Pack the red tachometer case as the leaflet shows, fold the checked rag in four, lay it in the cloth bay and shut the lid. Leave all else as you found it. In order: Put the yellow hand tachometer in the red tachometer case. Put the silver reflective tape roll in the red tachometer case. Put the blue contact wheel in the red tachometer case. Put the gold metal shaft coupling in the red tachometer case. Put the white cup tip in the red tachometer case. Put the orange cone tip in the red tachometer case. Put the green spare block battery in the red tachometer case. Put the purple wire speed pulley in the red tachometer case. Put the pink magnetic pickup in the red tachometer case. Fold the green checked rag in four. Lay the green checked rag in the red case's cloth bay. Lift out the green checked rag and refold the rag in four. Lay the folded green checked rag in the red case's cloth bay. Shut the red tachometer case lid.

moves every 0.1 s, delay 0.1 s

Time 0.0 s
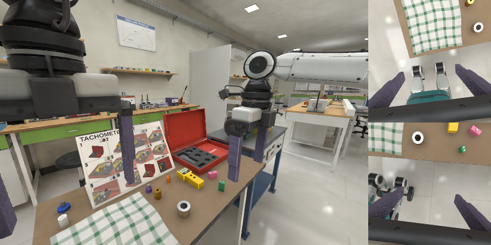C515 R544555338500600500578500563128e603500293 L463539294500600500578500563128e433486227 E461514

hold
E510507
E535524
E568548
E597569
E612580
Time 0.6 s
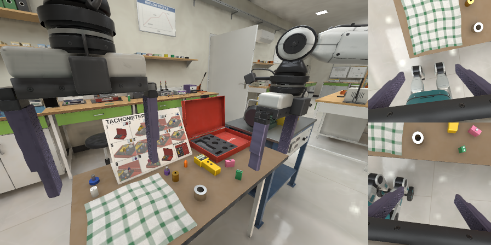C522 R563552328500600500587500549128e613497274 L475537300500600500588500548128e434483239 E471521

E610578
E589563
E556539
hold
hold
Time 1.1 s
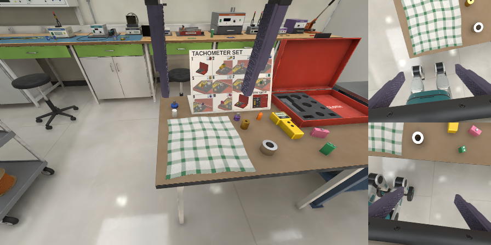C541 R602545290500600500600500502128e621490218 L511530306500600500600500502128e446476271 E499541

hold
hold
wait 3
R500496500e500496500 L500496500e500496500
R500488500e500488500 L500488500e500488500
R500480500e500481500 L500480500e500481500
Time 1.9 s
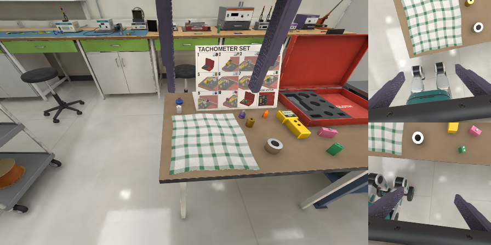C542 R603545288500600500600500500128e621490216 L513529306500600500600500500128e447476272 E500542

R500476500e499478500 L500475500e501479500
R500475500e499478500 L500475500e501479499
R500477500e499479500 L500478500e501479499
R500480500e500480500 L500481500e500480500
R500481500e500480500 L500480500e500480500
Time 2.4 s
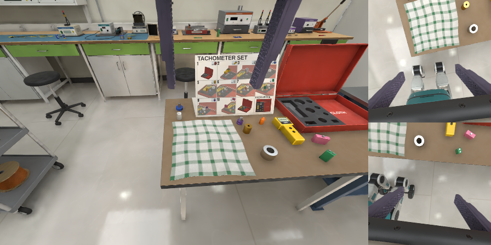C542 R603543288500600500600500500128e620489216 L513528306500600500600500500128e447476272 E500542

R500481500e500480500 L500480500e500480500
R500481500e500480500 L500481500e500480500
R500485500e502482500 L500486500e498481501
R500493500e502489500 L500493500e498487501
hold
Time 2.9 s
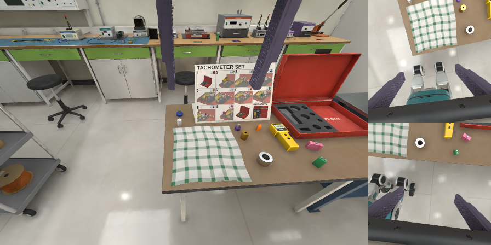C542 R603544288500600500600500500128e621490216 L513529306500600500600500500128e447476272 E500542

hold
hold
hold
hold
B500500498
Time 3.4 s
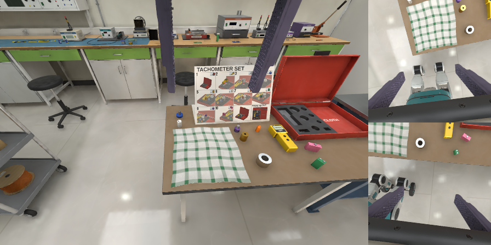C542 R603545288500600500600500500128e621490216 L513529306500600500600500500128e447476272 E500542

B500500493
B500500487
B500500481
B500500475
B500500470
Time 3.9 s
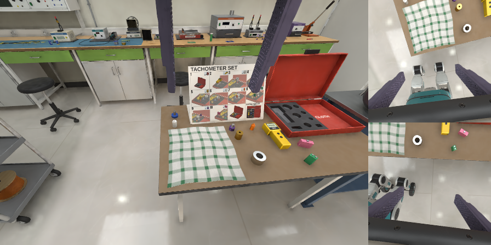C542 R603545288500600500600500500128e621490217 L513529306500600500600500500128e446476272 E500542

B500500465
R500500499 L501500500 B500500459
B500500454
B500500449
B500500445
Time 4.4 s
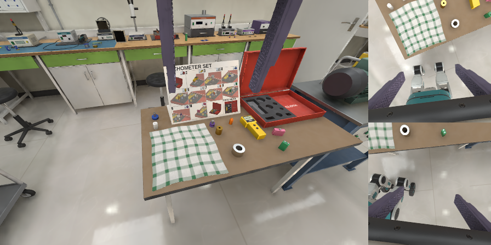C542 R603545288500600500600500500128e621490218 L513529306500600500600500500128e446476271 E500542

R501500500 B500500441
B500500437
B500500432
B500500429
R500500499 B500500426
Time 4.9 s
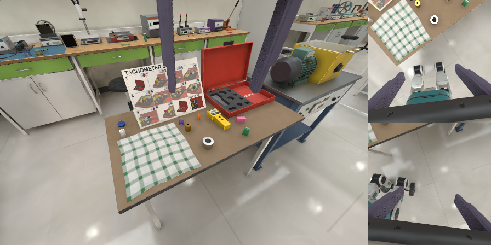C542 R604545288500600500600500500128e621490219 L513529306500600500600500500128e446476271 E500542

B500500424
B500500421
B500500419
B500500418
B500500417
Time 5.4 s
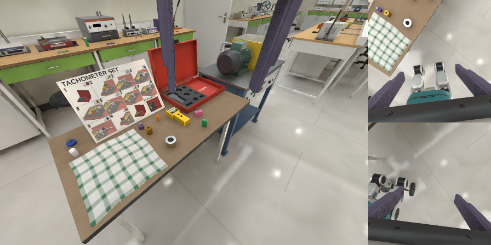C542 R603545288500600500600500500128e621490219 L513529306500600500600500500128e445476271 E500542

B500500416
L501500500 B500500415
B500500415
B500500416
B500500417
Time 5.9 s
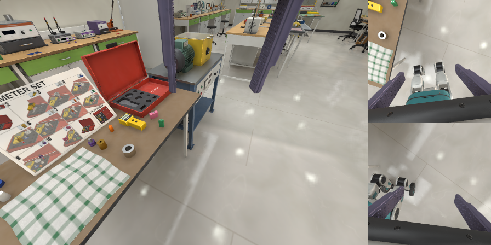C542 R603545288500600500600500500128e621490219 L513529306500600500600500500128e446476271 E500542

B500500418
B500500420
B500500422
B500500424
B500500427
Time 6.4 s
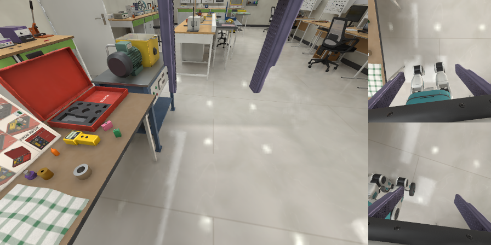C542 R603545288500600500600500500128e621490219 L513529306500600500600500500128e446476271 E500542

B500500431
B500500434
L499500500 B500500438
B500500442
B500500446
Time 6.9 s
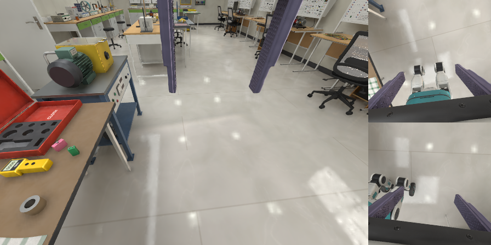C542 R603545288500600500600500500128e621490218 L513529306500600500600500500128e446476271 E500542

B500500451
B500500456
R499499501 B500500461
B500500466
B500500472
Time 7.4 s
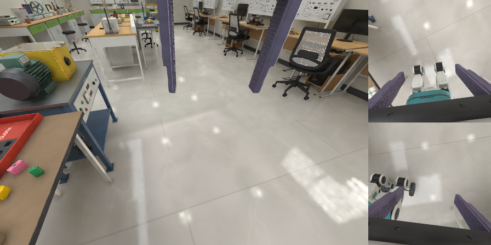C542 R603545288500600500600500500128e621490217 L513529306500600500600500500128e446476272 E500542

B500500477
L499500500 B500500483
R500500501 B500500489
B500500495
B502500501
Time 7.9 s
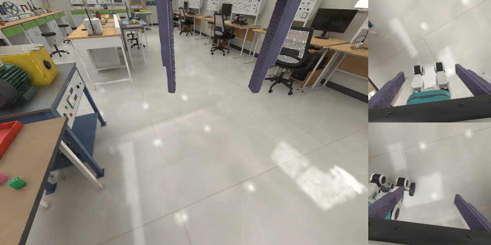C542 R603545288500600500600500500128e621490216 L513529306500600500600500500128e447476272 E500542

B506500509
B511500517
B516500524
R499501501 L499500501 B521501532
B525501539
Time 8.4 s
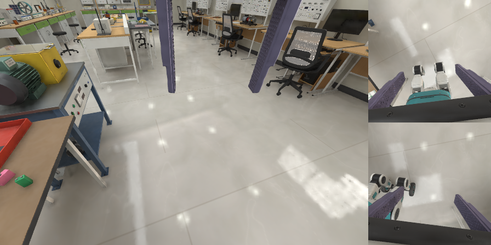C542 R603545288500600500600500500128e621490214 L513529306500600500600500500128e448476272 E500542

R499500501 B530501546
B534502552
B538502558
R499500501 B541502564
R499500501 L499500500 B544503568
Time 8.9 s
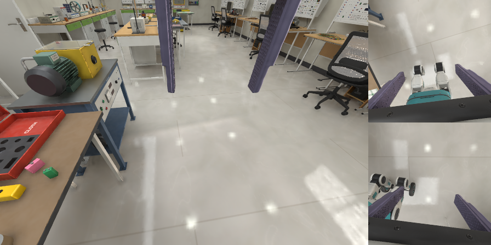C542 R603545288500600500600500500128e621490211 L513529306500600500600500500128e448476272 E500542

B547503572
B549503576
B551504579
B552504580
B553504581
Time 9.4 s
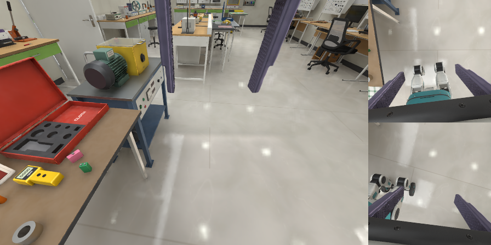C542 R603545289500600500600500500128e620490210 L512529306500600500600500500128e448476271 E500542

L499500500 B553504582
B553504582
B552504581
B551504578
B549504576
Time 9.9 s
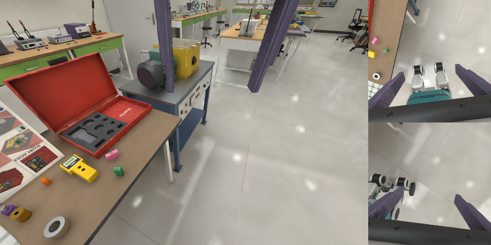C542 R603545289500600500600500500128e621490210 L512529306500600500600500500128e448476271 E500542

B547503573
B544503569
B541502563
B538502558
B534502553
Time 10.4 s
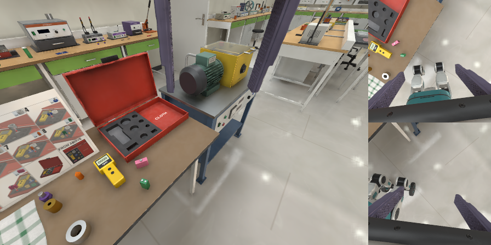C542 R603545288500600500600500500128e621490212 L512529306500600500600500500128e448476271 E500542

B530501547
B526501540
L501500499 B521501532
R501500499 B516500525
B511500517
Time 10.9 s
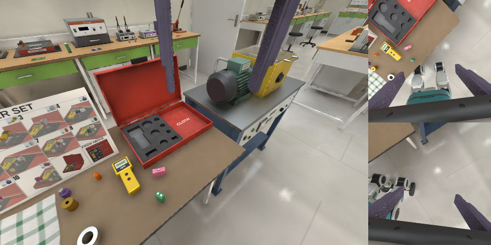C542 R603545288500600500600500500128e621489214 L512529306500600500600500500128e447476272 E500542

R501500498 L502499499 B506500509
B502500505
B500500511
B500500524
R499500501 L499500501 B500500538
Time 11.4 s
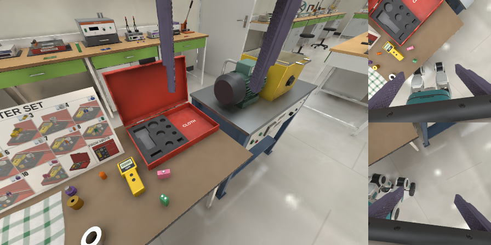C542 R603545288500600500600500500128e621490215 L513529306500600500600500500128e447476273 E500542

L498501501 B500500550
R499499501 B500500559
L499500500 B500500566
B500500571
B500500574
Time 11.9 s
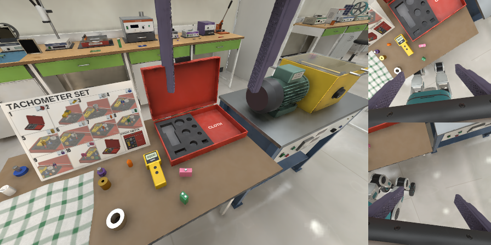C542 R603545288500600500600500500128e621490213 L512529306500600500600500500128e448476274 E500542

B500500573
B500500569
B500500564
B500500556
B500500545
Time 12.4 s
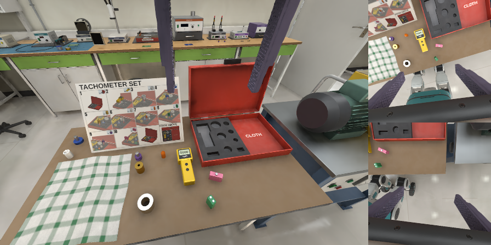C542 R603545288500600500600500500128e621490214 L512529306500600500600500500128e448476274 E500542

B500500533
B500500521
R501501499 L501500500
hold
R501500499
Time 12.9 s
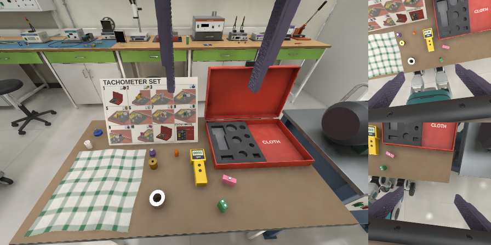C542 R603545288500600500600500500128e621490216 L513529306500600500600500500128e447476272 E500542

L501500500
L500500500
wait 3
L501501499499499499500
L504502498497496496500
L508502497495493492500
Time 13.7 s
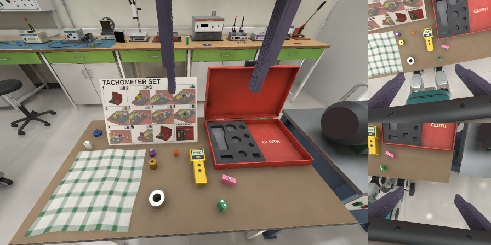C542 R603545288500600500600500500128e621490216 L513530306501600499600499501128e447476273 E500542

L511502495492489487500e484502504
L515501493488485483500e478503505
L519497493484480480500e474506507
L521493494480476478500e470509508
L522486496475472477500e465511508
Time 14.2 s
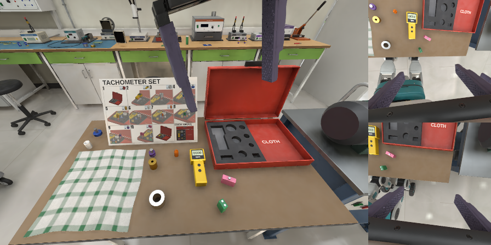C542 R603545288500600500600500500128e621490216 L521530303533593482591474533128e437478276 E500542

L521477501469467475500e462514508
L517469511464463474500e458518506
L511463523458461474500e456521505
L501460537451459474500e455524503
L487464551445458474500e453527499
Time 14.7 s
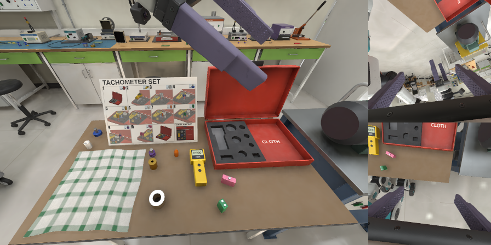C542 R603545288500600500600500500128e621490216 L530514309585547476533489594128e416486279 E500542

L472474564441458475500e453530495
L458488573437459475500e455531491
L444508576435461474500e458533488
L433530573433462474500
L426552563433464475500
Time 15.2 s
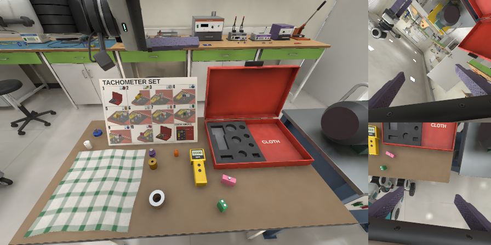C542 R603545288500600500600500500128e621490216 L508509346596500529486588546128e392502275 E500542

L425570546435467475500
L429584527437469476500
L435590507440470478500
L445590489445473480500
L456585474449476482500
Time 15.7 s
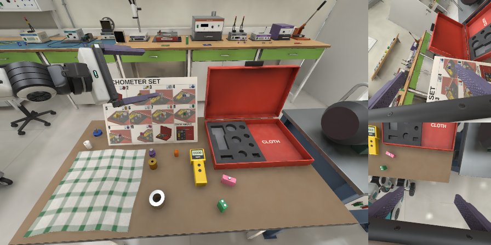C542 R603545288500600500600500500128e621490216 L470551362567527569535570438128e375518263 E500542

L467575465455479485500
L476563461461483488500
L484550462468486490500
L490537466475489492500
L494524475482493495500
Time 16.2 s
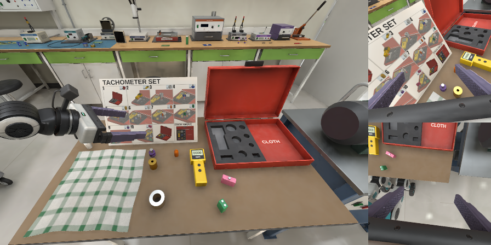C542 R603545288500600500600500500128e621490216 L455586342556560557570502429128e367528252 E500542

L497513485489497498500
L499505494496499500500
hold
L500500501500500500500
hold
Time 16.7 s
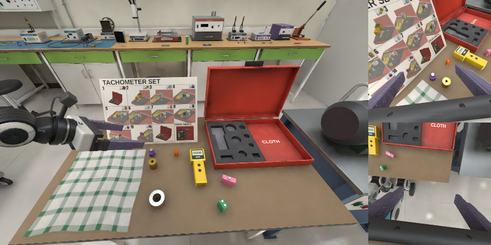C542 R603545288500600500600500500128e621490216 L454592337555565552574490433128e366530249 E500542

hold
R501502500
R503508501501502501500
R504517503502504502500
R505527505503505504500e516523498
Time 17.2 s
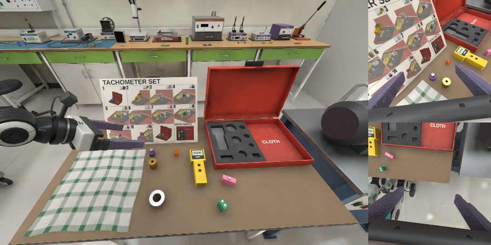C542 R604547289499600501600501498128e622491216 L454592337556565552574490433128e366530249 E500542

R502535507504506505500e521533499
R497542510504506506500e521537502 L501500500
R489546514505504506500e520541506
R478549517506503507500e520547509
R465548519507501509500e517549515
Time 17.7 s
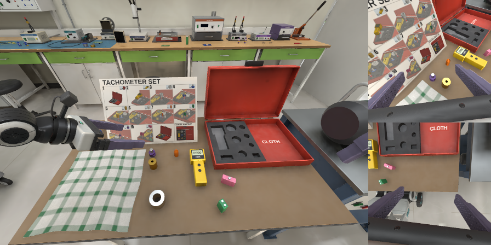C542 R601569294489599510599512489128e632508216 L454592337556565552574490433128e366530249 E500542

R454543520507499509500e513547521
R445536519507496509500e509545526
R438527516508494510500e504540528
R437519512508494510500e501535526
R440512507507493509500e498528526 Le501500500
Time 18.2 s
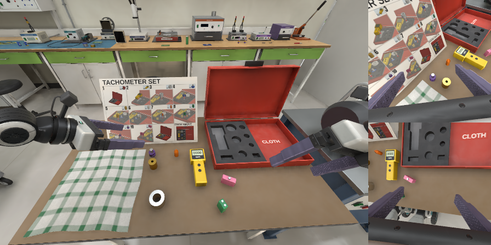C542 R573589304470593521595531498128e638534229 L454591337556565552574490433128e366530249 E500542

R447506504506493508500e497521524
R457502501505494506500e497513520
R470501499504496505500
R485499499502498503500
R495500499
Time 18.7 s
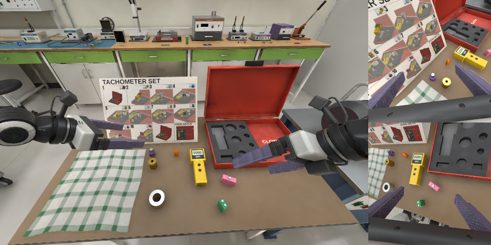C542 R549591305458587526591541511128e637545241 L454591337556565552574490433128e366530249 E500542

hold
hold
hold
R494505504499500498460 L495501494497498502500
R485510509497500494460 L489502488494495503500
R477515514495500491460 L484503483491492505500
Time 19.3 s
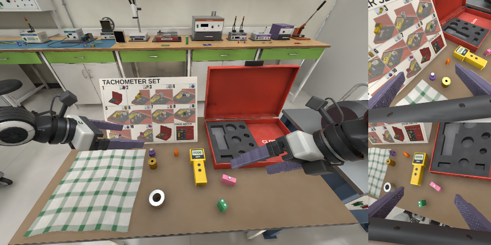C542 R548592306458587525591541510128e635547245 L453591336554567551575489434128e366530248 E500542

R472518518493500489500 L480505478488491506500
R468520520493500488460 L478504476487490507500
R467521520493500487472 L477504475487489507500
R467521520493500487500 L477505474487489507500
R467520520493500488500 L477505473486490507500
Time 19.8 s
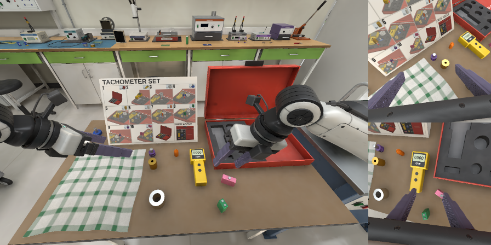C542 R533602315477596513597522506066e613562278 L442593324537582544586486452128e364532241 E500542

R469519519494500488500 L477504473486490507500
R472517517495500489500e453493527 L478504473486489507500
R479513512496500492500e466487519 L478503473486489507500
R486508509498500495500e479490511 L478503473487490507500
R493504505 L478503472487490507500
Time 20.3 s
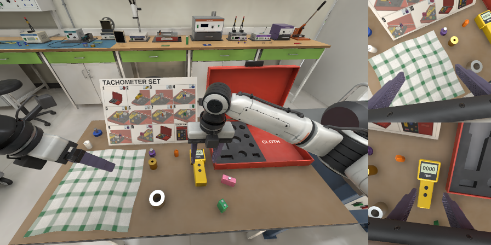C542 R517612325499600501600501505066e587560296 L430596309519594527596489474128e364532238 E500542

L478503473486489507500
R500500500500500501500 L479502474486489507500
L481502476488491506500
L485502481491493505500
L490501487493495504500
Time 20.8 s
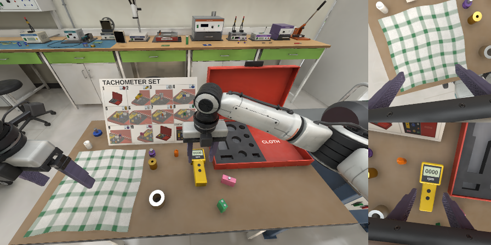C542 R515613326500600500600500505066e584559297 L418597295503600506600497495128e363533237 E500542

L495500493
hold
hold
hold
hold
R500508500
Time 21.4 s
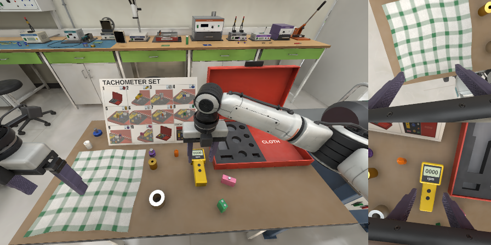C542 R515613326500600500600500505066e584559297 L415597291500600500600500499128e363533237 E500542

R499516500
R499521500
R499521501
R500519500
R500514500
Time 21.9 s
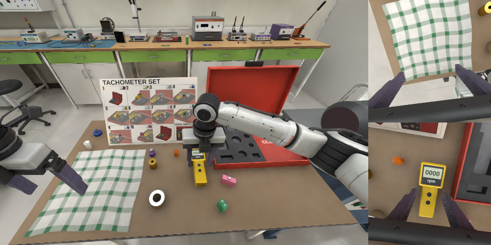C542 R515622326500600500600500505066e584563296 L415597291500600500600500499128e363533237 E500542

R500508500
hold
hold
R500500500500499500460
R500500500500500500460
R500500500500500500460
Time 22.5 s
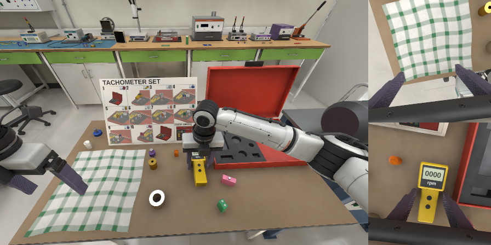C542 R515626326500600500600500506066e584565295 L415597291500600500600500499128e363533237 E500542

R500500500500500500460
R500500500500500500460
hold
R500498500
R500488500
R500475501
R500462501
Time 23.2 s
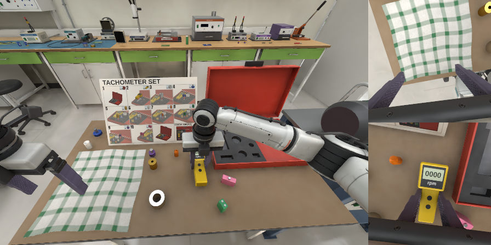C542 R515624326500600500600500505042e584564295 L415597291500600500600500499128e363533237 E500542

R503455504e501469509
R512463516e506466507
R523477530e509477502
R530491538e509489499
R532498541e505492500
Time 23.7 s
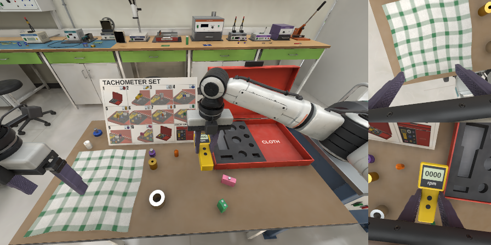C542 R520605333500600500600500506042e586552298 L415597291500600500600500499128e363533237 E500542

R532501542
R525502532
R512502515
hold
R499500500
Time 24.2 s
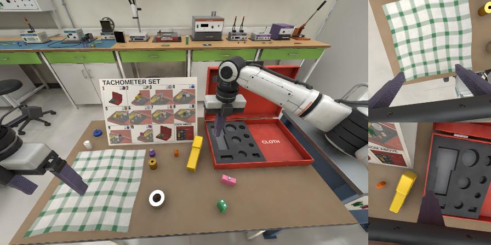C542 R534605350499600499600501506000e587549298 L415597291500600500600500499128e363533237 E500542

R500500500500500500540
R495501501499503500540
R488502502498507500540
R479504502498510500540
R474505503497513500538
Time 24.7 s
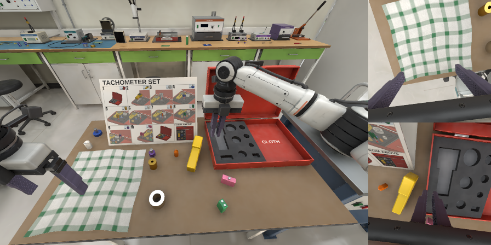C542 R531606351499600498600501501024e584549299 L415597291500600500600500499128e363533237 E500542

R472506503497515500500
R472505503497515500500
R478504503497511500500
R485502502498508500500
R492501501
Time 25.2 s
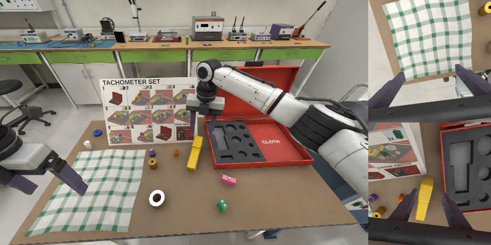C542 R517608352498600492597500476062e569549303 L415597291500600500600500499128e363533237 E500542

hold
hold
R500508500
R500517499
R499521498500501501500
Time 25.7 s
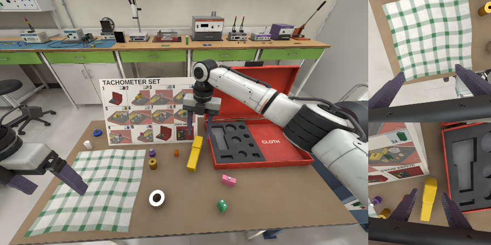C542 R515610353498600491596499472062e567550303 L415597291500600500600500499128e363533237 E500542

R500522498 L502500501500500500460
R500519498 L511500506500501497460
R500515499500500500460 L522500512500501493460
R500509500500500500460 L534500517501502490500
R499502499500500500460 L544501522501503488460
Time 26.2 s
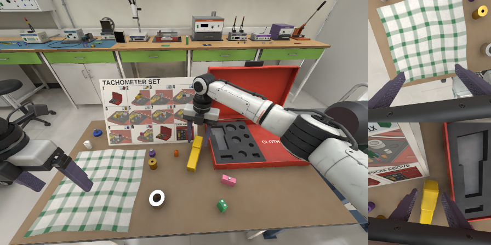C542 R515620352497600491596500472062e567556302 L420597294505600500600495499115e364531241 E500542

R499489496e505493501 L548500525501503486472
R498478493501500502460 L549499526501503485500
R497477493502499509464 L550499525502503485500e513491529
R497479494502499515500 L551499525502502485500e515492529
R499485495502499518500 L550499526502502485500e516496529
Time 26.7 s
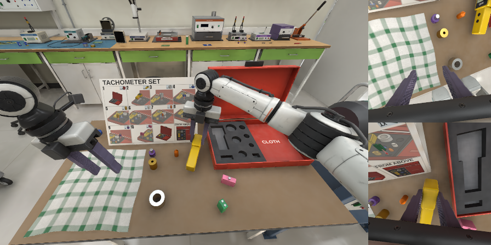C542 R514614349492599493596506472036e573554301 L446597307529596500595471493066e370524258 E500542

R499489496502498518500 L549499526502503485500
R499491498502498518500 L549498526502503485500
R499492498502498518500 L550498525501503485500
R500492498502498518500 L550498525501503485500
R500492498502499518500 L549498526502503485500e521513526
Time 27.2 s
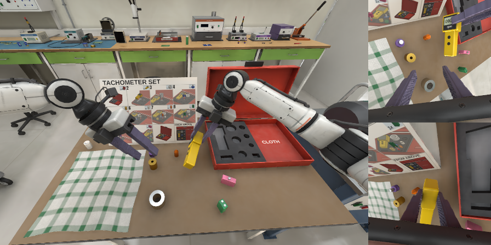C542 R513608347459591497589539476036e590561294 L473597321553585499584447487066e380525274 E500542

R499493498502499518500 L546498525502502486500
R500494498502498517500 L542498522502502487500
R500495499502499513500 L533498517501502490500
R500497499501500508500 L522499512501501493500
R500498499501500504500 L511499506501500496500
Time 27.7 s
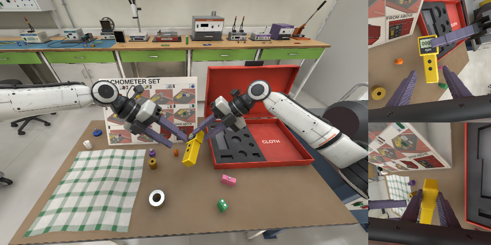C542 R513604346433574500573565480036e600569285 L497595333571570497569429482066e392534287 E500542

R500499500
hold
hold
L504507502501500499500
L509515503501501499500
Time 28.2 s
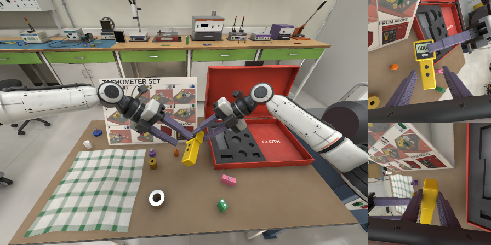C542 R513604346431572500571568481036e601570284 L500595334574567498566427482066e393535288 E500542

L513518502
L515517501501501500500e512507508
L513515501e511506507
L511511500e507504504
L506506500e505503503
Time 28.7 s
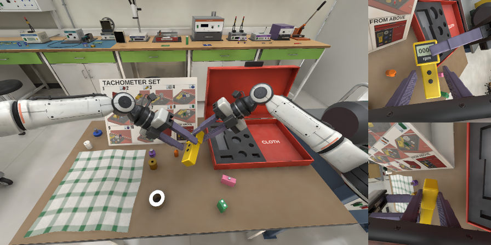C542 R513604346431572500571568481036e601570284 L506604336574567498565427479066e399541292 E500542

L502501500e500499500
Le500499500
L500499500500500500460
L499500500500500500460
L500501500500500500460
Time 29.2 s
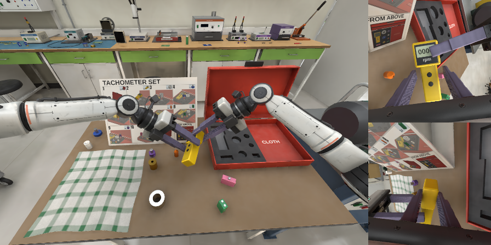C542 R513604346431572500571568481036e601570284 L508606336574567498565427479066e400541293 E500542

L500500500500500500460
L500499500500500500490
L500499500500500500490
L500500500500500500490
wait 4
R500500500500500500523
hold
hold
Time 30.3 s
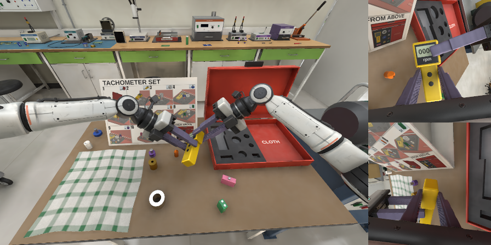C542 R513604346431572500571568481036e601570284 L508606335574567498565427479041e400541293 E500542

hold
hold
hold
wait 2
R505495499
R513487499
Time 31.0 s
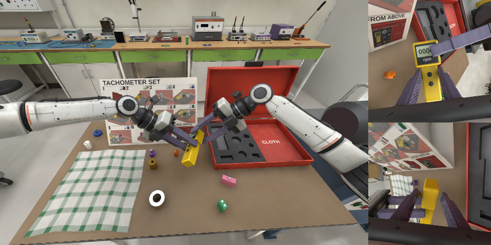C542 R513604346431572500571568481059e601570284 L508606335574567498565427479041e400541293 E500542

R517482500
R517482500
R517487496500499499500
R520495488500498495500
R526499478500498492500
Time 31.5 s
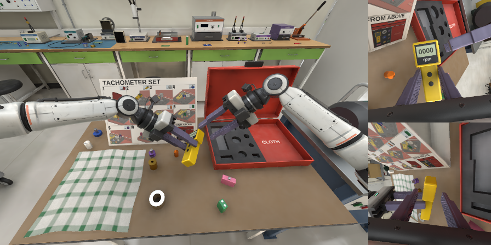C542 R522597346431573500571568481059e605567283 L508606335574567498565427479041e400541293 E500542

R534501470501497488500
R540502465501496486500e528486479 L499495499500499501500
R542501463501496485500e528483477 L496489499500497503500
R542501462501496485500e526483476 L492487500499494506500
R543501462500496485500 L488488500499491509500
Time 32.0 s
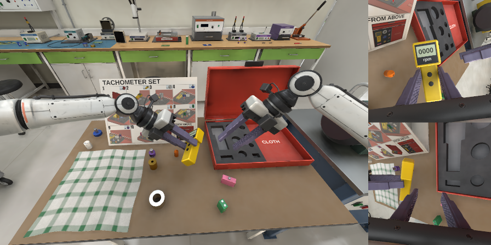C542 R541597330449586499585550487059e619560273 L507604335573568499567428481041e399538292 E500542

R543501462500496485500 L486491499498490512500
R543500463501496485500 L485493498498489513500e508459498
R544500463501496485500 L485495498498489513500e511460497
R544500462500497485500 L484496499498489512500e511465496
R542500463500497486500 L484497499498489513500
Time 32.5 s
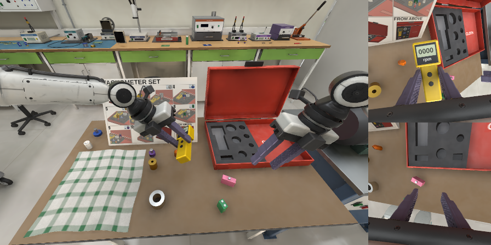C542 R564597309475597500597525494059e631551257 L499599335556582510583444498041e402518291 E500542

R541499466500496486500 L484496498498489513500
R535499471500497488500 L484496497498488513500
R525499478500498491500 L483496498499488513500e513481497
R515500487500499494500 L483496498498489513500e513487499
R506500495 L484495498498489512500
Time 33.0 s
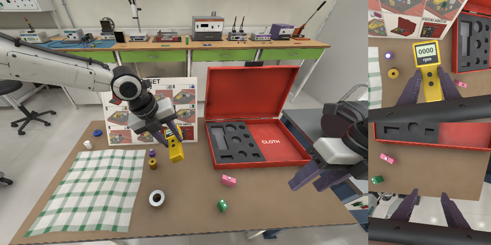C542 R584596292498600501600502499059e637542239 L490597334531594516592466519041e409504289 E500542

L484495498499488512500
L484495497499488513500
L484495497498489513500e515494502
L484495497498490512500e512499503
L487496497498492509500
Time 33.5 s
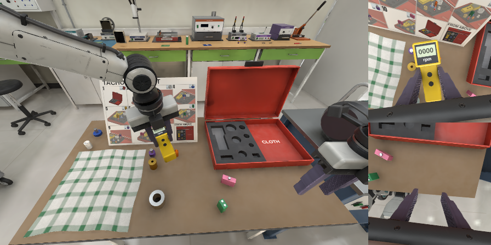C542 R585596291500600500600500499059e637541238 L481595333504598517591490540041e419497289 E500542

L492496498499494507500
L495497499500496505500
hold
L499500500
hold
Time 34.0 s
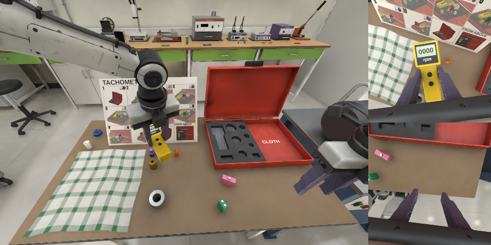C542 R585596291500600500600500499059e637541238 L477593332490598515587501549041e423495289 E500542

hold
B500500496
L500499500 B500500486
B500500471
R501500499 L502499500 B500500456
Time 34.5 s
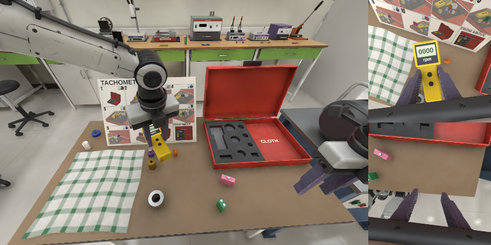C542 R585596291500600500600500499059e637541238 L477593332491598515587501549041e423495289 E500542

B500500444
R501500499 B500500436
B500500431
B500500430
B500500433
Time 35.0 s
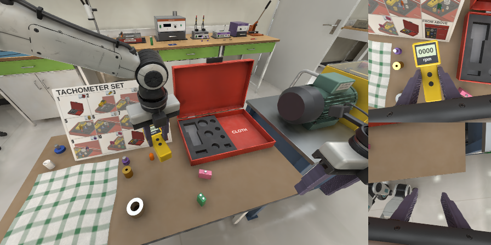C542 R586596291500600500600500499059e637541237 L477593332491598515587501549041e424495289 E500542

B500500439
B500500448
B500500460
B500500475
B500500490
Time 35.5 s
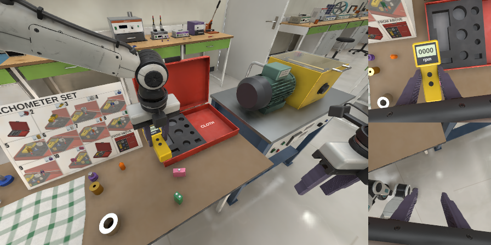C542 R586596291500600500600500499059e637541237 L477593332490598515587501549041e424495289 E500542

R499500501 L498500500
hold
hold
hold
L498503510
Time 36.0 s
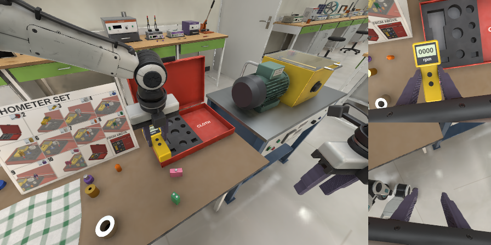C542 R585596291500600500600500499059e637541238 L477593332491598515587501549041e423495289 E500542

L496507522
L495510533e501521513
L494512541e501529516
L492514545e506530516
L492516546e512526514
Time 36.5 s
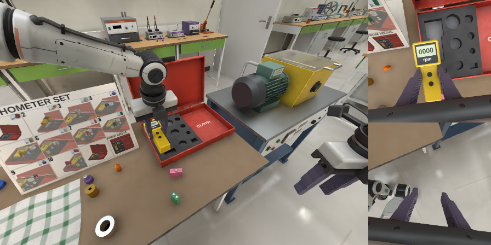C542 R585596291500600500600500499059e637541238 L475597345491598515587501549041e424504294 E500542

L494516541e515523512
L495517534501500500500
L496519523
L498520513
L500519506
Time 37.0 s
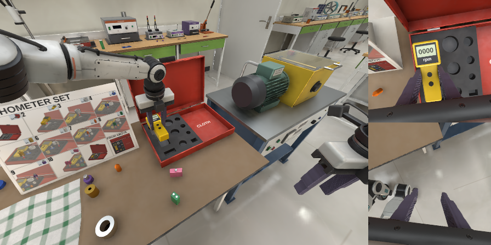C542 R585596291500600500600500499059e637541238 L471607365491599514587501549041e431518301 E500542

L501517502e498516503
L500510500500500500500
hold
hold
hold
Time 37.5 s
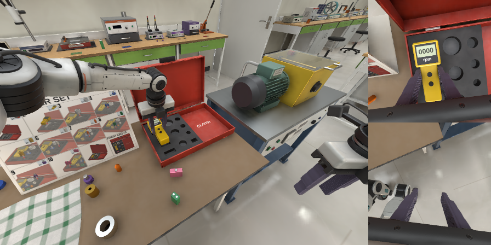C542 R585596291500600500600500499059e637541238 L471615366491599514587501549041e431524302 E500542

L501500501502500502500
L501500501503500503500
L501501500502500502500
L501502499501500501500
L501504499
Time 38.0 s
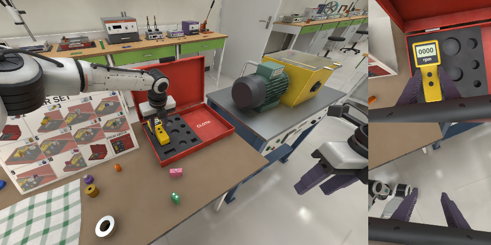C542 R585596291500600500600500499059e637541238 L471615366488598517587502549041e432524302 E500542

L501504500
L500503500
L500503500
hold
hold
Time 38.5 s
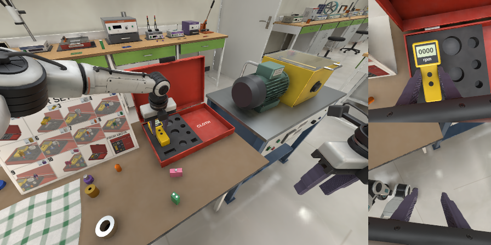C542 R585596291500600500600500499059e637541238 L471617366488598518587502549041e432525302 E500542

hold
L500503500
L500506500
L500508500
L500507500500500500510
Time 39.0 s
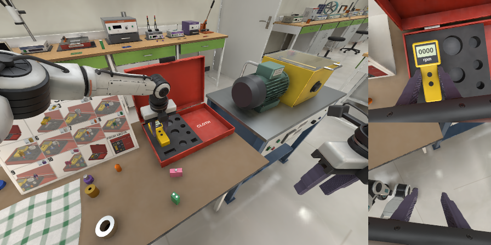C542 R585596291500600500600500499059e637541238 L471619366488598517587502549041e432526303 E500542

L500504500500500500509
hold
hold
hold
hold
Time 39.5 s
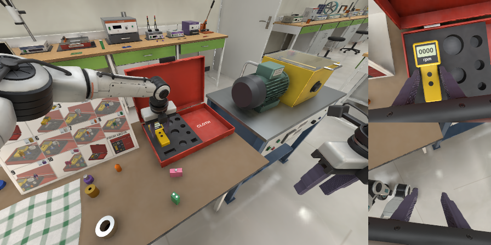C542 R585596291500600500600500499059e637541238 L471621366488598517587502549050e433527303 E500542

L499498500
L499488499
L498477497501503500524
L496476491501509500500e483478493
L493483484501515500500e476478491
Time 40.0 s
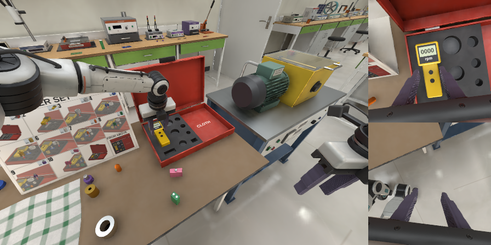C542 R585596291500600500600500499059e637541238 L471614365488598519589502546052e430524302 E500542

L492491481502518499500
L492497481502518499500
L492500481502518500500
L493500481502519500500
L492500480502519499500
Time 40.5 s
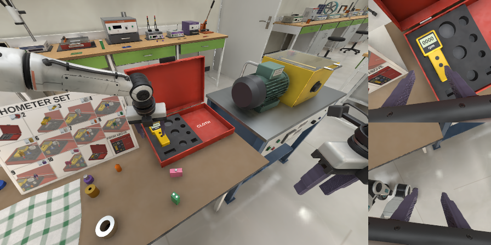C542 R585596291500600500600500499059e637541238 L466611355497597526599500514074e416516297 E500542

L492501480501518499500
L492500480501518500500e473504487
L493500480502518500500e472507486
L492501480502518499500e474505485
L492500480502518499500
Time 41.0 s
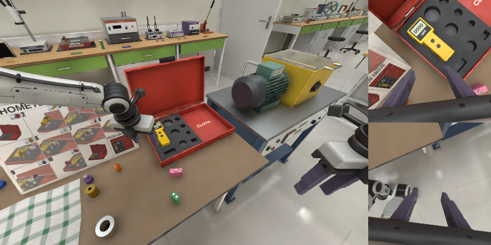C542 R585596291500600500600500499059e637541238 L462611344508595529598499478074e400516289 E500542

L492500480502518499500
L492501479501518499500
L493500480501519499500
L493500480501519499500e476514480
L493500479501518499500e475516478
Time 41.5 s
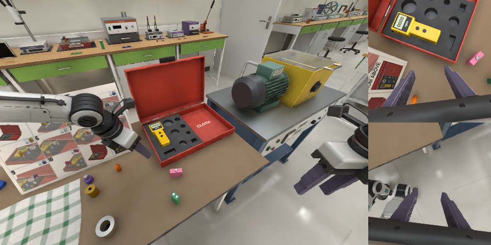C542 R585596291500600500600500499059e637541238 L458611333520594527584498445074e386519279 E500542

L492501478501518499500e479511478
L492500479501518498500e481507477
L492500479501518498500
L492500478501519498500
L492501478501519498500
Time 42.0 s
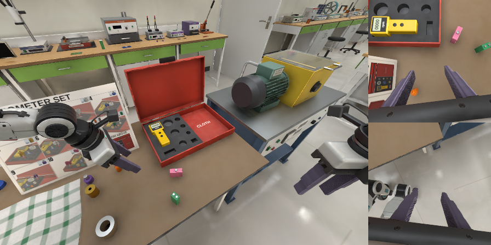C542 R585596291500600500600500499059e637541238 L454611321531593521560498420074e375525267 E500542

L493500478501518498500
L493500478501518499500
L492500478500519499500
L491501478500519498500
L491501478500518498500
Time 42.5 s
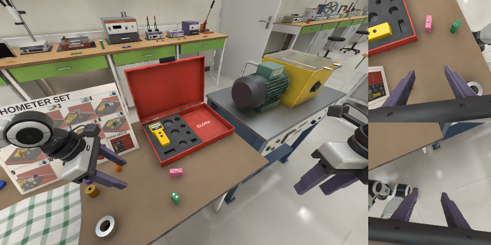C542 R585596291500600500600500499059e637541238 L449611309540591510528498404074e368530255 E500542

L492500477500518498500
L492500477500519498500
L491500478500519498500
L490500478500519498500
L490501477500519498500
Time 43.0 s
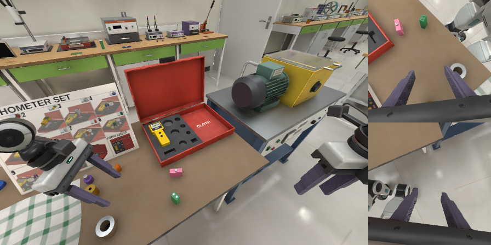C542 R585596291500600500600500499059e637541238 L445611296545589495493498400074e365534246 E500542

L491501477500518498500
L491500478500518497500
L491500478500518498500
L491500480499517498500
L493500484499513499500
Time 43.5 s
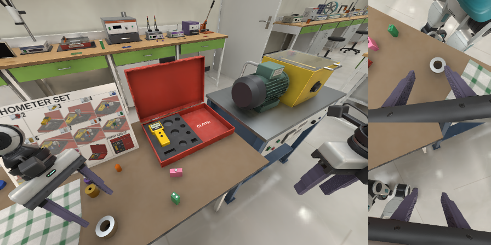C542 R585596291500600500600500499059e637541238 L440611284544587480460500409074e364536240 E500542

L495500489500509499500
hold
hold
L500500500
hold
L500502500
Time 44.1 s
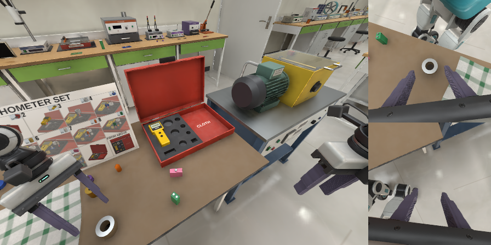C542 R585596291500600500600500499059e637541238 L438611280543587475450500414074e363537239 E500542

L504509498
L507516495
L509520494
L510521494
L509519494
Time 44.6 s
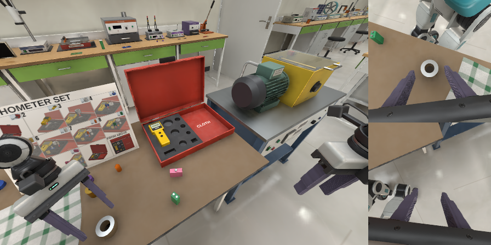C542 R585596291500600500600500499059e637541238 L441618278543587475450500414074e364537241 E500542

L507516496
L504509498
hold
hold
L500500500500500500460
L500500500500500500460
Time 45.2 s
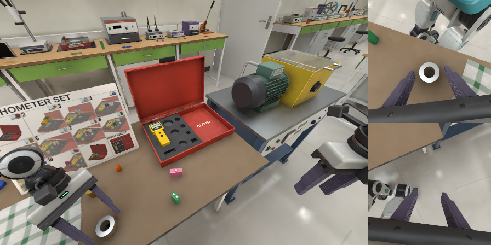C542 R585596291500600500600500499059e637541238 L444624277543587475450500414074e365538244 E500542

L500500500500500500460
hold
L500500500500500500460
L500500500500500500490
L500498500500500500490
L500488500500500500490
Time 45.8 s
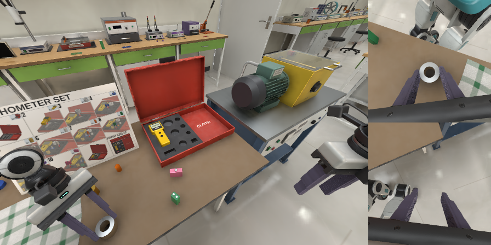C542 R585596291500600500600500499059e637541238 L444624277543587475450500414048e365538244 E500542

L500475501
L501462502
L502455504499499500500
L507464519499492500500
L513478534499486500500e505488519
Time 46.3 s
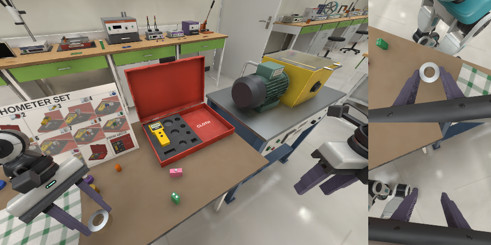C542 R585596291500600500600500499059e637541238 L444608278543587476451500413048e364537240 E500542

L516490543500483499500
L516497546501482500500
L516501546500481500500
L516501547501481500500
L515501546501481499500e512493525
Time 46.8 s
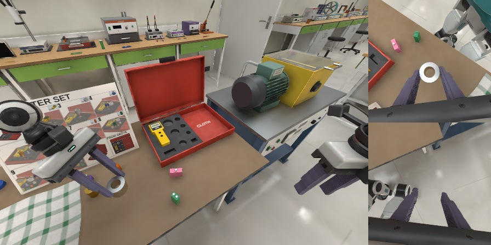C542 R585596291500600500600500499059e637541238 L452602300548587489479499402048e368531254 E500542

L515501546501481499500e514491526
L515500546501482500500
L515501546501482500500
L514501546501481500500
L514501546501481500500e520492525
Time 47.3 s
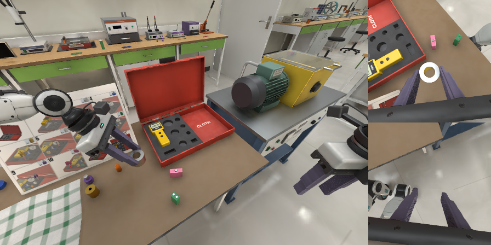C542 R585597291500600500600500499059e637541238 L460603325550587506514499401048e376528268 E500542

L514500546501481500500e523491526
L514500546501481500500e524492525
L514501546500481500500e527492525
L513501545500482500500
L513501545501482500500
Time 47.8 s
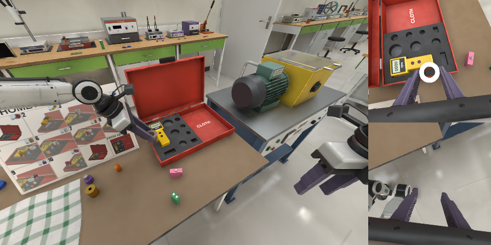C542 R585596291500600500600500499059e637541238 L468603350544587523548499412048e389523283 E500542

L513501545501481500500
L513501545501481501500e537497523
L513501545501482501500e540498522
L512502543501482500500e539501519
L510505538501484500500e537505516
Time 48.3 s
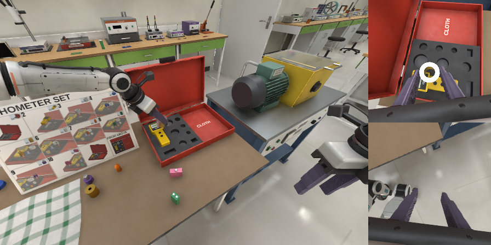C542 R585596291500600500600500499059e637541238 L476604375533587537575500433048e407522295 E500542

L507513528501488500500
L505519518501492500500
L502522509
L500519503
L499511501
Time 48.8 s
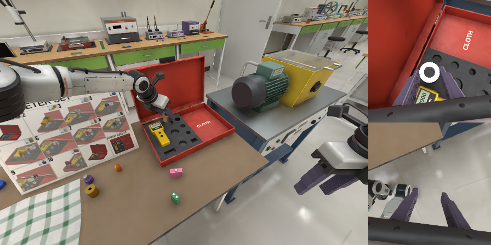C542 R585596291500600500600500499059e637541238 L480611388525587543586500449048e421528301 E500542

L500504500
hold
hold
L499502499500499500500
L499503499
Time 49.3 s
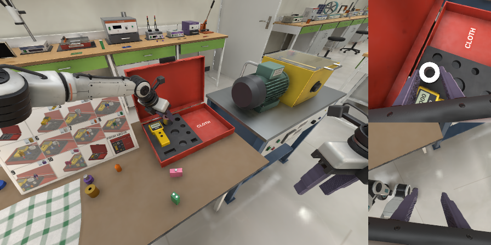C542 R585596291500600500600500499059e637541238 L480614388526587543586500449048e422530301 E500542

L499503500
L499503500
L500503500
L500504500
L500504500
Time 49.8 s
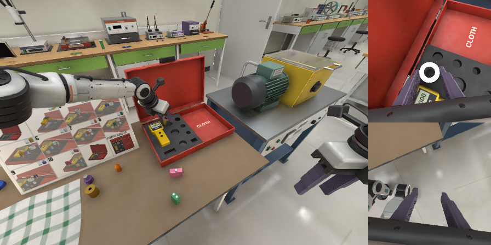C542 R585596291500600500600500499059e637541238 L479615388525587543587500450048e422530301 E500542

L500503500
L500502500
hold
hold
hold
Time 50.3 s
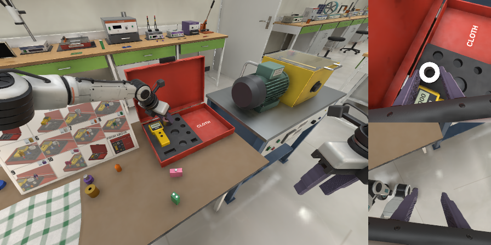C542 R585596291500600500600500499059e637541238 L479617388525587543587500450048e422531302 E500542

L500503500
L500507500
L500508500
L500507500500500500510
hold
hold
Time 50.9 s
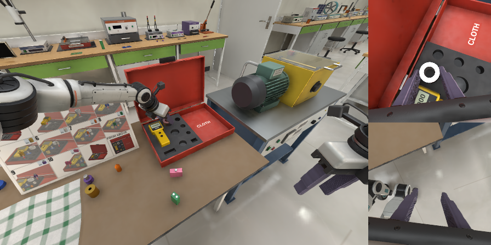C542 R585596291500600500600500499059e637541238 L479620388525587543587500450048e422533302 E500542

hold
L500498500
L501489499e501490500
L502478496500500500480
L509473484
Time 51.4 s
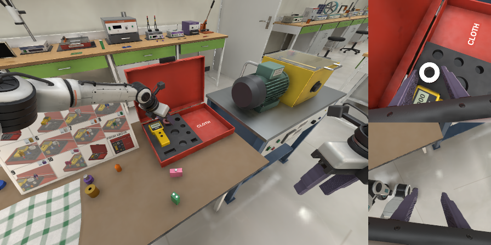C542 R585596291500600500600500499059e637541238 L479618388525587543587500450058e422532302 E500542

L515474471499500500500
L519481461e490475492
L518489455e488484493
L504493453498499501500e479486489
L486495454497498501500
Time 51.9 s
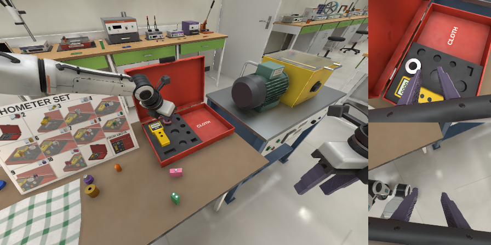C542 R585596291500600500600500499059e637541238 L487607372525587543587500450038e417518298 E500542

L470497458497498501500
L461500463496498501500e457500478
L456500469496498501500e455506475
L453501472496498501500e458506472
L452502474496498502500e458512469
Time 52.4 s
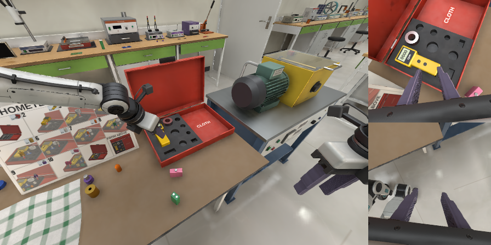C542 R585596291500600500600500499059e637541238 L471605350522589540589499454038e397515287 E500542

L452502475496498502500
L451503475496498502500e461517462
L451502475497498502500e464519459
L451502474497497502500
L451501474496497502500
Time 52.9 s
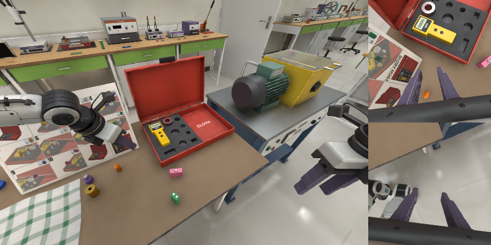C542 R585596291500600500600500499059e637541238 L445606336518591536590499457038e376523267 E500542

L452502475496498501500
L452502475496498501500
L451502474496497502500
L451501474496497502500
L452501475497498502500
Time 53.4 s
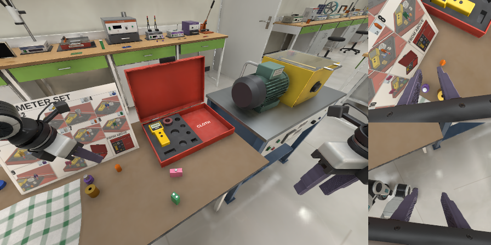C542 R585596291500600500600500499059e637541238 L419606322515594531592499461038e364534241 E500542

L451501475497498502500
L451501475496497502500
L452501475496497502500
L452501474496498502500
L451501474496498502500e506517473
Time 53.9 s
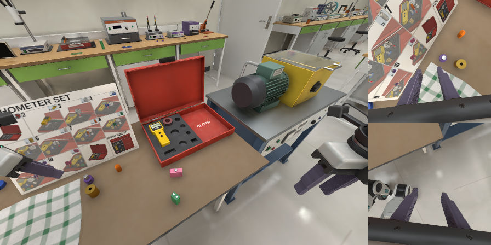C542 R585596291500600500600500499059e637541238 L393606308511596527594499466038e363545218 E500542

L451501475497497502500e507515476
L452501475497497502500e506509480
L451502476496498502500e505506484
L450502480496498502500
L448503488497498501500
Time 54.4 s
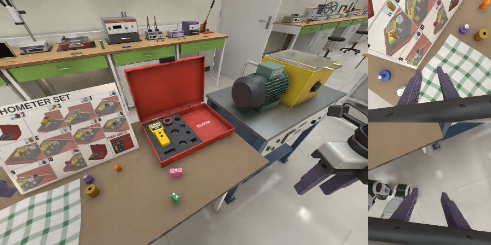C542 R585596291500600500600500499059e637541238 L366607294508597522595499469038e367551205 E500542

L448504496497497501500
L450505508498498502500e493492522
L452507519498499502500
L459507529499499502500
L467507533
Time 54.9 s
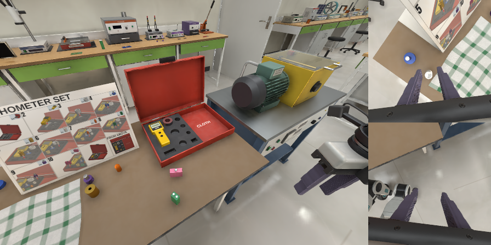C542 R585596291500600500600500499059e637541238 L339609295507598517596498472038e364547214 E500542

L476505529500499502500
L485503522
L492502512
hold
hold
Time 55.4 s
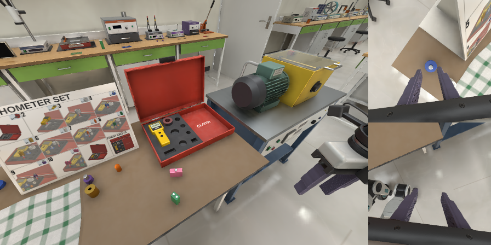C542 R585596291500600500600500499059e637541238 L328612307505598516596499473038e363538231 E500542

L500500501
hold
hold
L503508500
L505517500
L504522501
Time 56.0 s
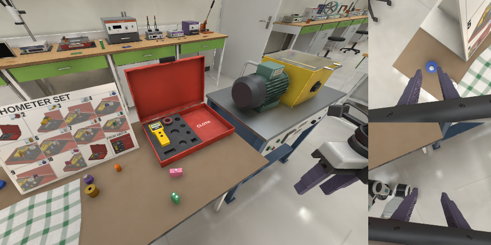C542 R585596291500600500600500499059e637541238 L328613307505598517596500474038e363539231 E500542

L502521503
L501519503
L501516502
L501509502
hold
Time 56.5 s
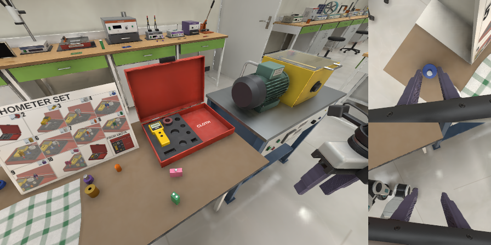C542 R585596291500600500600500499059e637541238 L329624308505598517596500474038e363539234 E500542

hold
L500500499500500500462
hold
hold
hold
hold
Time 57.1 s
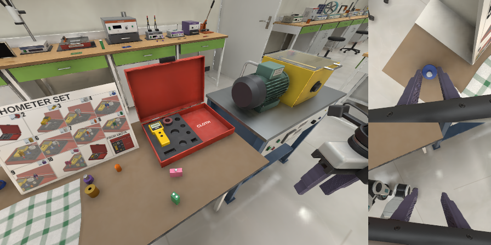C542 R585596291500600500600500499059e637541238 L330625308505598517596500474032e363539234 E500542

hold
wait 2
L500498500
L500487500
L500475500
L501462500
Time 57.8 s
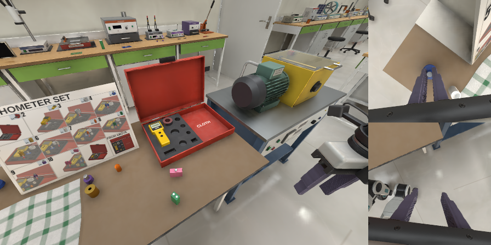C542 R585596291500600500600500499059e637541238 L329622308505598517596500474013e363539233 E500542

L506455499
L522464495
L538478490
L548490487
L552497487
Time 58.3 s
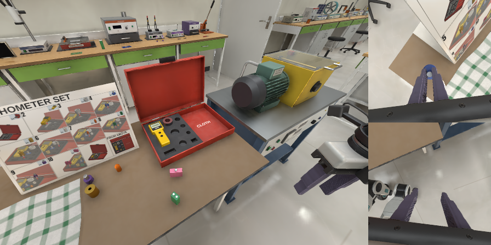C542 R585596291500600500600500499059e637541238 L338604306504598517597501474013e362541224 E500542

L554501491e502509484
L555502495e502508490
L555502501
L555501507
L554502513
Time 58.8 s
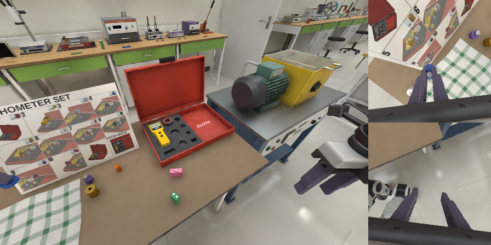C542 R585596291500600500600500499059e637541238 L367603303503598517597501474013e363545216 E500542

L552501518
L551501522
L549501525
L547501527
L547500528
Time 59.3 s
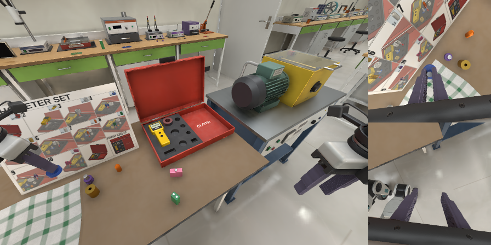C542 R585596291500600500600500499059e637541238 L395604313504599516597501474013e363537233 E500542

L547500528e513479548
L546500528e517480548
L545499529e520484546
L546500528
L546500529
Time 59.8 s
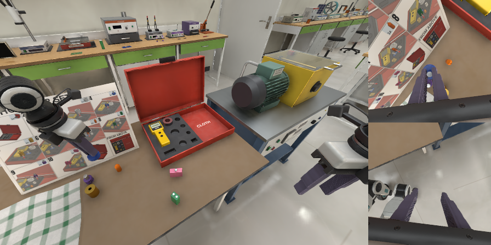C542 R585596291500600500600500499059e637541238 L420604328504599516596500474013e371527260 E500542

L546500529
L546500528
L545500528e536494536
L545501528e540494534
L546500529
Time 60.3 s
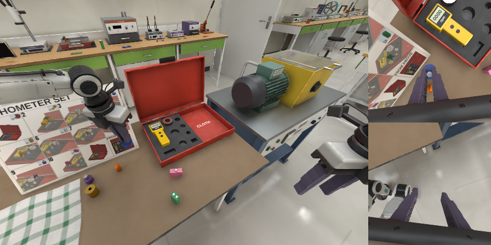C542 R585596291500600500600500499059e637541238 L446604344504599516596500474013e389524283 E500542

L546500529
L545500528
L545500529
L545501528e550507519
L543502527e551508515
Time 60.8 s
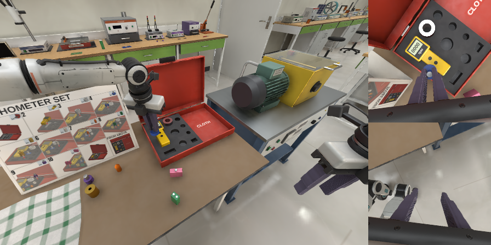C542 R585596291500600500600500499059e637541238 L471604360504599516596500474013e414525298 E500542

L538504525e549510511
L527511518
L515518511
L506521506
L501519503
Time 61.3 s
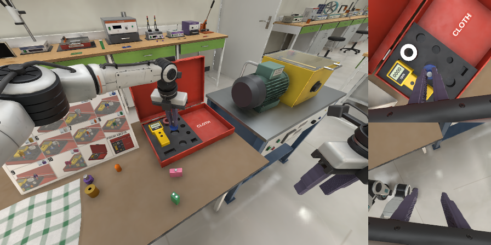C542 R585596291500600500600500499059e637541238 L489609370504599516596500474013e437532304 E500542

L500511500
hold
hold
hold
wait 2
L500501501
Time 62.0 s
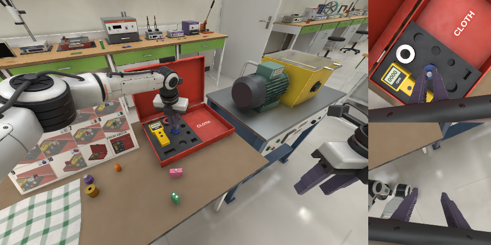C542 R585596291500600500600500499059e637541238 L489615371504598517596500474013e438535304 E500542

L500503501
L500504500
L500503500
L500503500
L500504500
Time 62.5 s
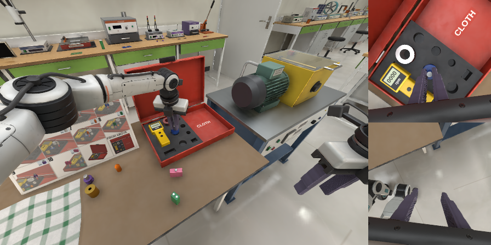C542 R585596291500600500600500499059e637541238 L489616371504598517596500474013e438536304 E500542

L500504500
L500504500
hold
hold
hold
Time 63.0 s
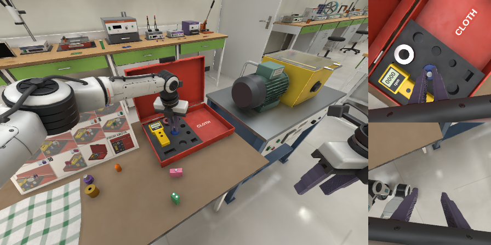C542 R585596291500600500600500499059e637541238 L489618371504598517596500474013e438537304 E500542

L500503500
L500507500
L500508500
L500507500500500500510
hold
hold
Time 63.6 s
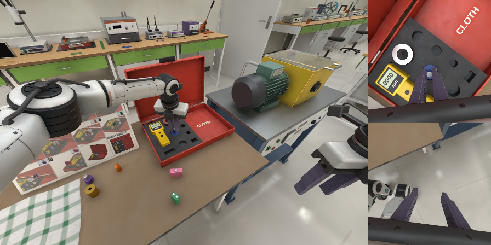C542 R585596291500600500600500499059e637541238 L489621371504599517596500474013e439539304 E500542

hold
L499498500
L499488500
L497478497500500500533e492483499
L486476485499500500500
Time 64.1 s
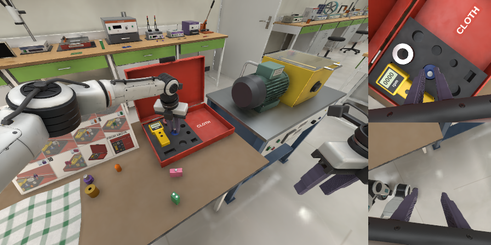C542 R585596291500600500600500499059e637541238 L489619371504598517596500474023e438538304 E500542

L473481473498500500500
L465491466497500501500
L462498463496500501500
L461501461496500501500e454491484
L461501461496500501500e457489481
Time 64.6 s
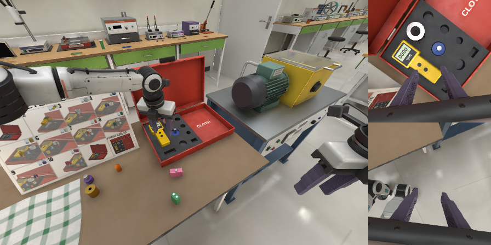C542 R585596291500600500600500499059e637541238 L475611357504599514596500474056e417528300 E500542

L461502460496500501500
L461502461496500501500
L460502461496500501500
L460501461496500501500
L461501461496500501500
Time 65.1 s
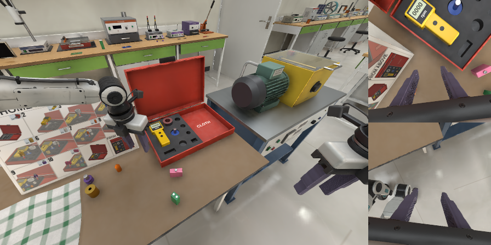C542 R585596291500600500600500499059e637541238 L454612336502600509596500474056e394525287 E500542

L461502461496500501500e466500465
L460502461496500501500
L461501461497500501500
L462501462497500502500
L465501466497500502500
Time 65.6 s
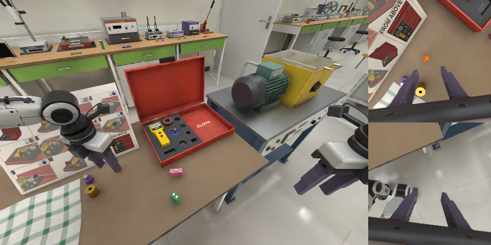C542 R585596291500600500600500499059e637541238 L433612315502600504596499474056e374527266 E500542

L473501474497500501500
L482501481
L491501490498500501500
hold
hold
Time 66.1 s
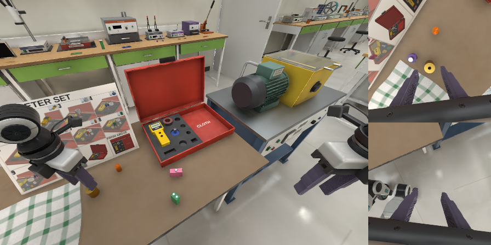C542 R585596291500600500600500499059e637541238 L420613302500600501596500474056e367531251 E500542

L499509500
L500517500
L501521500
L501521500
L500519500e502501505
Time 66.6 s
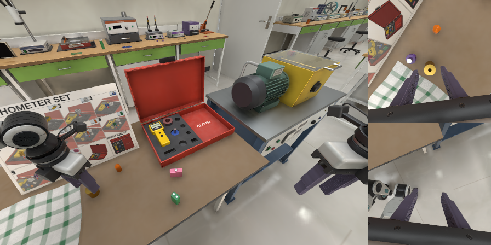C542 R585596291500600500600500499059e637541238 L420619302500600500596500474056e367533253 E500542

L500516500
L501508501
hold
L500500500
L499500500500500500460
L500500500500500500460
L500500500500500500460
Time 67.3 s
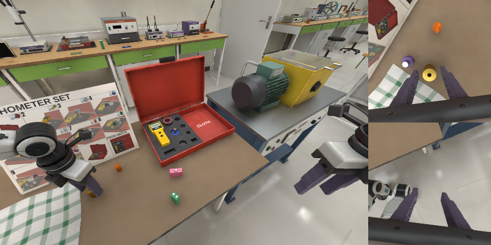C542 R585596291500600500600500499059e637541238 L420625302500600500596500474056e368533255 E500542

hold
hold
L500500499500500500461
hold
L500500500
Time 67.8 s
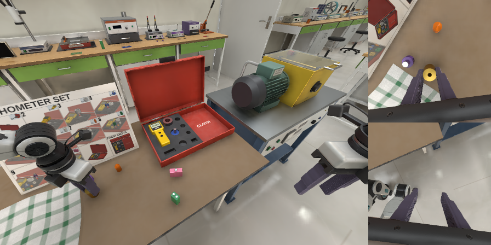C542 R585596291500600500600500499059e637541238 L420625302500600500596500474030e368533255 E500542

L500498500
L500488500
L500475501
L501462501
L505455503
L518463511
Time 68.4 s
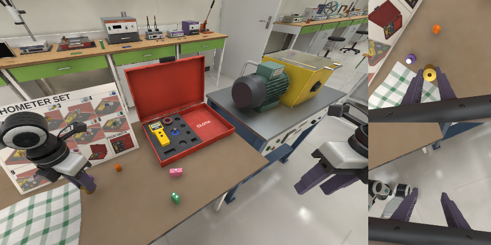C542 R585596291500600500600500499059e637541238 L420615302500600500596500474030e367531252 E500542

L532476521e518477536
L540489527
L544497529
L545501528
L545500529
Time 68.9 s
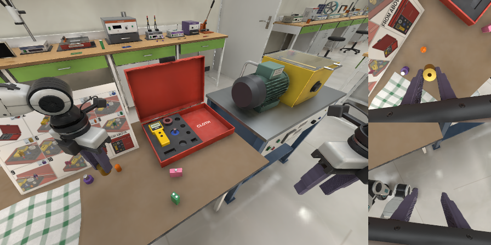C542 R585596291500600500600500499059e637541238 L437604313499600499596501474030e378522270 E500542

L545500530e538494536
L545501529e540496533
L545501529e540499529
L544500529e543502527
L544500530e544503523
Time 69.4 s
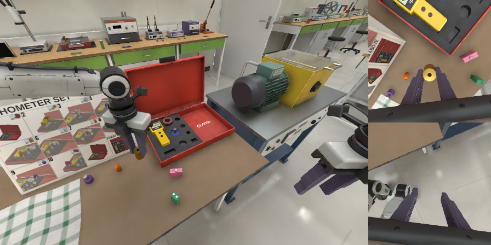C542 R585596291500600500600500499059e637541238 L462604329499600499596500474030e400520291 E500542

L545501530e546506520
L545501530e548508517
L544500529e548509513
L541502528e549511510
L536505525e546513506
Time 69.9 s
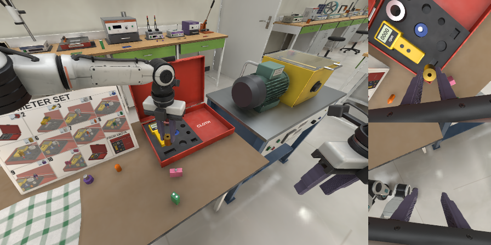C542 R585596291500600500600500499059e637541238 L487605345499600499596500474030e428524302 E500542

L525512518e534515503
L514518511e522514502
L506520506
L501518503
L499511501
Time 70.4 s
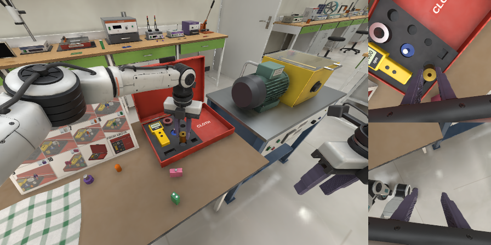C542 R585596291500600500600500499059e637541238 L499612353500600499596500474030e445532304 E500542

hold
hold
L500499500
hold
L500501500
L500503500
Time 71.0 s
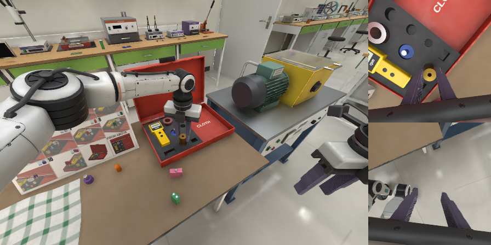C542 R585596291500600500600500499059e637541238 L499615353500600500596500474030e445533304 E500542

L501503500
L501502500
L500503500
L499503500
L500503500
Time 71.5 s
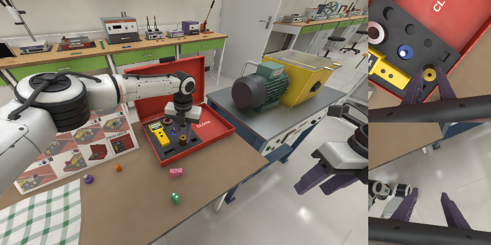C542 R585596291500600500600500499059e637541238 L499617353500600500596500474030e445534304 E500542

L500503500
hold
L500500500
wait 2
L500503500
L500506500
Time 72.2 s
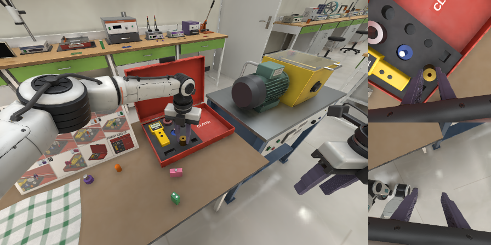C542 R585596291500600500600500499059e637541238 L499619353500600500596500474030e445535304 E500542

L500507500
L500507500500500500510
hold
L500501500
hold
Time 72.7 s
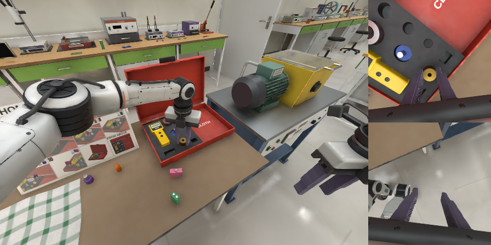C542 R585596291500600500600500499059e637541238 L499622353500600500596500474030e446537304 E500542

hold
hold
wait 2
L500498500
L499488499
L496478498501500500508
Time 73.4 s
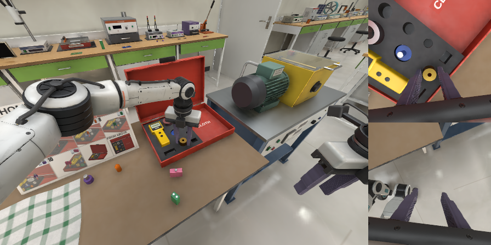C542 R585596291500600500600500499059e637541238 L499621353500600500596500474040e446537304 E500542

L483476493501500499500e473477499
L469479487502500499500
L458488482502500499500
L453497480502500499500
L450501479502500500500
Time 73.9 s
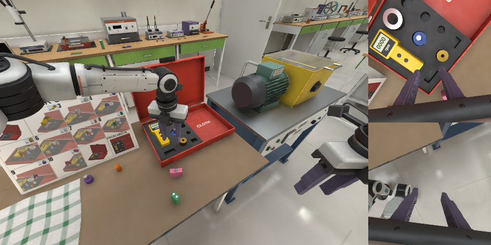C542 R585596291500600500600500499059e637541238 L485611347501600504596500474048e428527302 E500542

L450500479502500500500e448491480
L451500479502500499500e450492476
L451501479502500499500e454496474
L452501479502500500500
L452500480502500500500
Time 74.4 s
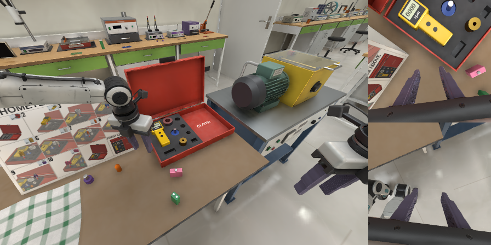C542 R585596291500600500600500499059e637541238 L458611336503599510596500474048e399523290 E500542

L451500480502500500500
L451501479502500500500
L452501479502500500500e465506456
L452500480502500500500e468507452
L452500480502500500500e471512449
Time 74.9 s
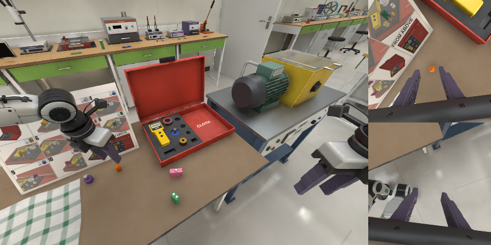C542 R585596291500600500600500499059e637541238 L431611324504599515596500474048e376526268 E500542

L451501480502500500500
L451501479502500500500
L451500479502500500500
L451500480503500500500
L451500480503499500500
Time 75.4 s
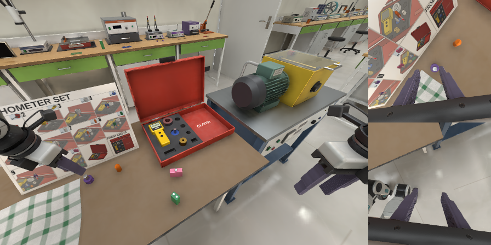C542 R585596291500600500600500499059e637541238 L404611313506598520596500473048e363536238 E500542

L452500480502499500500
L452501479502500500500e505521457
L451501480502500500500e507521461
L451500480503500499500e509518466
L451500480503500500500e509513471
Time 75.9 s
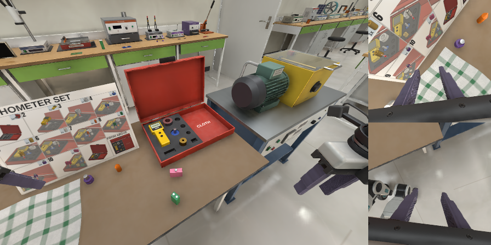C542 R585596291500600500600500499059e637541238 L377612302507597525596500473048e364548212 E500542

L452500480503500500500e509512476
L452501479502500500500e508510481
L452500480502500500500e506507487
L454500481502500500500e504504491
L457500482502499500500e503503494
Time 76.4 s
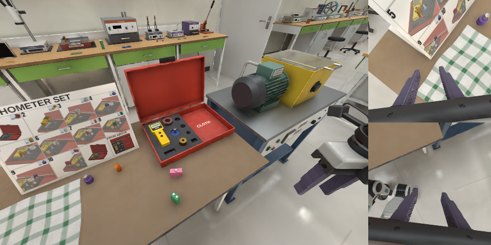C542 R585596291500600500600500499059e637541238 L351611291509595530596499473048e369554200 E500542

L467500486502499500500e502502497
L478500491e501501499
L489500496
L496500499500500501500
hold
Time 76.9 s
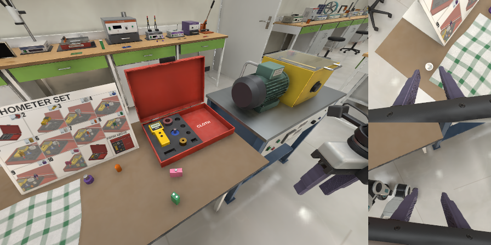C542 R585596291500600500600500499059e637541238 L338612285510594533596499474048e370555199 E500542

hold
L501508503
L502517506
L502522507
L502522507
L502519507
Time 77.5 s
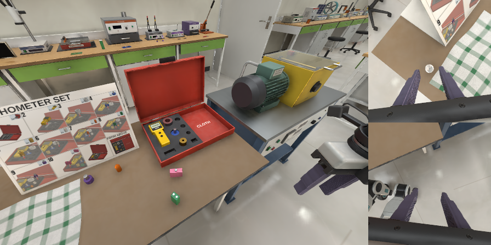C542 R585596291500600500600500499059e637541238 L338618287509594533596500474048e369555200 E500542

L501515505
L500508502
L500503501
hold
L500500500500500500460
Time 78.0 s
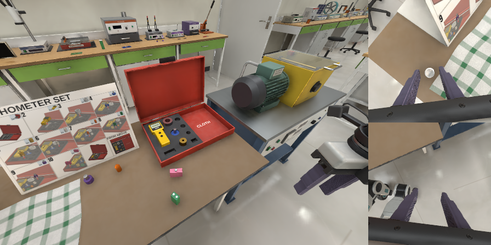C542 R585596291500600500600500499059e637541238 L339624290509594533596500474048e368555201 E500542

L500499500500500500460
L500500499500500500460
L500500499500500500460
L500500500500500500477
hold
L500498500
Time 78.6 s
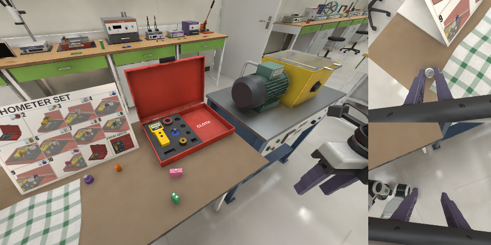C542 R585596291500600500600500499059e637541238 L339624289509594533596500474022e369555201 E500542

L500488500e501502499
L501475500e500501500
L502461501e499498501
L506454503
L521464512
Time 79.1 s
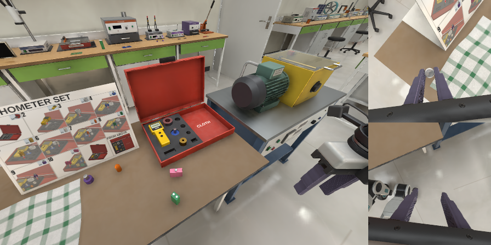C542 R585596291500600500600500499059e637541238 L339611290509594533596500474022e369555201 E500542

L537480522
L545491527
L547497528e495496514
L548501528e494494518
L548501528e494492520
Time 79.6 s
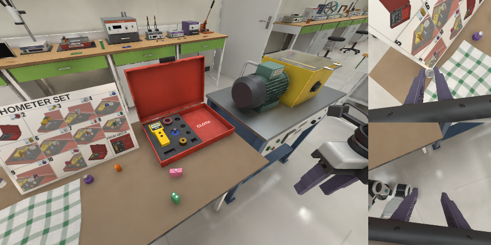C542 R585596291500600500600500499059e637541238 L360603302508594533597501474022e366551206 E500542

L549501527
L548500528
L548501528
L548500528
L548500527
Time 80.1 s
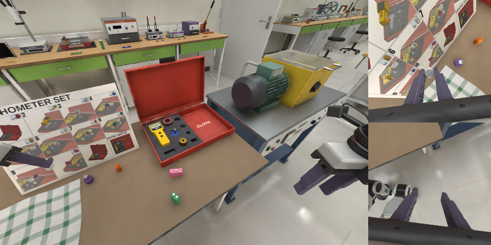C542 R585596291500600500600500499059e637541238 L387604318508594533596500474022e363543221 E500542

L548500528
L548500528
L548500528
L548500528e515480549
L548500527e520480549
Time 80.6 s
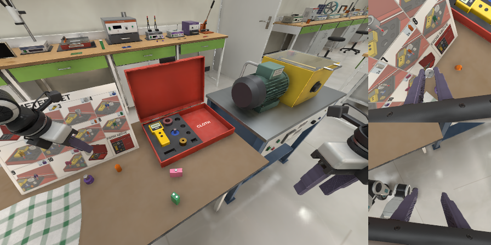C542 R585596291500600500600500499059e637541238 L414604333509594532596500474022e365532246 E500542

L547499528e524484548
L547500527e528486546
L548500527
L548500528
L548500528
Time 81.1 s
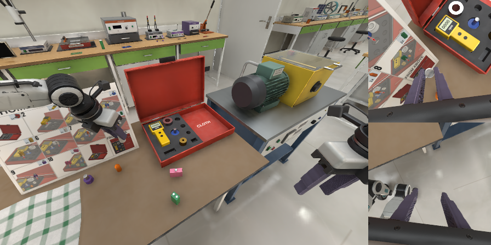C542 R585596291500600500600500499059e637541238 L440604348509594532596500474022e380523273 E500542

L547500528
L547500528e541498532
L548500528e544499529
L547500528e545504526
L547500528e548505523
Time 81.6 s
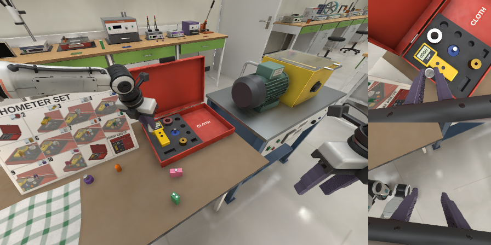C542 R585596291500600500600500499059e637541238 L467604363509594532596500474022e403522293 E500542

L547500528
L547500528
L544501527
L539504525
L529511518
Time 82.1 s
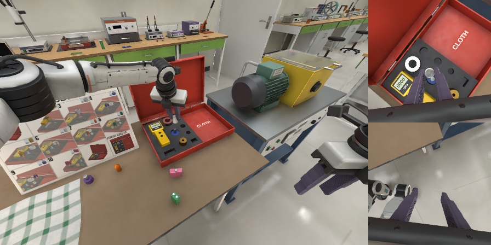C542 R585596291500600500600500499059e637541238 L492605378509594532596500474022e431528303 E500542

L517518511
L507521507
L501519503
L499511501
L499504500
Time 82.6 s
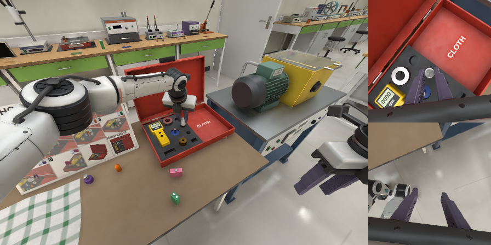C542 R585596291500600500600500499059e637541238 L499614382509594533596500474022e445537304 E500542

hold
hold
L500501501
L500502501
L500503500
L500503500
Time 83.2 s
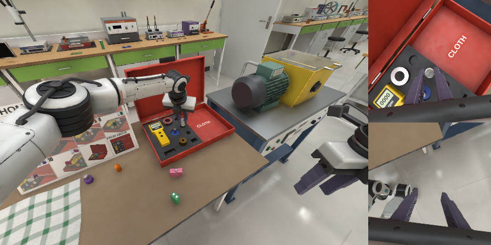C542 R585596291500600500600500499059e637541238 L499615382509594533596500474022e445538304 E500542

L500503500
L500504500e501499500
L500504500e501499500
L499503500e502501501
L500502500
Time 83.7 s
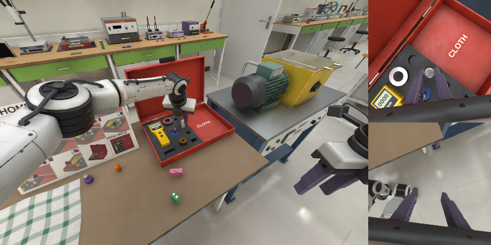C542 R585596291500600500600500499059e637541238 L499617382509594533596500474022e446538304 E500542

L500501500
hold
hold
L500503500
L500507500
L500508500
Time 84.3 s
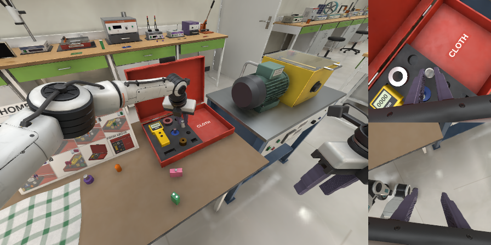C542 R585596291500600500600500499059e637541238 L499618382509594533596500474022e446539304 E500542

L500507500500500500510
L500504500
hold
hold
hold
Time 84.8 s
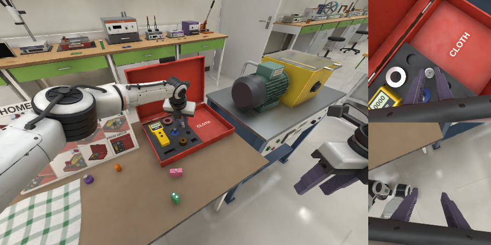C542 R585596291500600500600500499059e637541238 L499621382509594533596500474032e447541304 E500542

hold
L500498500
L499489500
L497479498500500500511
L487477488
L476480477e456473498
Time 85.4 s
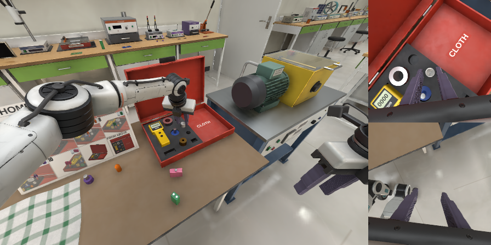C542 R585596291500600500600500499059e637541238 L499616382509594533596500474032e445538304 E500542

L468489470e449476494
L465497466e449482490
L463501465e450485486
L462501464e454487484
L463502464e457490482
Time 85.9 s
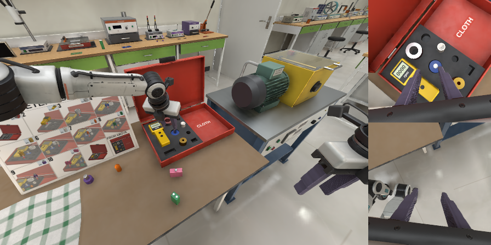C542 R585596291500600500600500499059e637541238 L482611366509594534596500474043e418526300 E500542

L463502464
L462502464
L462502464
L462502464
L463501465e464499468
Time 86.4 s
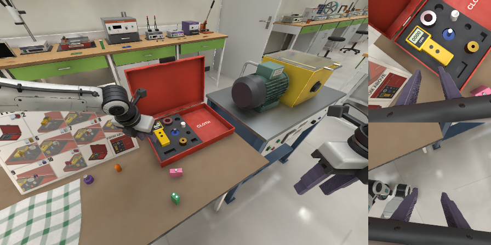C542 R585596291500600500600500499059e637541238 L462611347509594534596500473043e395523288 E500542

L463502465e464500464
L463502465e467505462
L465501466e468509459
L468501469e471517458
L475501477e478516465
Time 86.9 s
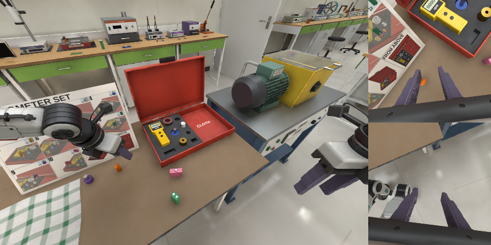C542 R585596291500600500600500499059e637541238 L442611328509594533596500473043e375525267 E500542

L483501484
L492501492
hold
hold
L500508503
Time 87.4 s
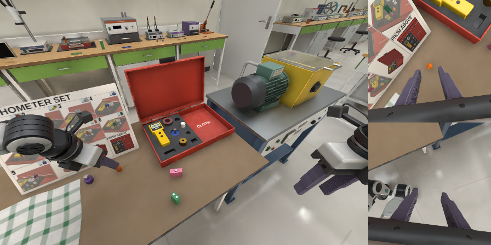C542 R585597291500600500600500499059e637541238 L434612320509594533596500473043e368530255 E500542

L501517506
L502521507
L502521507
L502519507
L502516506
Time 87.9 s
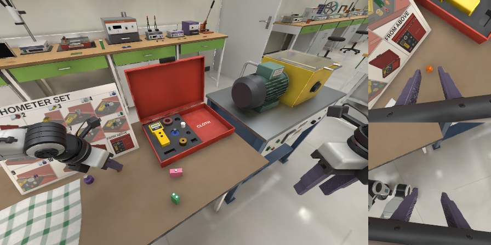C542 R585596291500600500600500499059e637541238 L434620323509594533596500474043e370532260 E500542

L501509503
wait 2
L499500500500500500460
L499500500500500500460
L500500500500500500460
hold
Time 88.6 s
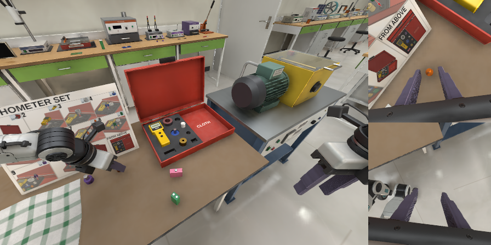C542 R585596291500600500600500499059e637541238 L435625325509594533596500474043e372533263 E500542

hold
L500500500500500500474
hold
hold
L500498500
L500488500
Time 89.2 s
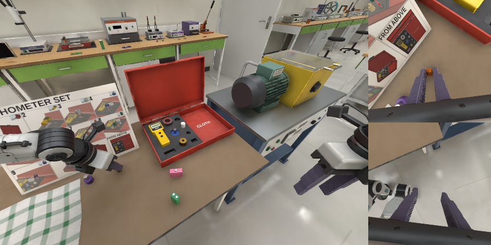C542 R585596291500600500600500499059e637541238 L435625325509594533596500474018e372533263 E500542

L500475501
L501462501e497486492
L505455503500501500500e500482495
L519464512500506500500
L534479521499511500500
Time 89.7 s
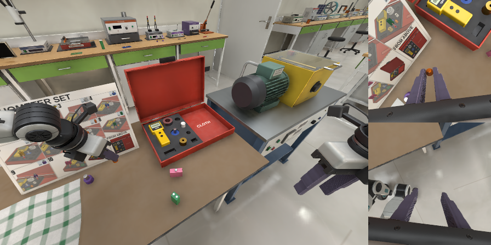C542 R585596291500600500600500499059e637541238 L437606326510594533596500472018e371527260 E500542

L542491528500513500500
L545498529500514500500
L546501529501515500500e533495538
L546501530501515499500e535497535
L546501530501514499500e536501532
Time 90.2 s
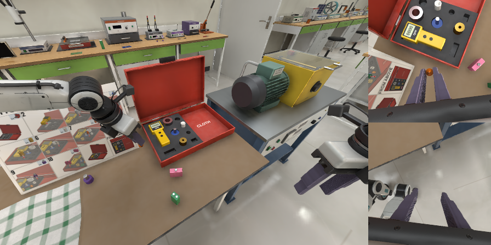C542 R585596291500600500600500499059e637541238 L460603341517594529585500448018e386522280 E500542

L546501529501514499500e538506530
L546501529501515499500e539508527
L545501530501515499500e542509525
L545501530501514500500
L544501529501514500500
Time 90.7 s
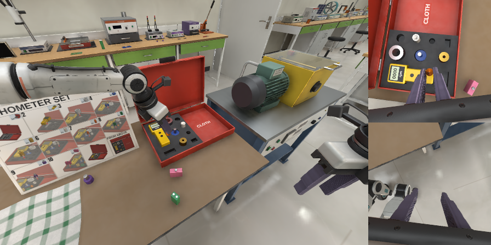C542 R585596291500600500600500499059e637541238 L486604357525594522568499426018e408524296 E500542

L542503528501513500500
L537506526501512500500
L526513518501509500500
L515519511502505500500
L506521506
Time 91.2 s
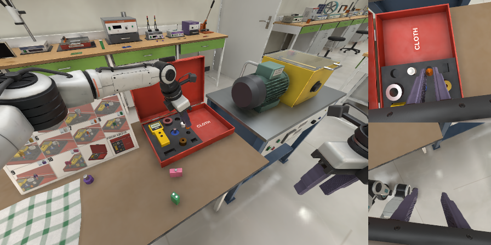C542 R585596291500600500600500499059e637541238 L505608369529594516550499414018e433534304 E500542

L501519503
L499512501500500500500
hold
hold
hold
hold
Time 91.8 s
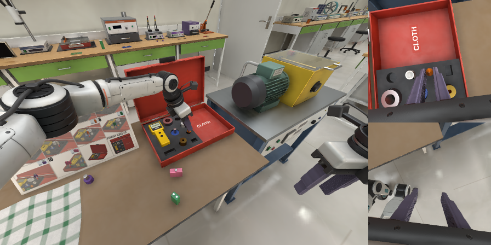C542 R585596291500600500600500499059e637541238 L506614370529594517549500413018e436539304 E500542

hold
L499500501
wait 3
L500501499
L500503499500500499500
L499504500e498500500
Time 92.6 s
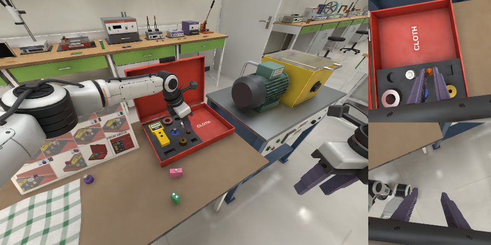C542 R585596291500600500600500499059e637541238 L506614370529594517550500413018e436539304 E500542

L499503500e501498501
L500502500
L501503500
L500505500
L500504500
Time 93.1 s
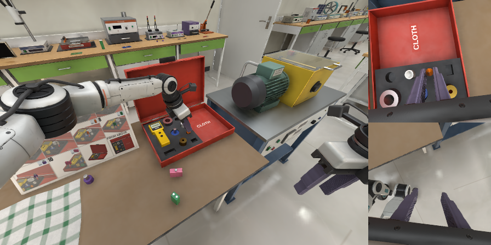C542 R585596291500600500600500499059e637541238 L506616370530594517550500413018e436539304 E500542

L500502500
hold
hold
L500504500
L500507500
L500508500
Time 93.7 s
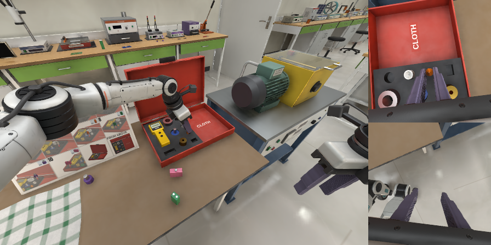C542 R585596291500600500600500499059e637541238 L506618370530594517550500413018e436540304 E500542

L499507500500500500510
L500505500
hold
L500500500
hold
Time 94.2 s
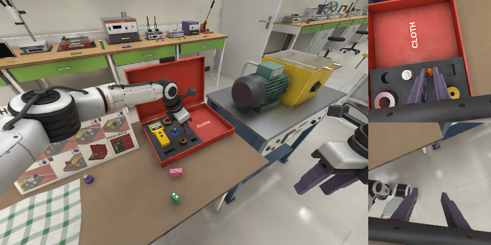C542 R585596291500600500600500499059e637541238 L506621370530594517550500413018e436542304 E500542

hold
L500498500
L500489500
L499479497500502501513
L498476486500507501500
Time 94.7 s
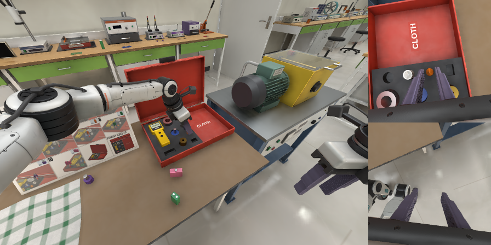C542 R585596291500600500600500499059e637541238 L506618370530594517549500413038e436541304 E500542

L496479474500512502500
L494489467500516503500e477486496
L494496464500517502500e478489496
L494501463499517502500
L494501463499518503500
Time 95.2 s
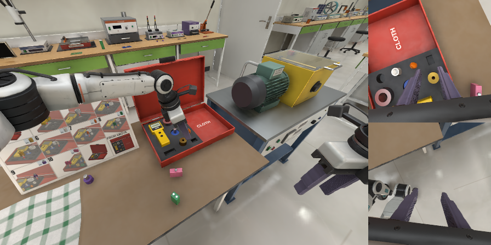C542 R585596291500600500600500499059e637541238 L503610354530595510526502403041e425533302 E500542

L494501463500518503500
L493501463500517503500
L493500464499517503500e488495496
L494500464499518503500e489495496
L493501464500518503500e490494496
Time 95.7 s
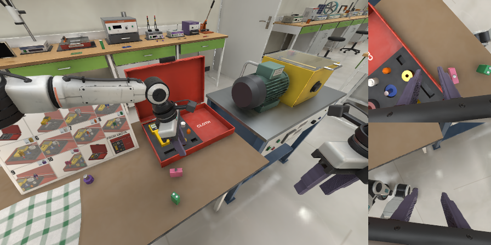C542 R585596291500600500600500499059e637541238 L499611334526596501492503400041e417531300 E500542

L493501464500517503500
L493501464499517503500
L493501464499517503500
L493501464499517503500
L493500464500517502500e497496498
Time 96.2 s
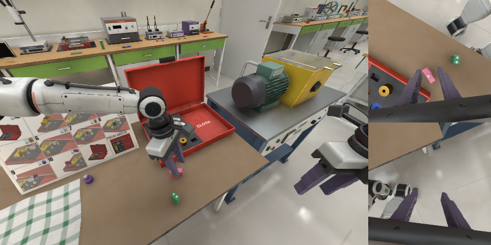C542 R585596291500600500600500499059e637541238 L495611314520598494460502408041e412529298 E500542

L493500466500517502500e497494498
L493500469500515503500
L495501476499511502500
L497501484499508501500
L498500492
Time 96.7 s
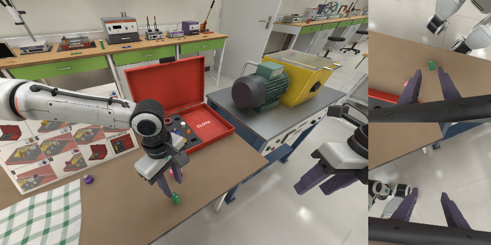C542 R585596291500600500600500499059e637541238 L492612298514598489437500422041e410528297 E500542

hold
hold
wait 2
L501500500
L502500499
hold
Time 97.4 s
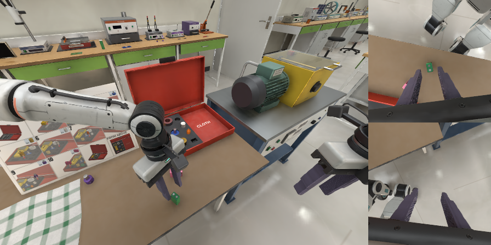C542 R585596291500600500600500499059e637541238 L492612297514598489436500423041e410528297 E500542

hold
hold
L501509499
L501517498
L502521498
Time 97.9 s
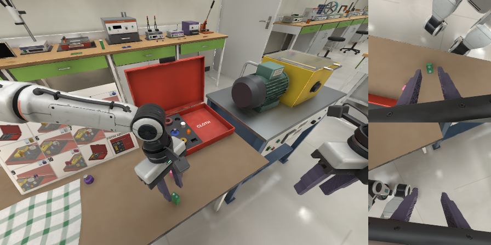C542 R585596291500600500600500499059e637541238 L493614297513598489436500423041e411529298 E500542

L502522498
L502519498
L501515499e506505502
L500509500
L501503500500499500500
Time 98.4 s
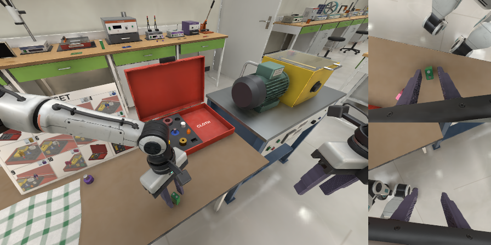C542 R585596291500600500600500499059e637541238 L493624296513598489436500423041e413534299 E500542

L500500499
L500500500500500500460
hold
L500500500
hold
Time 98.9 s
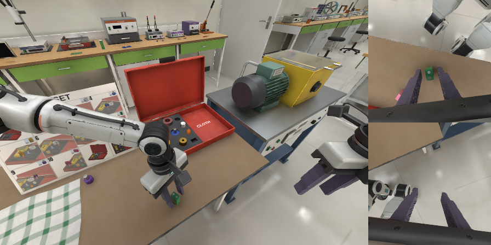C542 R585596291500600500600500499059e637541238 L494624296513598489436500423040e413534299 E500542

hold
hold
L500498500
L500487500
L500474500
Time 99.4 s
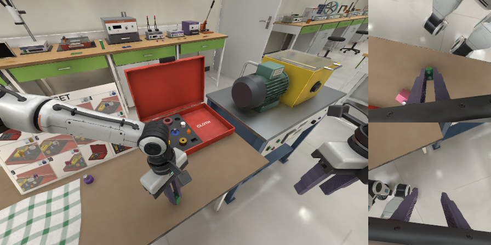C542 R585596291500600500600500499059e637541238 L493623295513598488436500423016e413534299 E500542

L500461502500499500500
L501455505500497500500
L505464516500491500500e501480497
L509479527499485501500e508487501
L511492532499482501500e512496504
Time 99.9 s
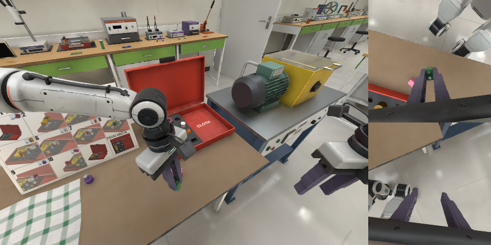C542 R585596291500600500600500499059e637541238 L495604301515598490444500417016e411524297 E500542

L511499534500482500500e511499504
L510501534501482500500
L510500534501481500500
L510501534501481500500
L510501534501481500500
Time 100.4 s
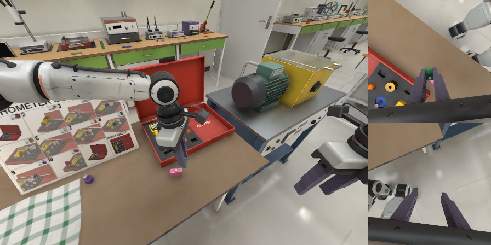C542 R585596291500600500600500499059e637541238 L501603319516599495477499403016e418524300 E500542

L510501534501481500500
L510501533501482499500e517500504
L510500533501482499500e519500504
L510500534501481500500e520501503
L510501534501481500500e524503504
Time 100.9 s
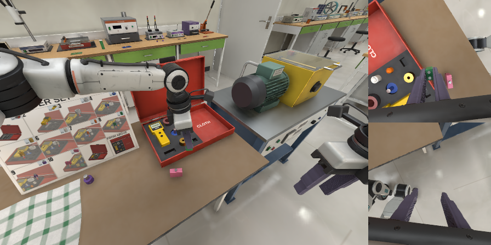C542 R585596291500600500600500499059e637541238 L506604338517599501512499401016e428525302 E500542

L510501533501482500500e524504503
L509502532501482500500e526506503
L509505530501483500500e524508501
L507512523501487500500e521510501
L504518516501491500500
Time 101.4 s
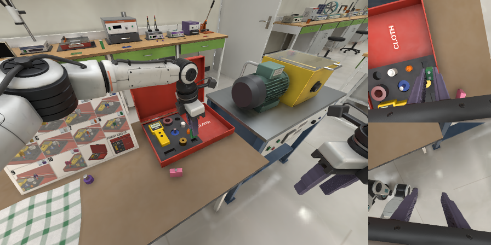C542 R585596291500600500600500499059e637541238 L511606355515599507544499410016e442528303 E500542

L502521509
L501519503
L500511500
L500503500
L500500500500499500500
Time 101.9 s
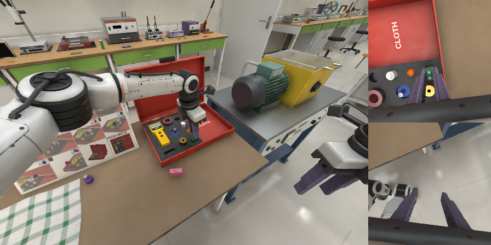C542 R585596291500600500600500499059e637541238 L512614358515599509549500413016e446534304 E500542

hold
hold
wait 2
L500501501
L500503501500501499500
L501503500
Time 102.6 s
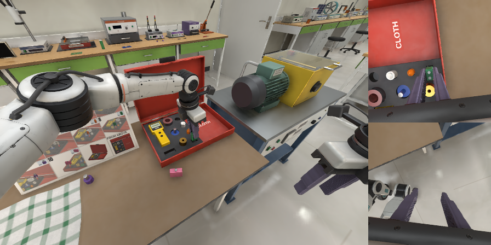C542 R585596291500600500600500499059e637541238 L512614358515599509550500413016e446534304 E500542

L500503500
L500503500
L500504501
L500504501
L500503500
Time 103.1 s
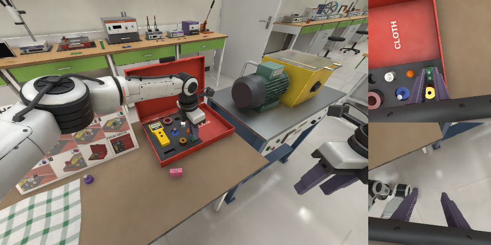C542 R585596291500600500600500499059e637541238 L512616358516598508549500413016e446536304 E500542

L500502499
hold
hold
hold
L500503500
L500507500
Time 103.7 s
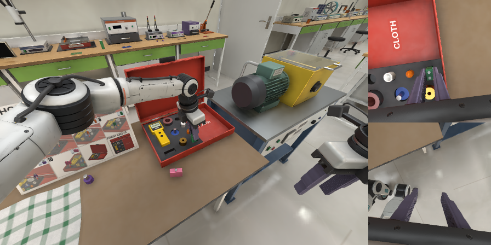C542 R585596291500600500600500499059e637541238 L512617358516598508549500413016e446536304 E500542

L500508500
L500507500500500500510
L500504500500500500509
hold
hold
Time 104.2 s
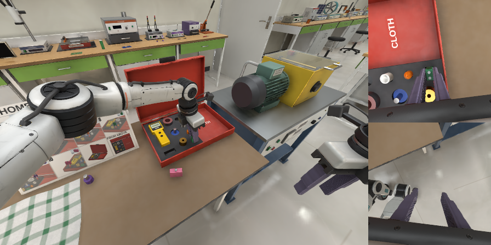C542 R585596291500600500600500499059e637541238 L512621358516598508549499413018e447538304 E500542

hold
hold
L500498500
L499488500
L495478498500500500513e491484500
L481477492501499499500e470478500
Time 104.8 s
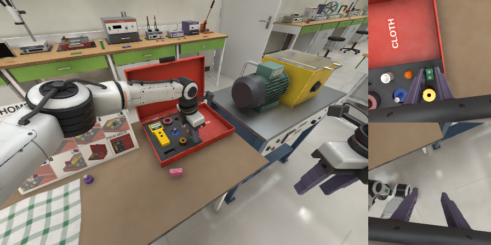C542 R585596291500600500600500499059e637541238 L512619358516598508549500413025e446537304 E500542

L466483485502497498500e449477497
L457491480502497497500
L454497478502497496500
L453500477502497496500
L452500477502497497500e444493478
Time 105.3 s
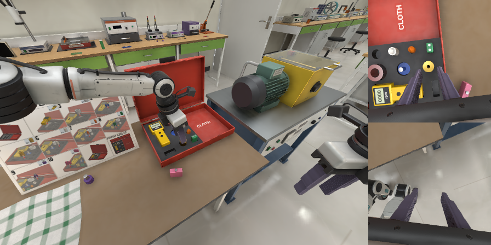C542 R585596291500600500600500499059e637541238 L494611350520597514553501415038e420527301 E500542

L452500477502496497500e448494474
L453500478501496496500e450498470
L453501478501497497500e452501466
L452501478502497497500e455504462
L453500478502497497500e455507456
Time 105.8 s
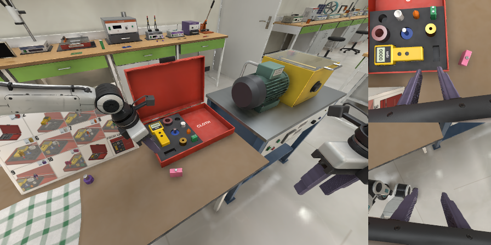C542 R585596291500600500600500499059e637541238 L468611338525595520559501419038e391525285 E500542

L453500478502497497500e459509452
L452501478502497497500e464510448
L452501478502497497500
L453500478502496497500
L453500478502496497500
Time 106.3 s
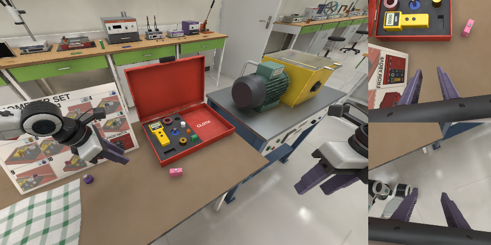C542 R585596291500600500600500499059e637541238 L442611326530592526563501423038e369531257 E500542

L453500478502497497500
L453500478502497497500
L454501479502497497500
L458501481502497497500
L468500486501497498500
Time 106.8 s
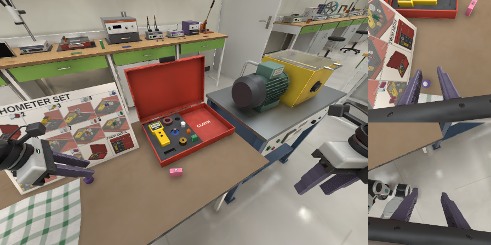C542 R585596291500600500600500499059e637541238 L416610314534588533568501427038e363541223 E500542

L478500490500498499500
L488500495
L496500498500500500500
hold
hold
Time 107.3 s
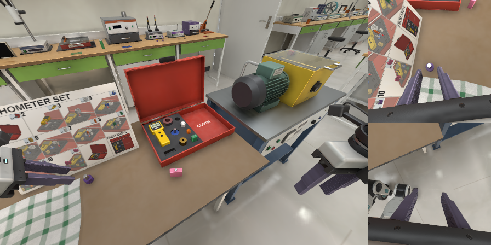C542 R585596291500600500600500499059e637541238 L406610309536587535570500429038e364544212 E500542

L504509504
L507517507
L509521509
L509521509
L508520507
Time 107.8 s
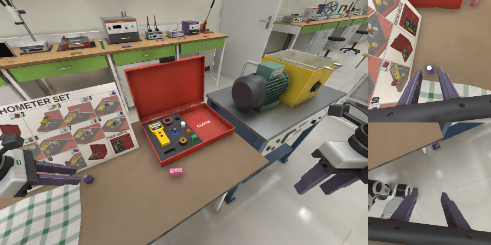C542 R585596291500600500600500499059e637541238 L408616311536587535570500429038e363543217 E500542

L506516506
L503509503
hold
hold
L500499500500500500462
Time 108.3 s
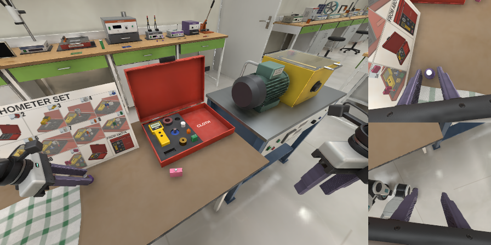C542 R585596291500600500600500499059e637541238 L411623314536587535570500429038e363541223 E500542

hold
hold
hold
hold
hold
hold
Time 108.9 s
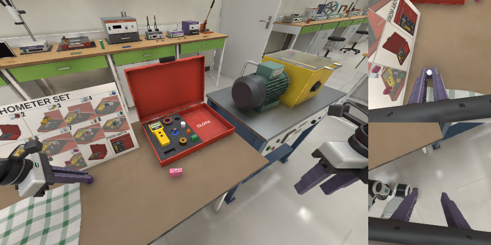C542 R585596291500600500600500499059e637541238 L411623314536587535570500429013e363541223 E500542

hold
L500499500
L500489500
L500476501
L501463501
L504456503500499500500
L514464514500497500500
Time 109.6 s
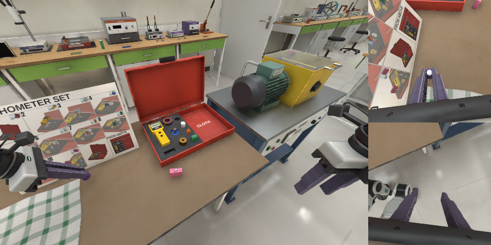C542 R585596291500600500600500499059e637541238 L411613314536587535570500429013e363542220 E500542

L526477526500496500500
L533489534500495500500
L536497537500493500500
L537500537500493500500e510482554
L537501538501493499500e516482555
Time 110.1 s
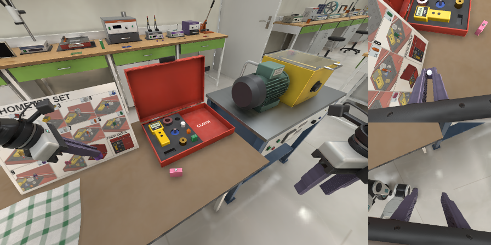C542 R585596291500600500600500499059e637541238 L425602328532587537576500435013e364536239 E500542

L537500538501493499500
L537501537501493500500
L536501537501493500500
L536501537501493500500
L537501538501493500500
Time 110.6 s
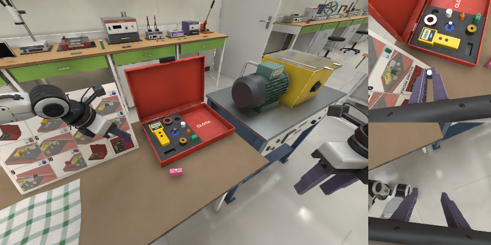C542 R585596291500600500600500499059e637541238 L445602348527587542584500446013e375529268 E500542

L537501538501493500500e539493541
L536501538500493500500
L535500538501493500500
L535501537501493500500
L536500538501493500500
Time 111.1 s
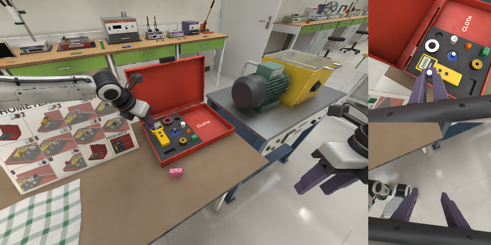C542 R585596291500600500600500499059e637541238 L466603369521587544591500458013e397527290 E500542

L536501538501493500500
L535501537501493500500
L533503535501494500500e553510515
L529506531501495500500e552512511
L520512523501496500500e541513506
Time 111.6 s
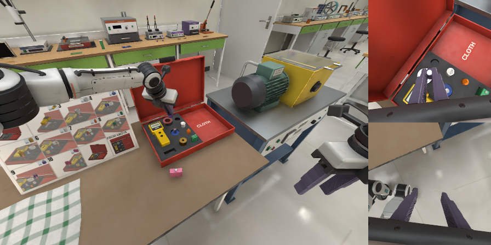C542 R585596291500600500600500499059e637541238 L486604389515587546595500469013e425532302 E500542

L511518514501497500500
L503521507
L500519503
L499511502501500500500
L499504500
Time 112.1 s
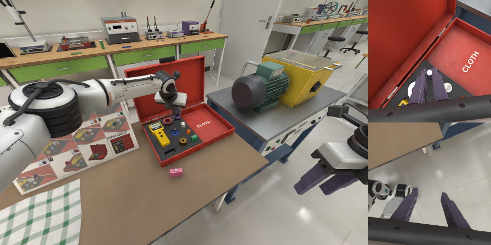C542 R585596291500600500600500499059e637541238 L492613395513587548596500474013e439539304 E500542

hold
hold
hold
hold
L499500501
hold
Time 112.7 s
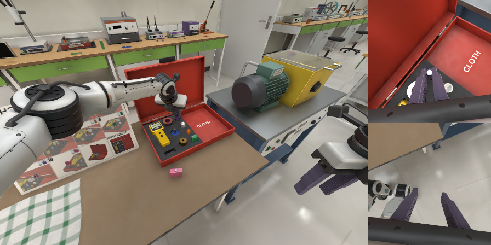C542 R585596291500600500600500499059e637541238 L492614396513587548596500473013e439540304 E500542

L500500500
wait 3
L499501500
L499502500
L500503500
L500503500
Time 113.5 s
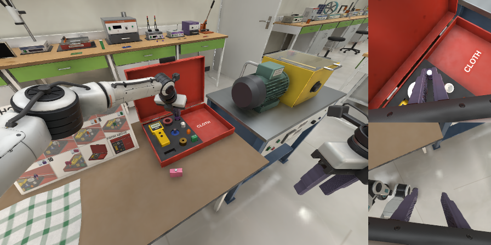C542 R585596291500600500600500499059e637541238 L492614396513587548596500473013e439540304 E500542

L500504500
L500504500
L500504500
L500504500
hold
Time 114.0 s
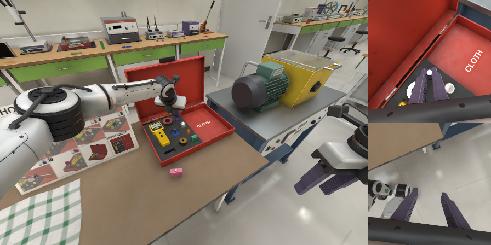C542 R585596291500600500600500499059e637541238 L491616396513587548596500474013e439541304 E500542

hold
hold
L500503500
L500507500
L501508500
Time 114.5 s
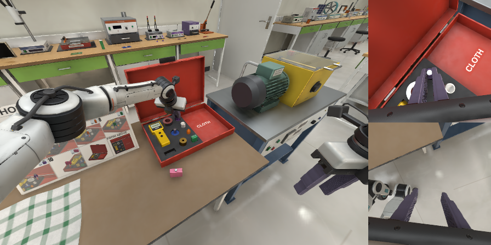C542 R585596291500600500600500499059e637541238 L491618396513587548596500473013e439542304 E500542

L500507500500500500510
L500504500
hold
hold
hold
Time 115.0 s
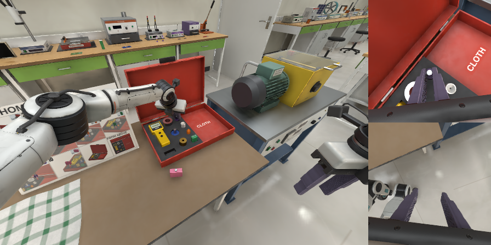C542 R585596291500600500600500499059e637541238 L491620396513587548596500474022e440544304 E500542

hold
L500498500
L500489499
L500479495499499500540
L500478479496497500540
L500483461492495501540e480474498
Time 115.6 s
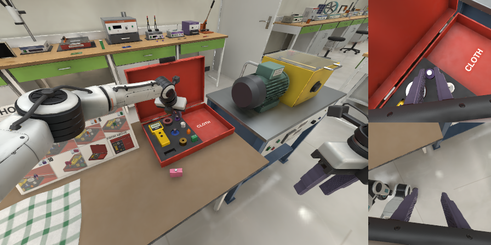C542 R585596291500600500600500499059e637541238 L492615395513587548597500474023e438541304 E500542

L500492450490493501540e484476499
L500499445488493501537e484482497
L500503444488493501500e486487497
L500503443488492501500e489488497
L500503443487492501500
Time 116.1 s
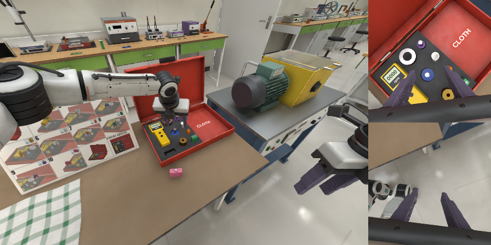C542 R585596291500600500600500499059e637541238 L492611369507594534599498486072e429529303 E500542

L500503443487493502500
L501503443487493502500
L501502443488493501500e495494498
L501502445488493501500e495495498
L501502449489493501500e497498499
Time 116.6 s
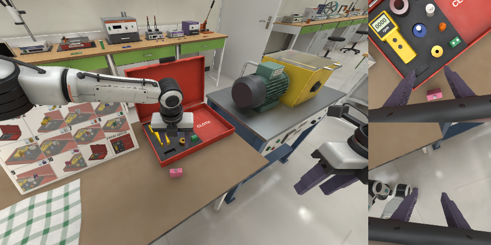C542 R585596291500600500600500499059e637541238 L492612338502599513600498500072e424525301 E500542

L501502460491495501500e497498499
L501501473493497500500
L500501486496498500500
hold
hold
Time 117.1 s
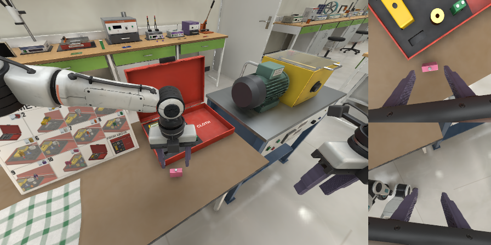C542 R585596291500600500600500499059e637541238 L492613320500600500600500508072e422524301 E500542

L500500500
hold
hold
L501500500
hold
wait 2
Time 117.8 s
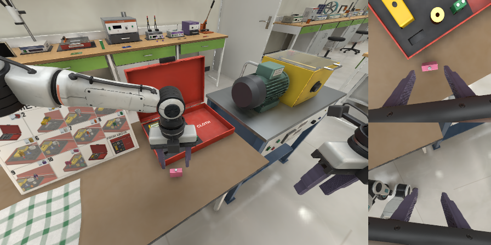C542 R585596291500600500600500499059e637541238 L493613320500600500600500509072e423525301 E500542

L500508500
L501517500
L501522499
L500522499
L500519500
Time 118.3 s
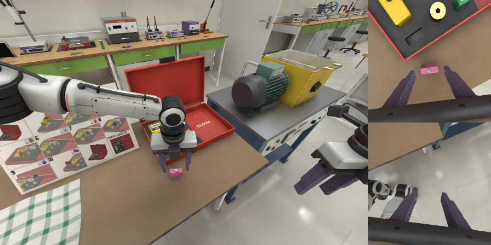C542 R585596291500600500600500499059e637541238 L493620319500600500600500509072e424528302 E500542

L500515500
L500508500
L500503500
hold
L500500500500500500460
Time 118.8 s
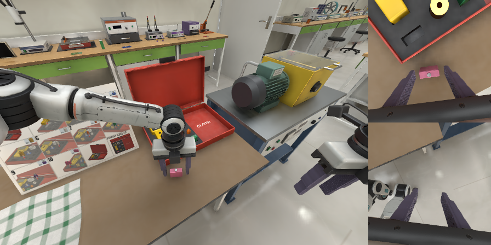C542 R585596291500600500600500499059e637541238 L493625319500600500600500509072e424532302 E500542

L500500500500500500460
L500500500500500500460
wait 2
L500500500500500500460
L500498500500500500490
L500488500500500500490
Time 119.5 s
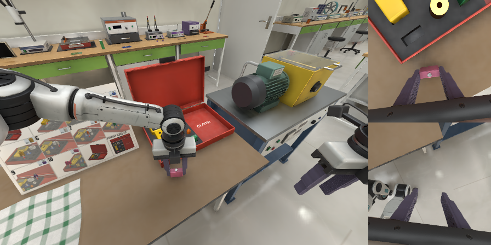C542 R585596291500600500600500499059e637541238 L493625319500600500600500509047e424532302 E500542

L500476500500500500490e498485498
L500463501e496477496
L499457503500498500500
L495464513499492500500
L492477524499487500500
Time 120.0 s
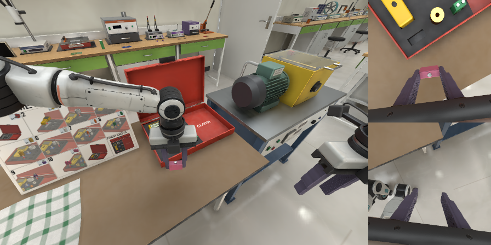C542 R585596291500600500600500499059e637541238 L493610320500600500600500510047e422523301 E500542

L490490530500484500500
L489498532500483501500
L490504530500483501500
L491508527501485500500e505503502
L493513520501489500500
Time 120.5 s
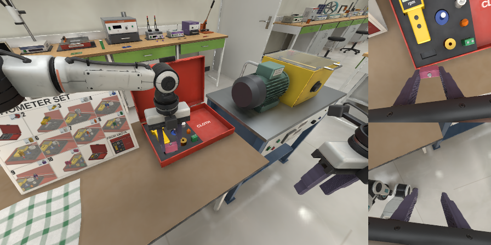C542 R585596291500600500600500499059e637541238 L488605335500600499592501538047e423523301 E500542

L496518513501493500500
L498521507501496500500
L499518503
L500510500
hold
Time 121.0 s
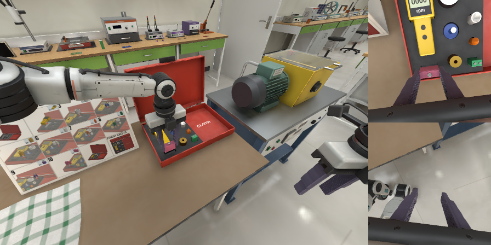C542 R585596291500600500600500499059e637541238 L485614342500600500587500550047e425528302 E500542

hold
hold
L500501500
L500503500
L500503500
L500503500
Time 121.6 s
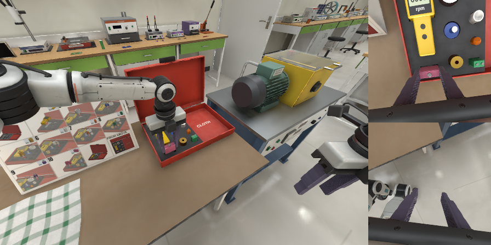C542 R585596291500600500600500499059e637541238 L485616342500600500587500549047e424529302 E500542

L500503500
L500504499
L501504499
L500504500
hold
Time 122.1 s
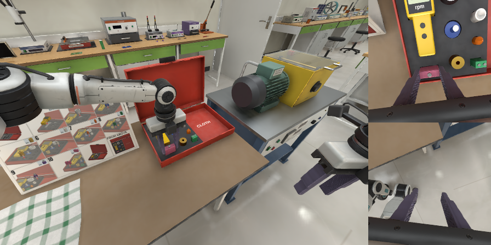C542 R585596291500600500600500499059e637541238 L486618341500600500587500549047e425530302 E500542

hold
hold
R491501504501496500492 L501503500
R480502509501492501500 L500507500
R470503514501488501500 L500508500
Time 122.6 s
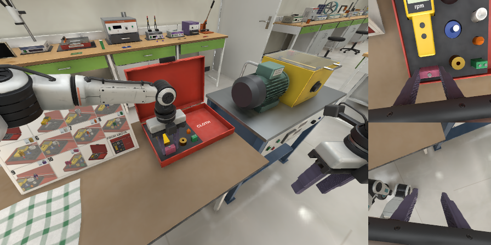C542 R583596292500600501600500503059e637542240 L486619342500600500587500549047e425531302 E500542

R463503517502485501500 L500507500500500500510
R459503519503483502500 L500504500500500500509
R458504520503482502500 L500500500
R458504519503482502500e475513540 L500488500500501500500
R457504519503483502500e476503537 L499478500499504500500
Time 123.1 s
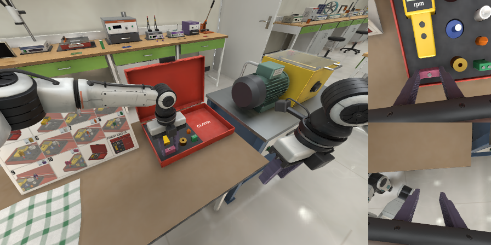C542 R562598302496600504594502533051e628553262 L485621341500600500587500549055e425532302 E500542

R458503519503483502500e475500534 L497478501498510500500
R458503520503483502500 L495483502498515500494
R458504519503483502500 L494488502498518500500
R458504519504482502500 L494492502497518501500
R457503519504482502500 L495494502497518501500
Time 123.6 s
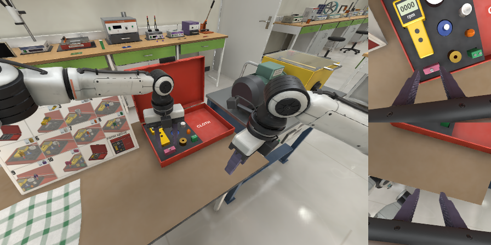C542 R538601313492599507578502562051e613556281 L483612342499600497596501527050e424529302 E500542

R458503519503483502500 L495495502497518500500e504498501
R460503518503484502500 L494497502497518500500
R463503517503485502500 L494497503498519501500
R471502513502488502500 L494497502498519501500
R481502509502492501500 L494497502498518500500
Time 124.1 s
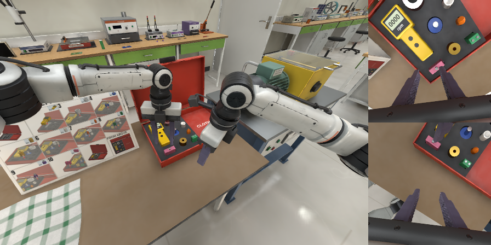C542 R517602322487599508555501583051e595558293 L480609344496600492600503491050e425529302 E500542

R491501504 L494498502497518501500
R497500501501499501500 L494498503497518501500
L494498503498518501500
L493498503499518501500
L493498502498519502500e505495500
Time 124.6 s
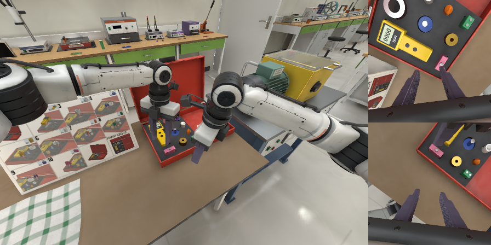C542 R513602324485598509551500586051e591558295 L477608345492599490591503458050e427530302 E500542

L494498503498519502500e507496501
L494497504499518502500
L493498503499518502500
L493498503498518502500
L494498503498518502500
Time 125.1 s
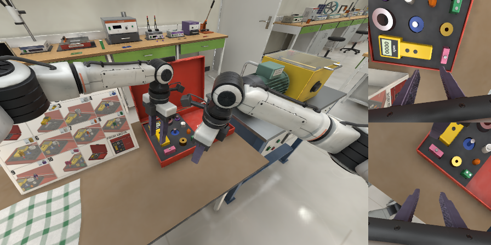C542 R513602324485598509551500586051e591558295 L473606347485598491570504429050e428529303 E500542

L494498503499518502500
L494498503499519502500
L493497504499519503500
L494497504499518503500e501495499
L494498504499518502500e501494500
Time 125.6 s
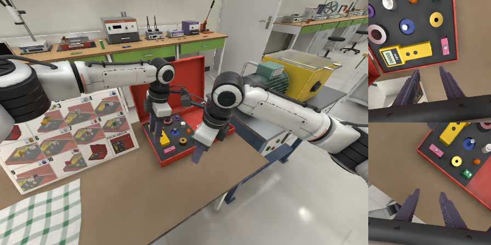C542 R513602324485598509551500586051e591558295 L470605348478597494540504409050e429528303 E500542

L494498504499518502500
L493498504499518502500
L493498504499518503500
L494497505500518503500
L494497504500518502500
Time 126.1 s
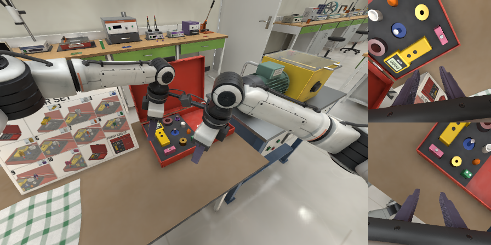C542 R513602324485598509551500586051e591558295 L466604351473596501506503400050e428526302 E500542

L494498504499518502500
L494498504499518503500
L494497505500518503500
L495497504500518502500e492493497
L495498504500517502500e494494498
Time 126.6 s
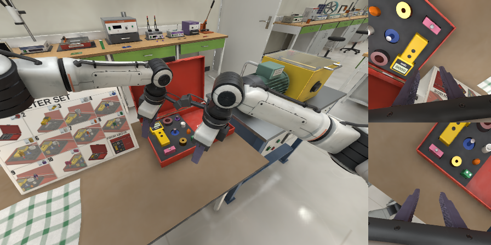C542 R513602324485598509551500586051e591558295 L463603353470595511471502404050e425525301 E500542

L496499503499515502500e494497498
L497499503500512502500e495497498
L497498502500509502500
L498499501500505501500
L499500501500502500500
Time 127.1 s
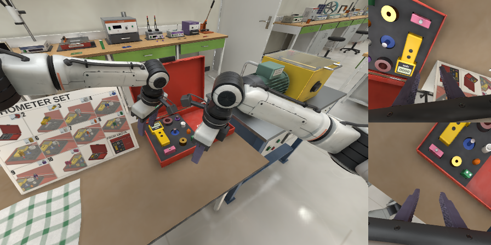C542 R513602324485598509551500586051e591558295 L461602355470594517450500414050e422522300 E500542

hold
hold
B500500501
B500500505
B500500513
B500500522
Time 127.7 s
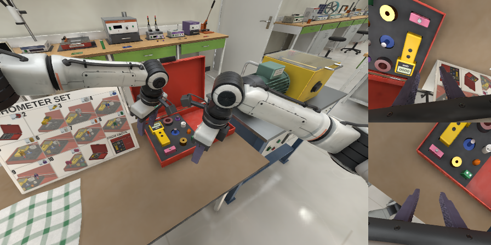C542 R513602324485598509551500586051e591558295 L461602355470594518449500414050e421522300 E500542

B500500531
R499500500 L499500499 B500500540
B500500548
L499500500 B500500555
B500500561
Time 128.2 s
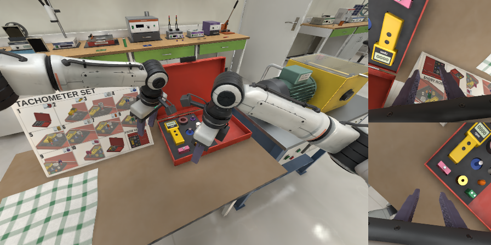C542 R513602324485598509551500586051e591558295 L461602354470594517449500414050e421522300 E500542

B500500567
B500500572
R499500500 B500500575
B500500578
L499500499 B500500580
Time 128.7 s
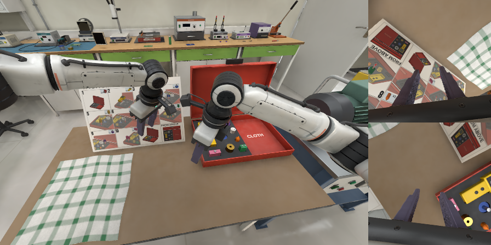C542 R513602324485598509551500586051e591558295 L460602355470594518449500414050e421522300 E500542

B500500580
B500500579
B500500578
B500500576
B500500572
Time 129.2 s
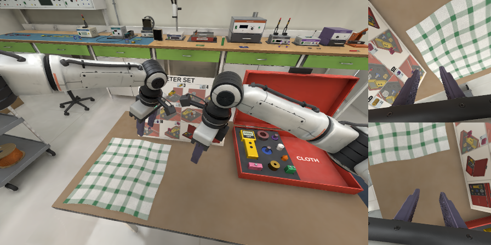C542 R513602324485598509551500586051e591558295 L460602354471594518449500414050e420522300 E500542

B500500566
L501500500 B500500561
B500500555
B500500547
R501500500 L501500500 B500500539
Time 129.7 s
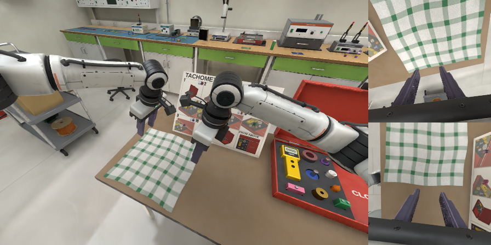C542 R513602324485598509551500586051e591558295 L460602354471594518449500414050e421522300 E500542

B500500531
B500500522
B500500513
R501500500 L501500501
hold
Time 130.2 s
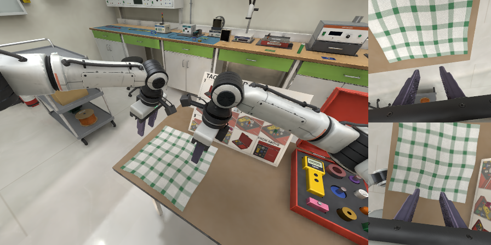C542 R513602324485598509551500586051e591558295 L461602354471594518449500414050e421522300 E500542

hold
hold
R500509499500501500500 L501509500
R500520499 L502520501500501500500
R500531498500502500500 L503531502500503500500
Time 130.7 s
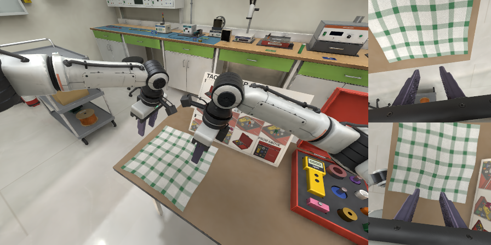C542 R513604324485598509551500586051e592559294 L461603355470594518449500414050e421523300 E500542

R501537497500503500500 L504537503500503500500
R500538498500503500500 L504538503500503500500
R500535498500503500500 L504535502500503500500e507518503
R500528498 L502528501e506513502
R501520499 L501520500e504508501
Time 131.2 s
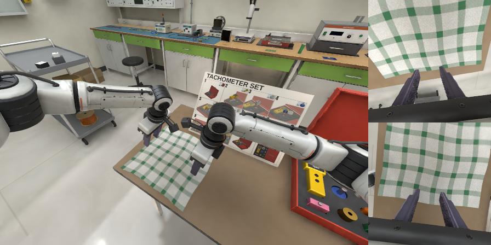C542 R513623323486599509555500583051e592568290 L463622356471594518445499417050e425534302 E500542

R500513500 L501514500
R500509500 L500509501
R500505500
L500501499
hold
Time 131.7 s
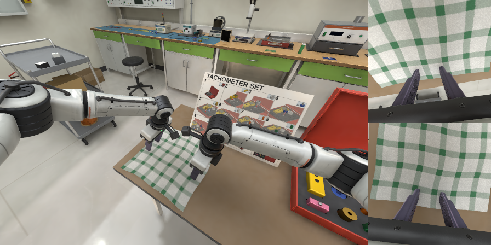C542 R513629323486598510556500583051e593571289 L463629356471594519444500417050e426537303 E500542

R500502500500500500494 L500501500500500500494
hold
hold
L500501500500500500494
R501502500500500500494
L499501500500500500494
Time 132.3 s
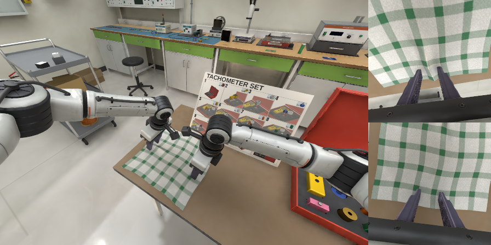C542 R513629323485598510556500583045e593571289 L463629356471594519444500417039e426537303 E500542

R501502500500501500494
L500501500500500500494
R500502500499500499494
L500501500499500500494
R501502499500500500494
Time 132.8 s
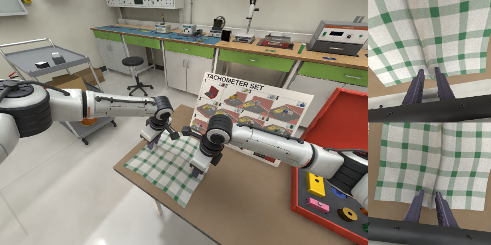C542 R513629323486598510556500583029e593571289 L463629356471594519444500417027e426537303 E500542

L500501500500500500494
R501502500500500500494
R500502500 L499501500500500500495
R500502500500500500494
L500501501500500500497
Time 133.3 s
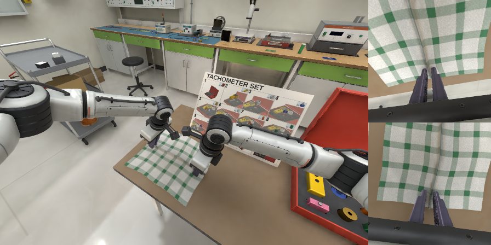C542 R513629323485598510556500583018e593571289 L463629356471594519444500417011e426537303 E500542

R501502499499500500496
L500501500500500500497
R501502500500500499497
hold
R500502499
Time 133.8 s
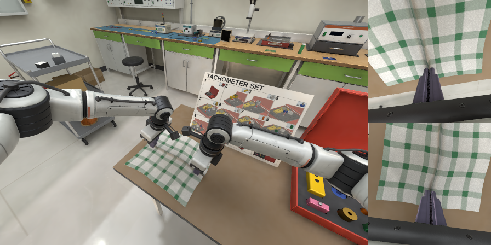C542 R513629323485598510556500583003e593571289 L463629356471594519444500417002e426537303 E500542

hold
L500501500500500500504
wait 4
R499491498 L498490499500500500490
R497478495 L496478496
R492466489 L493465490
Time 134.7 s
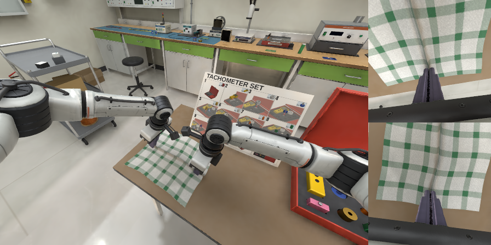C542 R513628322486599510556499583003e592570289 L463628355471594519444500417002e425536302 E500542

R488460482 L489460482
R483461475 L483462475499500500500e472473488
R479466469499500500500e482487513 L479466469e469474485
R477468467e480479515 L477467466
R478469468e480474515 L478468468
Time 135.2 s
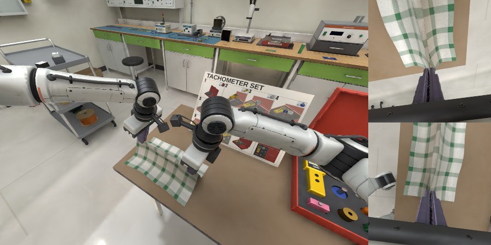C542 R505608311485598510556500583003e587563295 L456608345472594520444501417002e411523297 E500542

R483474473e483473512 L482474473
R489483482e490474509 L488482482
R502500502 L501499502
R513516521 L513516521
R520524529 L520524529
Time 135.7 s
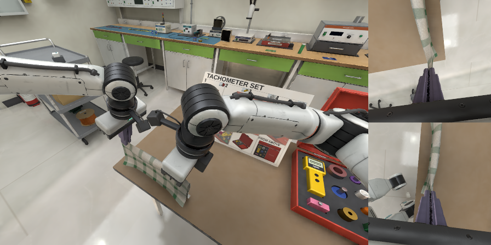C542 R499598301486598510556499583003e581551300 L449597335472594519444500417002e402517291 E500542

R520524530 L520524529
R519523529 L519524529
R520524529 L519525530
R520524529 L520525530
R519524528e511512491 L520524529e532517510
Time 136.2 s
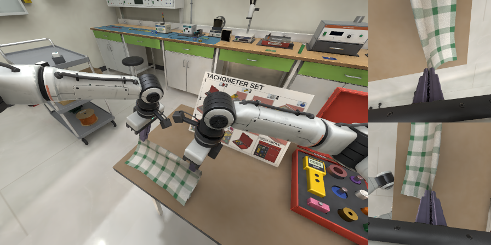C542 R509611317486599509556500583003e591557295 L459610350471594518445499417002e417526300 E500542

R519523528 L520523529e533518508
R519522528 L519522528e533521506
R517518524 L517518525e531519504
R514513521 L514514523e530515501
R513509520 L513510522
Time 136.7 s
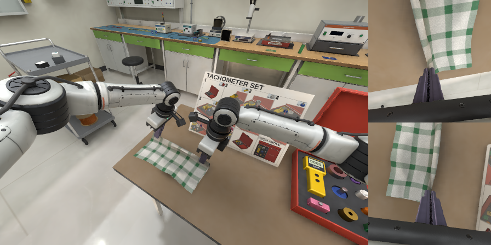C542 R519623332486599509556501583003e596561291 L469622365471594518445499417002e436537304 E500542

R513509519 L513509520
R512508517 L512508518
R510506514501500500518 L510507515501500500518
R506503509 L506504509
L502501504
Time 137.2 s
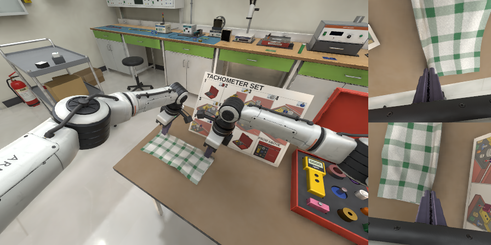C542 R526628341485598509556500583003e596562291 L476627375472594518445499417002e454546302 E500542

hold
hold
hold
R500498500 L500498500
R500488500 L500488500
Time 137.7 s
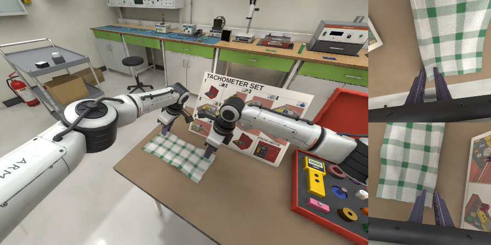C542 R526628342486598510556500583021e596562291 L477628376472594519444500417020e456547302 E500542

R499475500 L499475500
R499465502499497499500 L498465496499497499500
R500463505499494498540 L498463491498494497540
R499475509498490498540 L496475486497490494540
R498491511498486497540 L495491481496486492540
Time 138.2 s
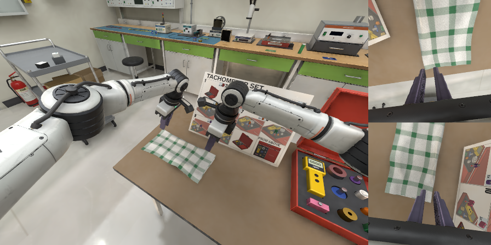C542 R526614343486599509552499585021e596556293 L476614374473595517448500415020e450538303 E500542

R498500512498485496540 L496500480495484491540e478494501
R497501512499485496523 L497502480495484491537
R496501512499484496500 L498501480496485491500
R494500512499484495500 L499501481497485491500
R492500511500485495500 L500501482498485491500
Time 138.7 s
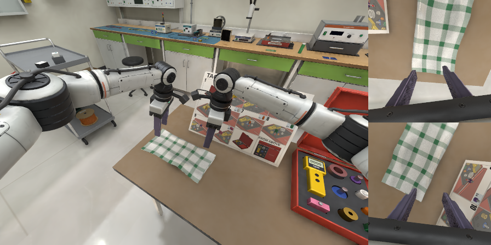C542 R525612350492600502526500597065e586552298 L474611363486599504474500403066e435534304 E500542

R493500510500485496500 L501502482498485491500
R492501509500485496500 L502501482498485490500
R491501509501485496500 L502500483499485490500
R490500508501485496500 L503500485500485491500e473498492
R490499507501485495500e478492504 L504500485501485491500
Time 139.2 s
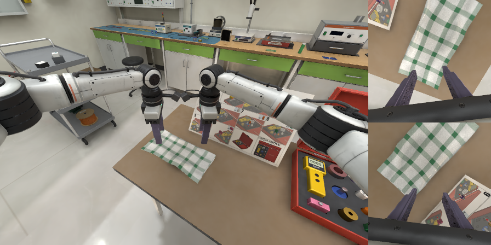C542 R520612355500600500497500600065e574549302 L475612354503600500503500400066e419535301 E500542

R489500507501485495500e478490503 L504499486501485491500
R488500506502485496500e482493502 L505499487501484490500
R488500505502485496500 L506500488502485490500
R488500504502485496500 L506499488503485491500
R487499503502485496500 L505499489503485492500
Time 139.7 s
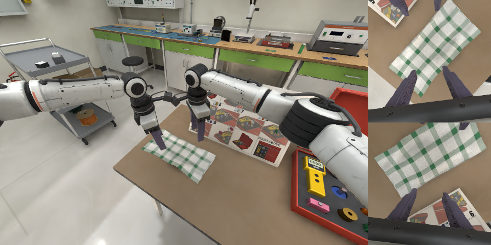C542 R514612358508600503468500595065e562546303 L477612346520598507532500405066e405535296 E500542

R487499503502485497500 L506499490503485492500
R487500502502485497500 L507500491504485491500
R487500500502485496500 L506500492505485492500
R486500499503485496500 L506500492505485492500
R487500499503485497500 L507499493505485493500
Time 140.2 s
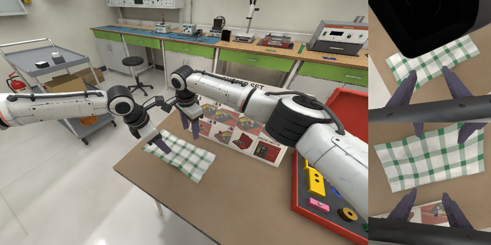C542 R507612359513599509442500582065e554545303 L481612341530593522558501419066e395536290 E500542

R488500498503486498500 L506499495505486494500
R489499498503488498500 L505500496505488494500
R491500498502490498500 L504500497505490495500
R493500497502491498500 L504499498504491496500
R494500497502491499500 L504499498504491497500
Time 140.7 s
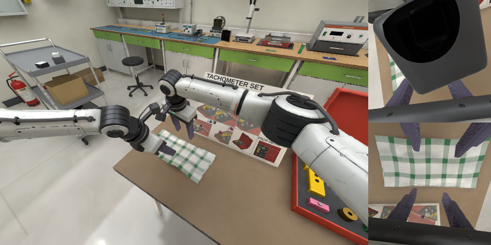C542 R501612359515597518424500565065e552545303 L484611338533586539576500435066e392539287 E500542

R494500498501492499500 L503500498504492497500
R496500498500495499500 L502500499503495498500
hold
hold
hold
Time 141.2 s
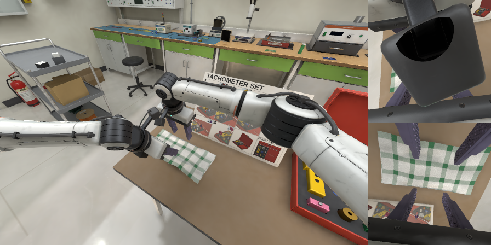C542 R498612357515597521417500556065e552545303 L485611338532582548583500444066e392542287 E500542

R500510501 L500510500
R500520501 L500520500e502508501
R501527501 L500528500e505512502
R501529501 L501529500
R500526501 L500526500
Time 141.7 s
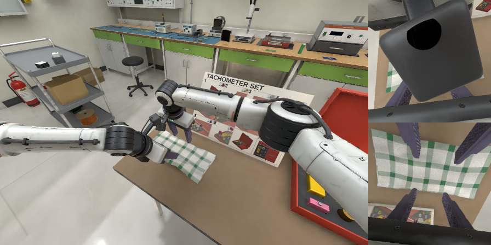C542 R499619358515597521417500556065e552549303 L485619338532582548583500444066e393545287 E500542

R500519501 L499519500
R500513500 L500513500
R500509500 L500509500
R500504500
hold
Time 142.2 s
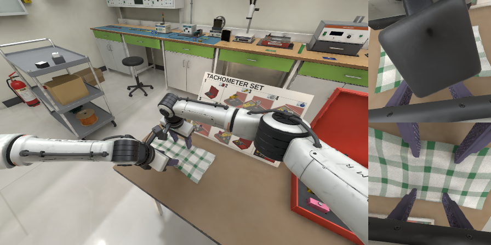C542 R499629358515597521417500556065e550554302 L485628338532582548583500444066e394551287 E500542

R500503500 L500502500
R500503500500500500494 L500502500499500500494
hold
hold
hold
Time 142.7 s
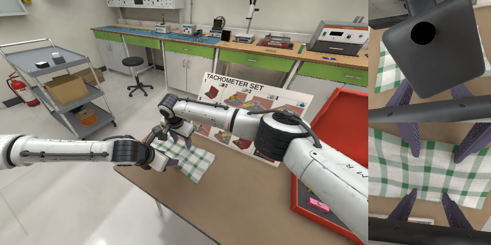C542 R499629358514597522417500556059e550554302 L485628338532582548583500444061e394551288 E500542

R500503500500500500494 L500502500500500500494
hold
R501503500500500500494 L499502499499500500494
hold
R501503500500500500494 L500502500500500501494
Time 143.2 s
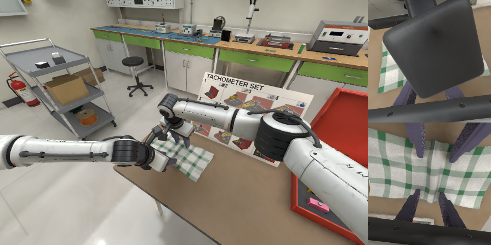C542 R499629358514596522417500556048e550554302 L485628338532582548583500444048e394551287 E500542

hold
R500503500499500500494 L500502500499500500494
hold
R500503500500500500494 L499502500500500500494
hold
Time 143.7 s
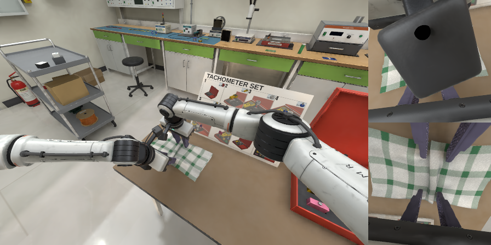C542 R498629358514597522417500556030e550554302 L485628338532582548583500444030e394551288 E500542

R501503499500500500494 L499502500499500500494
hold
R501503500499500500494 L500502500500500501494
hold
R500503500500500500494 L500502499499500500494
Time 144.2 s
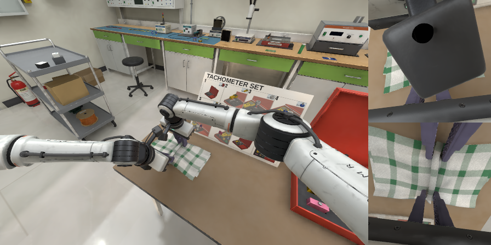C542 R499629358514597522417500555019e551554302 L485628338532582548583500444018e394551288 E500542

hold
R501503500500500500495 L499502500500500500496
hold
R501501500 L499501500499500501496
R501493500e501492502 L499493500
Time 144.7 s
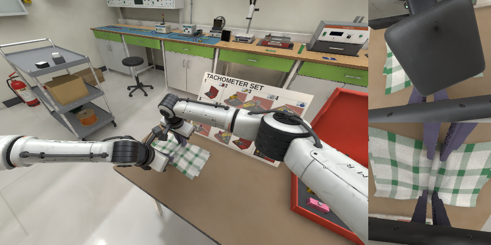C542 R499629358514596522417500555012e551554302 L485628338532581548583500444012e394552287 E500542

R500484500500500500496 L500484500500500500504
R500479500500500500500 L500479500
R501482499 L500482500
R501490500 L500489500
R500497500
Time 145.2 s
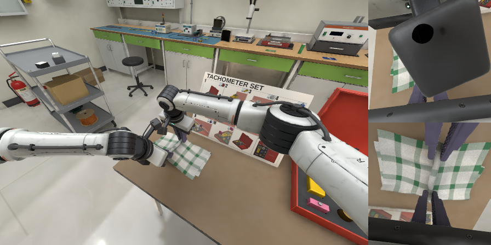C542 R499621358514597522417500555012e552549303 L485620338532582548583500444012e393548287 E500542

hold
hold
R500489500500500500490 L500489500500500500490e502490502
R500477500 L500477500
R501465500 L501465500
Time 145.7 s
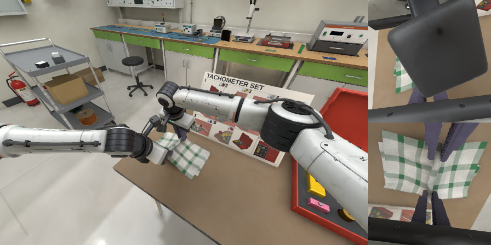C542 R499617358514597522417500555011e552548303 L485616338532582548583500444012e392545287 E500542

R503458499500501500500 L503457499
R511456496500504500500 L509456497499503501495
R521459492500506499500 L517459495499506501495
R532467488499509499500e530482500 L526467493500509500495e513479508
R540476484499512500500e536485499 L532476491500511500500
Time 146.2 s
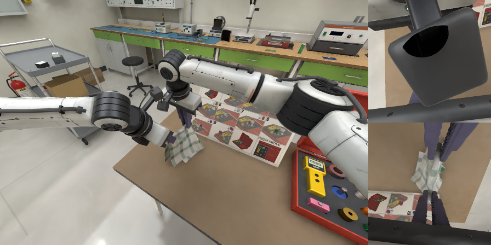C542 R505595355516596522420499561010e558538304 L490594336535582545579500439011e393534288 E500542

R544483482499513500500 L536482490500513499500
R546487482499513500500e541492494 L537486490500513499500
R546488481499514499500e539484491 L537488490500513500500
R546489480499514499500e539478487 L538488490500514500500
R546490480499514500500e538482485 L539488490500514499500
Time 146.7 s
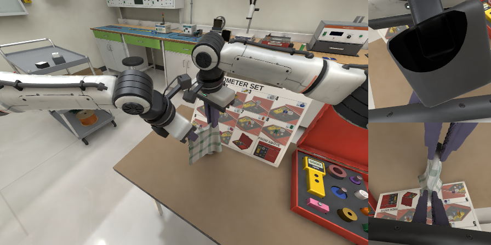C542 R529586346520596517438499578010e580531301 L510586330544582535562500422011e405528295 E500542

R545489480499514500500e537481482 L538488490500513499500
R543490481498513500500e534485481 L537489491500512500500
R539491483498512500500e529491482 L533490492501511500500
R531493486499510499500e521491485 L526492494501509499500
R521495490500507499500e514489488 L518494496500506499500
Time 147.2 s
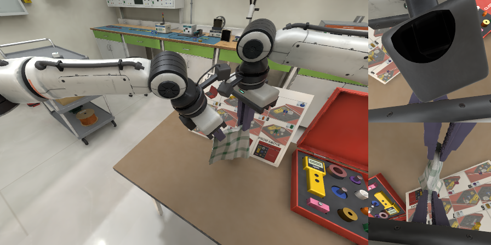C542 R552580336523597511458499591010e600522291 L530580325551582524542500409011e419525300 E500542

R510497495e507492493 L509497497500503500500
L503499499500501500500
L500500500
hold
hold
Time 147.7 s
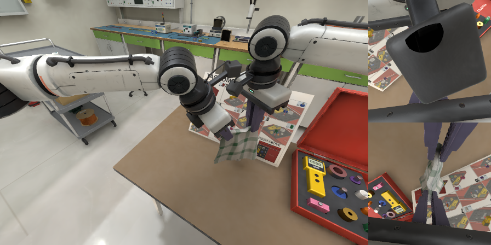C542 R556579334524597510462500592010e604519288 L534579325553582522538500408011e423525301 E500542

hold
B500500498
B500500491
B500500481
R502500500 L501500500 B500500470
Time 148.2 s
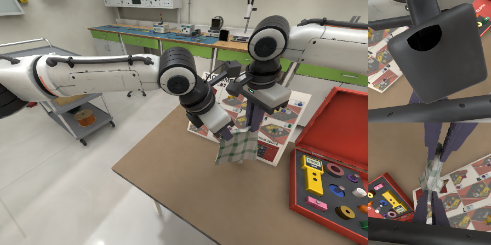C542 R556579334524596510462500592010e604519289 L534579325553582522538500408011e423525301 E500542

B500500461
R501500499 B500500452
L501500499 B500500445
B500500438
R501500500 B500500432
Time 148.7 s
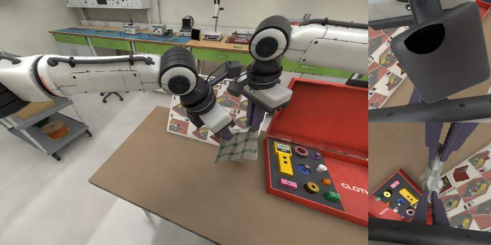C542 R556579334524597511462499592010e603519290 L534579324553582522538500408011e421525299 E500542

B500500427
B500500424
R500500500499501500500 B500500422
L500500500 B500500421
B500500421
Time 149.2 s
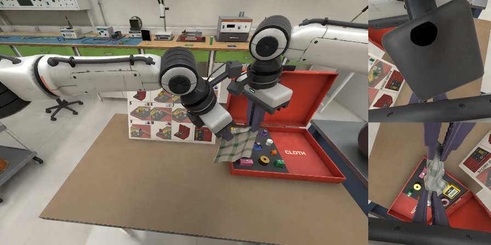C542 R557579334524597510462500593010e602519291 L534579324553582522538500408011e421525299 E500542

B500500423
B500500427
B500500432
B500500437
B500500443
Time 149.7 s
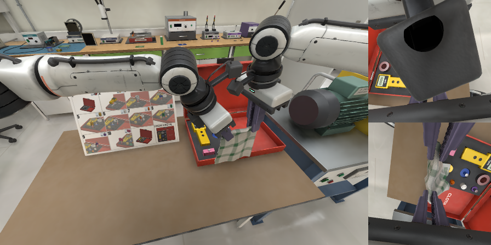C542 R556579334524597510462500593010e602519290 L534579324553582522538500408011e422525299 E500542

B500500451
B500500460
R499500500500499499500 L499500500 B500500469
B500500479
L499500501 B500500489
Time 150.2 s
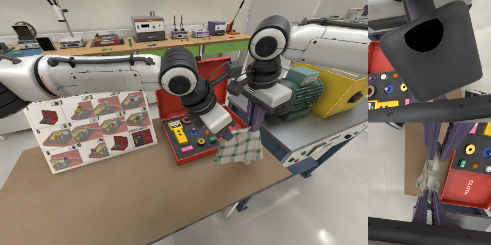C542 R556580334524597510462500592010e603519289 L534579324553582522538500408010e423525301 E500542

R499500501 L498500501
hold
hold
hold
hold
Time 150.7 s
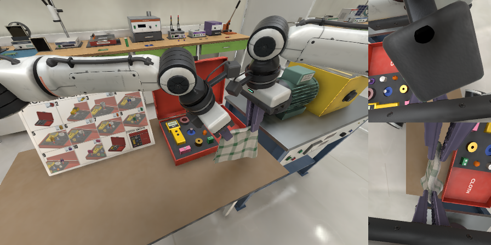C542 R556580334524596510462500592010e604519288 L533579325553582522538500408010e423526301 E500542

R504500510504500502500 L504500510504500502500
R508500522508500503500 L508500522508500503500
R513500532512500505500 L513500532512500505500
R515500539515500506500 L515500539515500506500
R516500543516500507500 L516499543517500506500
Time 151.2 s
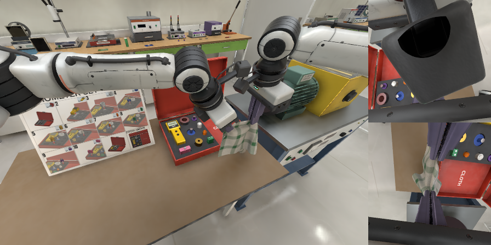C542 R560579345519595523462486591003e607521286 L538579335548581533538514408003e429524302 E500542

R516501545517500507500e516509488 L515499545517500506500e529492500
R512501548517500507500e512508491 L511500548517499507500
R506502550517500507500 L506501551517499507500
R497504552516500507500 L497503553517500506500
R489505554516499506500 L489505554515500505500
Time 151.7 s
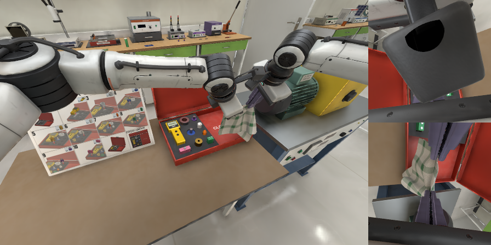C542 R566581371507586550466455583003e613526282 L543579361538573556534546418003e445522302 E500542

R482505553515500505500 L482505553514500505500
R477505550513500505500 L477506551513500505500e498509501
R475506549512500505500 L475507549512500504500e499510502
R475506549512500505500 L475507549511500504500e500511501
R476507547512500504500 L476507547511500504500
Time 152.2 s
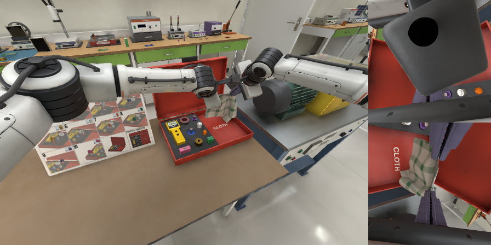C542 R556584398499573569472434569003e603533291 L533583389532561572528567431003e447528303 E500542

R478509542511500504500 L479509542510499504500
R485517528508500503500e478514511 L486517528507499503500
R493524512 L493525513504500501500
R501528496500500500500 L501529496500500499500
R508530483497500499500 L508529483497500498500
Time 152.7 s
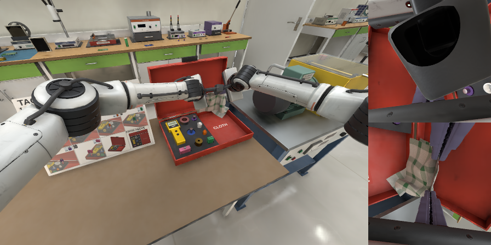C542 R548592413496563577475424560003e591541298 L525592404529553579525576440003e450537303 E500542

R513529474494500498500 L513528474495500498500
R516528469492500497500 L515528470493500497500e501507500
R516527468491500497500 L516527468491500496500
R516528468490500496500 L516528467490500496500
R517529467490500496500 L516528468490500497500
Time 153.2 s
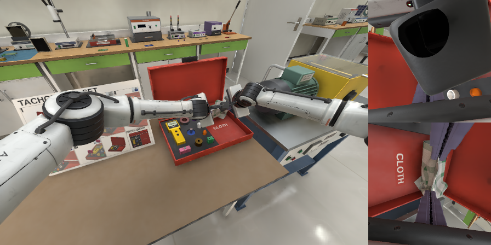C542 R556608398500572569471434569003e600545293 L533607389533561572529566431003e449543303 E500542

R516528468490500496500 L517527468490500496500
R515524470491500496500e511499492 L516524470491500496500
R514521472492500497500e510498493 L513522472492500497500
R513517475493500498500 L512517475494500498500
R511514478494500498500 L511513477495500498500
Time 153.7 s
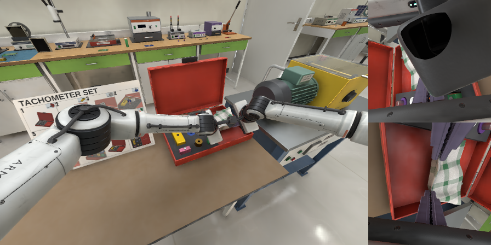C542 R564622382504582557467447579003e607546288 L541621372537570561533552421003e451549302 E500542

R509510480496500498500 L509510480496500499500e502502499
R507508483497500499517 L507508483497500499517e503501500
R505505490498500499500 L505504491
hold
L500501500
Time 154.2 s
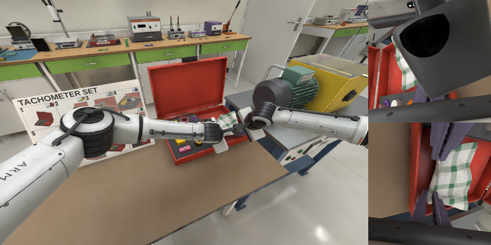C542 R568626373507585552466453581020e611546285 L545625364538572558534547419004e452551302 E500542

hold
L500500500
R500498501 L500498500
R500488501 L500488500
R500475500 L500475500
R499461501500501501500 L498462500
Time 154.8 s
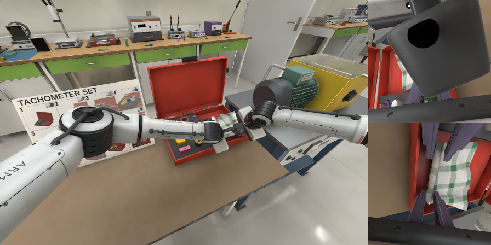C542 R568624373507585552466453581020e611545284 L545623364538572558534547419020e452550302 E500542

R496454502500502502540e504479499 L495456498499499500540e488471503
R489455507500505507540e499481502 L480463490496495500540e480472504
R483462511501508512540e495487504 L465476481493490500540e469478502
R479471514501510515540 L456489477492488499540e466487501
R477476515501510515540 L452496475491487499540e465491499
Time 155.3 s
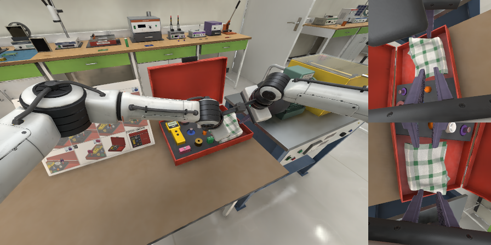C542 R564601376501585552477449583043e612536285 L537604360534575557540543419033e442537304 E500542

R478479515502510515540 L451499474491486500526e465492497
R478479515502510515536 L450499474490486500500e466493495
R479479514502510515500 L451498474490486500500e465493493
R478479514502510516500 L450499474490486500500e465494491
R479478515502511516500 L451499473491486500500e465493489
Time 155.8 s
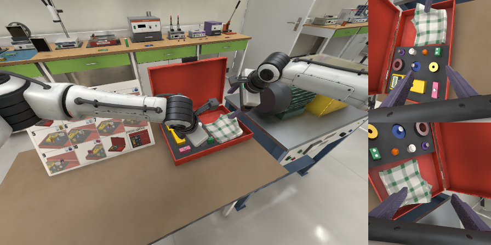C542 R551589384488582555509445583111e607535288 L510602346522583551561529426080e422533302 E500542

R479478515501510515500 L451499473491486500500e465494487
R478478515502510515500 L451499473490486500500e463495484
R479478515502510515500 L451498473490486499500e463496481
R479478515502510515500 L451499473490486500500
R478476515502510515500 L451499473490486500500
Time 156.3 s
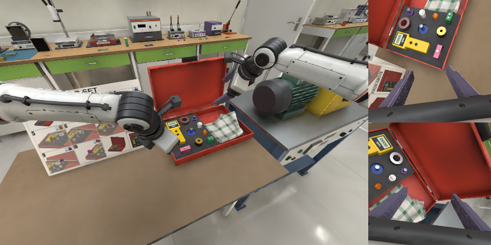C542 R540577392476575561541451577111e602535292 L484600331511591541579517440080e402529293 E500542

R480479515502510515500 L451499472491486500500
R480478515502510515500 L451498472491486500500
R480478515502510515500 L451498472490486500500e466498466
R479477515502510516500 L451498473490486500500
R479478515502510515500 L452498472490486500500
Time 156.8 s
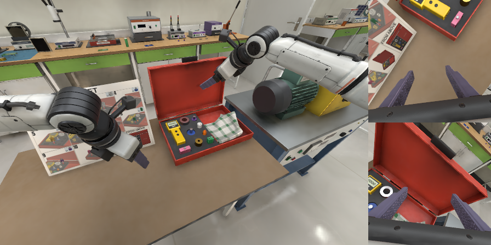C542 R528565401468565569567464565111e595534296 L457599316504596527592507461080e382530277 E500542

R480478515502510515500 L452498472490486500500
R480477515502511515500 L452498472490486500500
R481477515502510515500 L452497472491487500500
R481477514502510515500 L454497473491487500500
R483480513502509513500 L458498476491487500500
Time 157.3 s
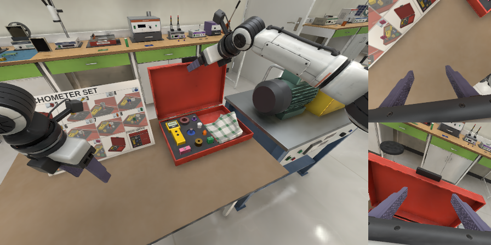C542 R517553409465553577586485549111e586534299 L431597300500599511599501484080e367533253 E500542

R487484511502507510500 L467499481493490500500
R491489508501505507500 L477499487495493500500
R496494503501502504500 L488499493
hold
R501501500500500500500
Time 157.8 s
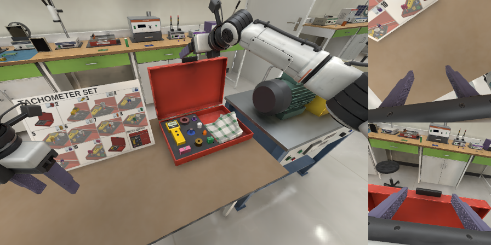C542 R511545414466545582592500539111e579533301 L416596291501600500600499500080e363536238 E500542

hold
R500502500499500500460
R507510499497500499460
R515522497493500497460
R523534496489500495460e505501499
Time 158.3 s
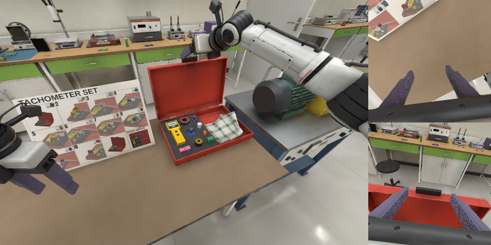C542 R512547414466547581592500538096e580534301 L416596291500600500600500500080e363536238 E500542

R527542495486500494476
R531545494485500494500
R532547493484500494500
R532547492484500493500
R531547492484500493500
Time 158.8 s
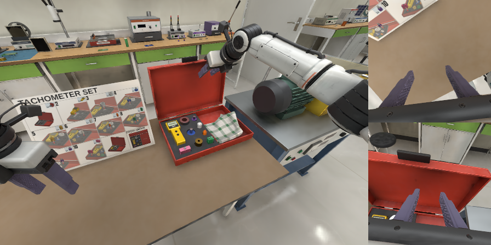C542 R527569411472569566592500538050e581536301 L416596291500600500600500500080e363536238 E500542

R531547492484501493500
R530544493485501493500
R523532494489500495500
R514520496493500497500
R511514498495500497500
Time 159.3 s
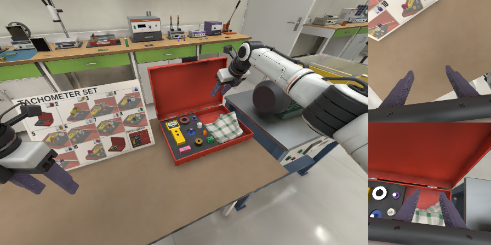C542 R543592407481587545592500539050e571539303 L416596291500600500600500500080e363536238 E500542

R508511498496500498500e457491502
R504506497e465491500
R502502498499501499500e485496499
hold
hold
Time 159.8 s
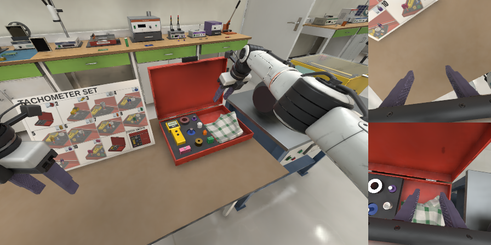C542 R546597405483590539592501539050e556536304 L416596291500600500600500500080e363536238 E500542

hold
hold
R501500500 B500500501
R502500501 L499500499 B500500502
Re511503500 B500500503
L499500499500499500500 B500500503
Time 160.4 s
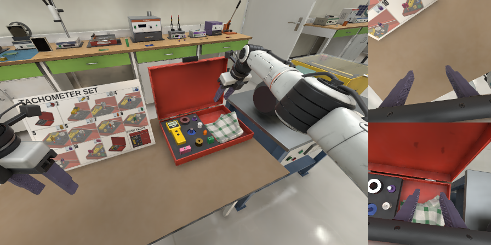C542 R547597406484590539592500538050e557536304 L415596291500600500600500500080e363536238 E500542

R500500500
R501500500 L500500501500500500500
R503500500500501500500e488496499 L502500502500501500500
Re487496499
hold
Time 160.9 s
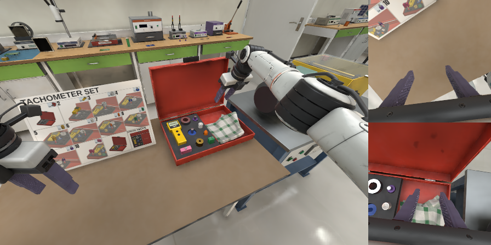C542 R547598405484590539593500537050e557537304 L416596292500600500600500500080e363536238 E500542

hold
hold
hold
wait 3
R500500501500500500490
R502501504501502501500e525512501 Le500499500
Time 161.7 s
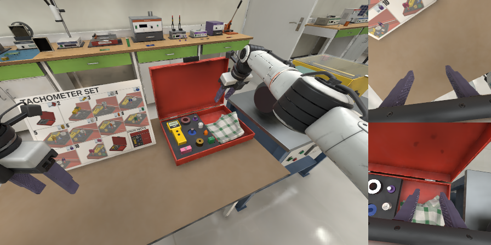C542 R547597405484590539593500537050e556536304 L416596292500600500600500500080e363536238 E500542

R505504503503504501500e544524498
R505509496503505501500e550535493
R507512494506508501500e548538488
R508516494508510501500e541535485
R509518494509511502500e535530484
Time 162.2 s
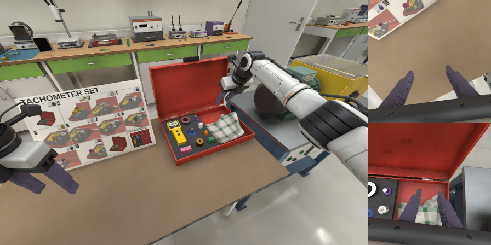C542 R550601405487588546596499529040e577549301 L416596292500600500600500500080e363536238 E500542

R509518495509511503500
R508517495508511503500
R507515495507510502500
R506511496506507501500
R504508498504505501500
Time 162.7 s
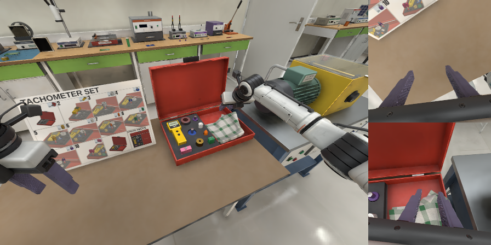C542 R555610402496579561600499508040e591563293 L416596292500600500600500500080e363536238 E500542

R502504499
hold
R500500500
hold
R500502501
R500509506
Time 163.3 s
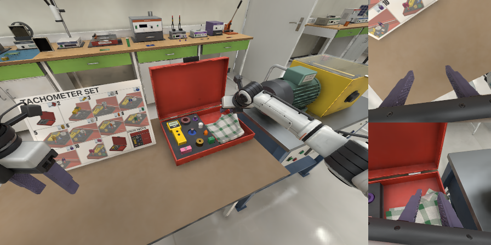C542 R556612401498577564600500503040e593565292 L416596292500600500600500500080e363536238 E500542

R499517511
R499520513
R500520512
R500518511
R499515509
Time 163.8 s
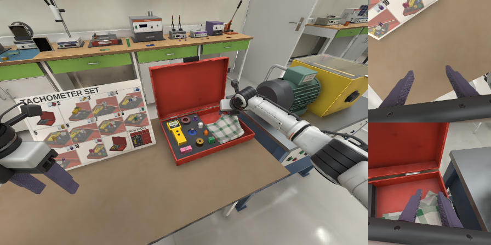C542 R556621407498577564600500504040e586567294 L416596292500600500600500500080e363536238 E500542

R499513508
R500512507
hold
hold
hold
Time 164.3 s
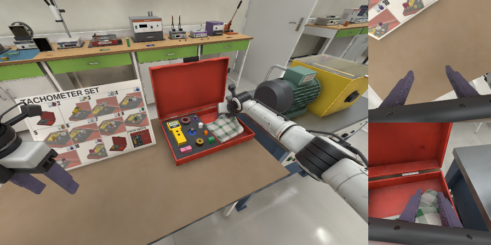C542 R556627411497577564600500504040e579567296 L416596292500600500600500500080e363536238 E500542

R501503499500500500494
hold
hold
R501503500499501500494
hold
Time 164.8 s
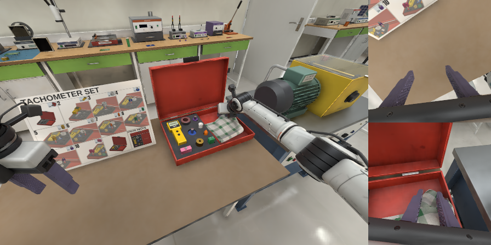C542 R556627411497576565600500504029e579567296 L416596292500600500600500500080e363536238 E500542

R501503499499500500494
hold
R501503499500500500494
hold
R501503499499500500494
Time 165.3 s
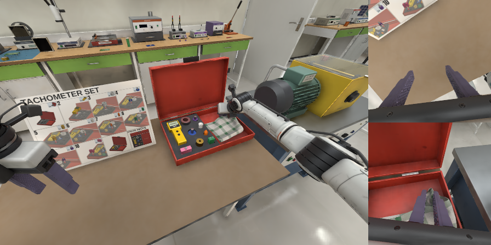C542 R556627411497576565600500504017e579567296 L416596292500600500600500500080e363536238 E500542

hold
R500503499499500500497
hold
R501503499500500499497
hold
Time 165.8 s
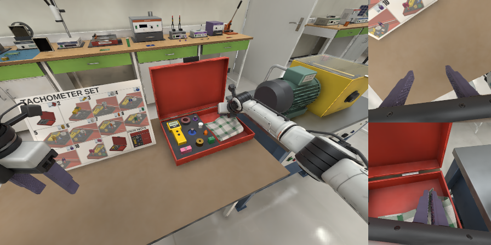C542 R556627411497576565600500504003e579567296 L416596292500600500600500500080e363536238 E500542

R501503499499501500500
R501501499
R501493498499500500497
R501483498
R501474498
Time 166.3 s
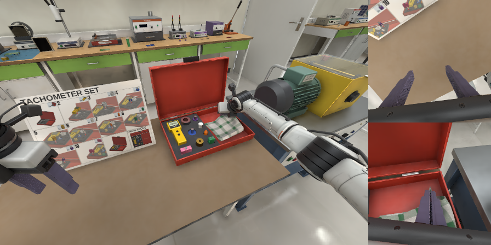C542 R556625410498577564600500503002e580567296 L416596292500600500600500500080e363536238 E500542

R500473498500500500504
R501477498
R501482499e507491501
R501490500
R500497500
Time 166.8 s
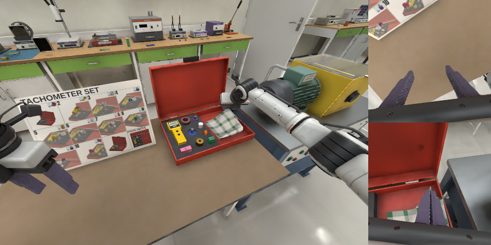C542 R556612410498576564600500503003e584562296 L416596292500600500600500500080e363535238 E500542

hold
hold
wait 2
R500488497500498500490 L505499503501504498480
R499474495501496500500 L510498507503507496500
R500463492501495500500 L514497510504511494500
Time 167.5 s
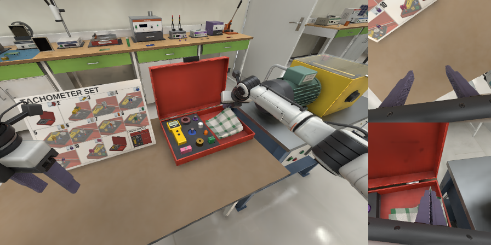C542 R556608409497576565600500505003e586562296 L417596292502600501600498496080e363535238 E500542

R500458491500494501500 L518496513505514493500
R499456491500494501500 L520495514506515492500
R499456490501494500500 L521495514506515492500
R499457488501493500500e514482498 L521495514506515492500
R500457487501493500500 L521495514506515492500
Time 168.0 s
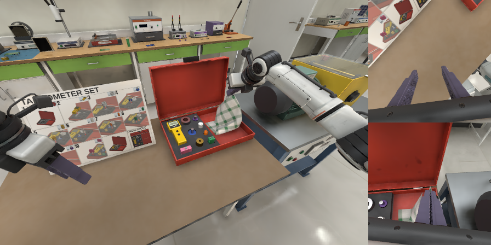C542 R556585403489575565599500516002e594555294 L427593300517598508594486469060e364535240 E500542

R500457484500492500500 L521495514506515492500
R499458480500491501500 L521495513505515491500
R499457475501490501500 L520494514506515491500
R499455470501489501500 L520494513506515492500
R498456465501488501500 L521494512506515492500
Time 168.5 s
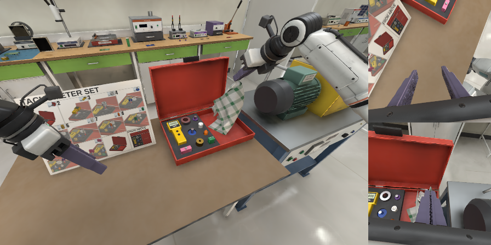C542 R555561392478573564595500532002e602547291 L439591307535593511578477442060e364535244 E500542

R498459463501487500500 L521494513506515492500
R499460462500487500500e516486488 L520495513506515492500
R498460461500487501500e515483489 L520495513506515492500
R496461459500486501500e511485492 L520494512506515492500
R493464458499486500500e506487495 L520494512506516492500
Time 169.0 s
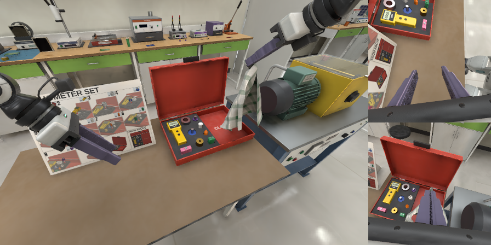C542 R555538371463572559585500553002e612539285 L450587314551585508554475419060e366534251 E500542

R487467456498485499500e501484499 L520494513506515492500
R481472454498484497500e498484501 L520495512506515492500
R475478453497483496500e494485504 L520494512506515491500
R470483453495482495500e489481507 L519493511506515491500
R466488454494482493500e490476505 L519493511506515492500
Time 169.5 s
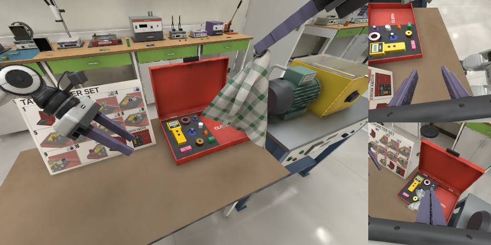C542 R545523346451576544565498576002e613532284 L461584321565576499523478405060e371536261 E500542

R465492455494483493500e491471502 L519494511506515492500
R465494456495484493500e490471501 L519494511506515492500
R467496460495485494500e486474503 L519495511506515492500
R474497469495488495500e487483504 L519494511506515492500
R483497479497491497500e490488503 L519494511506515492500
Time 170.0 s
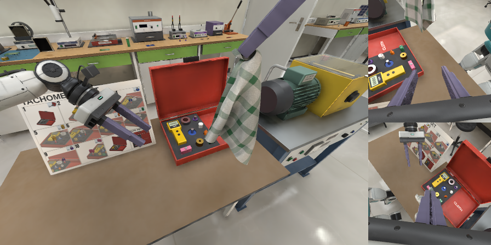C542 R527519323453585522540498592002e607517285 L472581327574566486492488401060e378539273 E500542

R492498489498495499500e496493500 L518495511505514492500
L517495509505513493500
L513496507504510495500
L509498505503507496500
L504499503
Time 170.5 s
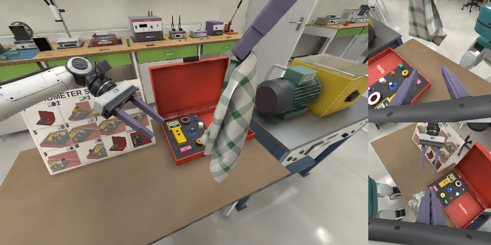C542 R524519319453587517534500594002e604514286 L480578331577558472467499406060e389543285 E500542

hold
hold
hold
hold
hold
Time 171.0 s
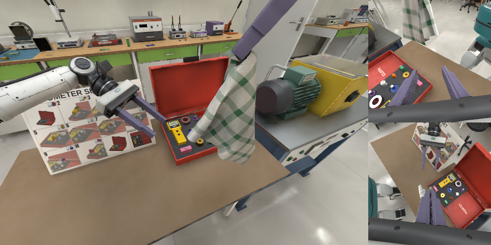C542 R524519319453587517535500594002e604514286 L481578332577557472466500406060e391543286 E500542

hold
hold
hold
B500500504
B500500513
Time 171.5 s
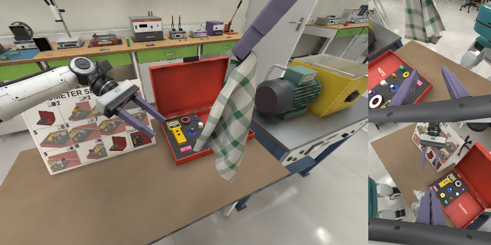C542 R524519319453587517535500594002e604514286 L481578332577557472466500406060e391543286 E500542

B500500525
R498500500 L499500500 B500500537
B500500547
B500500556
L499500500 B500500564
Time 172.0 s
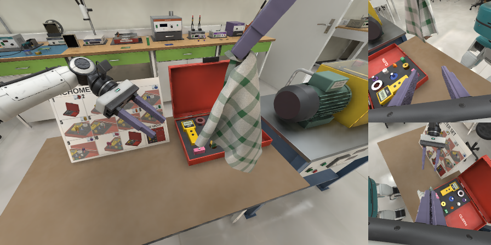C542 R524519319453587517534500594002e606514284 L481578332577557472466500406060e392543288 E500542

R499500500 B500500570
B500500573
B500500575
B500500576
B500500575
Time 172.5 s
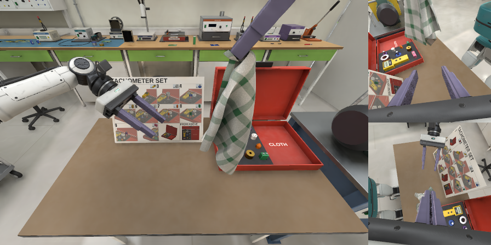C542 R524519319453587517534500594002e606514283 L480578332577557472466500406060e393543289 E500542

B500500571
B500500565
B500500558
B500500549
R501500500 B500500540
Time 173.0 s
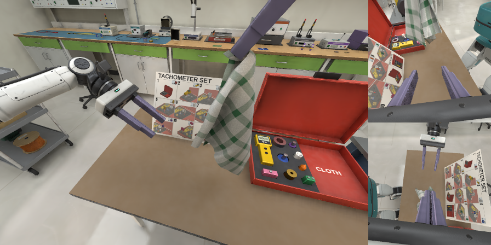C542 R524519319453587517535500594002e605514284 L481578332577557472466500406060e392543288 E500542

B500500529
L501500500 B500500517
R502500500 L502500500
hold
hold
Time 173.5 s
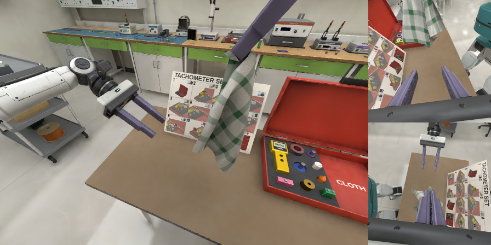C542 R524519319453587517535500594002e604514286 L481578332577557472466500406060e391544286 E500542

hold
hold
hold
hold
hold
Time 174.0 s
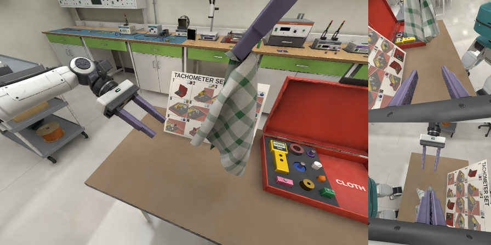C542 R524519319453587517535500594002e604514286 L481578332577557472466500406060e391543286 E500542

hold
hold
hold
hold
hold
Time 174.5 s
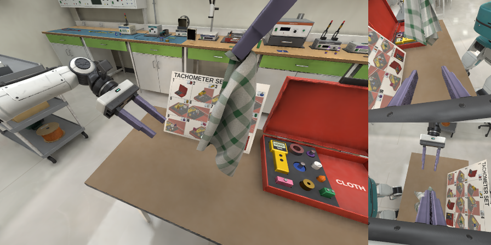C542 R524519319453587517535500594002e604514286 L481578332577557472466500406060e391543286 E500542

hold
hold
hold
hold
hold
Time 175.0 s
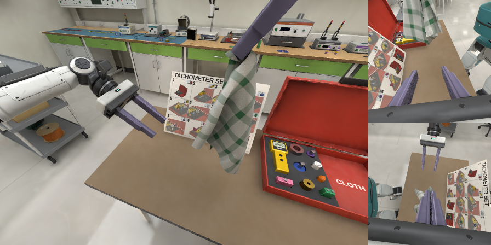C542 R524519319453587517535500594002e604514286 L481578332577557472466500406060e391543286 E500542

hold
hold
hold
hold
hold
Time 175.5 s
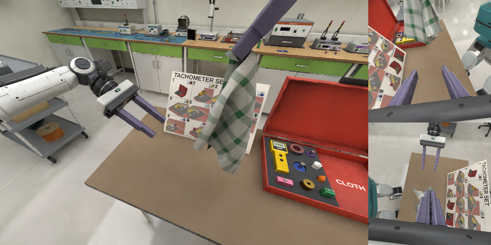C542 R524519319453587517535500594002e604514286 L481578332577557472466500406060e391543286 E500542

hold
hold
hold
hold
hold
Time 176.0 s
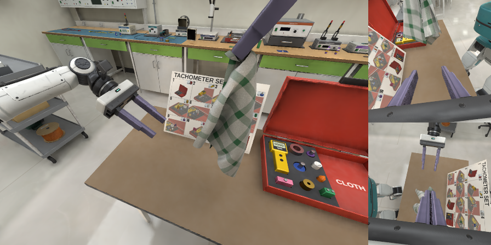C542 R524519319453587517535500594002e604514286 L481578332577557472466500406060e391543286 E500542

hold
hold
hold
hold
hold
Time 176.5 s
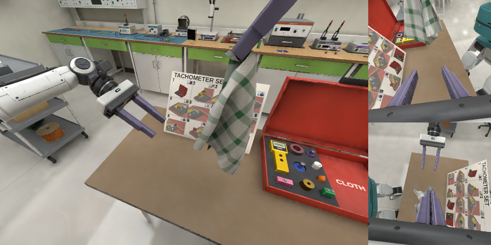C542 R524519319453587517535500594002e604514286 L481578332577557472466500406060e391543286 E500542

hold
hold
hold
hold
hold
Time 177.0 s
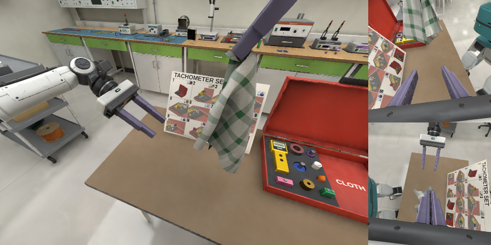C542 R524519319453587517535500594002e604514286 L481578332577557472466500406060e391543286 E500542

hold
hold
hold
hold
hold
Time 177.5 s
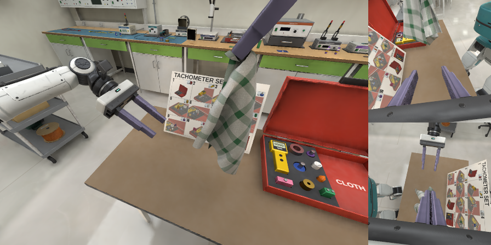C542 R524519319453587517535500594002e604514286 L481578332577557472466500406060e391543286 E500542

hold
hold
hold
hold
hold
hold
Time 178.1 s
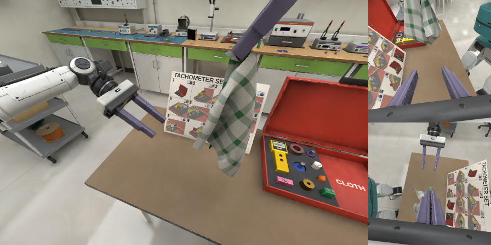C542 R524519319453587517535500594002e604514286 L481578332577557472466500406060e391543286 E500542

hold
hold
hold
hold
hold
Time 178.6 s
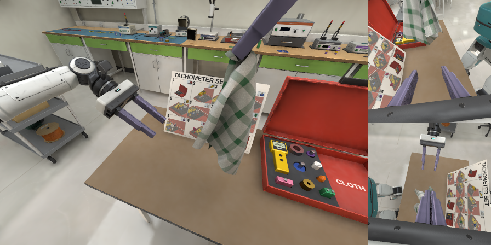C542 R524519319453587517535500594002e604514286 L481578332577557472466500406060e391543286 E500542

hold
hold
hold
hold
L504497494500497498494
L508494488500493496500
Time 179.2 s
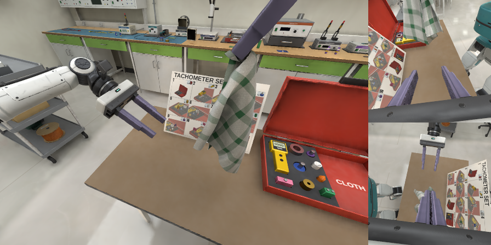C542 R524519319453587517535500594002e604514286 L481578332577557472466500406060e391543286 E500542

L512490482499488494500
L515487478499486492500
L516486475499485491496
L516487475499485490500
L515486475499485490500
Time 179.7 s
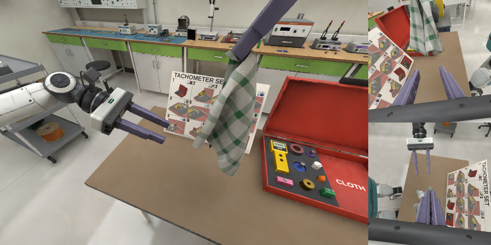C542 R524519319453587517534500594002e604514286 L489572320588546492490502400050e379545273 E500542

L515486476499485491500e483495472
L518489479499487492500e489493481
L520493484500489493500
L522498491500493495500
L524502496500496497500
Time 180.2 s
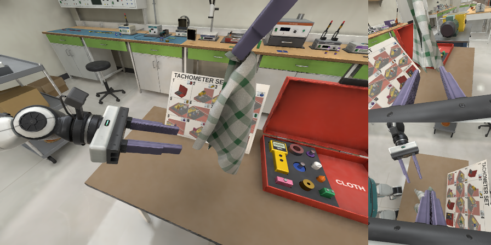C542 R524519319453587517535500594002e604514286 L499567309593532515515501401050e371544261 E500542

L525505501
L524507503
L521508504
L517506503
L510503502
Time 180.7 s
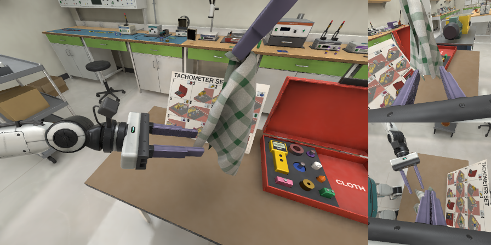C542 R524519319453587517535500594002e604514286 L511570310594531517517500402050e377541272 E500542

Le503495504
hold
L499500500500500500494
hold
hold
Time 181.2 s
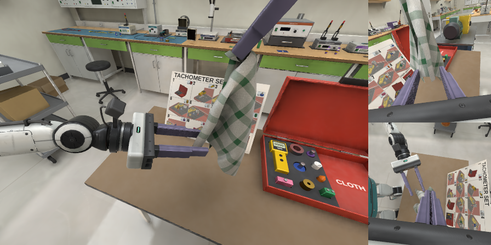C542 R524519319453587517535500594002e604514286 L513570311594531517518500402050e379539275 E500542

hold
L500500500500500500494
hold
L500500500500500500494
hold
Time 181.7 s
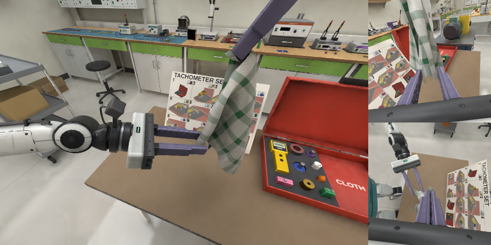C542 R524519319453587517535500594002e604514286 L513570311594531517518500402033e379540275 E500542

L500500500500500500494
hold
L500500500500500500494
hold
L500500500500500500494
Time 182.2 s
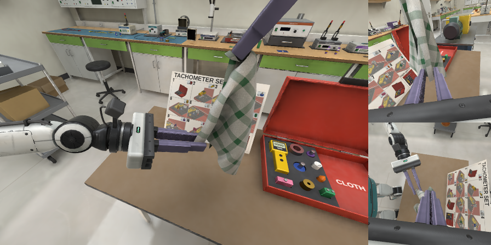C542 R524519319453587517535500594002e604514286 L513570311594531517518500402021e379540275 E500542

hold
L500500500500500500495
hold
L500500500500500500497
hold
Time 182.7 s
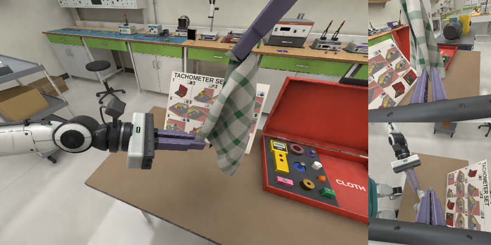C542 R524519319453587517535500594002e604514286 L513570311594531517518500402003e379540275 E500542

L500500500500500500497
hold
hold
L500500500500500500504
hold
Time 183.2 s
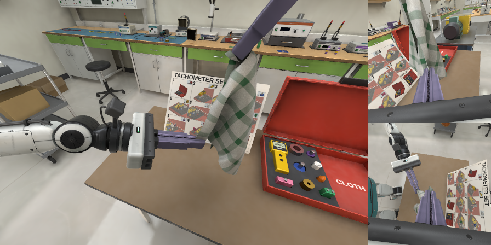C542 R524519319453587517535500594002e604514286 L513570311594531517518500402002e379540275 E500542

hold
hold
hold
hold
hold
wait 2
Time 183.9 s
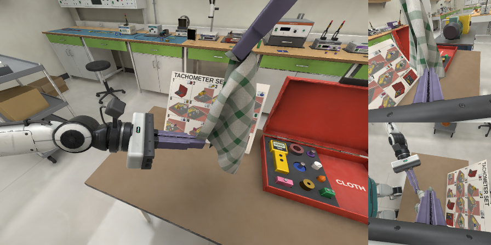C542 R524519319453587517535500594002e604514286 L513570311594531517518500402002e379540275 E500542

hold
hold
hold
hold
hold
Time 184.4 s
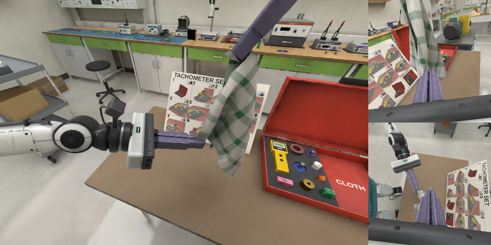C542 R524519319453587517535500594002e604514286 L513570311594531517518500402002e379540275 E500542

hold
hold
R501502501500504499500 L497499504499500502490
R501504502499509498500 L493497507499501503500
R501505503499512497500 L489496510499501504500
R501506504498514496500 L487496511499501505500
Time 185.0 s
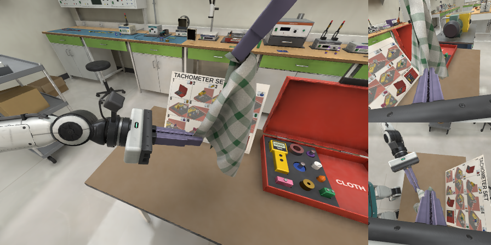C542 R524520320456588521543500590002e604513285 L511569313593534516517500401002e379540274 E500542

R501507505498516496500 L486494512499501506500
R501507505498517497500e498488496 L485494513499501507500
R501508504498517497500e499484493 L485494513499501507500
R502507504497517497500e497486495 L485494513499501506500
R502507505497517497500 L485494514500501506500
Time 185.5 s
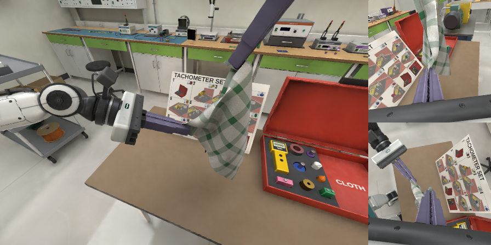C542 R525524322470591528569500573002e603508284 L503566320588545513515500401002e378538273 E500542

R501507505497517497500 L484495514499501506500
R501508505496518497500e492489499 L485495513499501506500
R502507504496518498500e493485495 L485494513499501507500
R502507504496517498500e492488497 L485494513499501507500
R502507505496517498500 L486495514500502507500
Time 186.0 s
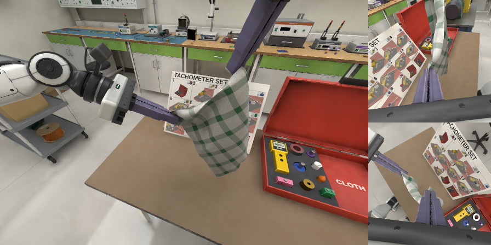C542 R526528325485594529589500546002e599501283 L494563327583555511513500401002e379534274 E500542

R501508505496517498500 L486495514500502506500e505489505
R501508505497517499500e491491500 L487494514499501506500
R501508505497517499500e492489497 L488494514499501507500
R502508506496517499500e490492499 L489494514499501507500
R502509507495517500500e490496503 L490494514500501506500
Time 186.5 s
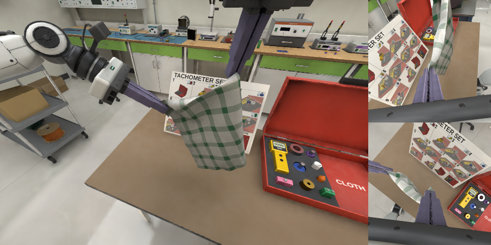C542 R527532328497597525599500515002e594497283 L487560335575565507510500400002e382529277 E500542

R502509507496517500500 L491493515500501506500
R501510506496517500500 L492493515499501507500
R502510507496518501500 L492493515499501507500
R502510507496517501500 L492493515500501506500
R502510507496517501500 L492493515500501506500
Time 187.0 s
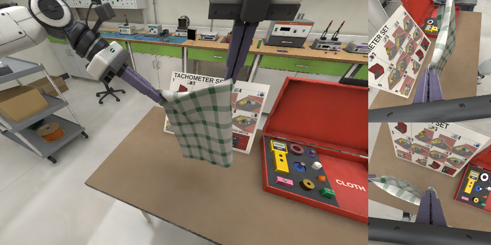C542 R528538331503598517598500482002e588496285 L482556343567574505508499400002e389524283 E500542

R501509507496517501500 L493492515500501506500
R501510507496517501500 L493493515500501507500
R502510507496517502500 L493493515500501507500
R502509507497517502500e496502502 L492493515500501506500
R502509507497517502500e496502502 L492493515500501506500
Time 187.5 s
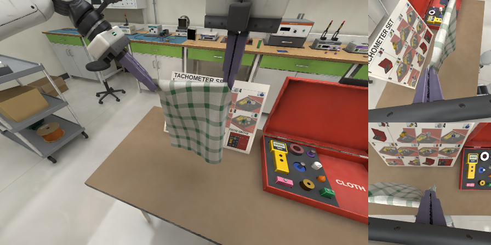C542 R529543335504600508587500451002e585498289 L478552351558581503506500400002e397519288 E500542

R501509507497517503500e497504504 L492493515500501507500
R502509506497516503500e499505504 L493493514500500507500
R503508505497514502500e500504503 L493494513500500506500
R503507504498511502500e500503503 L493495511501500504500
R503506503498509501500 L493497509501500503500
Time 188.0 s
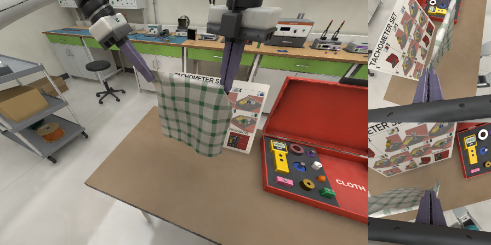C542 R528548339501600502569501428002e583500290 L475548358549587501503500400002e409514293 E500542

R504503501 L494499506
L495499504500499501500
R504500499
L495500502
hold
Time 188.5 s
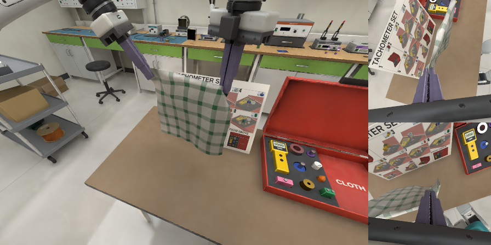C542 R528549340499600501564501423002e583501291 L474547359547588501503500400002e412512294 E500542

hold
hold
hold
hold
hold
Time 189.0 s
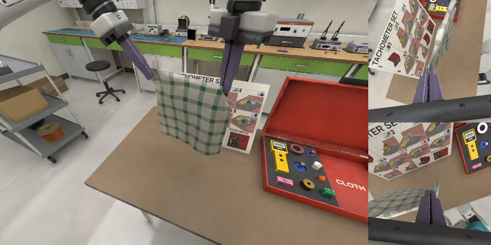C542 R528549340499600501564501423002e583501291 L474547359547588501503500400002e412512294 E500542

hold
hold
hold
hold
hold
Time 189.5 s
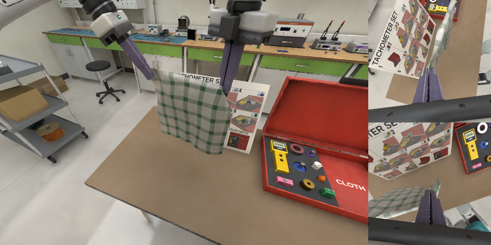C542 R528549340499600501564501423002e583501291 L474547359547588501503500400002e412512294 E500542

hold
hold
hold
hold
hold
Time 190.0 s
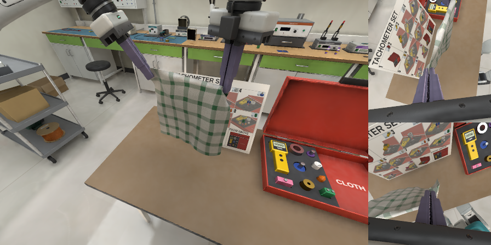C542 R528549340499600501564501423002e583501291 L474547359547588501503500400002e412512294 E500542

hold
hold
hold
hold
R505504501499503500500 L496506504500500502500
R506508504498508501500 L496512506500501504500
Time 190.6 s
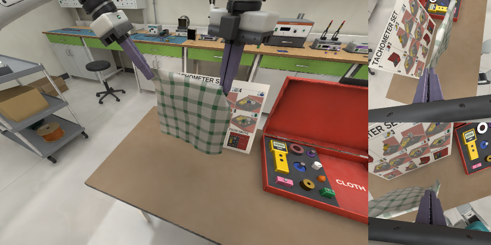C542 R528549340499600501564501423002e583501291 L474547359547588501503500400002e412512294 E500542

R507512506497511502500 L497518507500502505500
R507514506497512503500 L497521507500502505500
R504517501498512503500 L495525502501503506500e501504502
R501521493498512503500 L493528494501504506500e491505499
R497525481498509502500 L490528483500504504500e478508494
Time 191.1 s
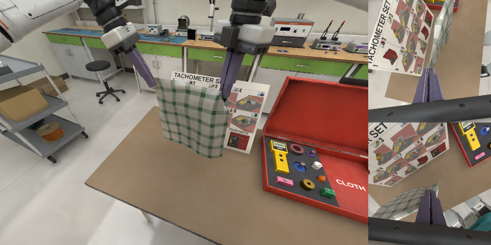C542 R530555342493600497548501412002e586505292 L474557361539592499497500400002e416514296 E500542

R493527472498506502500 L487529475500504503500e468509489
R491527468499504502500 L486528470500504503500
R491526466499504501500 L486527468500504502500
R491527466499504501500e513504495 L486528468500504502500
R490527467498503501500e511504496 L486528469500505503500
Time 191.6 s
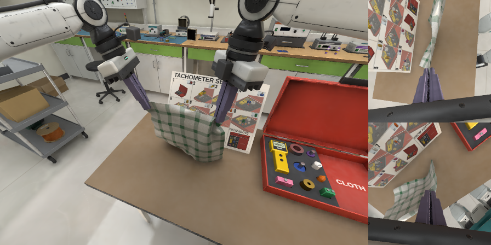C542 R525569329489599497536501407002e595509290 L469572348534594497489501401002e401519291 E500542

R490526467498503502500e509506497 L487527469500505503500
R491527467499503502500 L487527469500504502500
R490527466499503501500 L487527468500504502500
R490526466499503501500 L487527468500504502500e480509484
R491526468499503502500 L487527469500504502500e484505485
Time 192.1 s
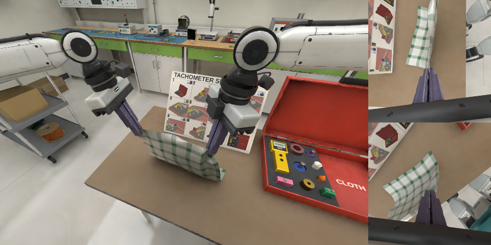C542 R519584311486599496529501404002e599512289 L463586331529596495481501402002e388524283 E500542

R492524470499503502500 L489525472500504502500e485508486
R493520474499503501500 L490520476500503502500e488507488
R494516479 L492516481500503502500
R498510487 L495509489
R500503495500500500500
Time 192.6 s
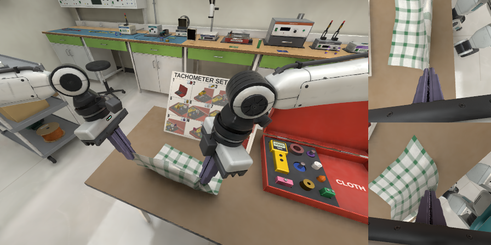C542 R514596297483599497523500403002e599515290 L457598318525597494475501403002e381528276 E500542

L499501499
L499501499
hold
hold
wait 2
R506503506500501500500 L504504508500501500500
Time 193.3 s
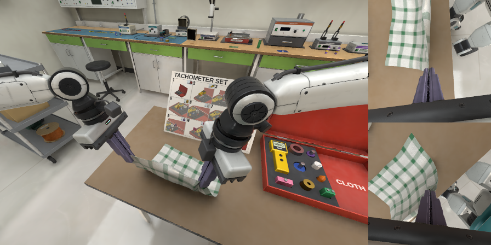C542 R514596296483598497522500402002e598515290 L457599317525597494474500403002e381528275 E500542

R511507514500502500500 L510507517500502500500
R514509520500503500500 L515510524500503501500
R516511522500503500500 L517511527501504501500
R516514522500504499500 L517513528501505501500
R516516523500505499500 L516516527501505501500
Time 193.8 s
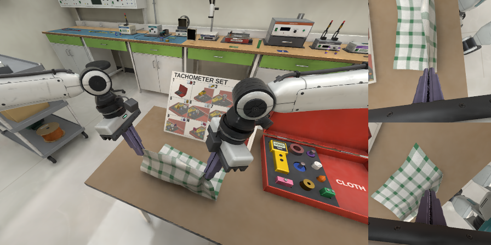C542 R519601305482598497516500401002e602518289 L464604328523597492469499405002e389530284 E500542

R515520523500505500500e505509499 L516519526501504501500
R515523523500505500500 L515521525502504501500
R514524522501505500500 L514523524502504501500
R513525522501505500500 L513523523502504501500e527511515
R512525520501505500500 L512523521501504501500e526510513
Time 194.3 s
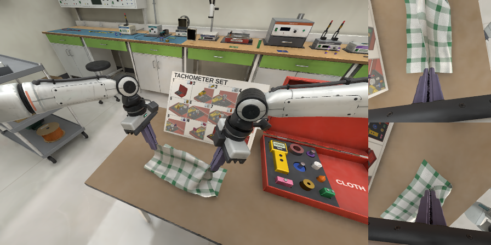C542 R527613317482598499506500400002e605525289 L472615341520598491461499408002e404535295 E500542

R511524518501505500500 L511521519501504500500
R509520516501504500500 L509518515501503500500
R507518513500503499500 L508516512501502500500
R505515510500502500500 L506513511501502500500
R504512508501502500500 L504511509
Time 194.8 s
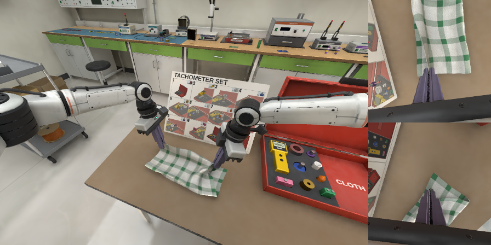C542 R531624326483599500498500400002e604531290 L477625350519598490456499410002e416542300 E500542

R503507505 L503507505
L501503502
hold
hold
hold
R502502499 L500501501
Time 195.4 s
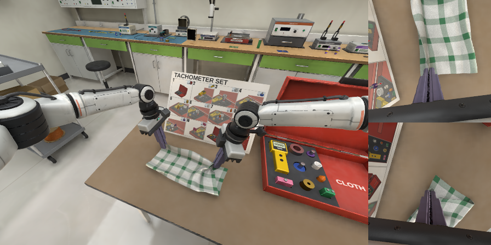C542 R532627328483598501497501400002e604533291 L478627352519598491455500411002e420544301 E500542

R504504499499500500540 L501502502500500500540
R503504499499500500540 L501502502500501500540
R501502499500500500540 L500501501500501500540
R501500499500500500540 L499500500500500500540
R501500500500500500540 L499500500500500500540
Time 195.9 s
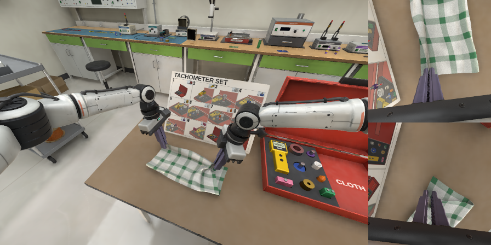C542 R533628328483598501497500400020e604534290 L478628353519598490455500411011e421545301 E500542

R500500501500500500530 L500500500500500500524
L501500500
hold
hold
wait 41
R500498500 L500498500
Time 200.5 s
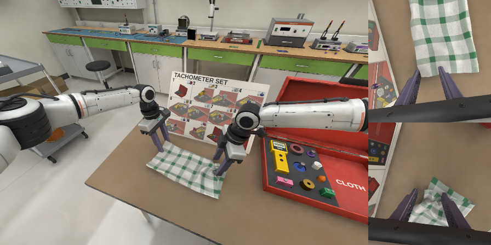C542 R534628328483598500497500400060e605534290 L478628353519598490455500411045e421545301 E500542

R500490500 L500490500
R500480500e501486498 L500480500
R500473500e502484497 L500472500
R500470499 L499470500
R500474500 L500474500
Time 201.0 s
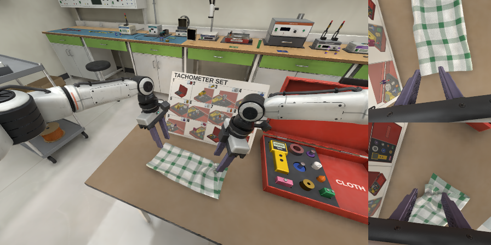C542 R533619328483598501497500400060e605530289 L478619353519598491455500411045e420541301 E500542

R500481500 L500481500
R499490500 L500490500e501491500
Le502495501
R500500500
hold
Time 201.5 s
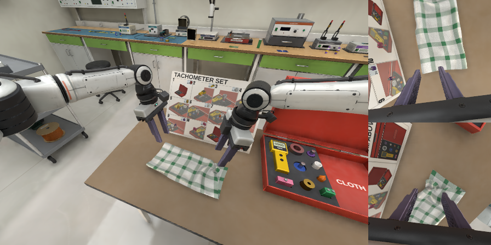C542 R533611328483598500497500400060e606526288 L478611353519598490455500411045e419535301 E500542

R500500500501497500500 L500500500500499500520
R500500500504478500500e500499500 L502500497501496499500
R500500500507458500500 L504500493501492499500
R500500500509449500500 L506500490501488498500
R501501500510447499500e501504500 L507500487501485497500
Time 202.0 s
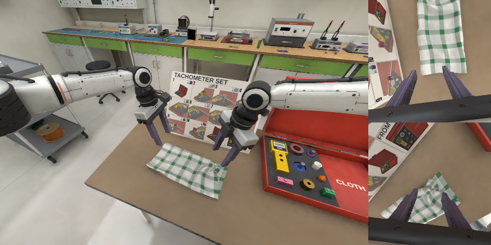C542 R533612328482598500539507408060e607527288 L479612351520598493463501407065e417535300 E500542

R500500500510446499500 L508500486501483496500
R499500500509447500500 L508500486501483496500
R500500500509447500500e501505500 L509500485501483496500
R501500500509447500500 L509500485501482496500
R500500500509447500500e500501500 L508500485501482496500
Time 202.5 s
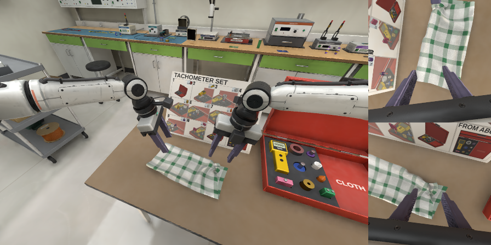C542 R533612328482598501598517486060e607530288 L484612343528596504494506400065e407534296 E500542

R500501500510447499500 L508499486501483496500
R500500500510447499500 L508499486500483496500e492493495
R500500500509447500500 L508500485500482496500
R500500501509447500500 L508500485501482496500
R500500500510447500500e500502500 L508500486501483496500
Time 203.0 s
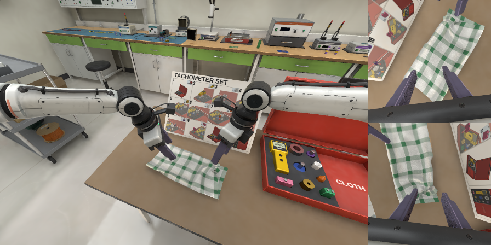C542 R533612328482598500562511578060e608531288 L488612335532594516528507404065e401530293 E500542

R500499500510447500500 L507499486501483496500
R500500500510447500500 L507499486501482496500
R500500500509447499500e499502501 L507500486501482496500
R499500500509450499505 L507501485500482497500
R494500502506466498500 L507501485500482497500e508499505
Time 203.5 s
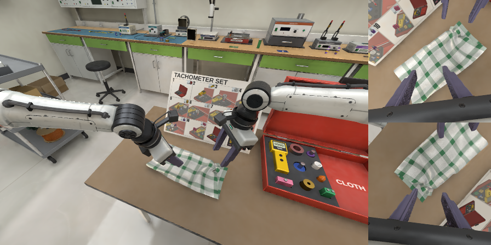C542 R533612328483599500467494594060e608533288 L492611327531591529559506419065e400529293 E500542

R490501503504482496500 L507500486501482496500
R483500506504487494500 L506499486501483496500
R479500508504486493500 L506500485501483496500
R477501509505485493500 L506500486501483496500
R476501509505484493500e468494515 L506500488501484497500
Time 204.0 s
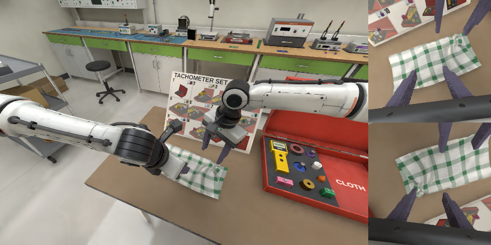C542 R525612331492600503434492575065e599532294 L496611319525588540582502443065e406531296 E500542

R476500508505484492500e465492514 L504500490501488498500
R476500509505484492500e465494512 L503499493501492498500
R476500509505484493500e466496510 L501500497500496499500
R478500508505485493500
R483500506504489495500
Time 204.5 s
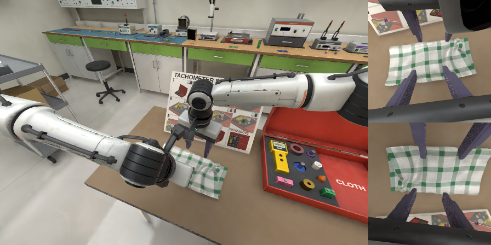C542 R512612335504599512414498551065e580529301 L498611315521587545591500458065e412534299 E500542

R488500504503493497500 L500500499500500500500
R495500503502496498500
hold
R500500500
hold
R500502500 L500502500
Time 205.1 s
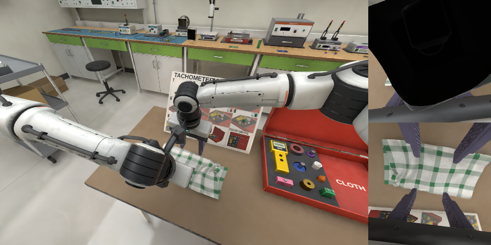C542 R508612337508598516409500542065e572529302 L498611315521587545591500458065e412534299 E500542

R500509500 L500510500
R500519499e500505500 L500519500e503509501
R500527499e499513501 L500526501
R500529500e496517502 L500529501
R499526500 L500526500
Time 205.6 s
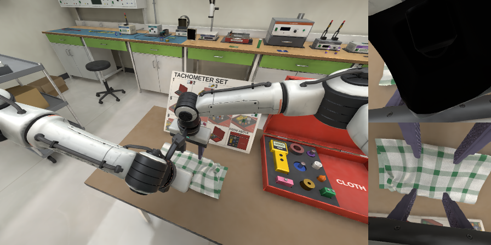C542 R508621337508598516409500542065e571532303 L498620315521587545591500458065e413538299 E500542

R500520500 L500519500
R500513500 L501513500
R500508499 L500509500
R500504500
R500503500 L499502499
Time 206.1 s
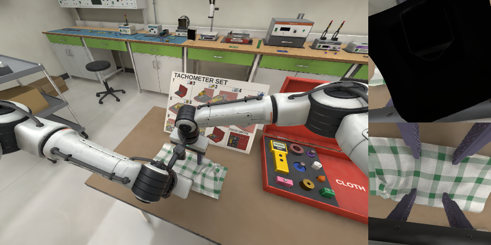C542 R508629337508598516409500542065e570538303 L498628316521586546591500458065e414545299 E500542

hold
R500503500500500500494 L499502500499500500494
hold
hold
R500503500499500500494 L499502499500500501494
hold
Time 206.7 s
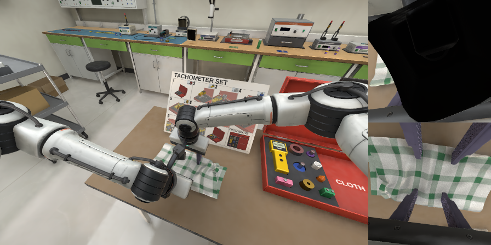C542 R508629337508598516409500542060e570538304 L498628316522586546591500458060e414545299 E500542

R501503499500500500494 L500502500499500500494
hold
R501503500500500500494 L499502500499499500494
hold
R500503500500500500494 L499502500500500501494
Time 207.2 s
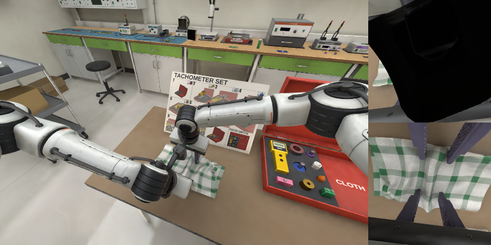C542 R508629337507598516409500542044e570538304 L498628316521586545591500458043e414545299 E500542

hold
R501503500500500500494 L499502500499500500494
hold
R501503500499500500494 L499502500500500500494
hold
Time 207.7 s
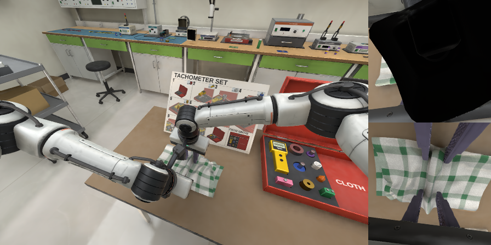C542 R508629337507598516409500542033e570538303 L498628316521587545591500458031e414545299 E500542

R500503500500500500494 L499502499499500501494
hold
R501503500500500500494 L499502500500500500494
hold
R501503500500500500494 L499502499499500500495
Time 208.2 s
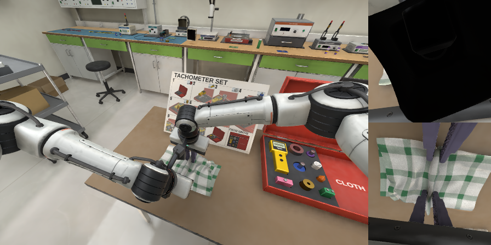C542 R507629337507598516409500542016e570538303 L498628316521586546591500458014e414545299 E500542

hold
R500503500500500500497 L500503499499500501497
hold
R501503500500500499497 L499502499499500500497
hold
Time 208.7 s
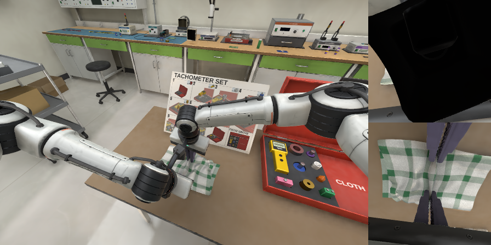C542 R507629337507598516409500542005e570538303 L498628316521586546591500458005e414545299 E500542

hold
R501501500 L499501500
R501494500 L499493500
R501484501500500500504 L499484499500500501504
R500479501 L500479499
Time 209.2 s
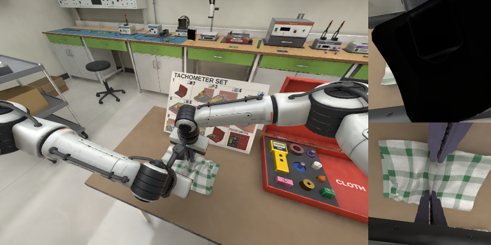C542 R508628336508598516409500542004e570538303 L498627315522587545591499458004e413544299 E500542

R500482500 L500482500
R501490501 L500490500
hold
hold
hold
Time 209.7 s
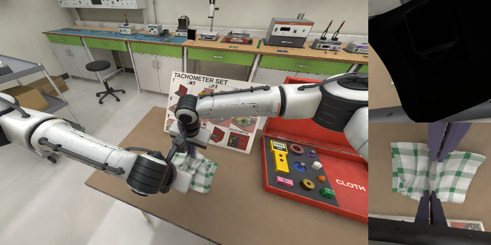C542 R508621337507598516409500542004e571534303 L498620315521587545590500457004e413540299 E500542

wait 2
R500490500500500500490e501500500 L500489500500500500490e499489500
R500477500e502485499 L500477500e498481498
R501465500e502476497 L500465499e496476499
R502457500500501500500e505476496 L501457500e496473497
R510455500500505500500e509477495 L506455501500504500500e497472495
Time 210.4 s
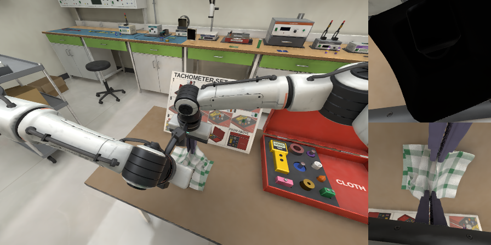C542 R508612337507598516409500542004e572528302 L498611315521586546591500457004e412533299 E500542

R519458500500508499500e514478493 L513458502500508500500e499475496
R528466500500512499500e520482491 L520466504500512500500e502480498
R535475500500516499500e525486490 L525475506500515499500
R539483499500517499500e526490489 L528482507501517499500
R539487499501517499500 L528486507501517499500
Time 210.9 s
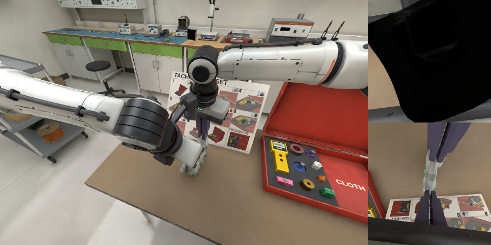C542 R519591336510598515418500557004e582518298 L506591317529586541582500443004e412521297 E500542

R539489498501517499500 L528488507501517499500
R538488498500517499500 L528488508501517499500
R538488498500517499500 L528489508501516499500
R537489497500517498500 L528489508500516499500
R535490497500516498500e517493488 L527489507500516499500
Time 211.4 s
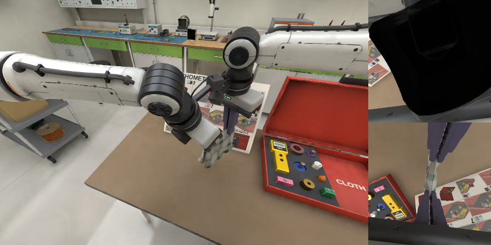C542 R540584335515598512440499580004e596515291 L521583321541586531560500420004e418521299 E500542

R531491498500514499500 L524490507501514499500
R524492498500511499500 L519493506501511499500
R517495498500508499500 L514495504500508499500
R509497499500504499500 L506498503500504500500
L501500501
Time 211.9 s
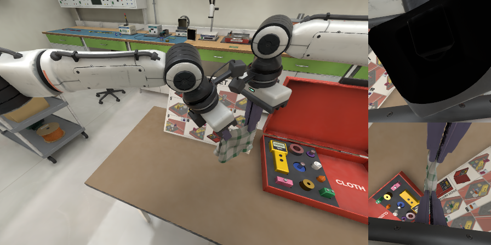C542 R555580334518598508460500592004e604514286 L534579325549585520539500408004e426524301 E500542

hold
hold
B500500497
B500500489
B500500477
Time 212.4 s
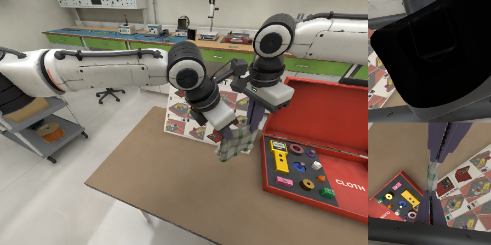C542 R556580334519598508461500592004e605514285 L534579325549585520539500408004e427524301 E500542

R501501500500501500500 L501500499 B500500465
R502501500 B500500455
L501500500500501500500 B500500446
B500500438
R501500500 B500500431
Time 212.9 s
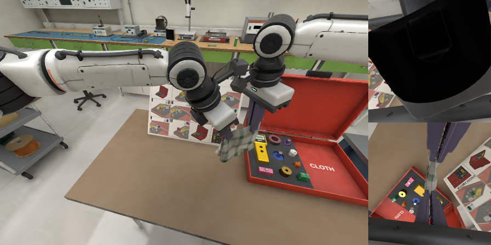C542 R556580334519598508462500592004e605514285 L534579325549585520538500408004e427524302 E500542

B500500427
L500499499 B500500424
B500500423
B500500425
B500500428
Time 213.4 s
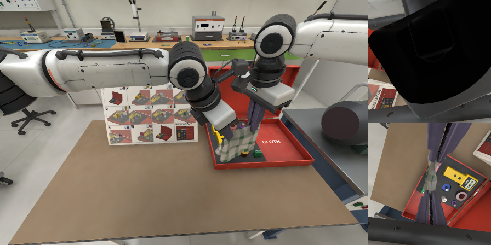C542 R556580334519598508462500592004e605514285 L534579325549585520538500407004e427524302 E500542

B500500433
B500500439
B500500448
L499500500 B500500458
B500500468
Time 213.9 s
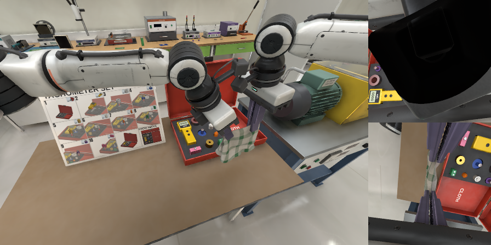C542 R556580334519598508462500592004e605514285 L534579325549585520538500407004e427524302 E500542

R499500500 B500500479
L498500500
R499500501
hold
hold
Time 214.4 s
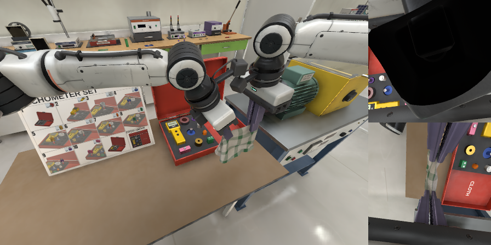C542 R556580334519598508462500592004e605514285 L534579325549585520538500407004e427524302 E500542

hold
R500500500 L500500500
hold
hold
hold
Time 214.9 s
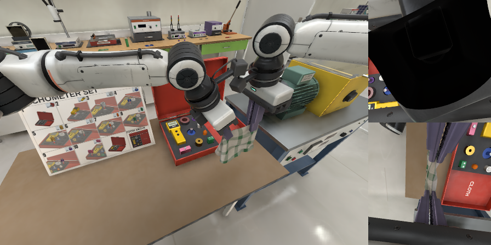C542 R556580334519598508462500592004e604514286 L534579325549585520538500407004e427524302 E500542

hold
hold
hold
hold
hold
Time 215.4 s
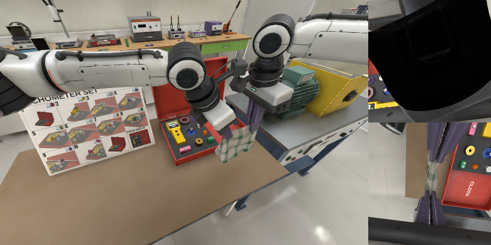C542 R555580334519598508462500592004e604514286 L534579325549585520538500407004e427524302 E500542

hold
hold
hold
hold
hold
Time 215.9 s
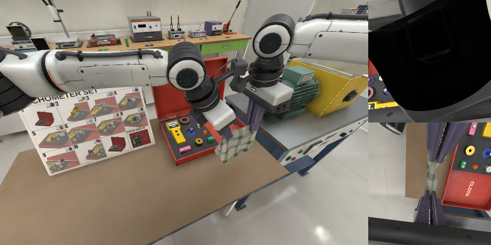C542 R555580334519598508462500592004e604514286 L534579325549585520538500407004e427524302 E500542

R504500510503500501500 L504500510503499501500
R509500521507499503500 L508500521507499503500
R514501531511500505500 L512500531512500505500
R516500538515500506500 L515499538515500506500
R517500542517500506500 L517499542516500506500
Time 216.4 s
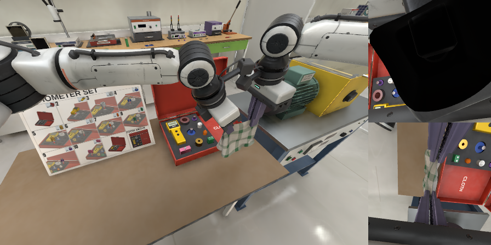C542 R559580342515597517461490592004e608516284 L537579333545585528538510408004e432523302 E500542

R516500544517501507500e516509489 L516500544517500507500e532493498
R512501547517501507500e511509492 L512500547518500507500e529495498
R507501549518500507500e506511498 L506501550518500507500e524500498
R499504552517500506500e499512505 L498503552517501506500e516505499
R491504554516500506500e491512512 L490504554516501506500e509507500
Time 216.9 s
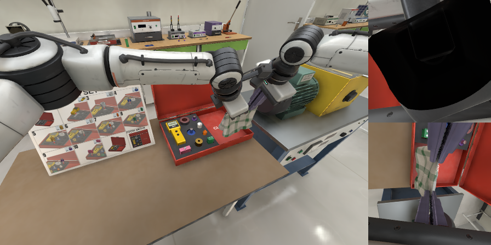C542 R566580367503589546465458584004e614521280 L544579358535577553535542416004e449521302 E500542

R483506553514500505500e484512517 L483506553514500505500
R479506551513500505500 L478506551512500505500
R477506550513501505500 L476506550512500505500
R476506549512501505500 L475507550512500504500
R476507548512500504500 L476508548511500504500
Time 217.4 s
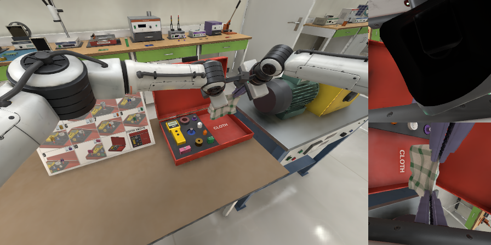C542 R557583395495575566471436571004e605528289 L536582386528565571529565429004e452527302 E500542

R478508544511500504500 L477509544511499504500e506515500
R485516530508500503500 L485516530508499503500e508515499
R493524514505500501500 L493524514504500502500
R501529497501500500500 L501529497500500500500
R507530484497500499500 L507530484497500499500
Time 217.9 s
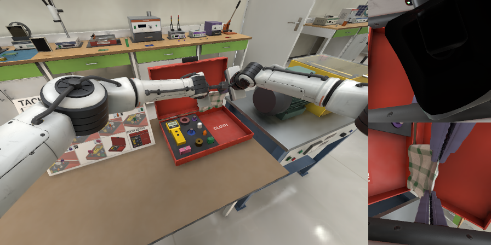C542 R548591413491564576475424560004e592538297 L527590405524555580525576440004e455536303 E500542

R512529475494500498500e516502492 L511529474495500498500
R515528469492501497500 L514528469493500497500
R516527467491501496500 L515528468491500497500e502505500
R517528467490500496500 L516527467490500496500
R517528467490500496500 L517528466490500496500
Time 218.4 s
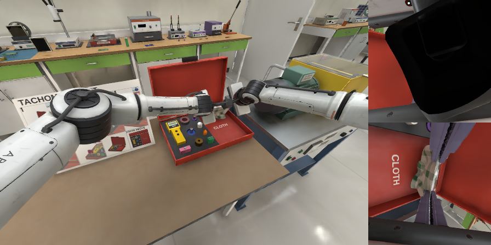C542 R554606400494572569472432568004e600539293 L533606391527562573528568432004e455541303 E500542

R516528467490500496500 L516528467490500496500
R515525469490500496500 L515525470491500497500
R514522472491500497500 L513522472492500497500
R513518475493500497500 L512517474494500497500e503505499
R511514477495500498500 L511513477495500498500
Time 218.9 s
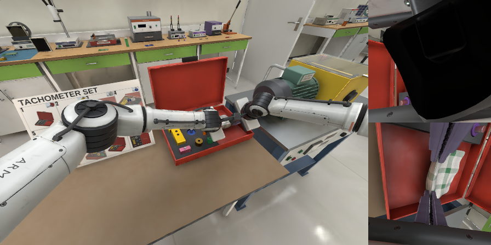C542 R563620383499583556468446578004e607541288 L542620374532572562533553422004e456547302 E500542

R509510480496500498500 L509510480496501499500
R508509483496500498500 L508508483497501499500
R505505490 L504504490498500499500
hold
hold
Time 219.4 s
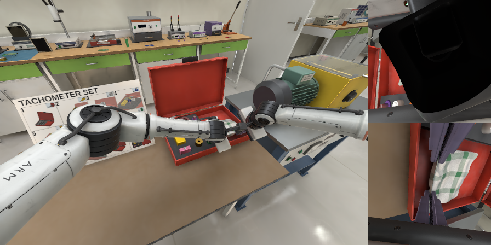C542 R567626374501586551466453581004e612542285 L546625365534574558534548419004e457549301 E500542

hold
hold
R500502500500501500516 L500501500500500500516
hold
R501502500499500500500
hold
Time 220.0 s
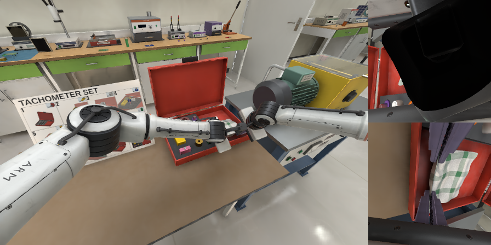C542 R568626373502586551467452581013e612542285 L546625364534574558534547419004e457549302 E500542

hold
hold
R499498501 L500497501
R499487501e501490500 L500487500
R499473501 L500474500
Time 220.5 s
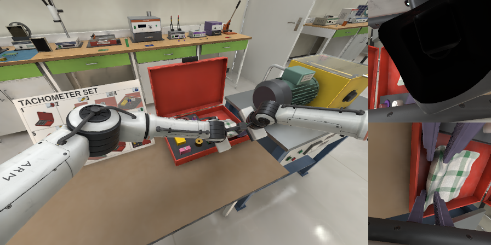C542 R567625373501587550466453582020e612542285 L546624364534575557534547419020e457549301 E500542

R499460500 L499461499499500500500e493473503
R496454502500502502540 L493455497498498500540
R489456507501506508540 L478465489496494500540
R483463511501508512540 L463479480494490500540
R480470514501510514540 L455489476492488499540e464484502
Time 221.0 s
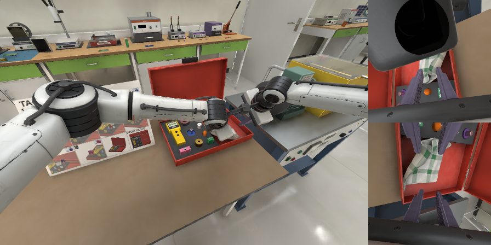C542 R564604375498586551475450583041e613533283 L539606361531577556539544419043e450537303 E500542

R478476515501511515540 L451496475491487499526e464488500
R477479515501510515540 L450499474491486499500e464491498
R478478515501510515540 L451498474491486499500e465492496
R478479514501511515540 L450499473491486500500e465493494
R479479515502511515525 L450499473491486500500e465494492
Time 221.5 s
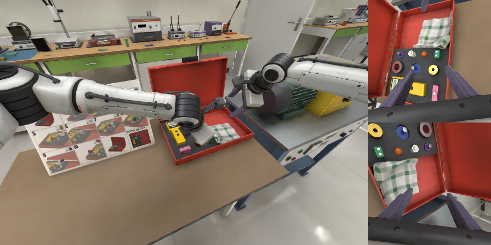C542 R552590383484583554507446584096e609531287 L513602347519584550559531426080e429530303 E500542

R478478515502510515500 L451499473491486499500e462492489
R479478515501510515500 L451499473491486499500
R479478515501510515500 L450498473491486500500
R479479515502511514500 L450498472491487500500
R479478515502511514500 L451498472491487500500
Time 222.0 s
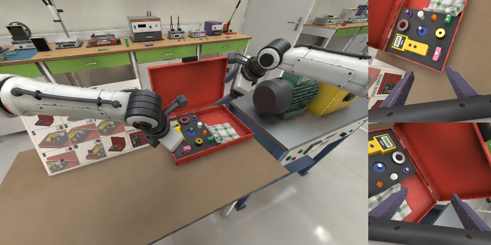C542 R541578391473575560538451578111e604530290 L486600332509591540577519439080e408527296 E500542

R479477515502510515500 L451499473491486499500
R480477515502510515500e489496506 L451499473490486499500e463497473
R480478515501511515500e488494506 L451498472490486500500
R479477515501511515500 L451498472491486500500
R480478515502510515500 L451498472491486500500
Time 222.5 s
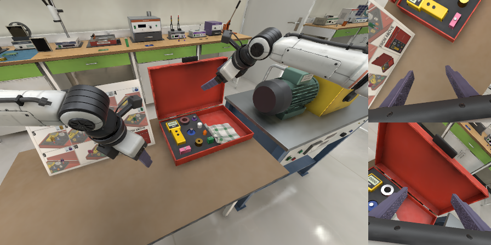C542 R529566400467565568566464566111e598529294 L459599317503596527591509459080e387526282 E500542

R480476516502510515500 L451498472491486499500
R481478515501511514500 L452498472491486499500
R480477515502511514500 L452497472491486500500
R480477515502510515500 L452497472491486500500
R482478515502510514500 L454497474491487500500
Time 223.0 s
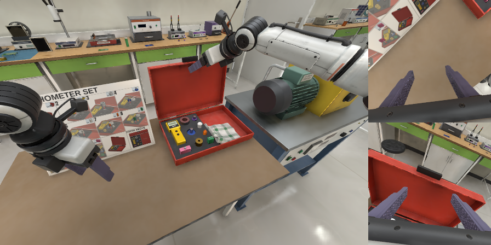C542 R518553408465554577585484550111e589527298 L433597301500599512598502483080e370530258 E500542

R484480513502509513500 L459498476492488500500
R487484510501507510500 L468498481494491500500
R492490507501505506500 L478499488496494500500
R496495504501502503500 L489500494497497500500
hold
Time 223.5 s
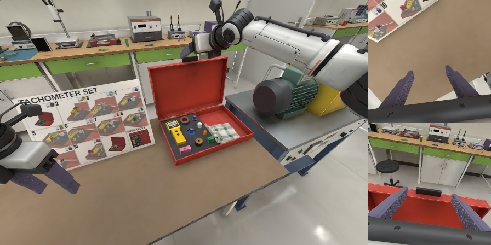C542 R511545414466546582592500538111e581527300 L416596291501600501600499499080e363535238 E500542

hold
hold
R497505506
R495511513
R492515517
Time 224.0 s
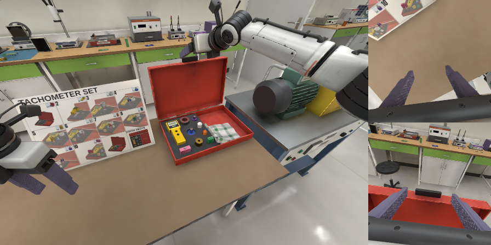C542 R510546416466545582592500539111e579527301 L416596291500600500600500500080e363535238 E500542

R493515518
R494512516
R495510513
R497505507
R499501502
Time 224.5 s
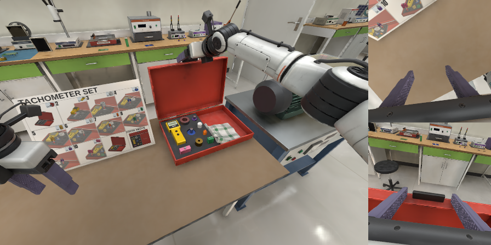C542 R507553424465546582592500539111e567532303 L416596291500600500600500500080e363535238 E500542

hold
R500500500500501500466
hold
hold
hold
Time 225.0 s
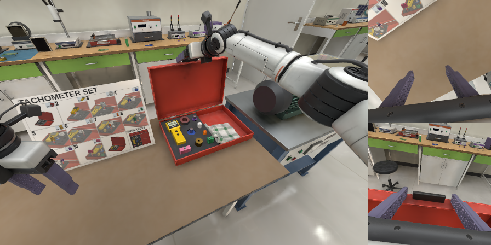C542 R507553424466545582593500538111e566532303 L416596291500600500600500500080e363535238 E500542

hold
hold
R502500499500500500494
R505498490499500500500e517494498
R510497478498500499500e532489495
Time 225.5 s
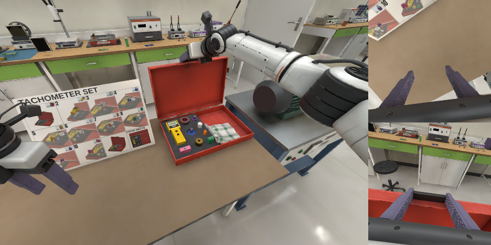C542 R507553423466545582592500538080e567532303 L416596291500600500600500500080e363535237 E500542

R516497465496500498500
R520499456494500498500
R521503451493500497500
R522507450493500497500
R521512450492499497500e538495481
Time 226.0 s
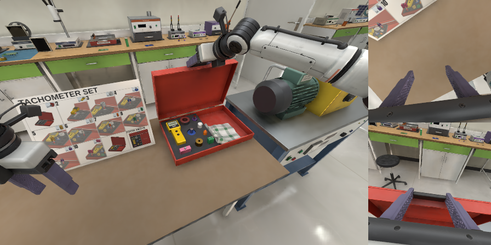C542 R516552402468551580593500537080e589527298 L416596291500600500600500500080e363535238 E500542

R521516452493499497500e535496480
R520521453493500498500
R520525454493500498500
R519529456493499497500
R518532459492500497500
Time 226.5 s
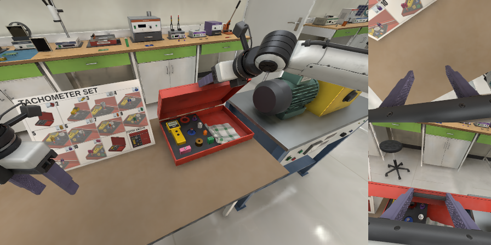C542 R526562376470560574592500538080e608528287 L416596291500600500600500500080e363535238 E500542

R516536461492500497500e519505483
R515540464493500497500
R514543467493500497506
R513545470493500497504
R511548474493500498500
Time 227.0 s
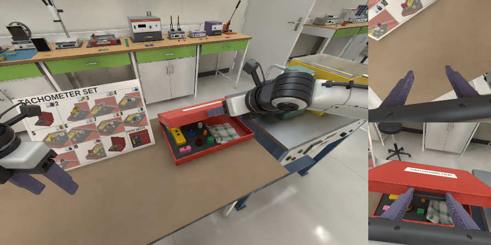C542 R534582357473569567592500538080e619533277 L416596291500600500600500500080e363535238 E500542

R510550478494500498500
R508549482494500498500e503513496
R506545487494500498506
R504536491494500498500
R502527495496500498504
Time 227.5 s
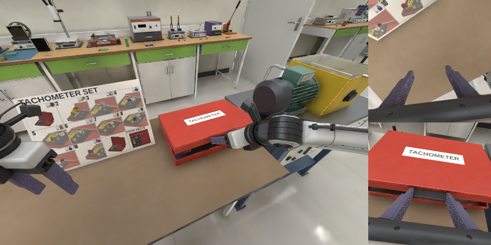C542 R539608347475576560592500538080e622542274 L416596291500600500600500500080e363535238 E500542

R501521497497500499500
R501517497497500499500
R501509498498500499500
hold
hold
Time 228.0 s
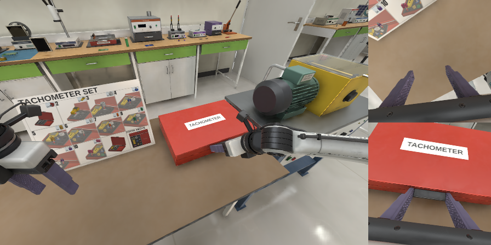C542 R539616346476578558592500538080e621545275 L416596291500600500600500500080e363535238 E500542

hold
hold
R500501499499500500520
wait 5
R501495499
R502487495
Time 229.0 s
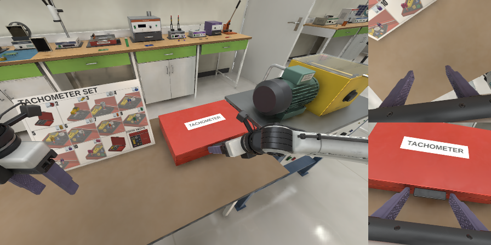C542 R539616345476579557592500538100e621545275 L416596291500600500600500500080e363535238 E500542

R504477491
R506468487e509483489
R506463485
R505464485
R505470488
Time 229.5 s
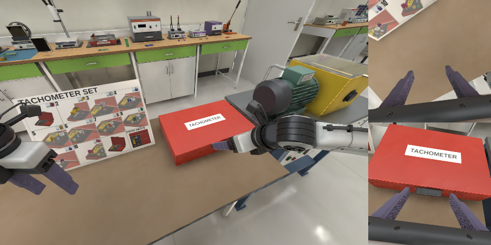C542 R542603340476579557593500538100e625539270 L416596291500600500600500500080e363535238 E500542

R504479491
R502488495
R500495498
hold
hold
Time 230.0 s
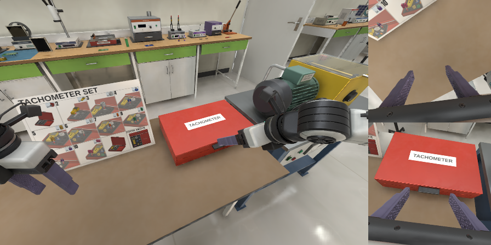C542 R543592335476579557592500538100e628535266 L416596291500600500600500500080e363535238 E500542

hold
hold
hold
hold
hold
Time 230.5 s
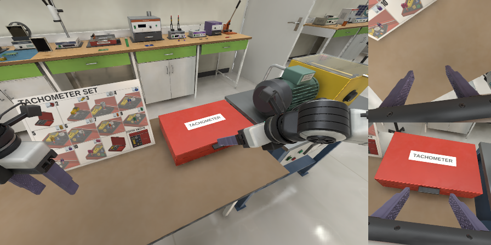C542 R543592335476579557592500538100e628535266 L416596291500600500600500500080e363535238 E500542

hold
hold
hold
hold
hold
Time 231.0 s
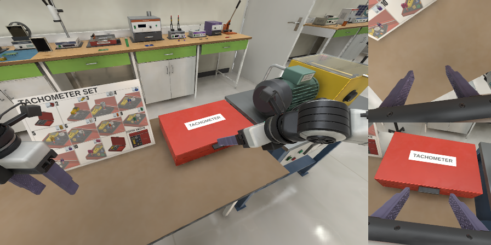C542 R543593335476579557592500538100e628535266 L416596291500600500600500500080e363535238 E500542

done
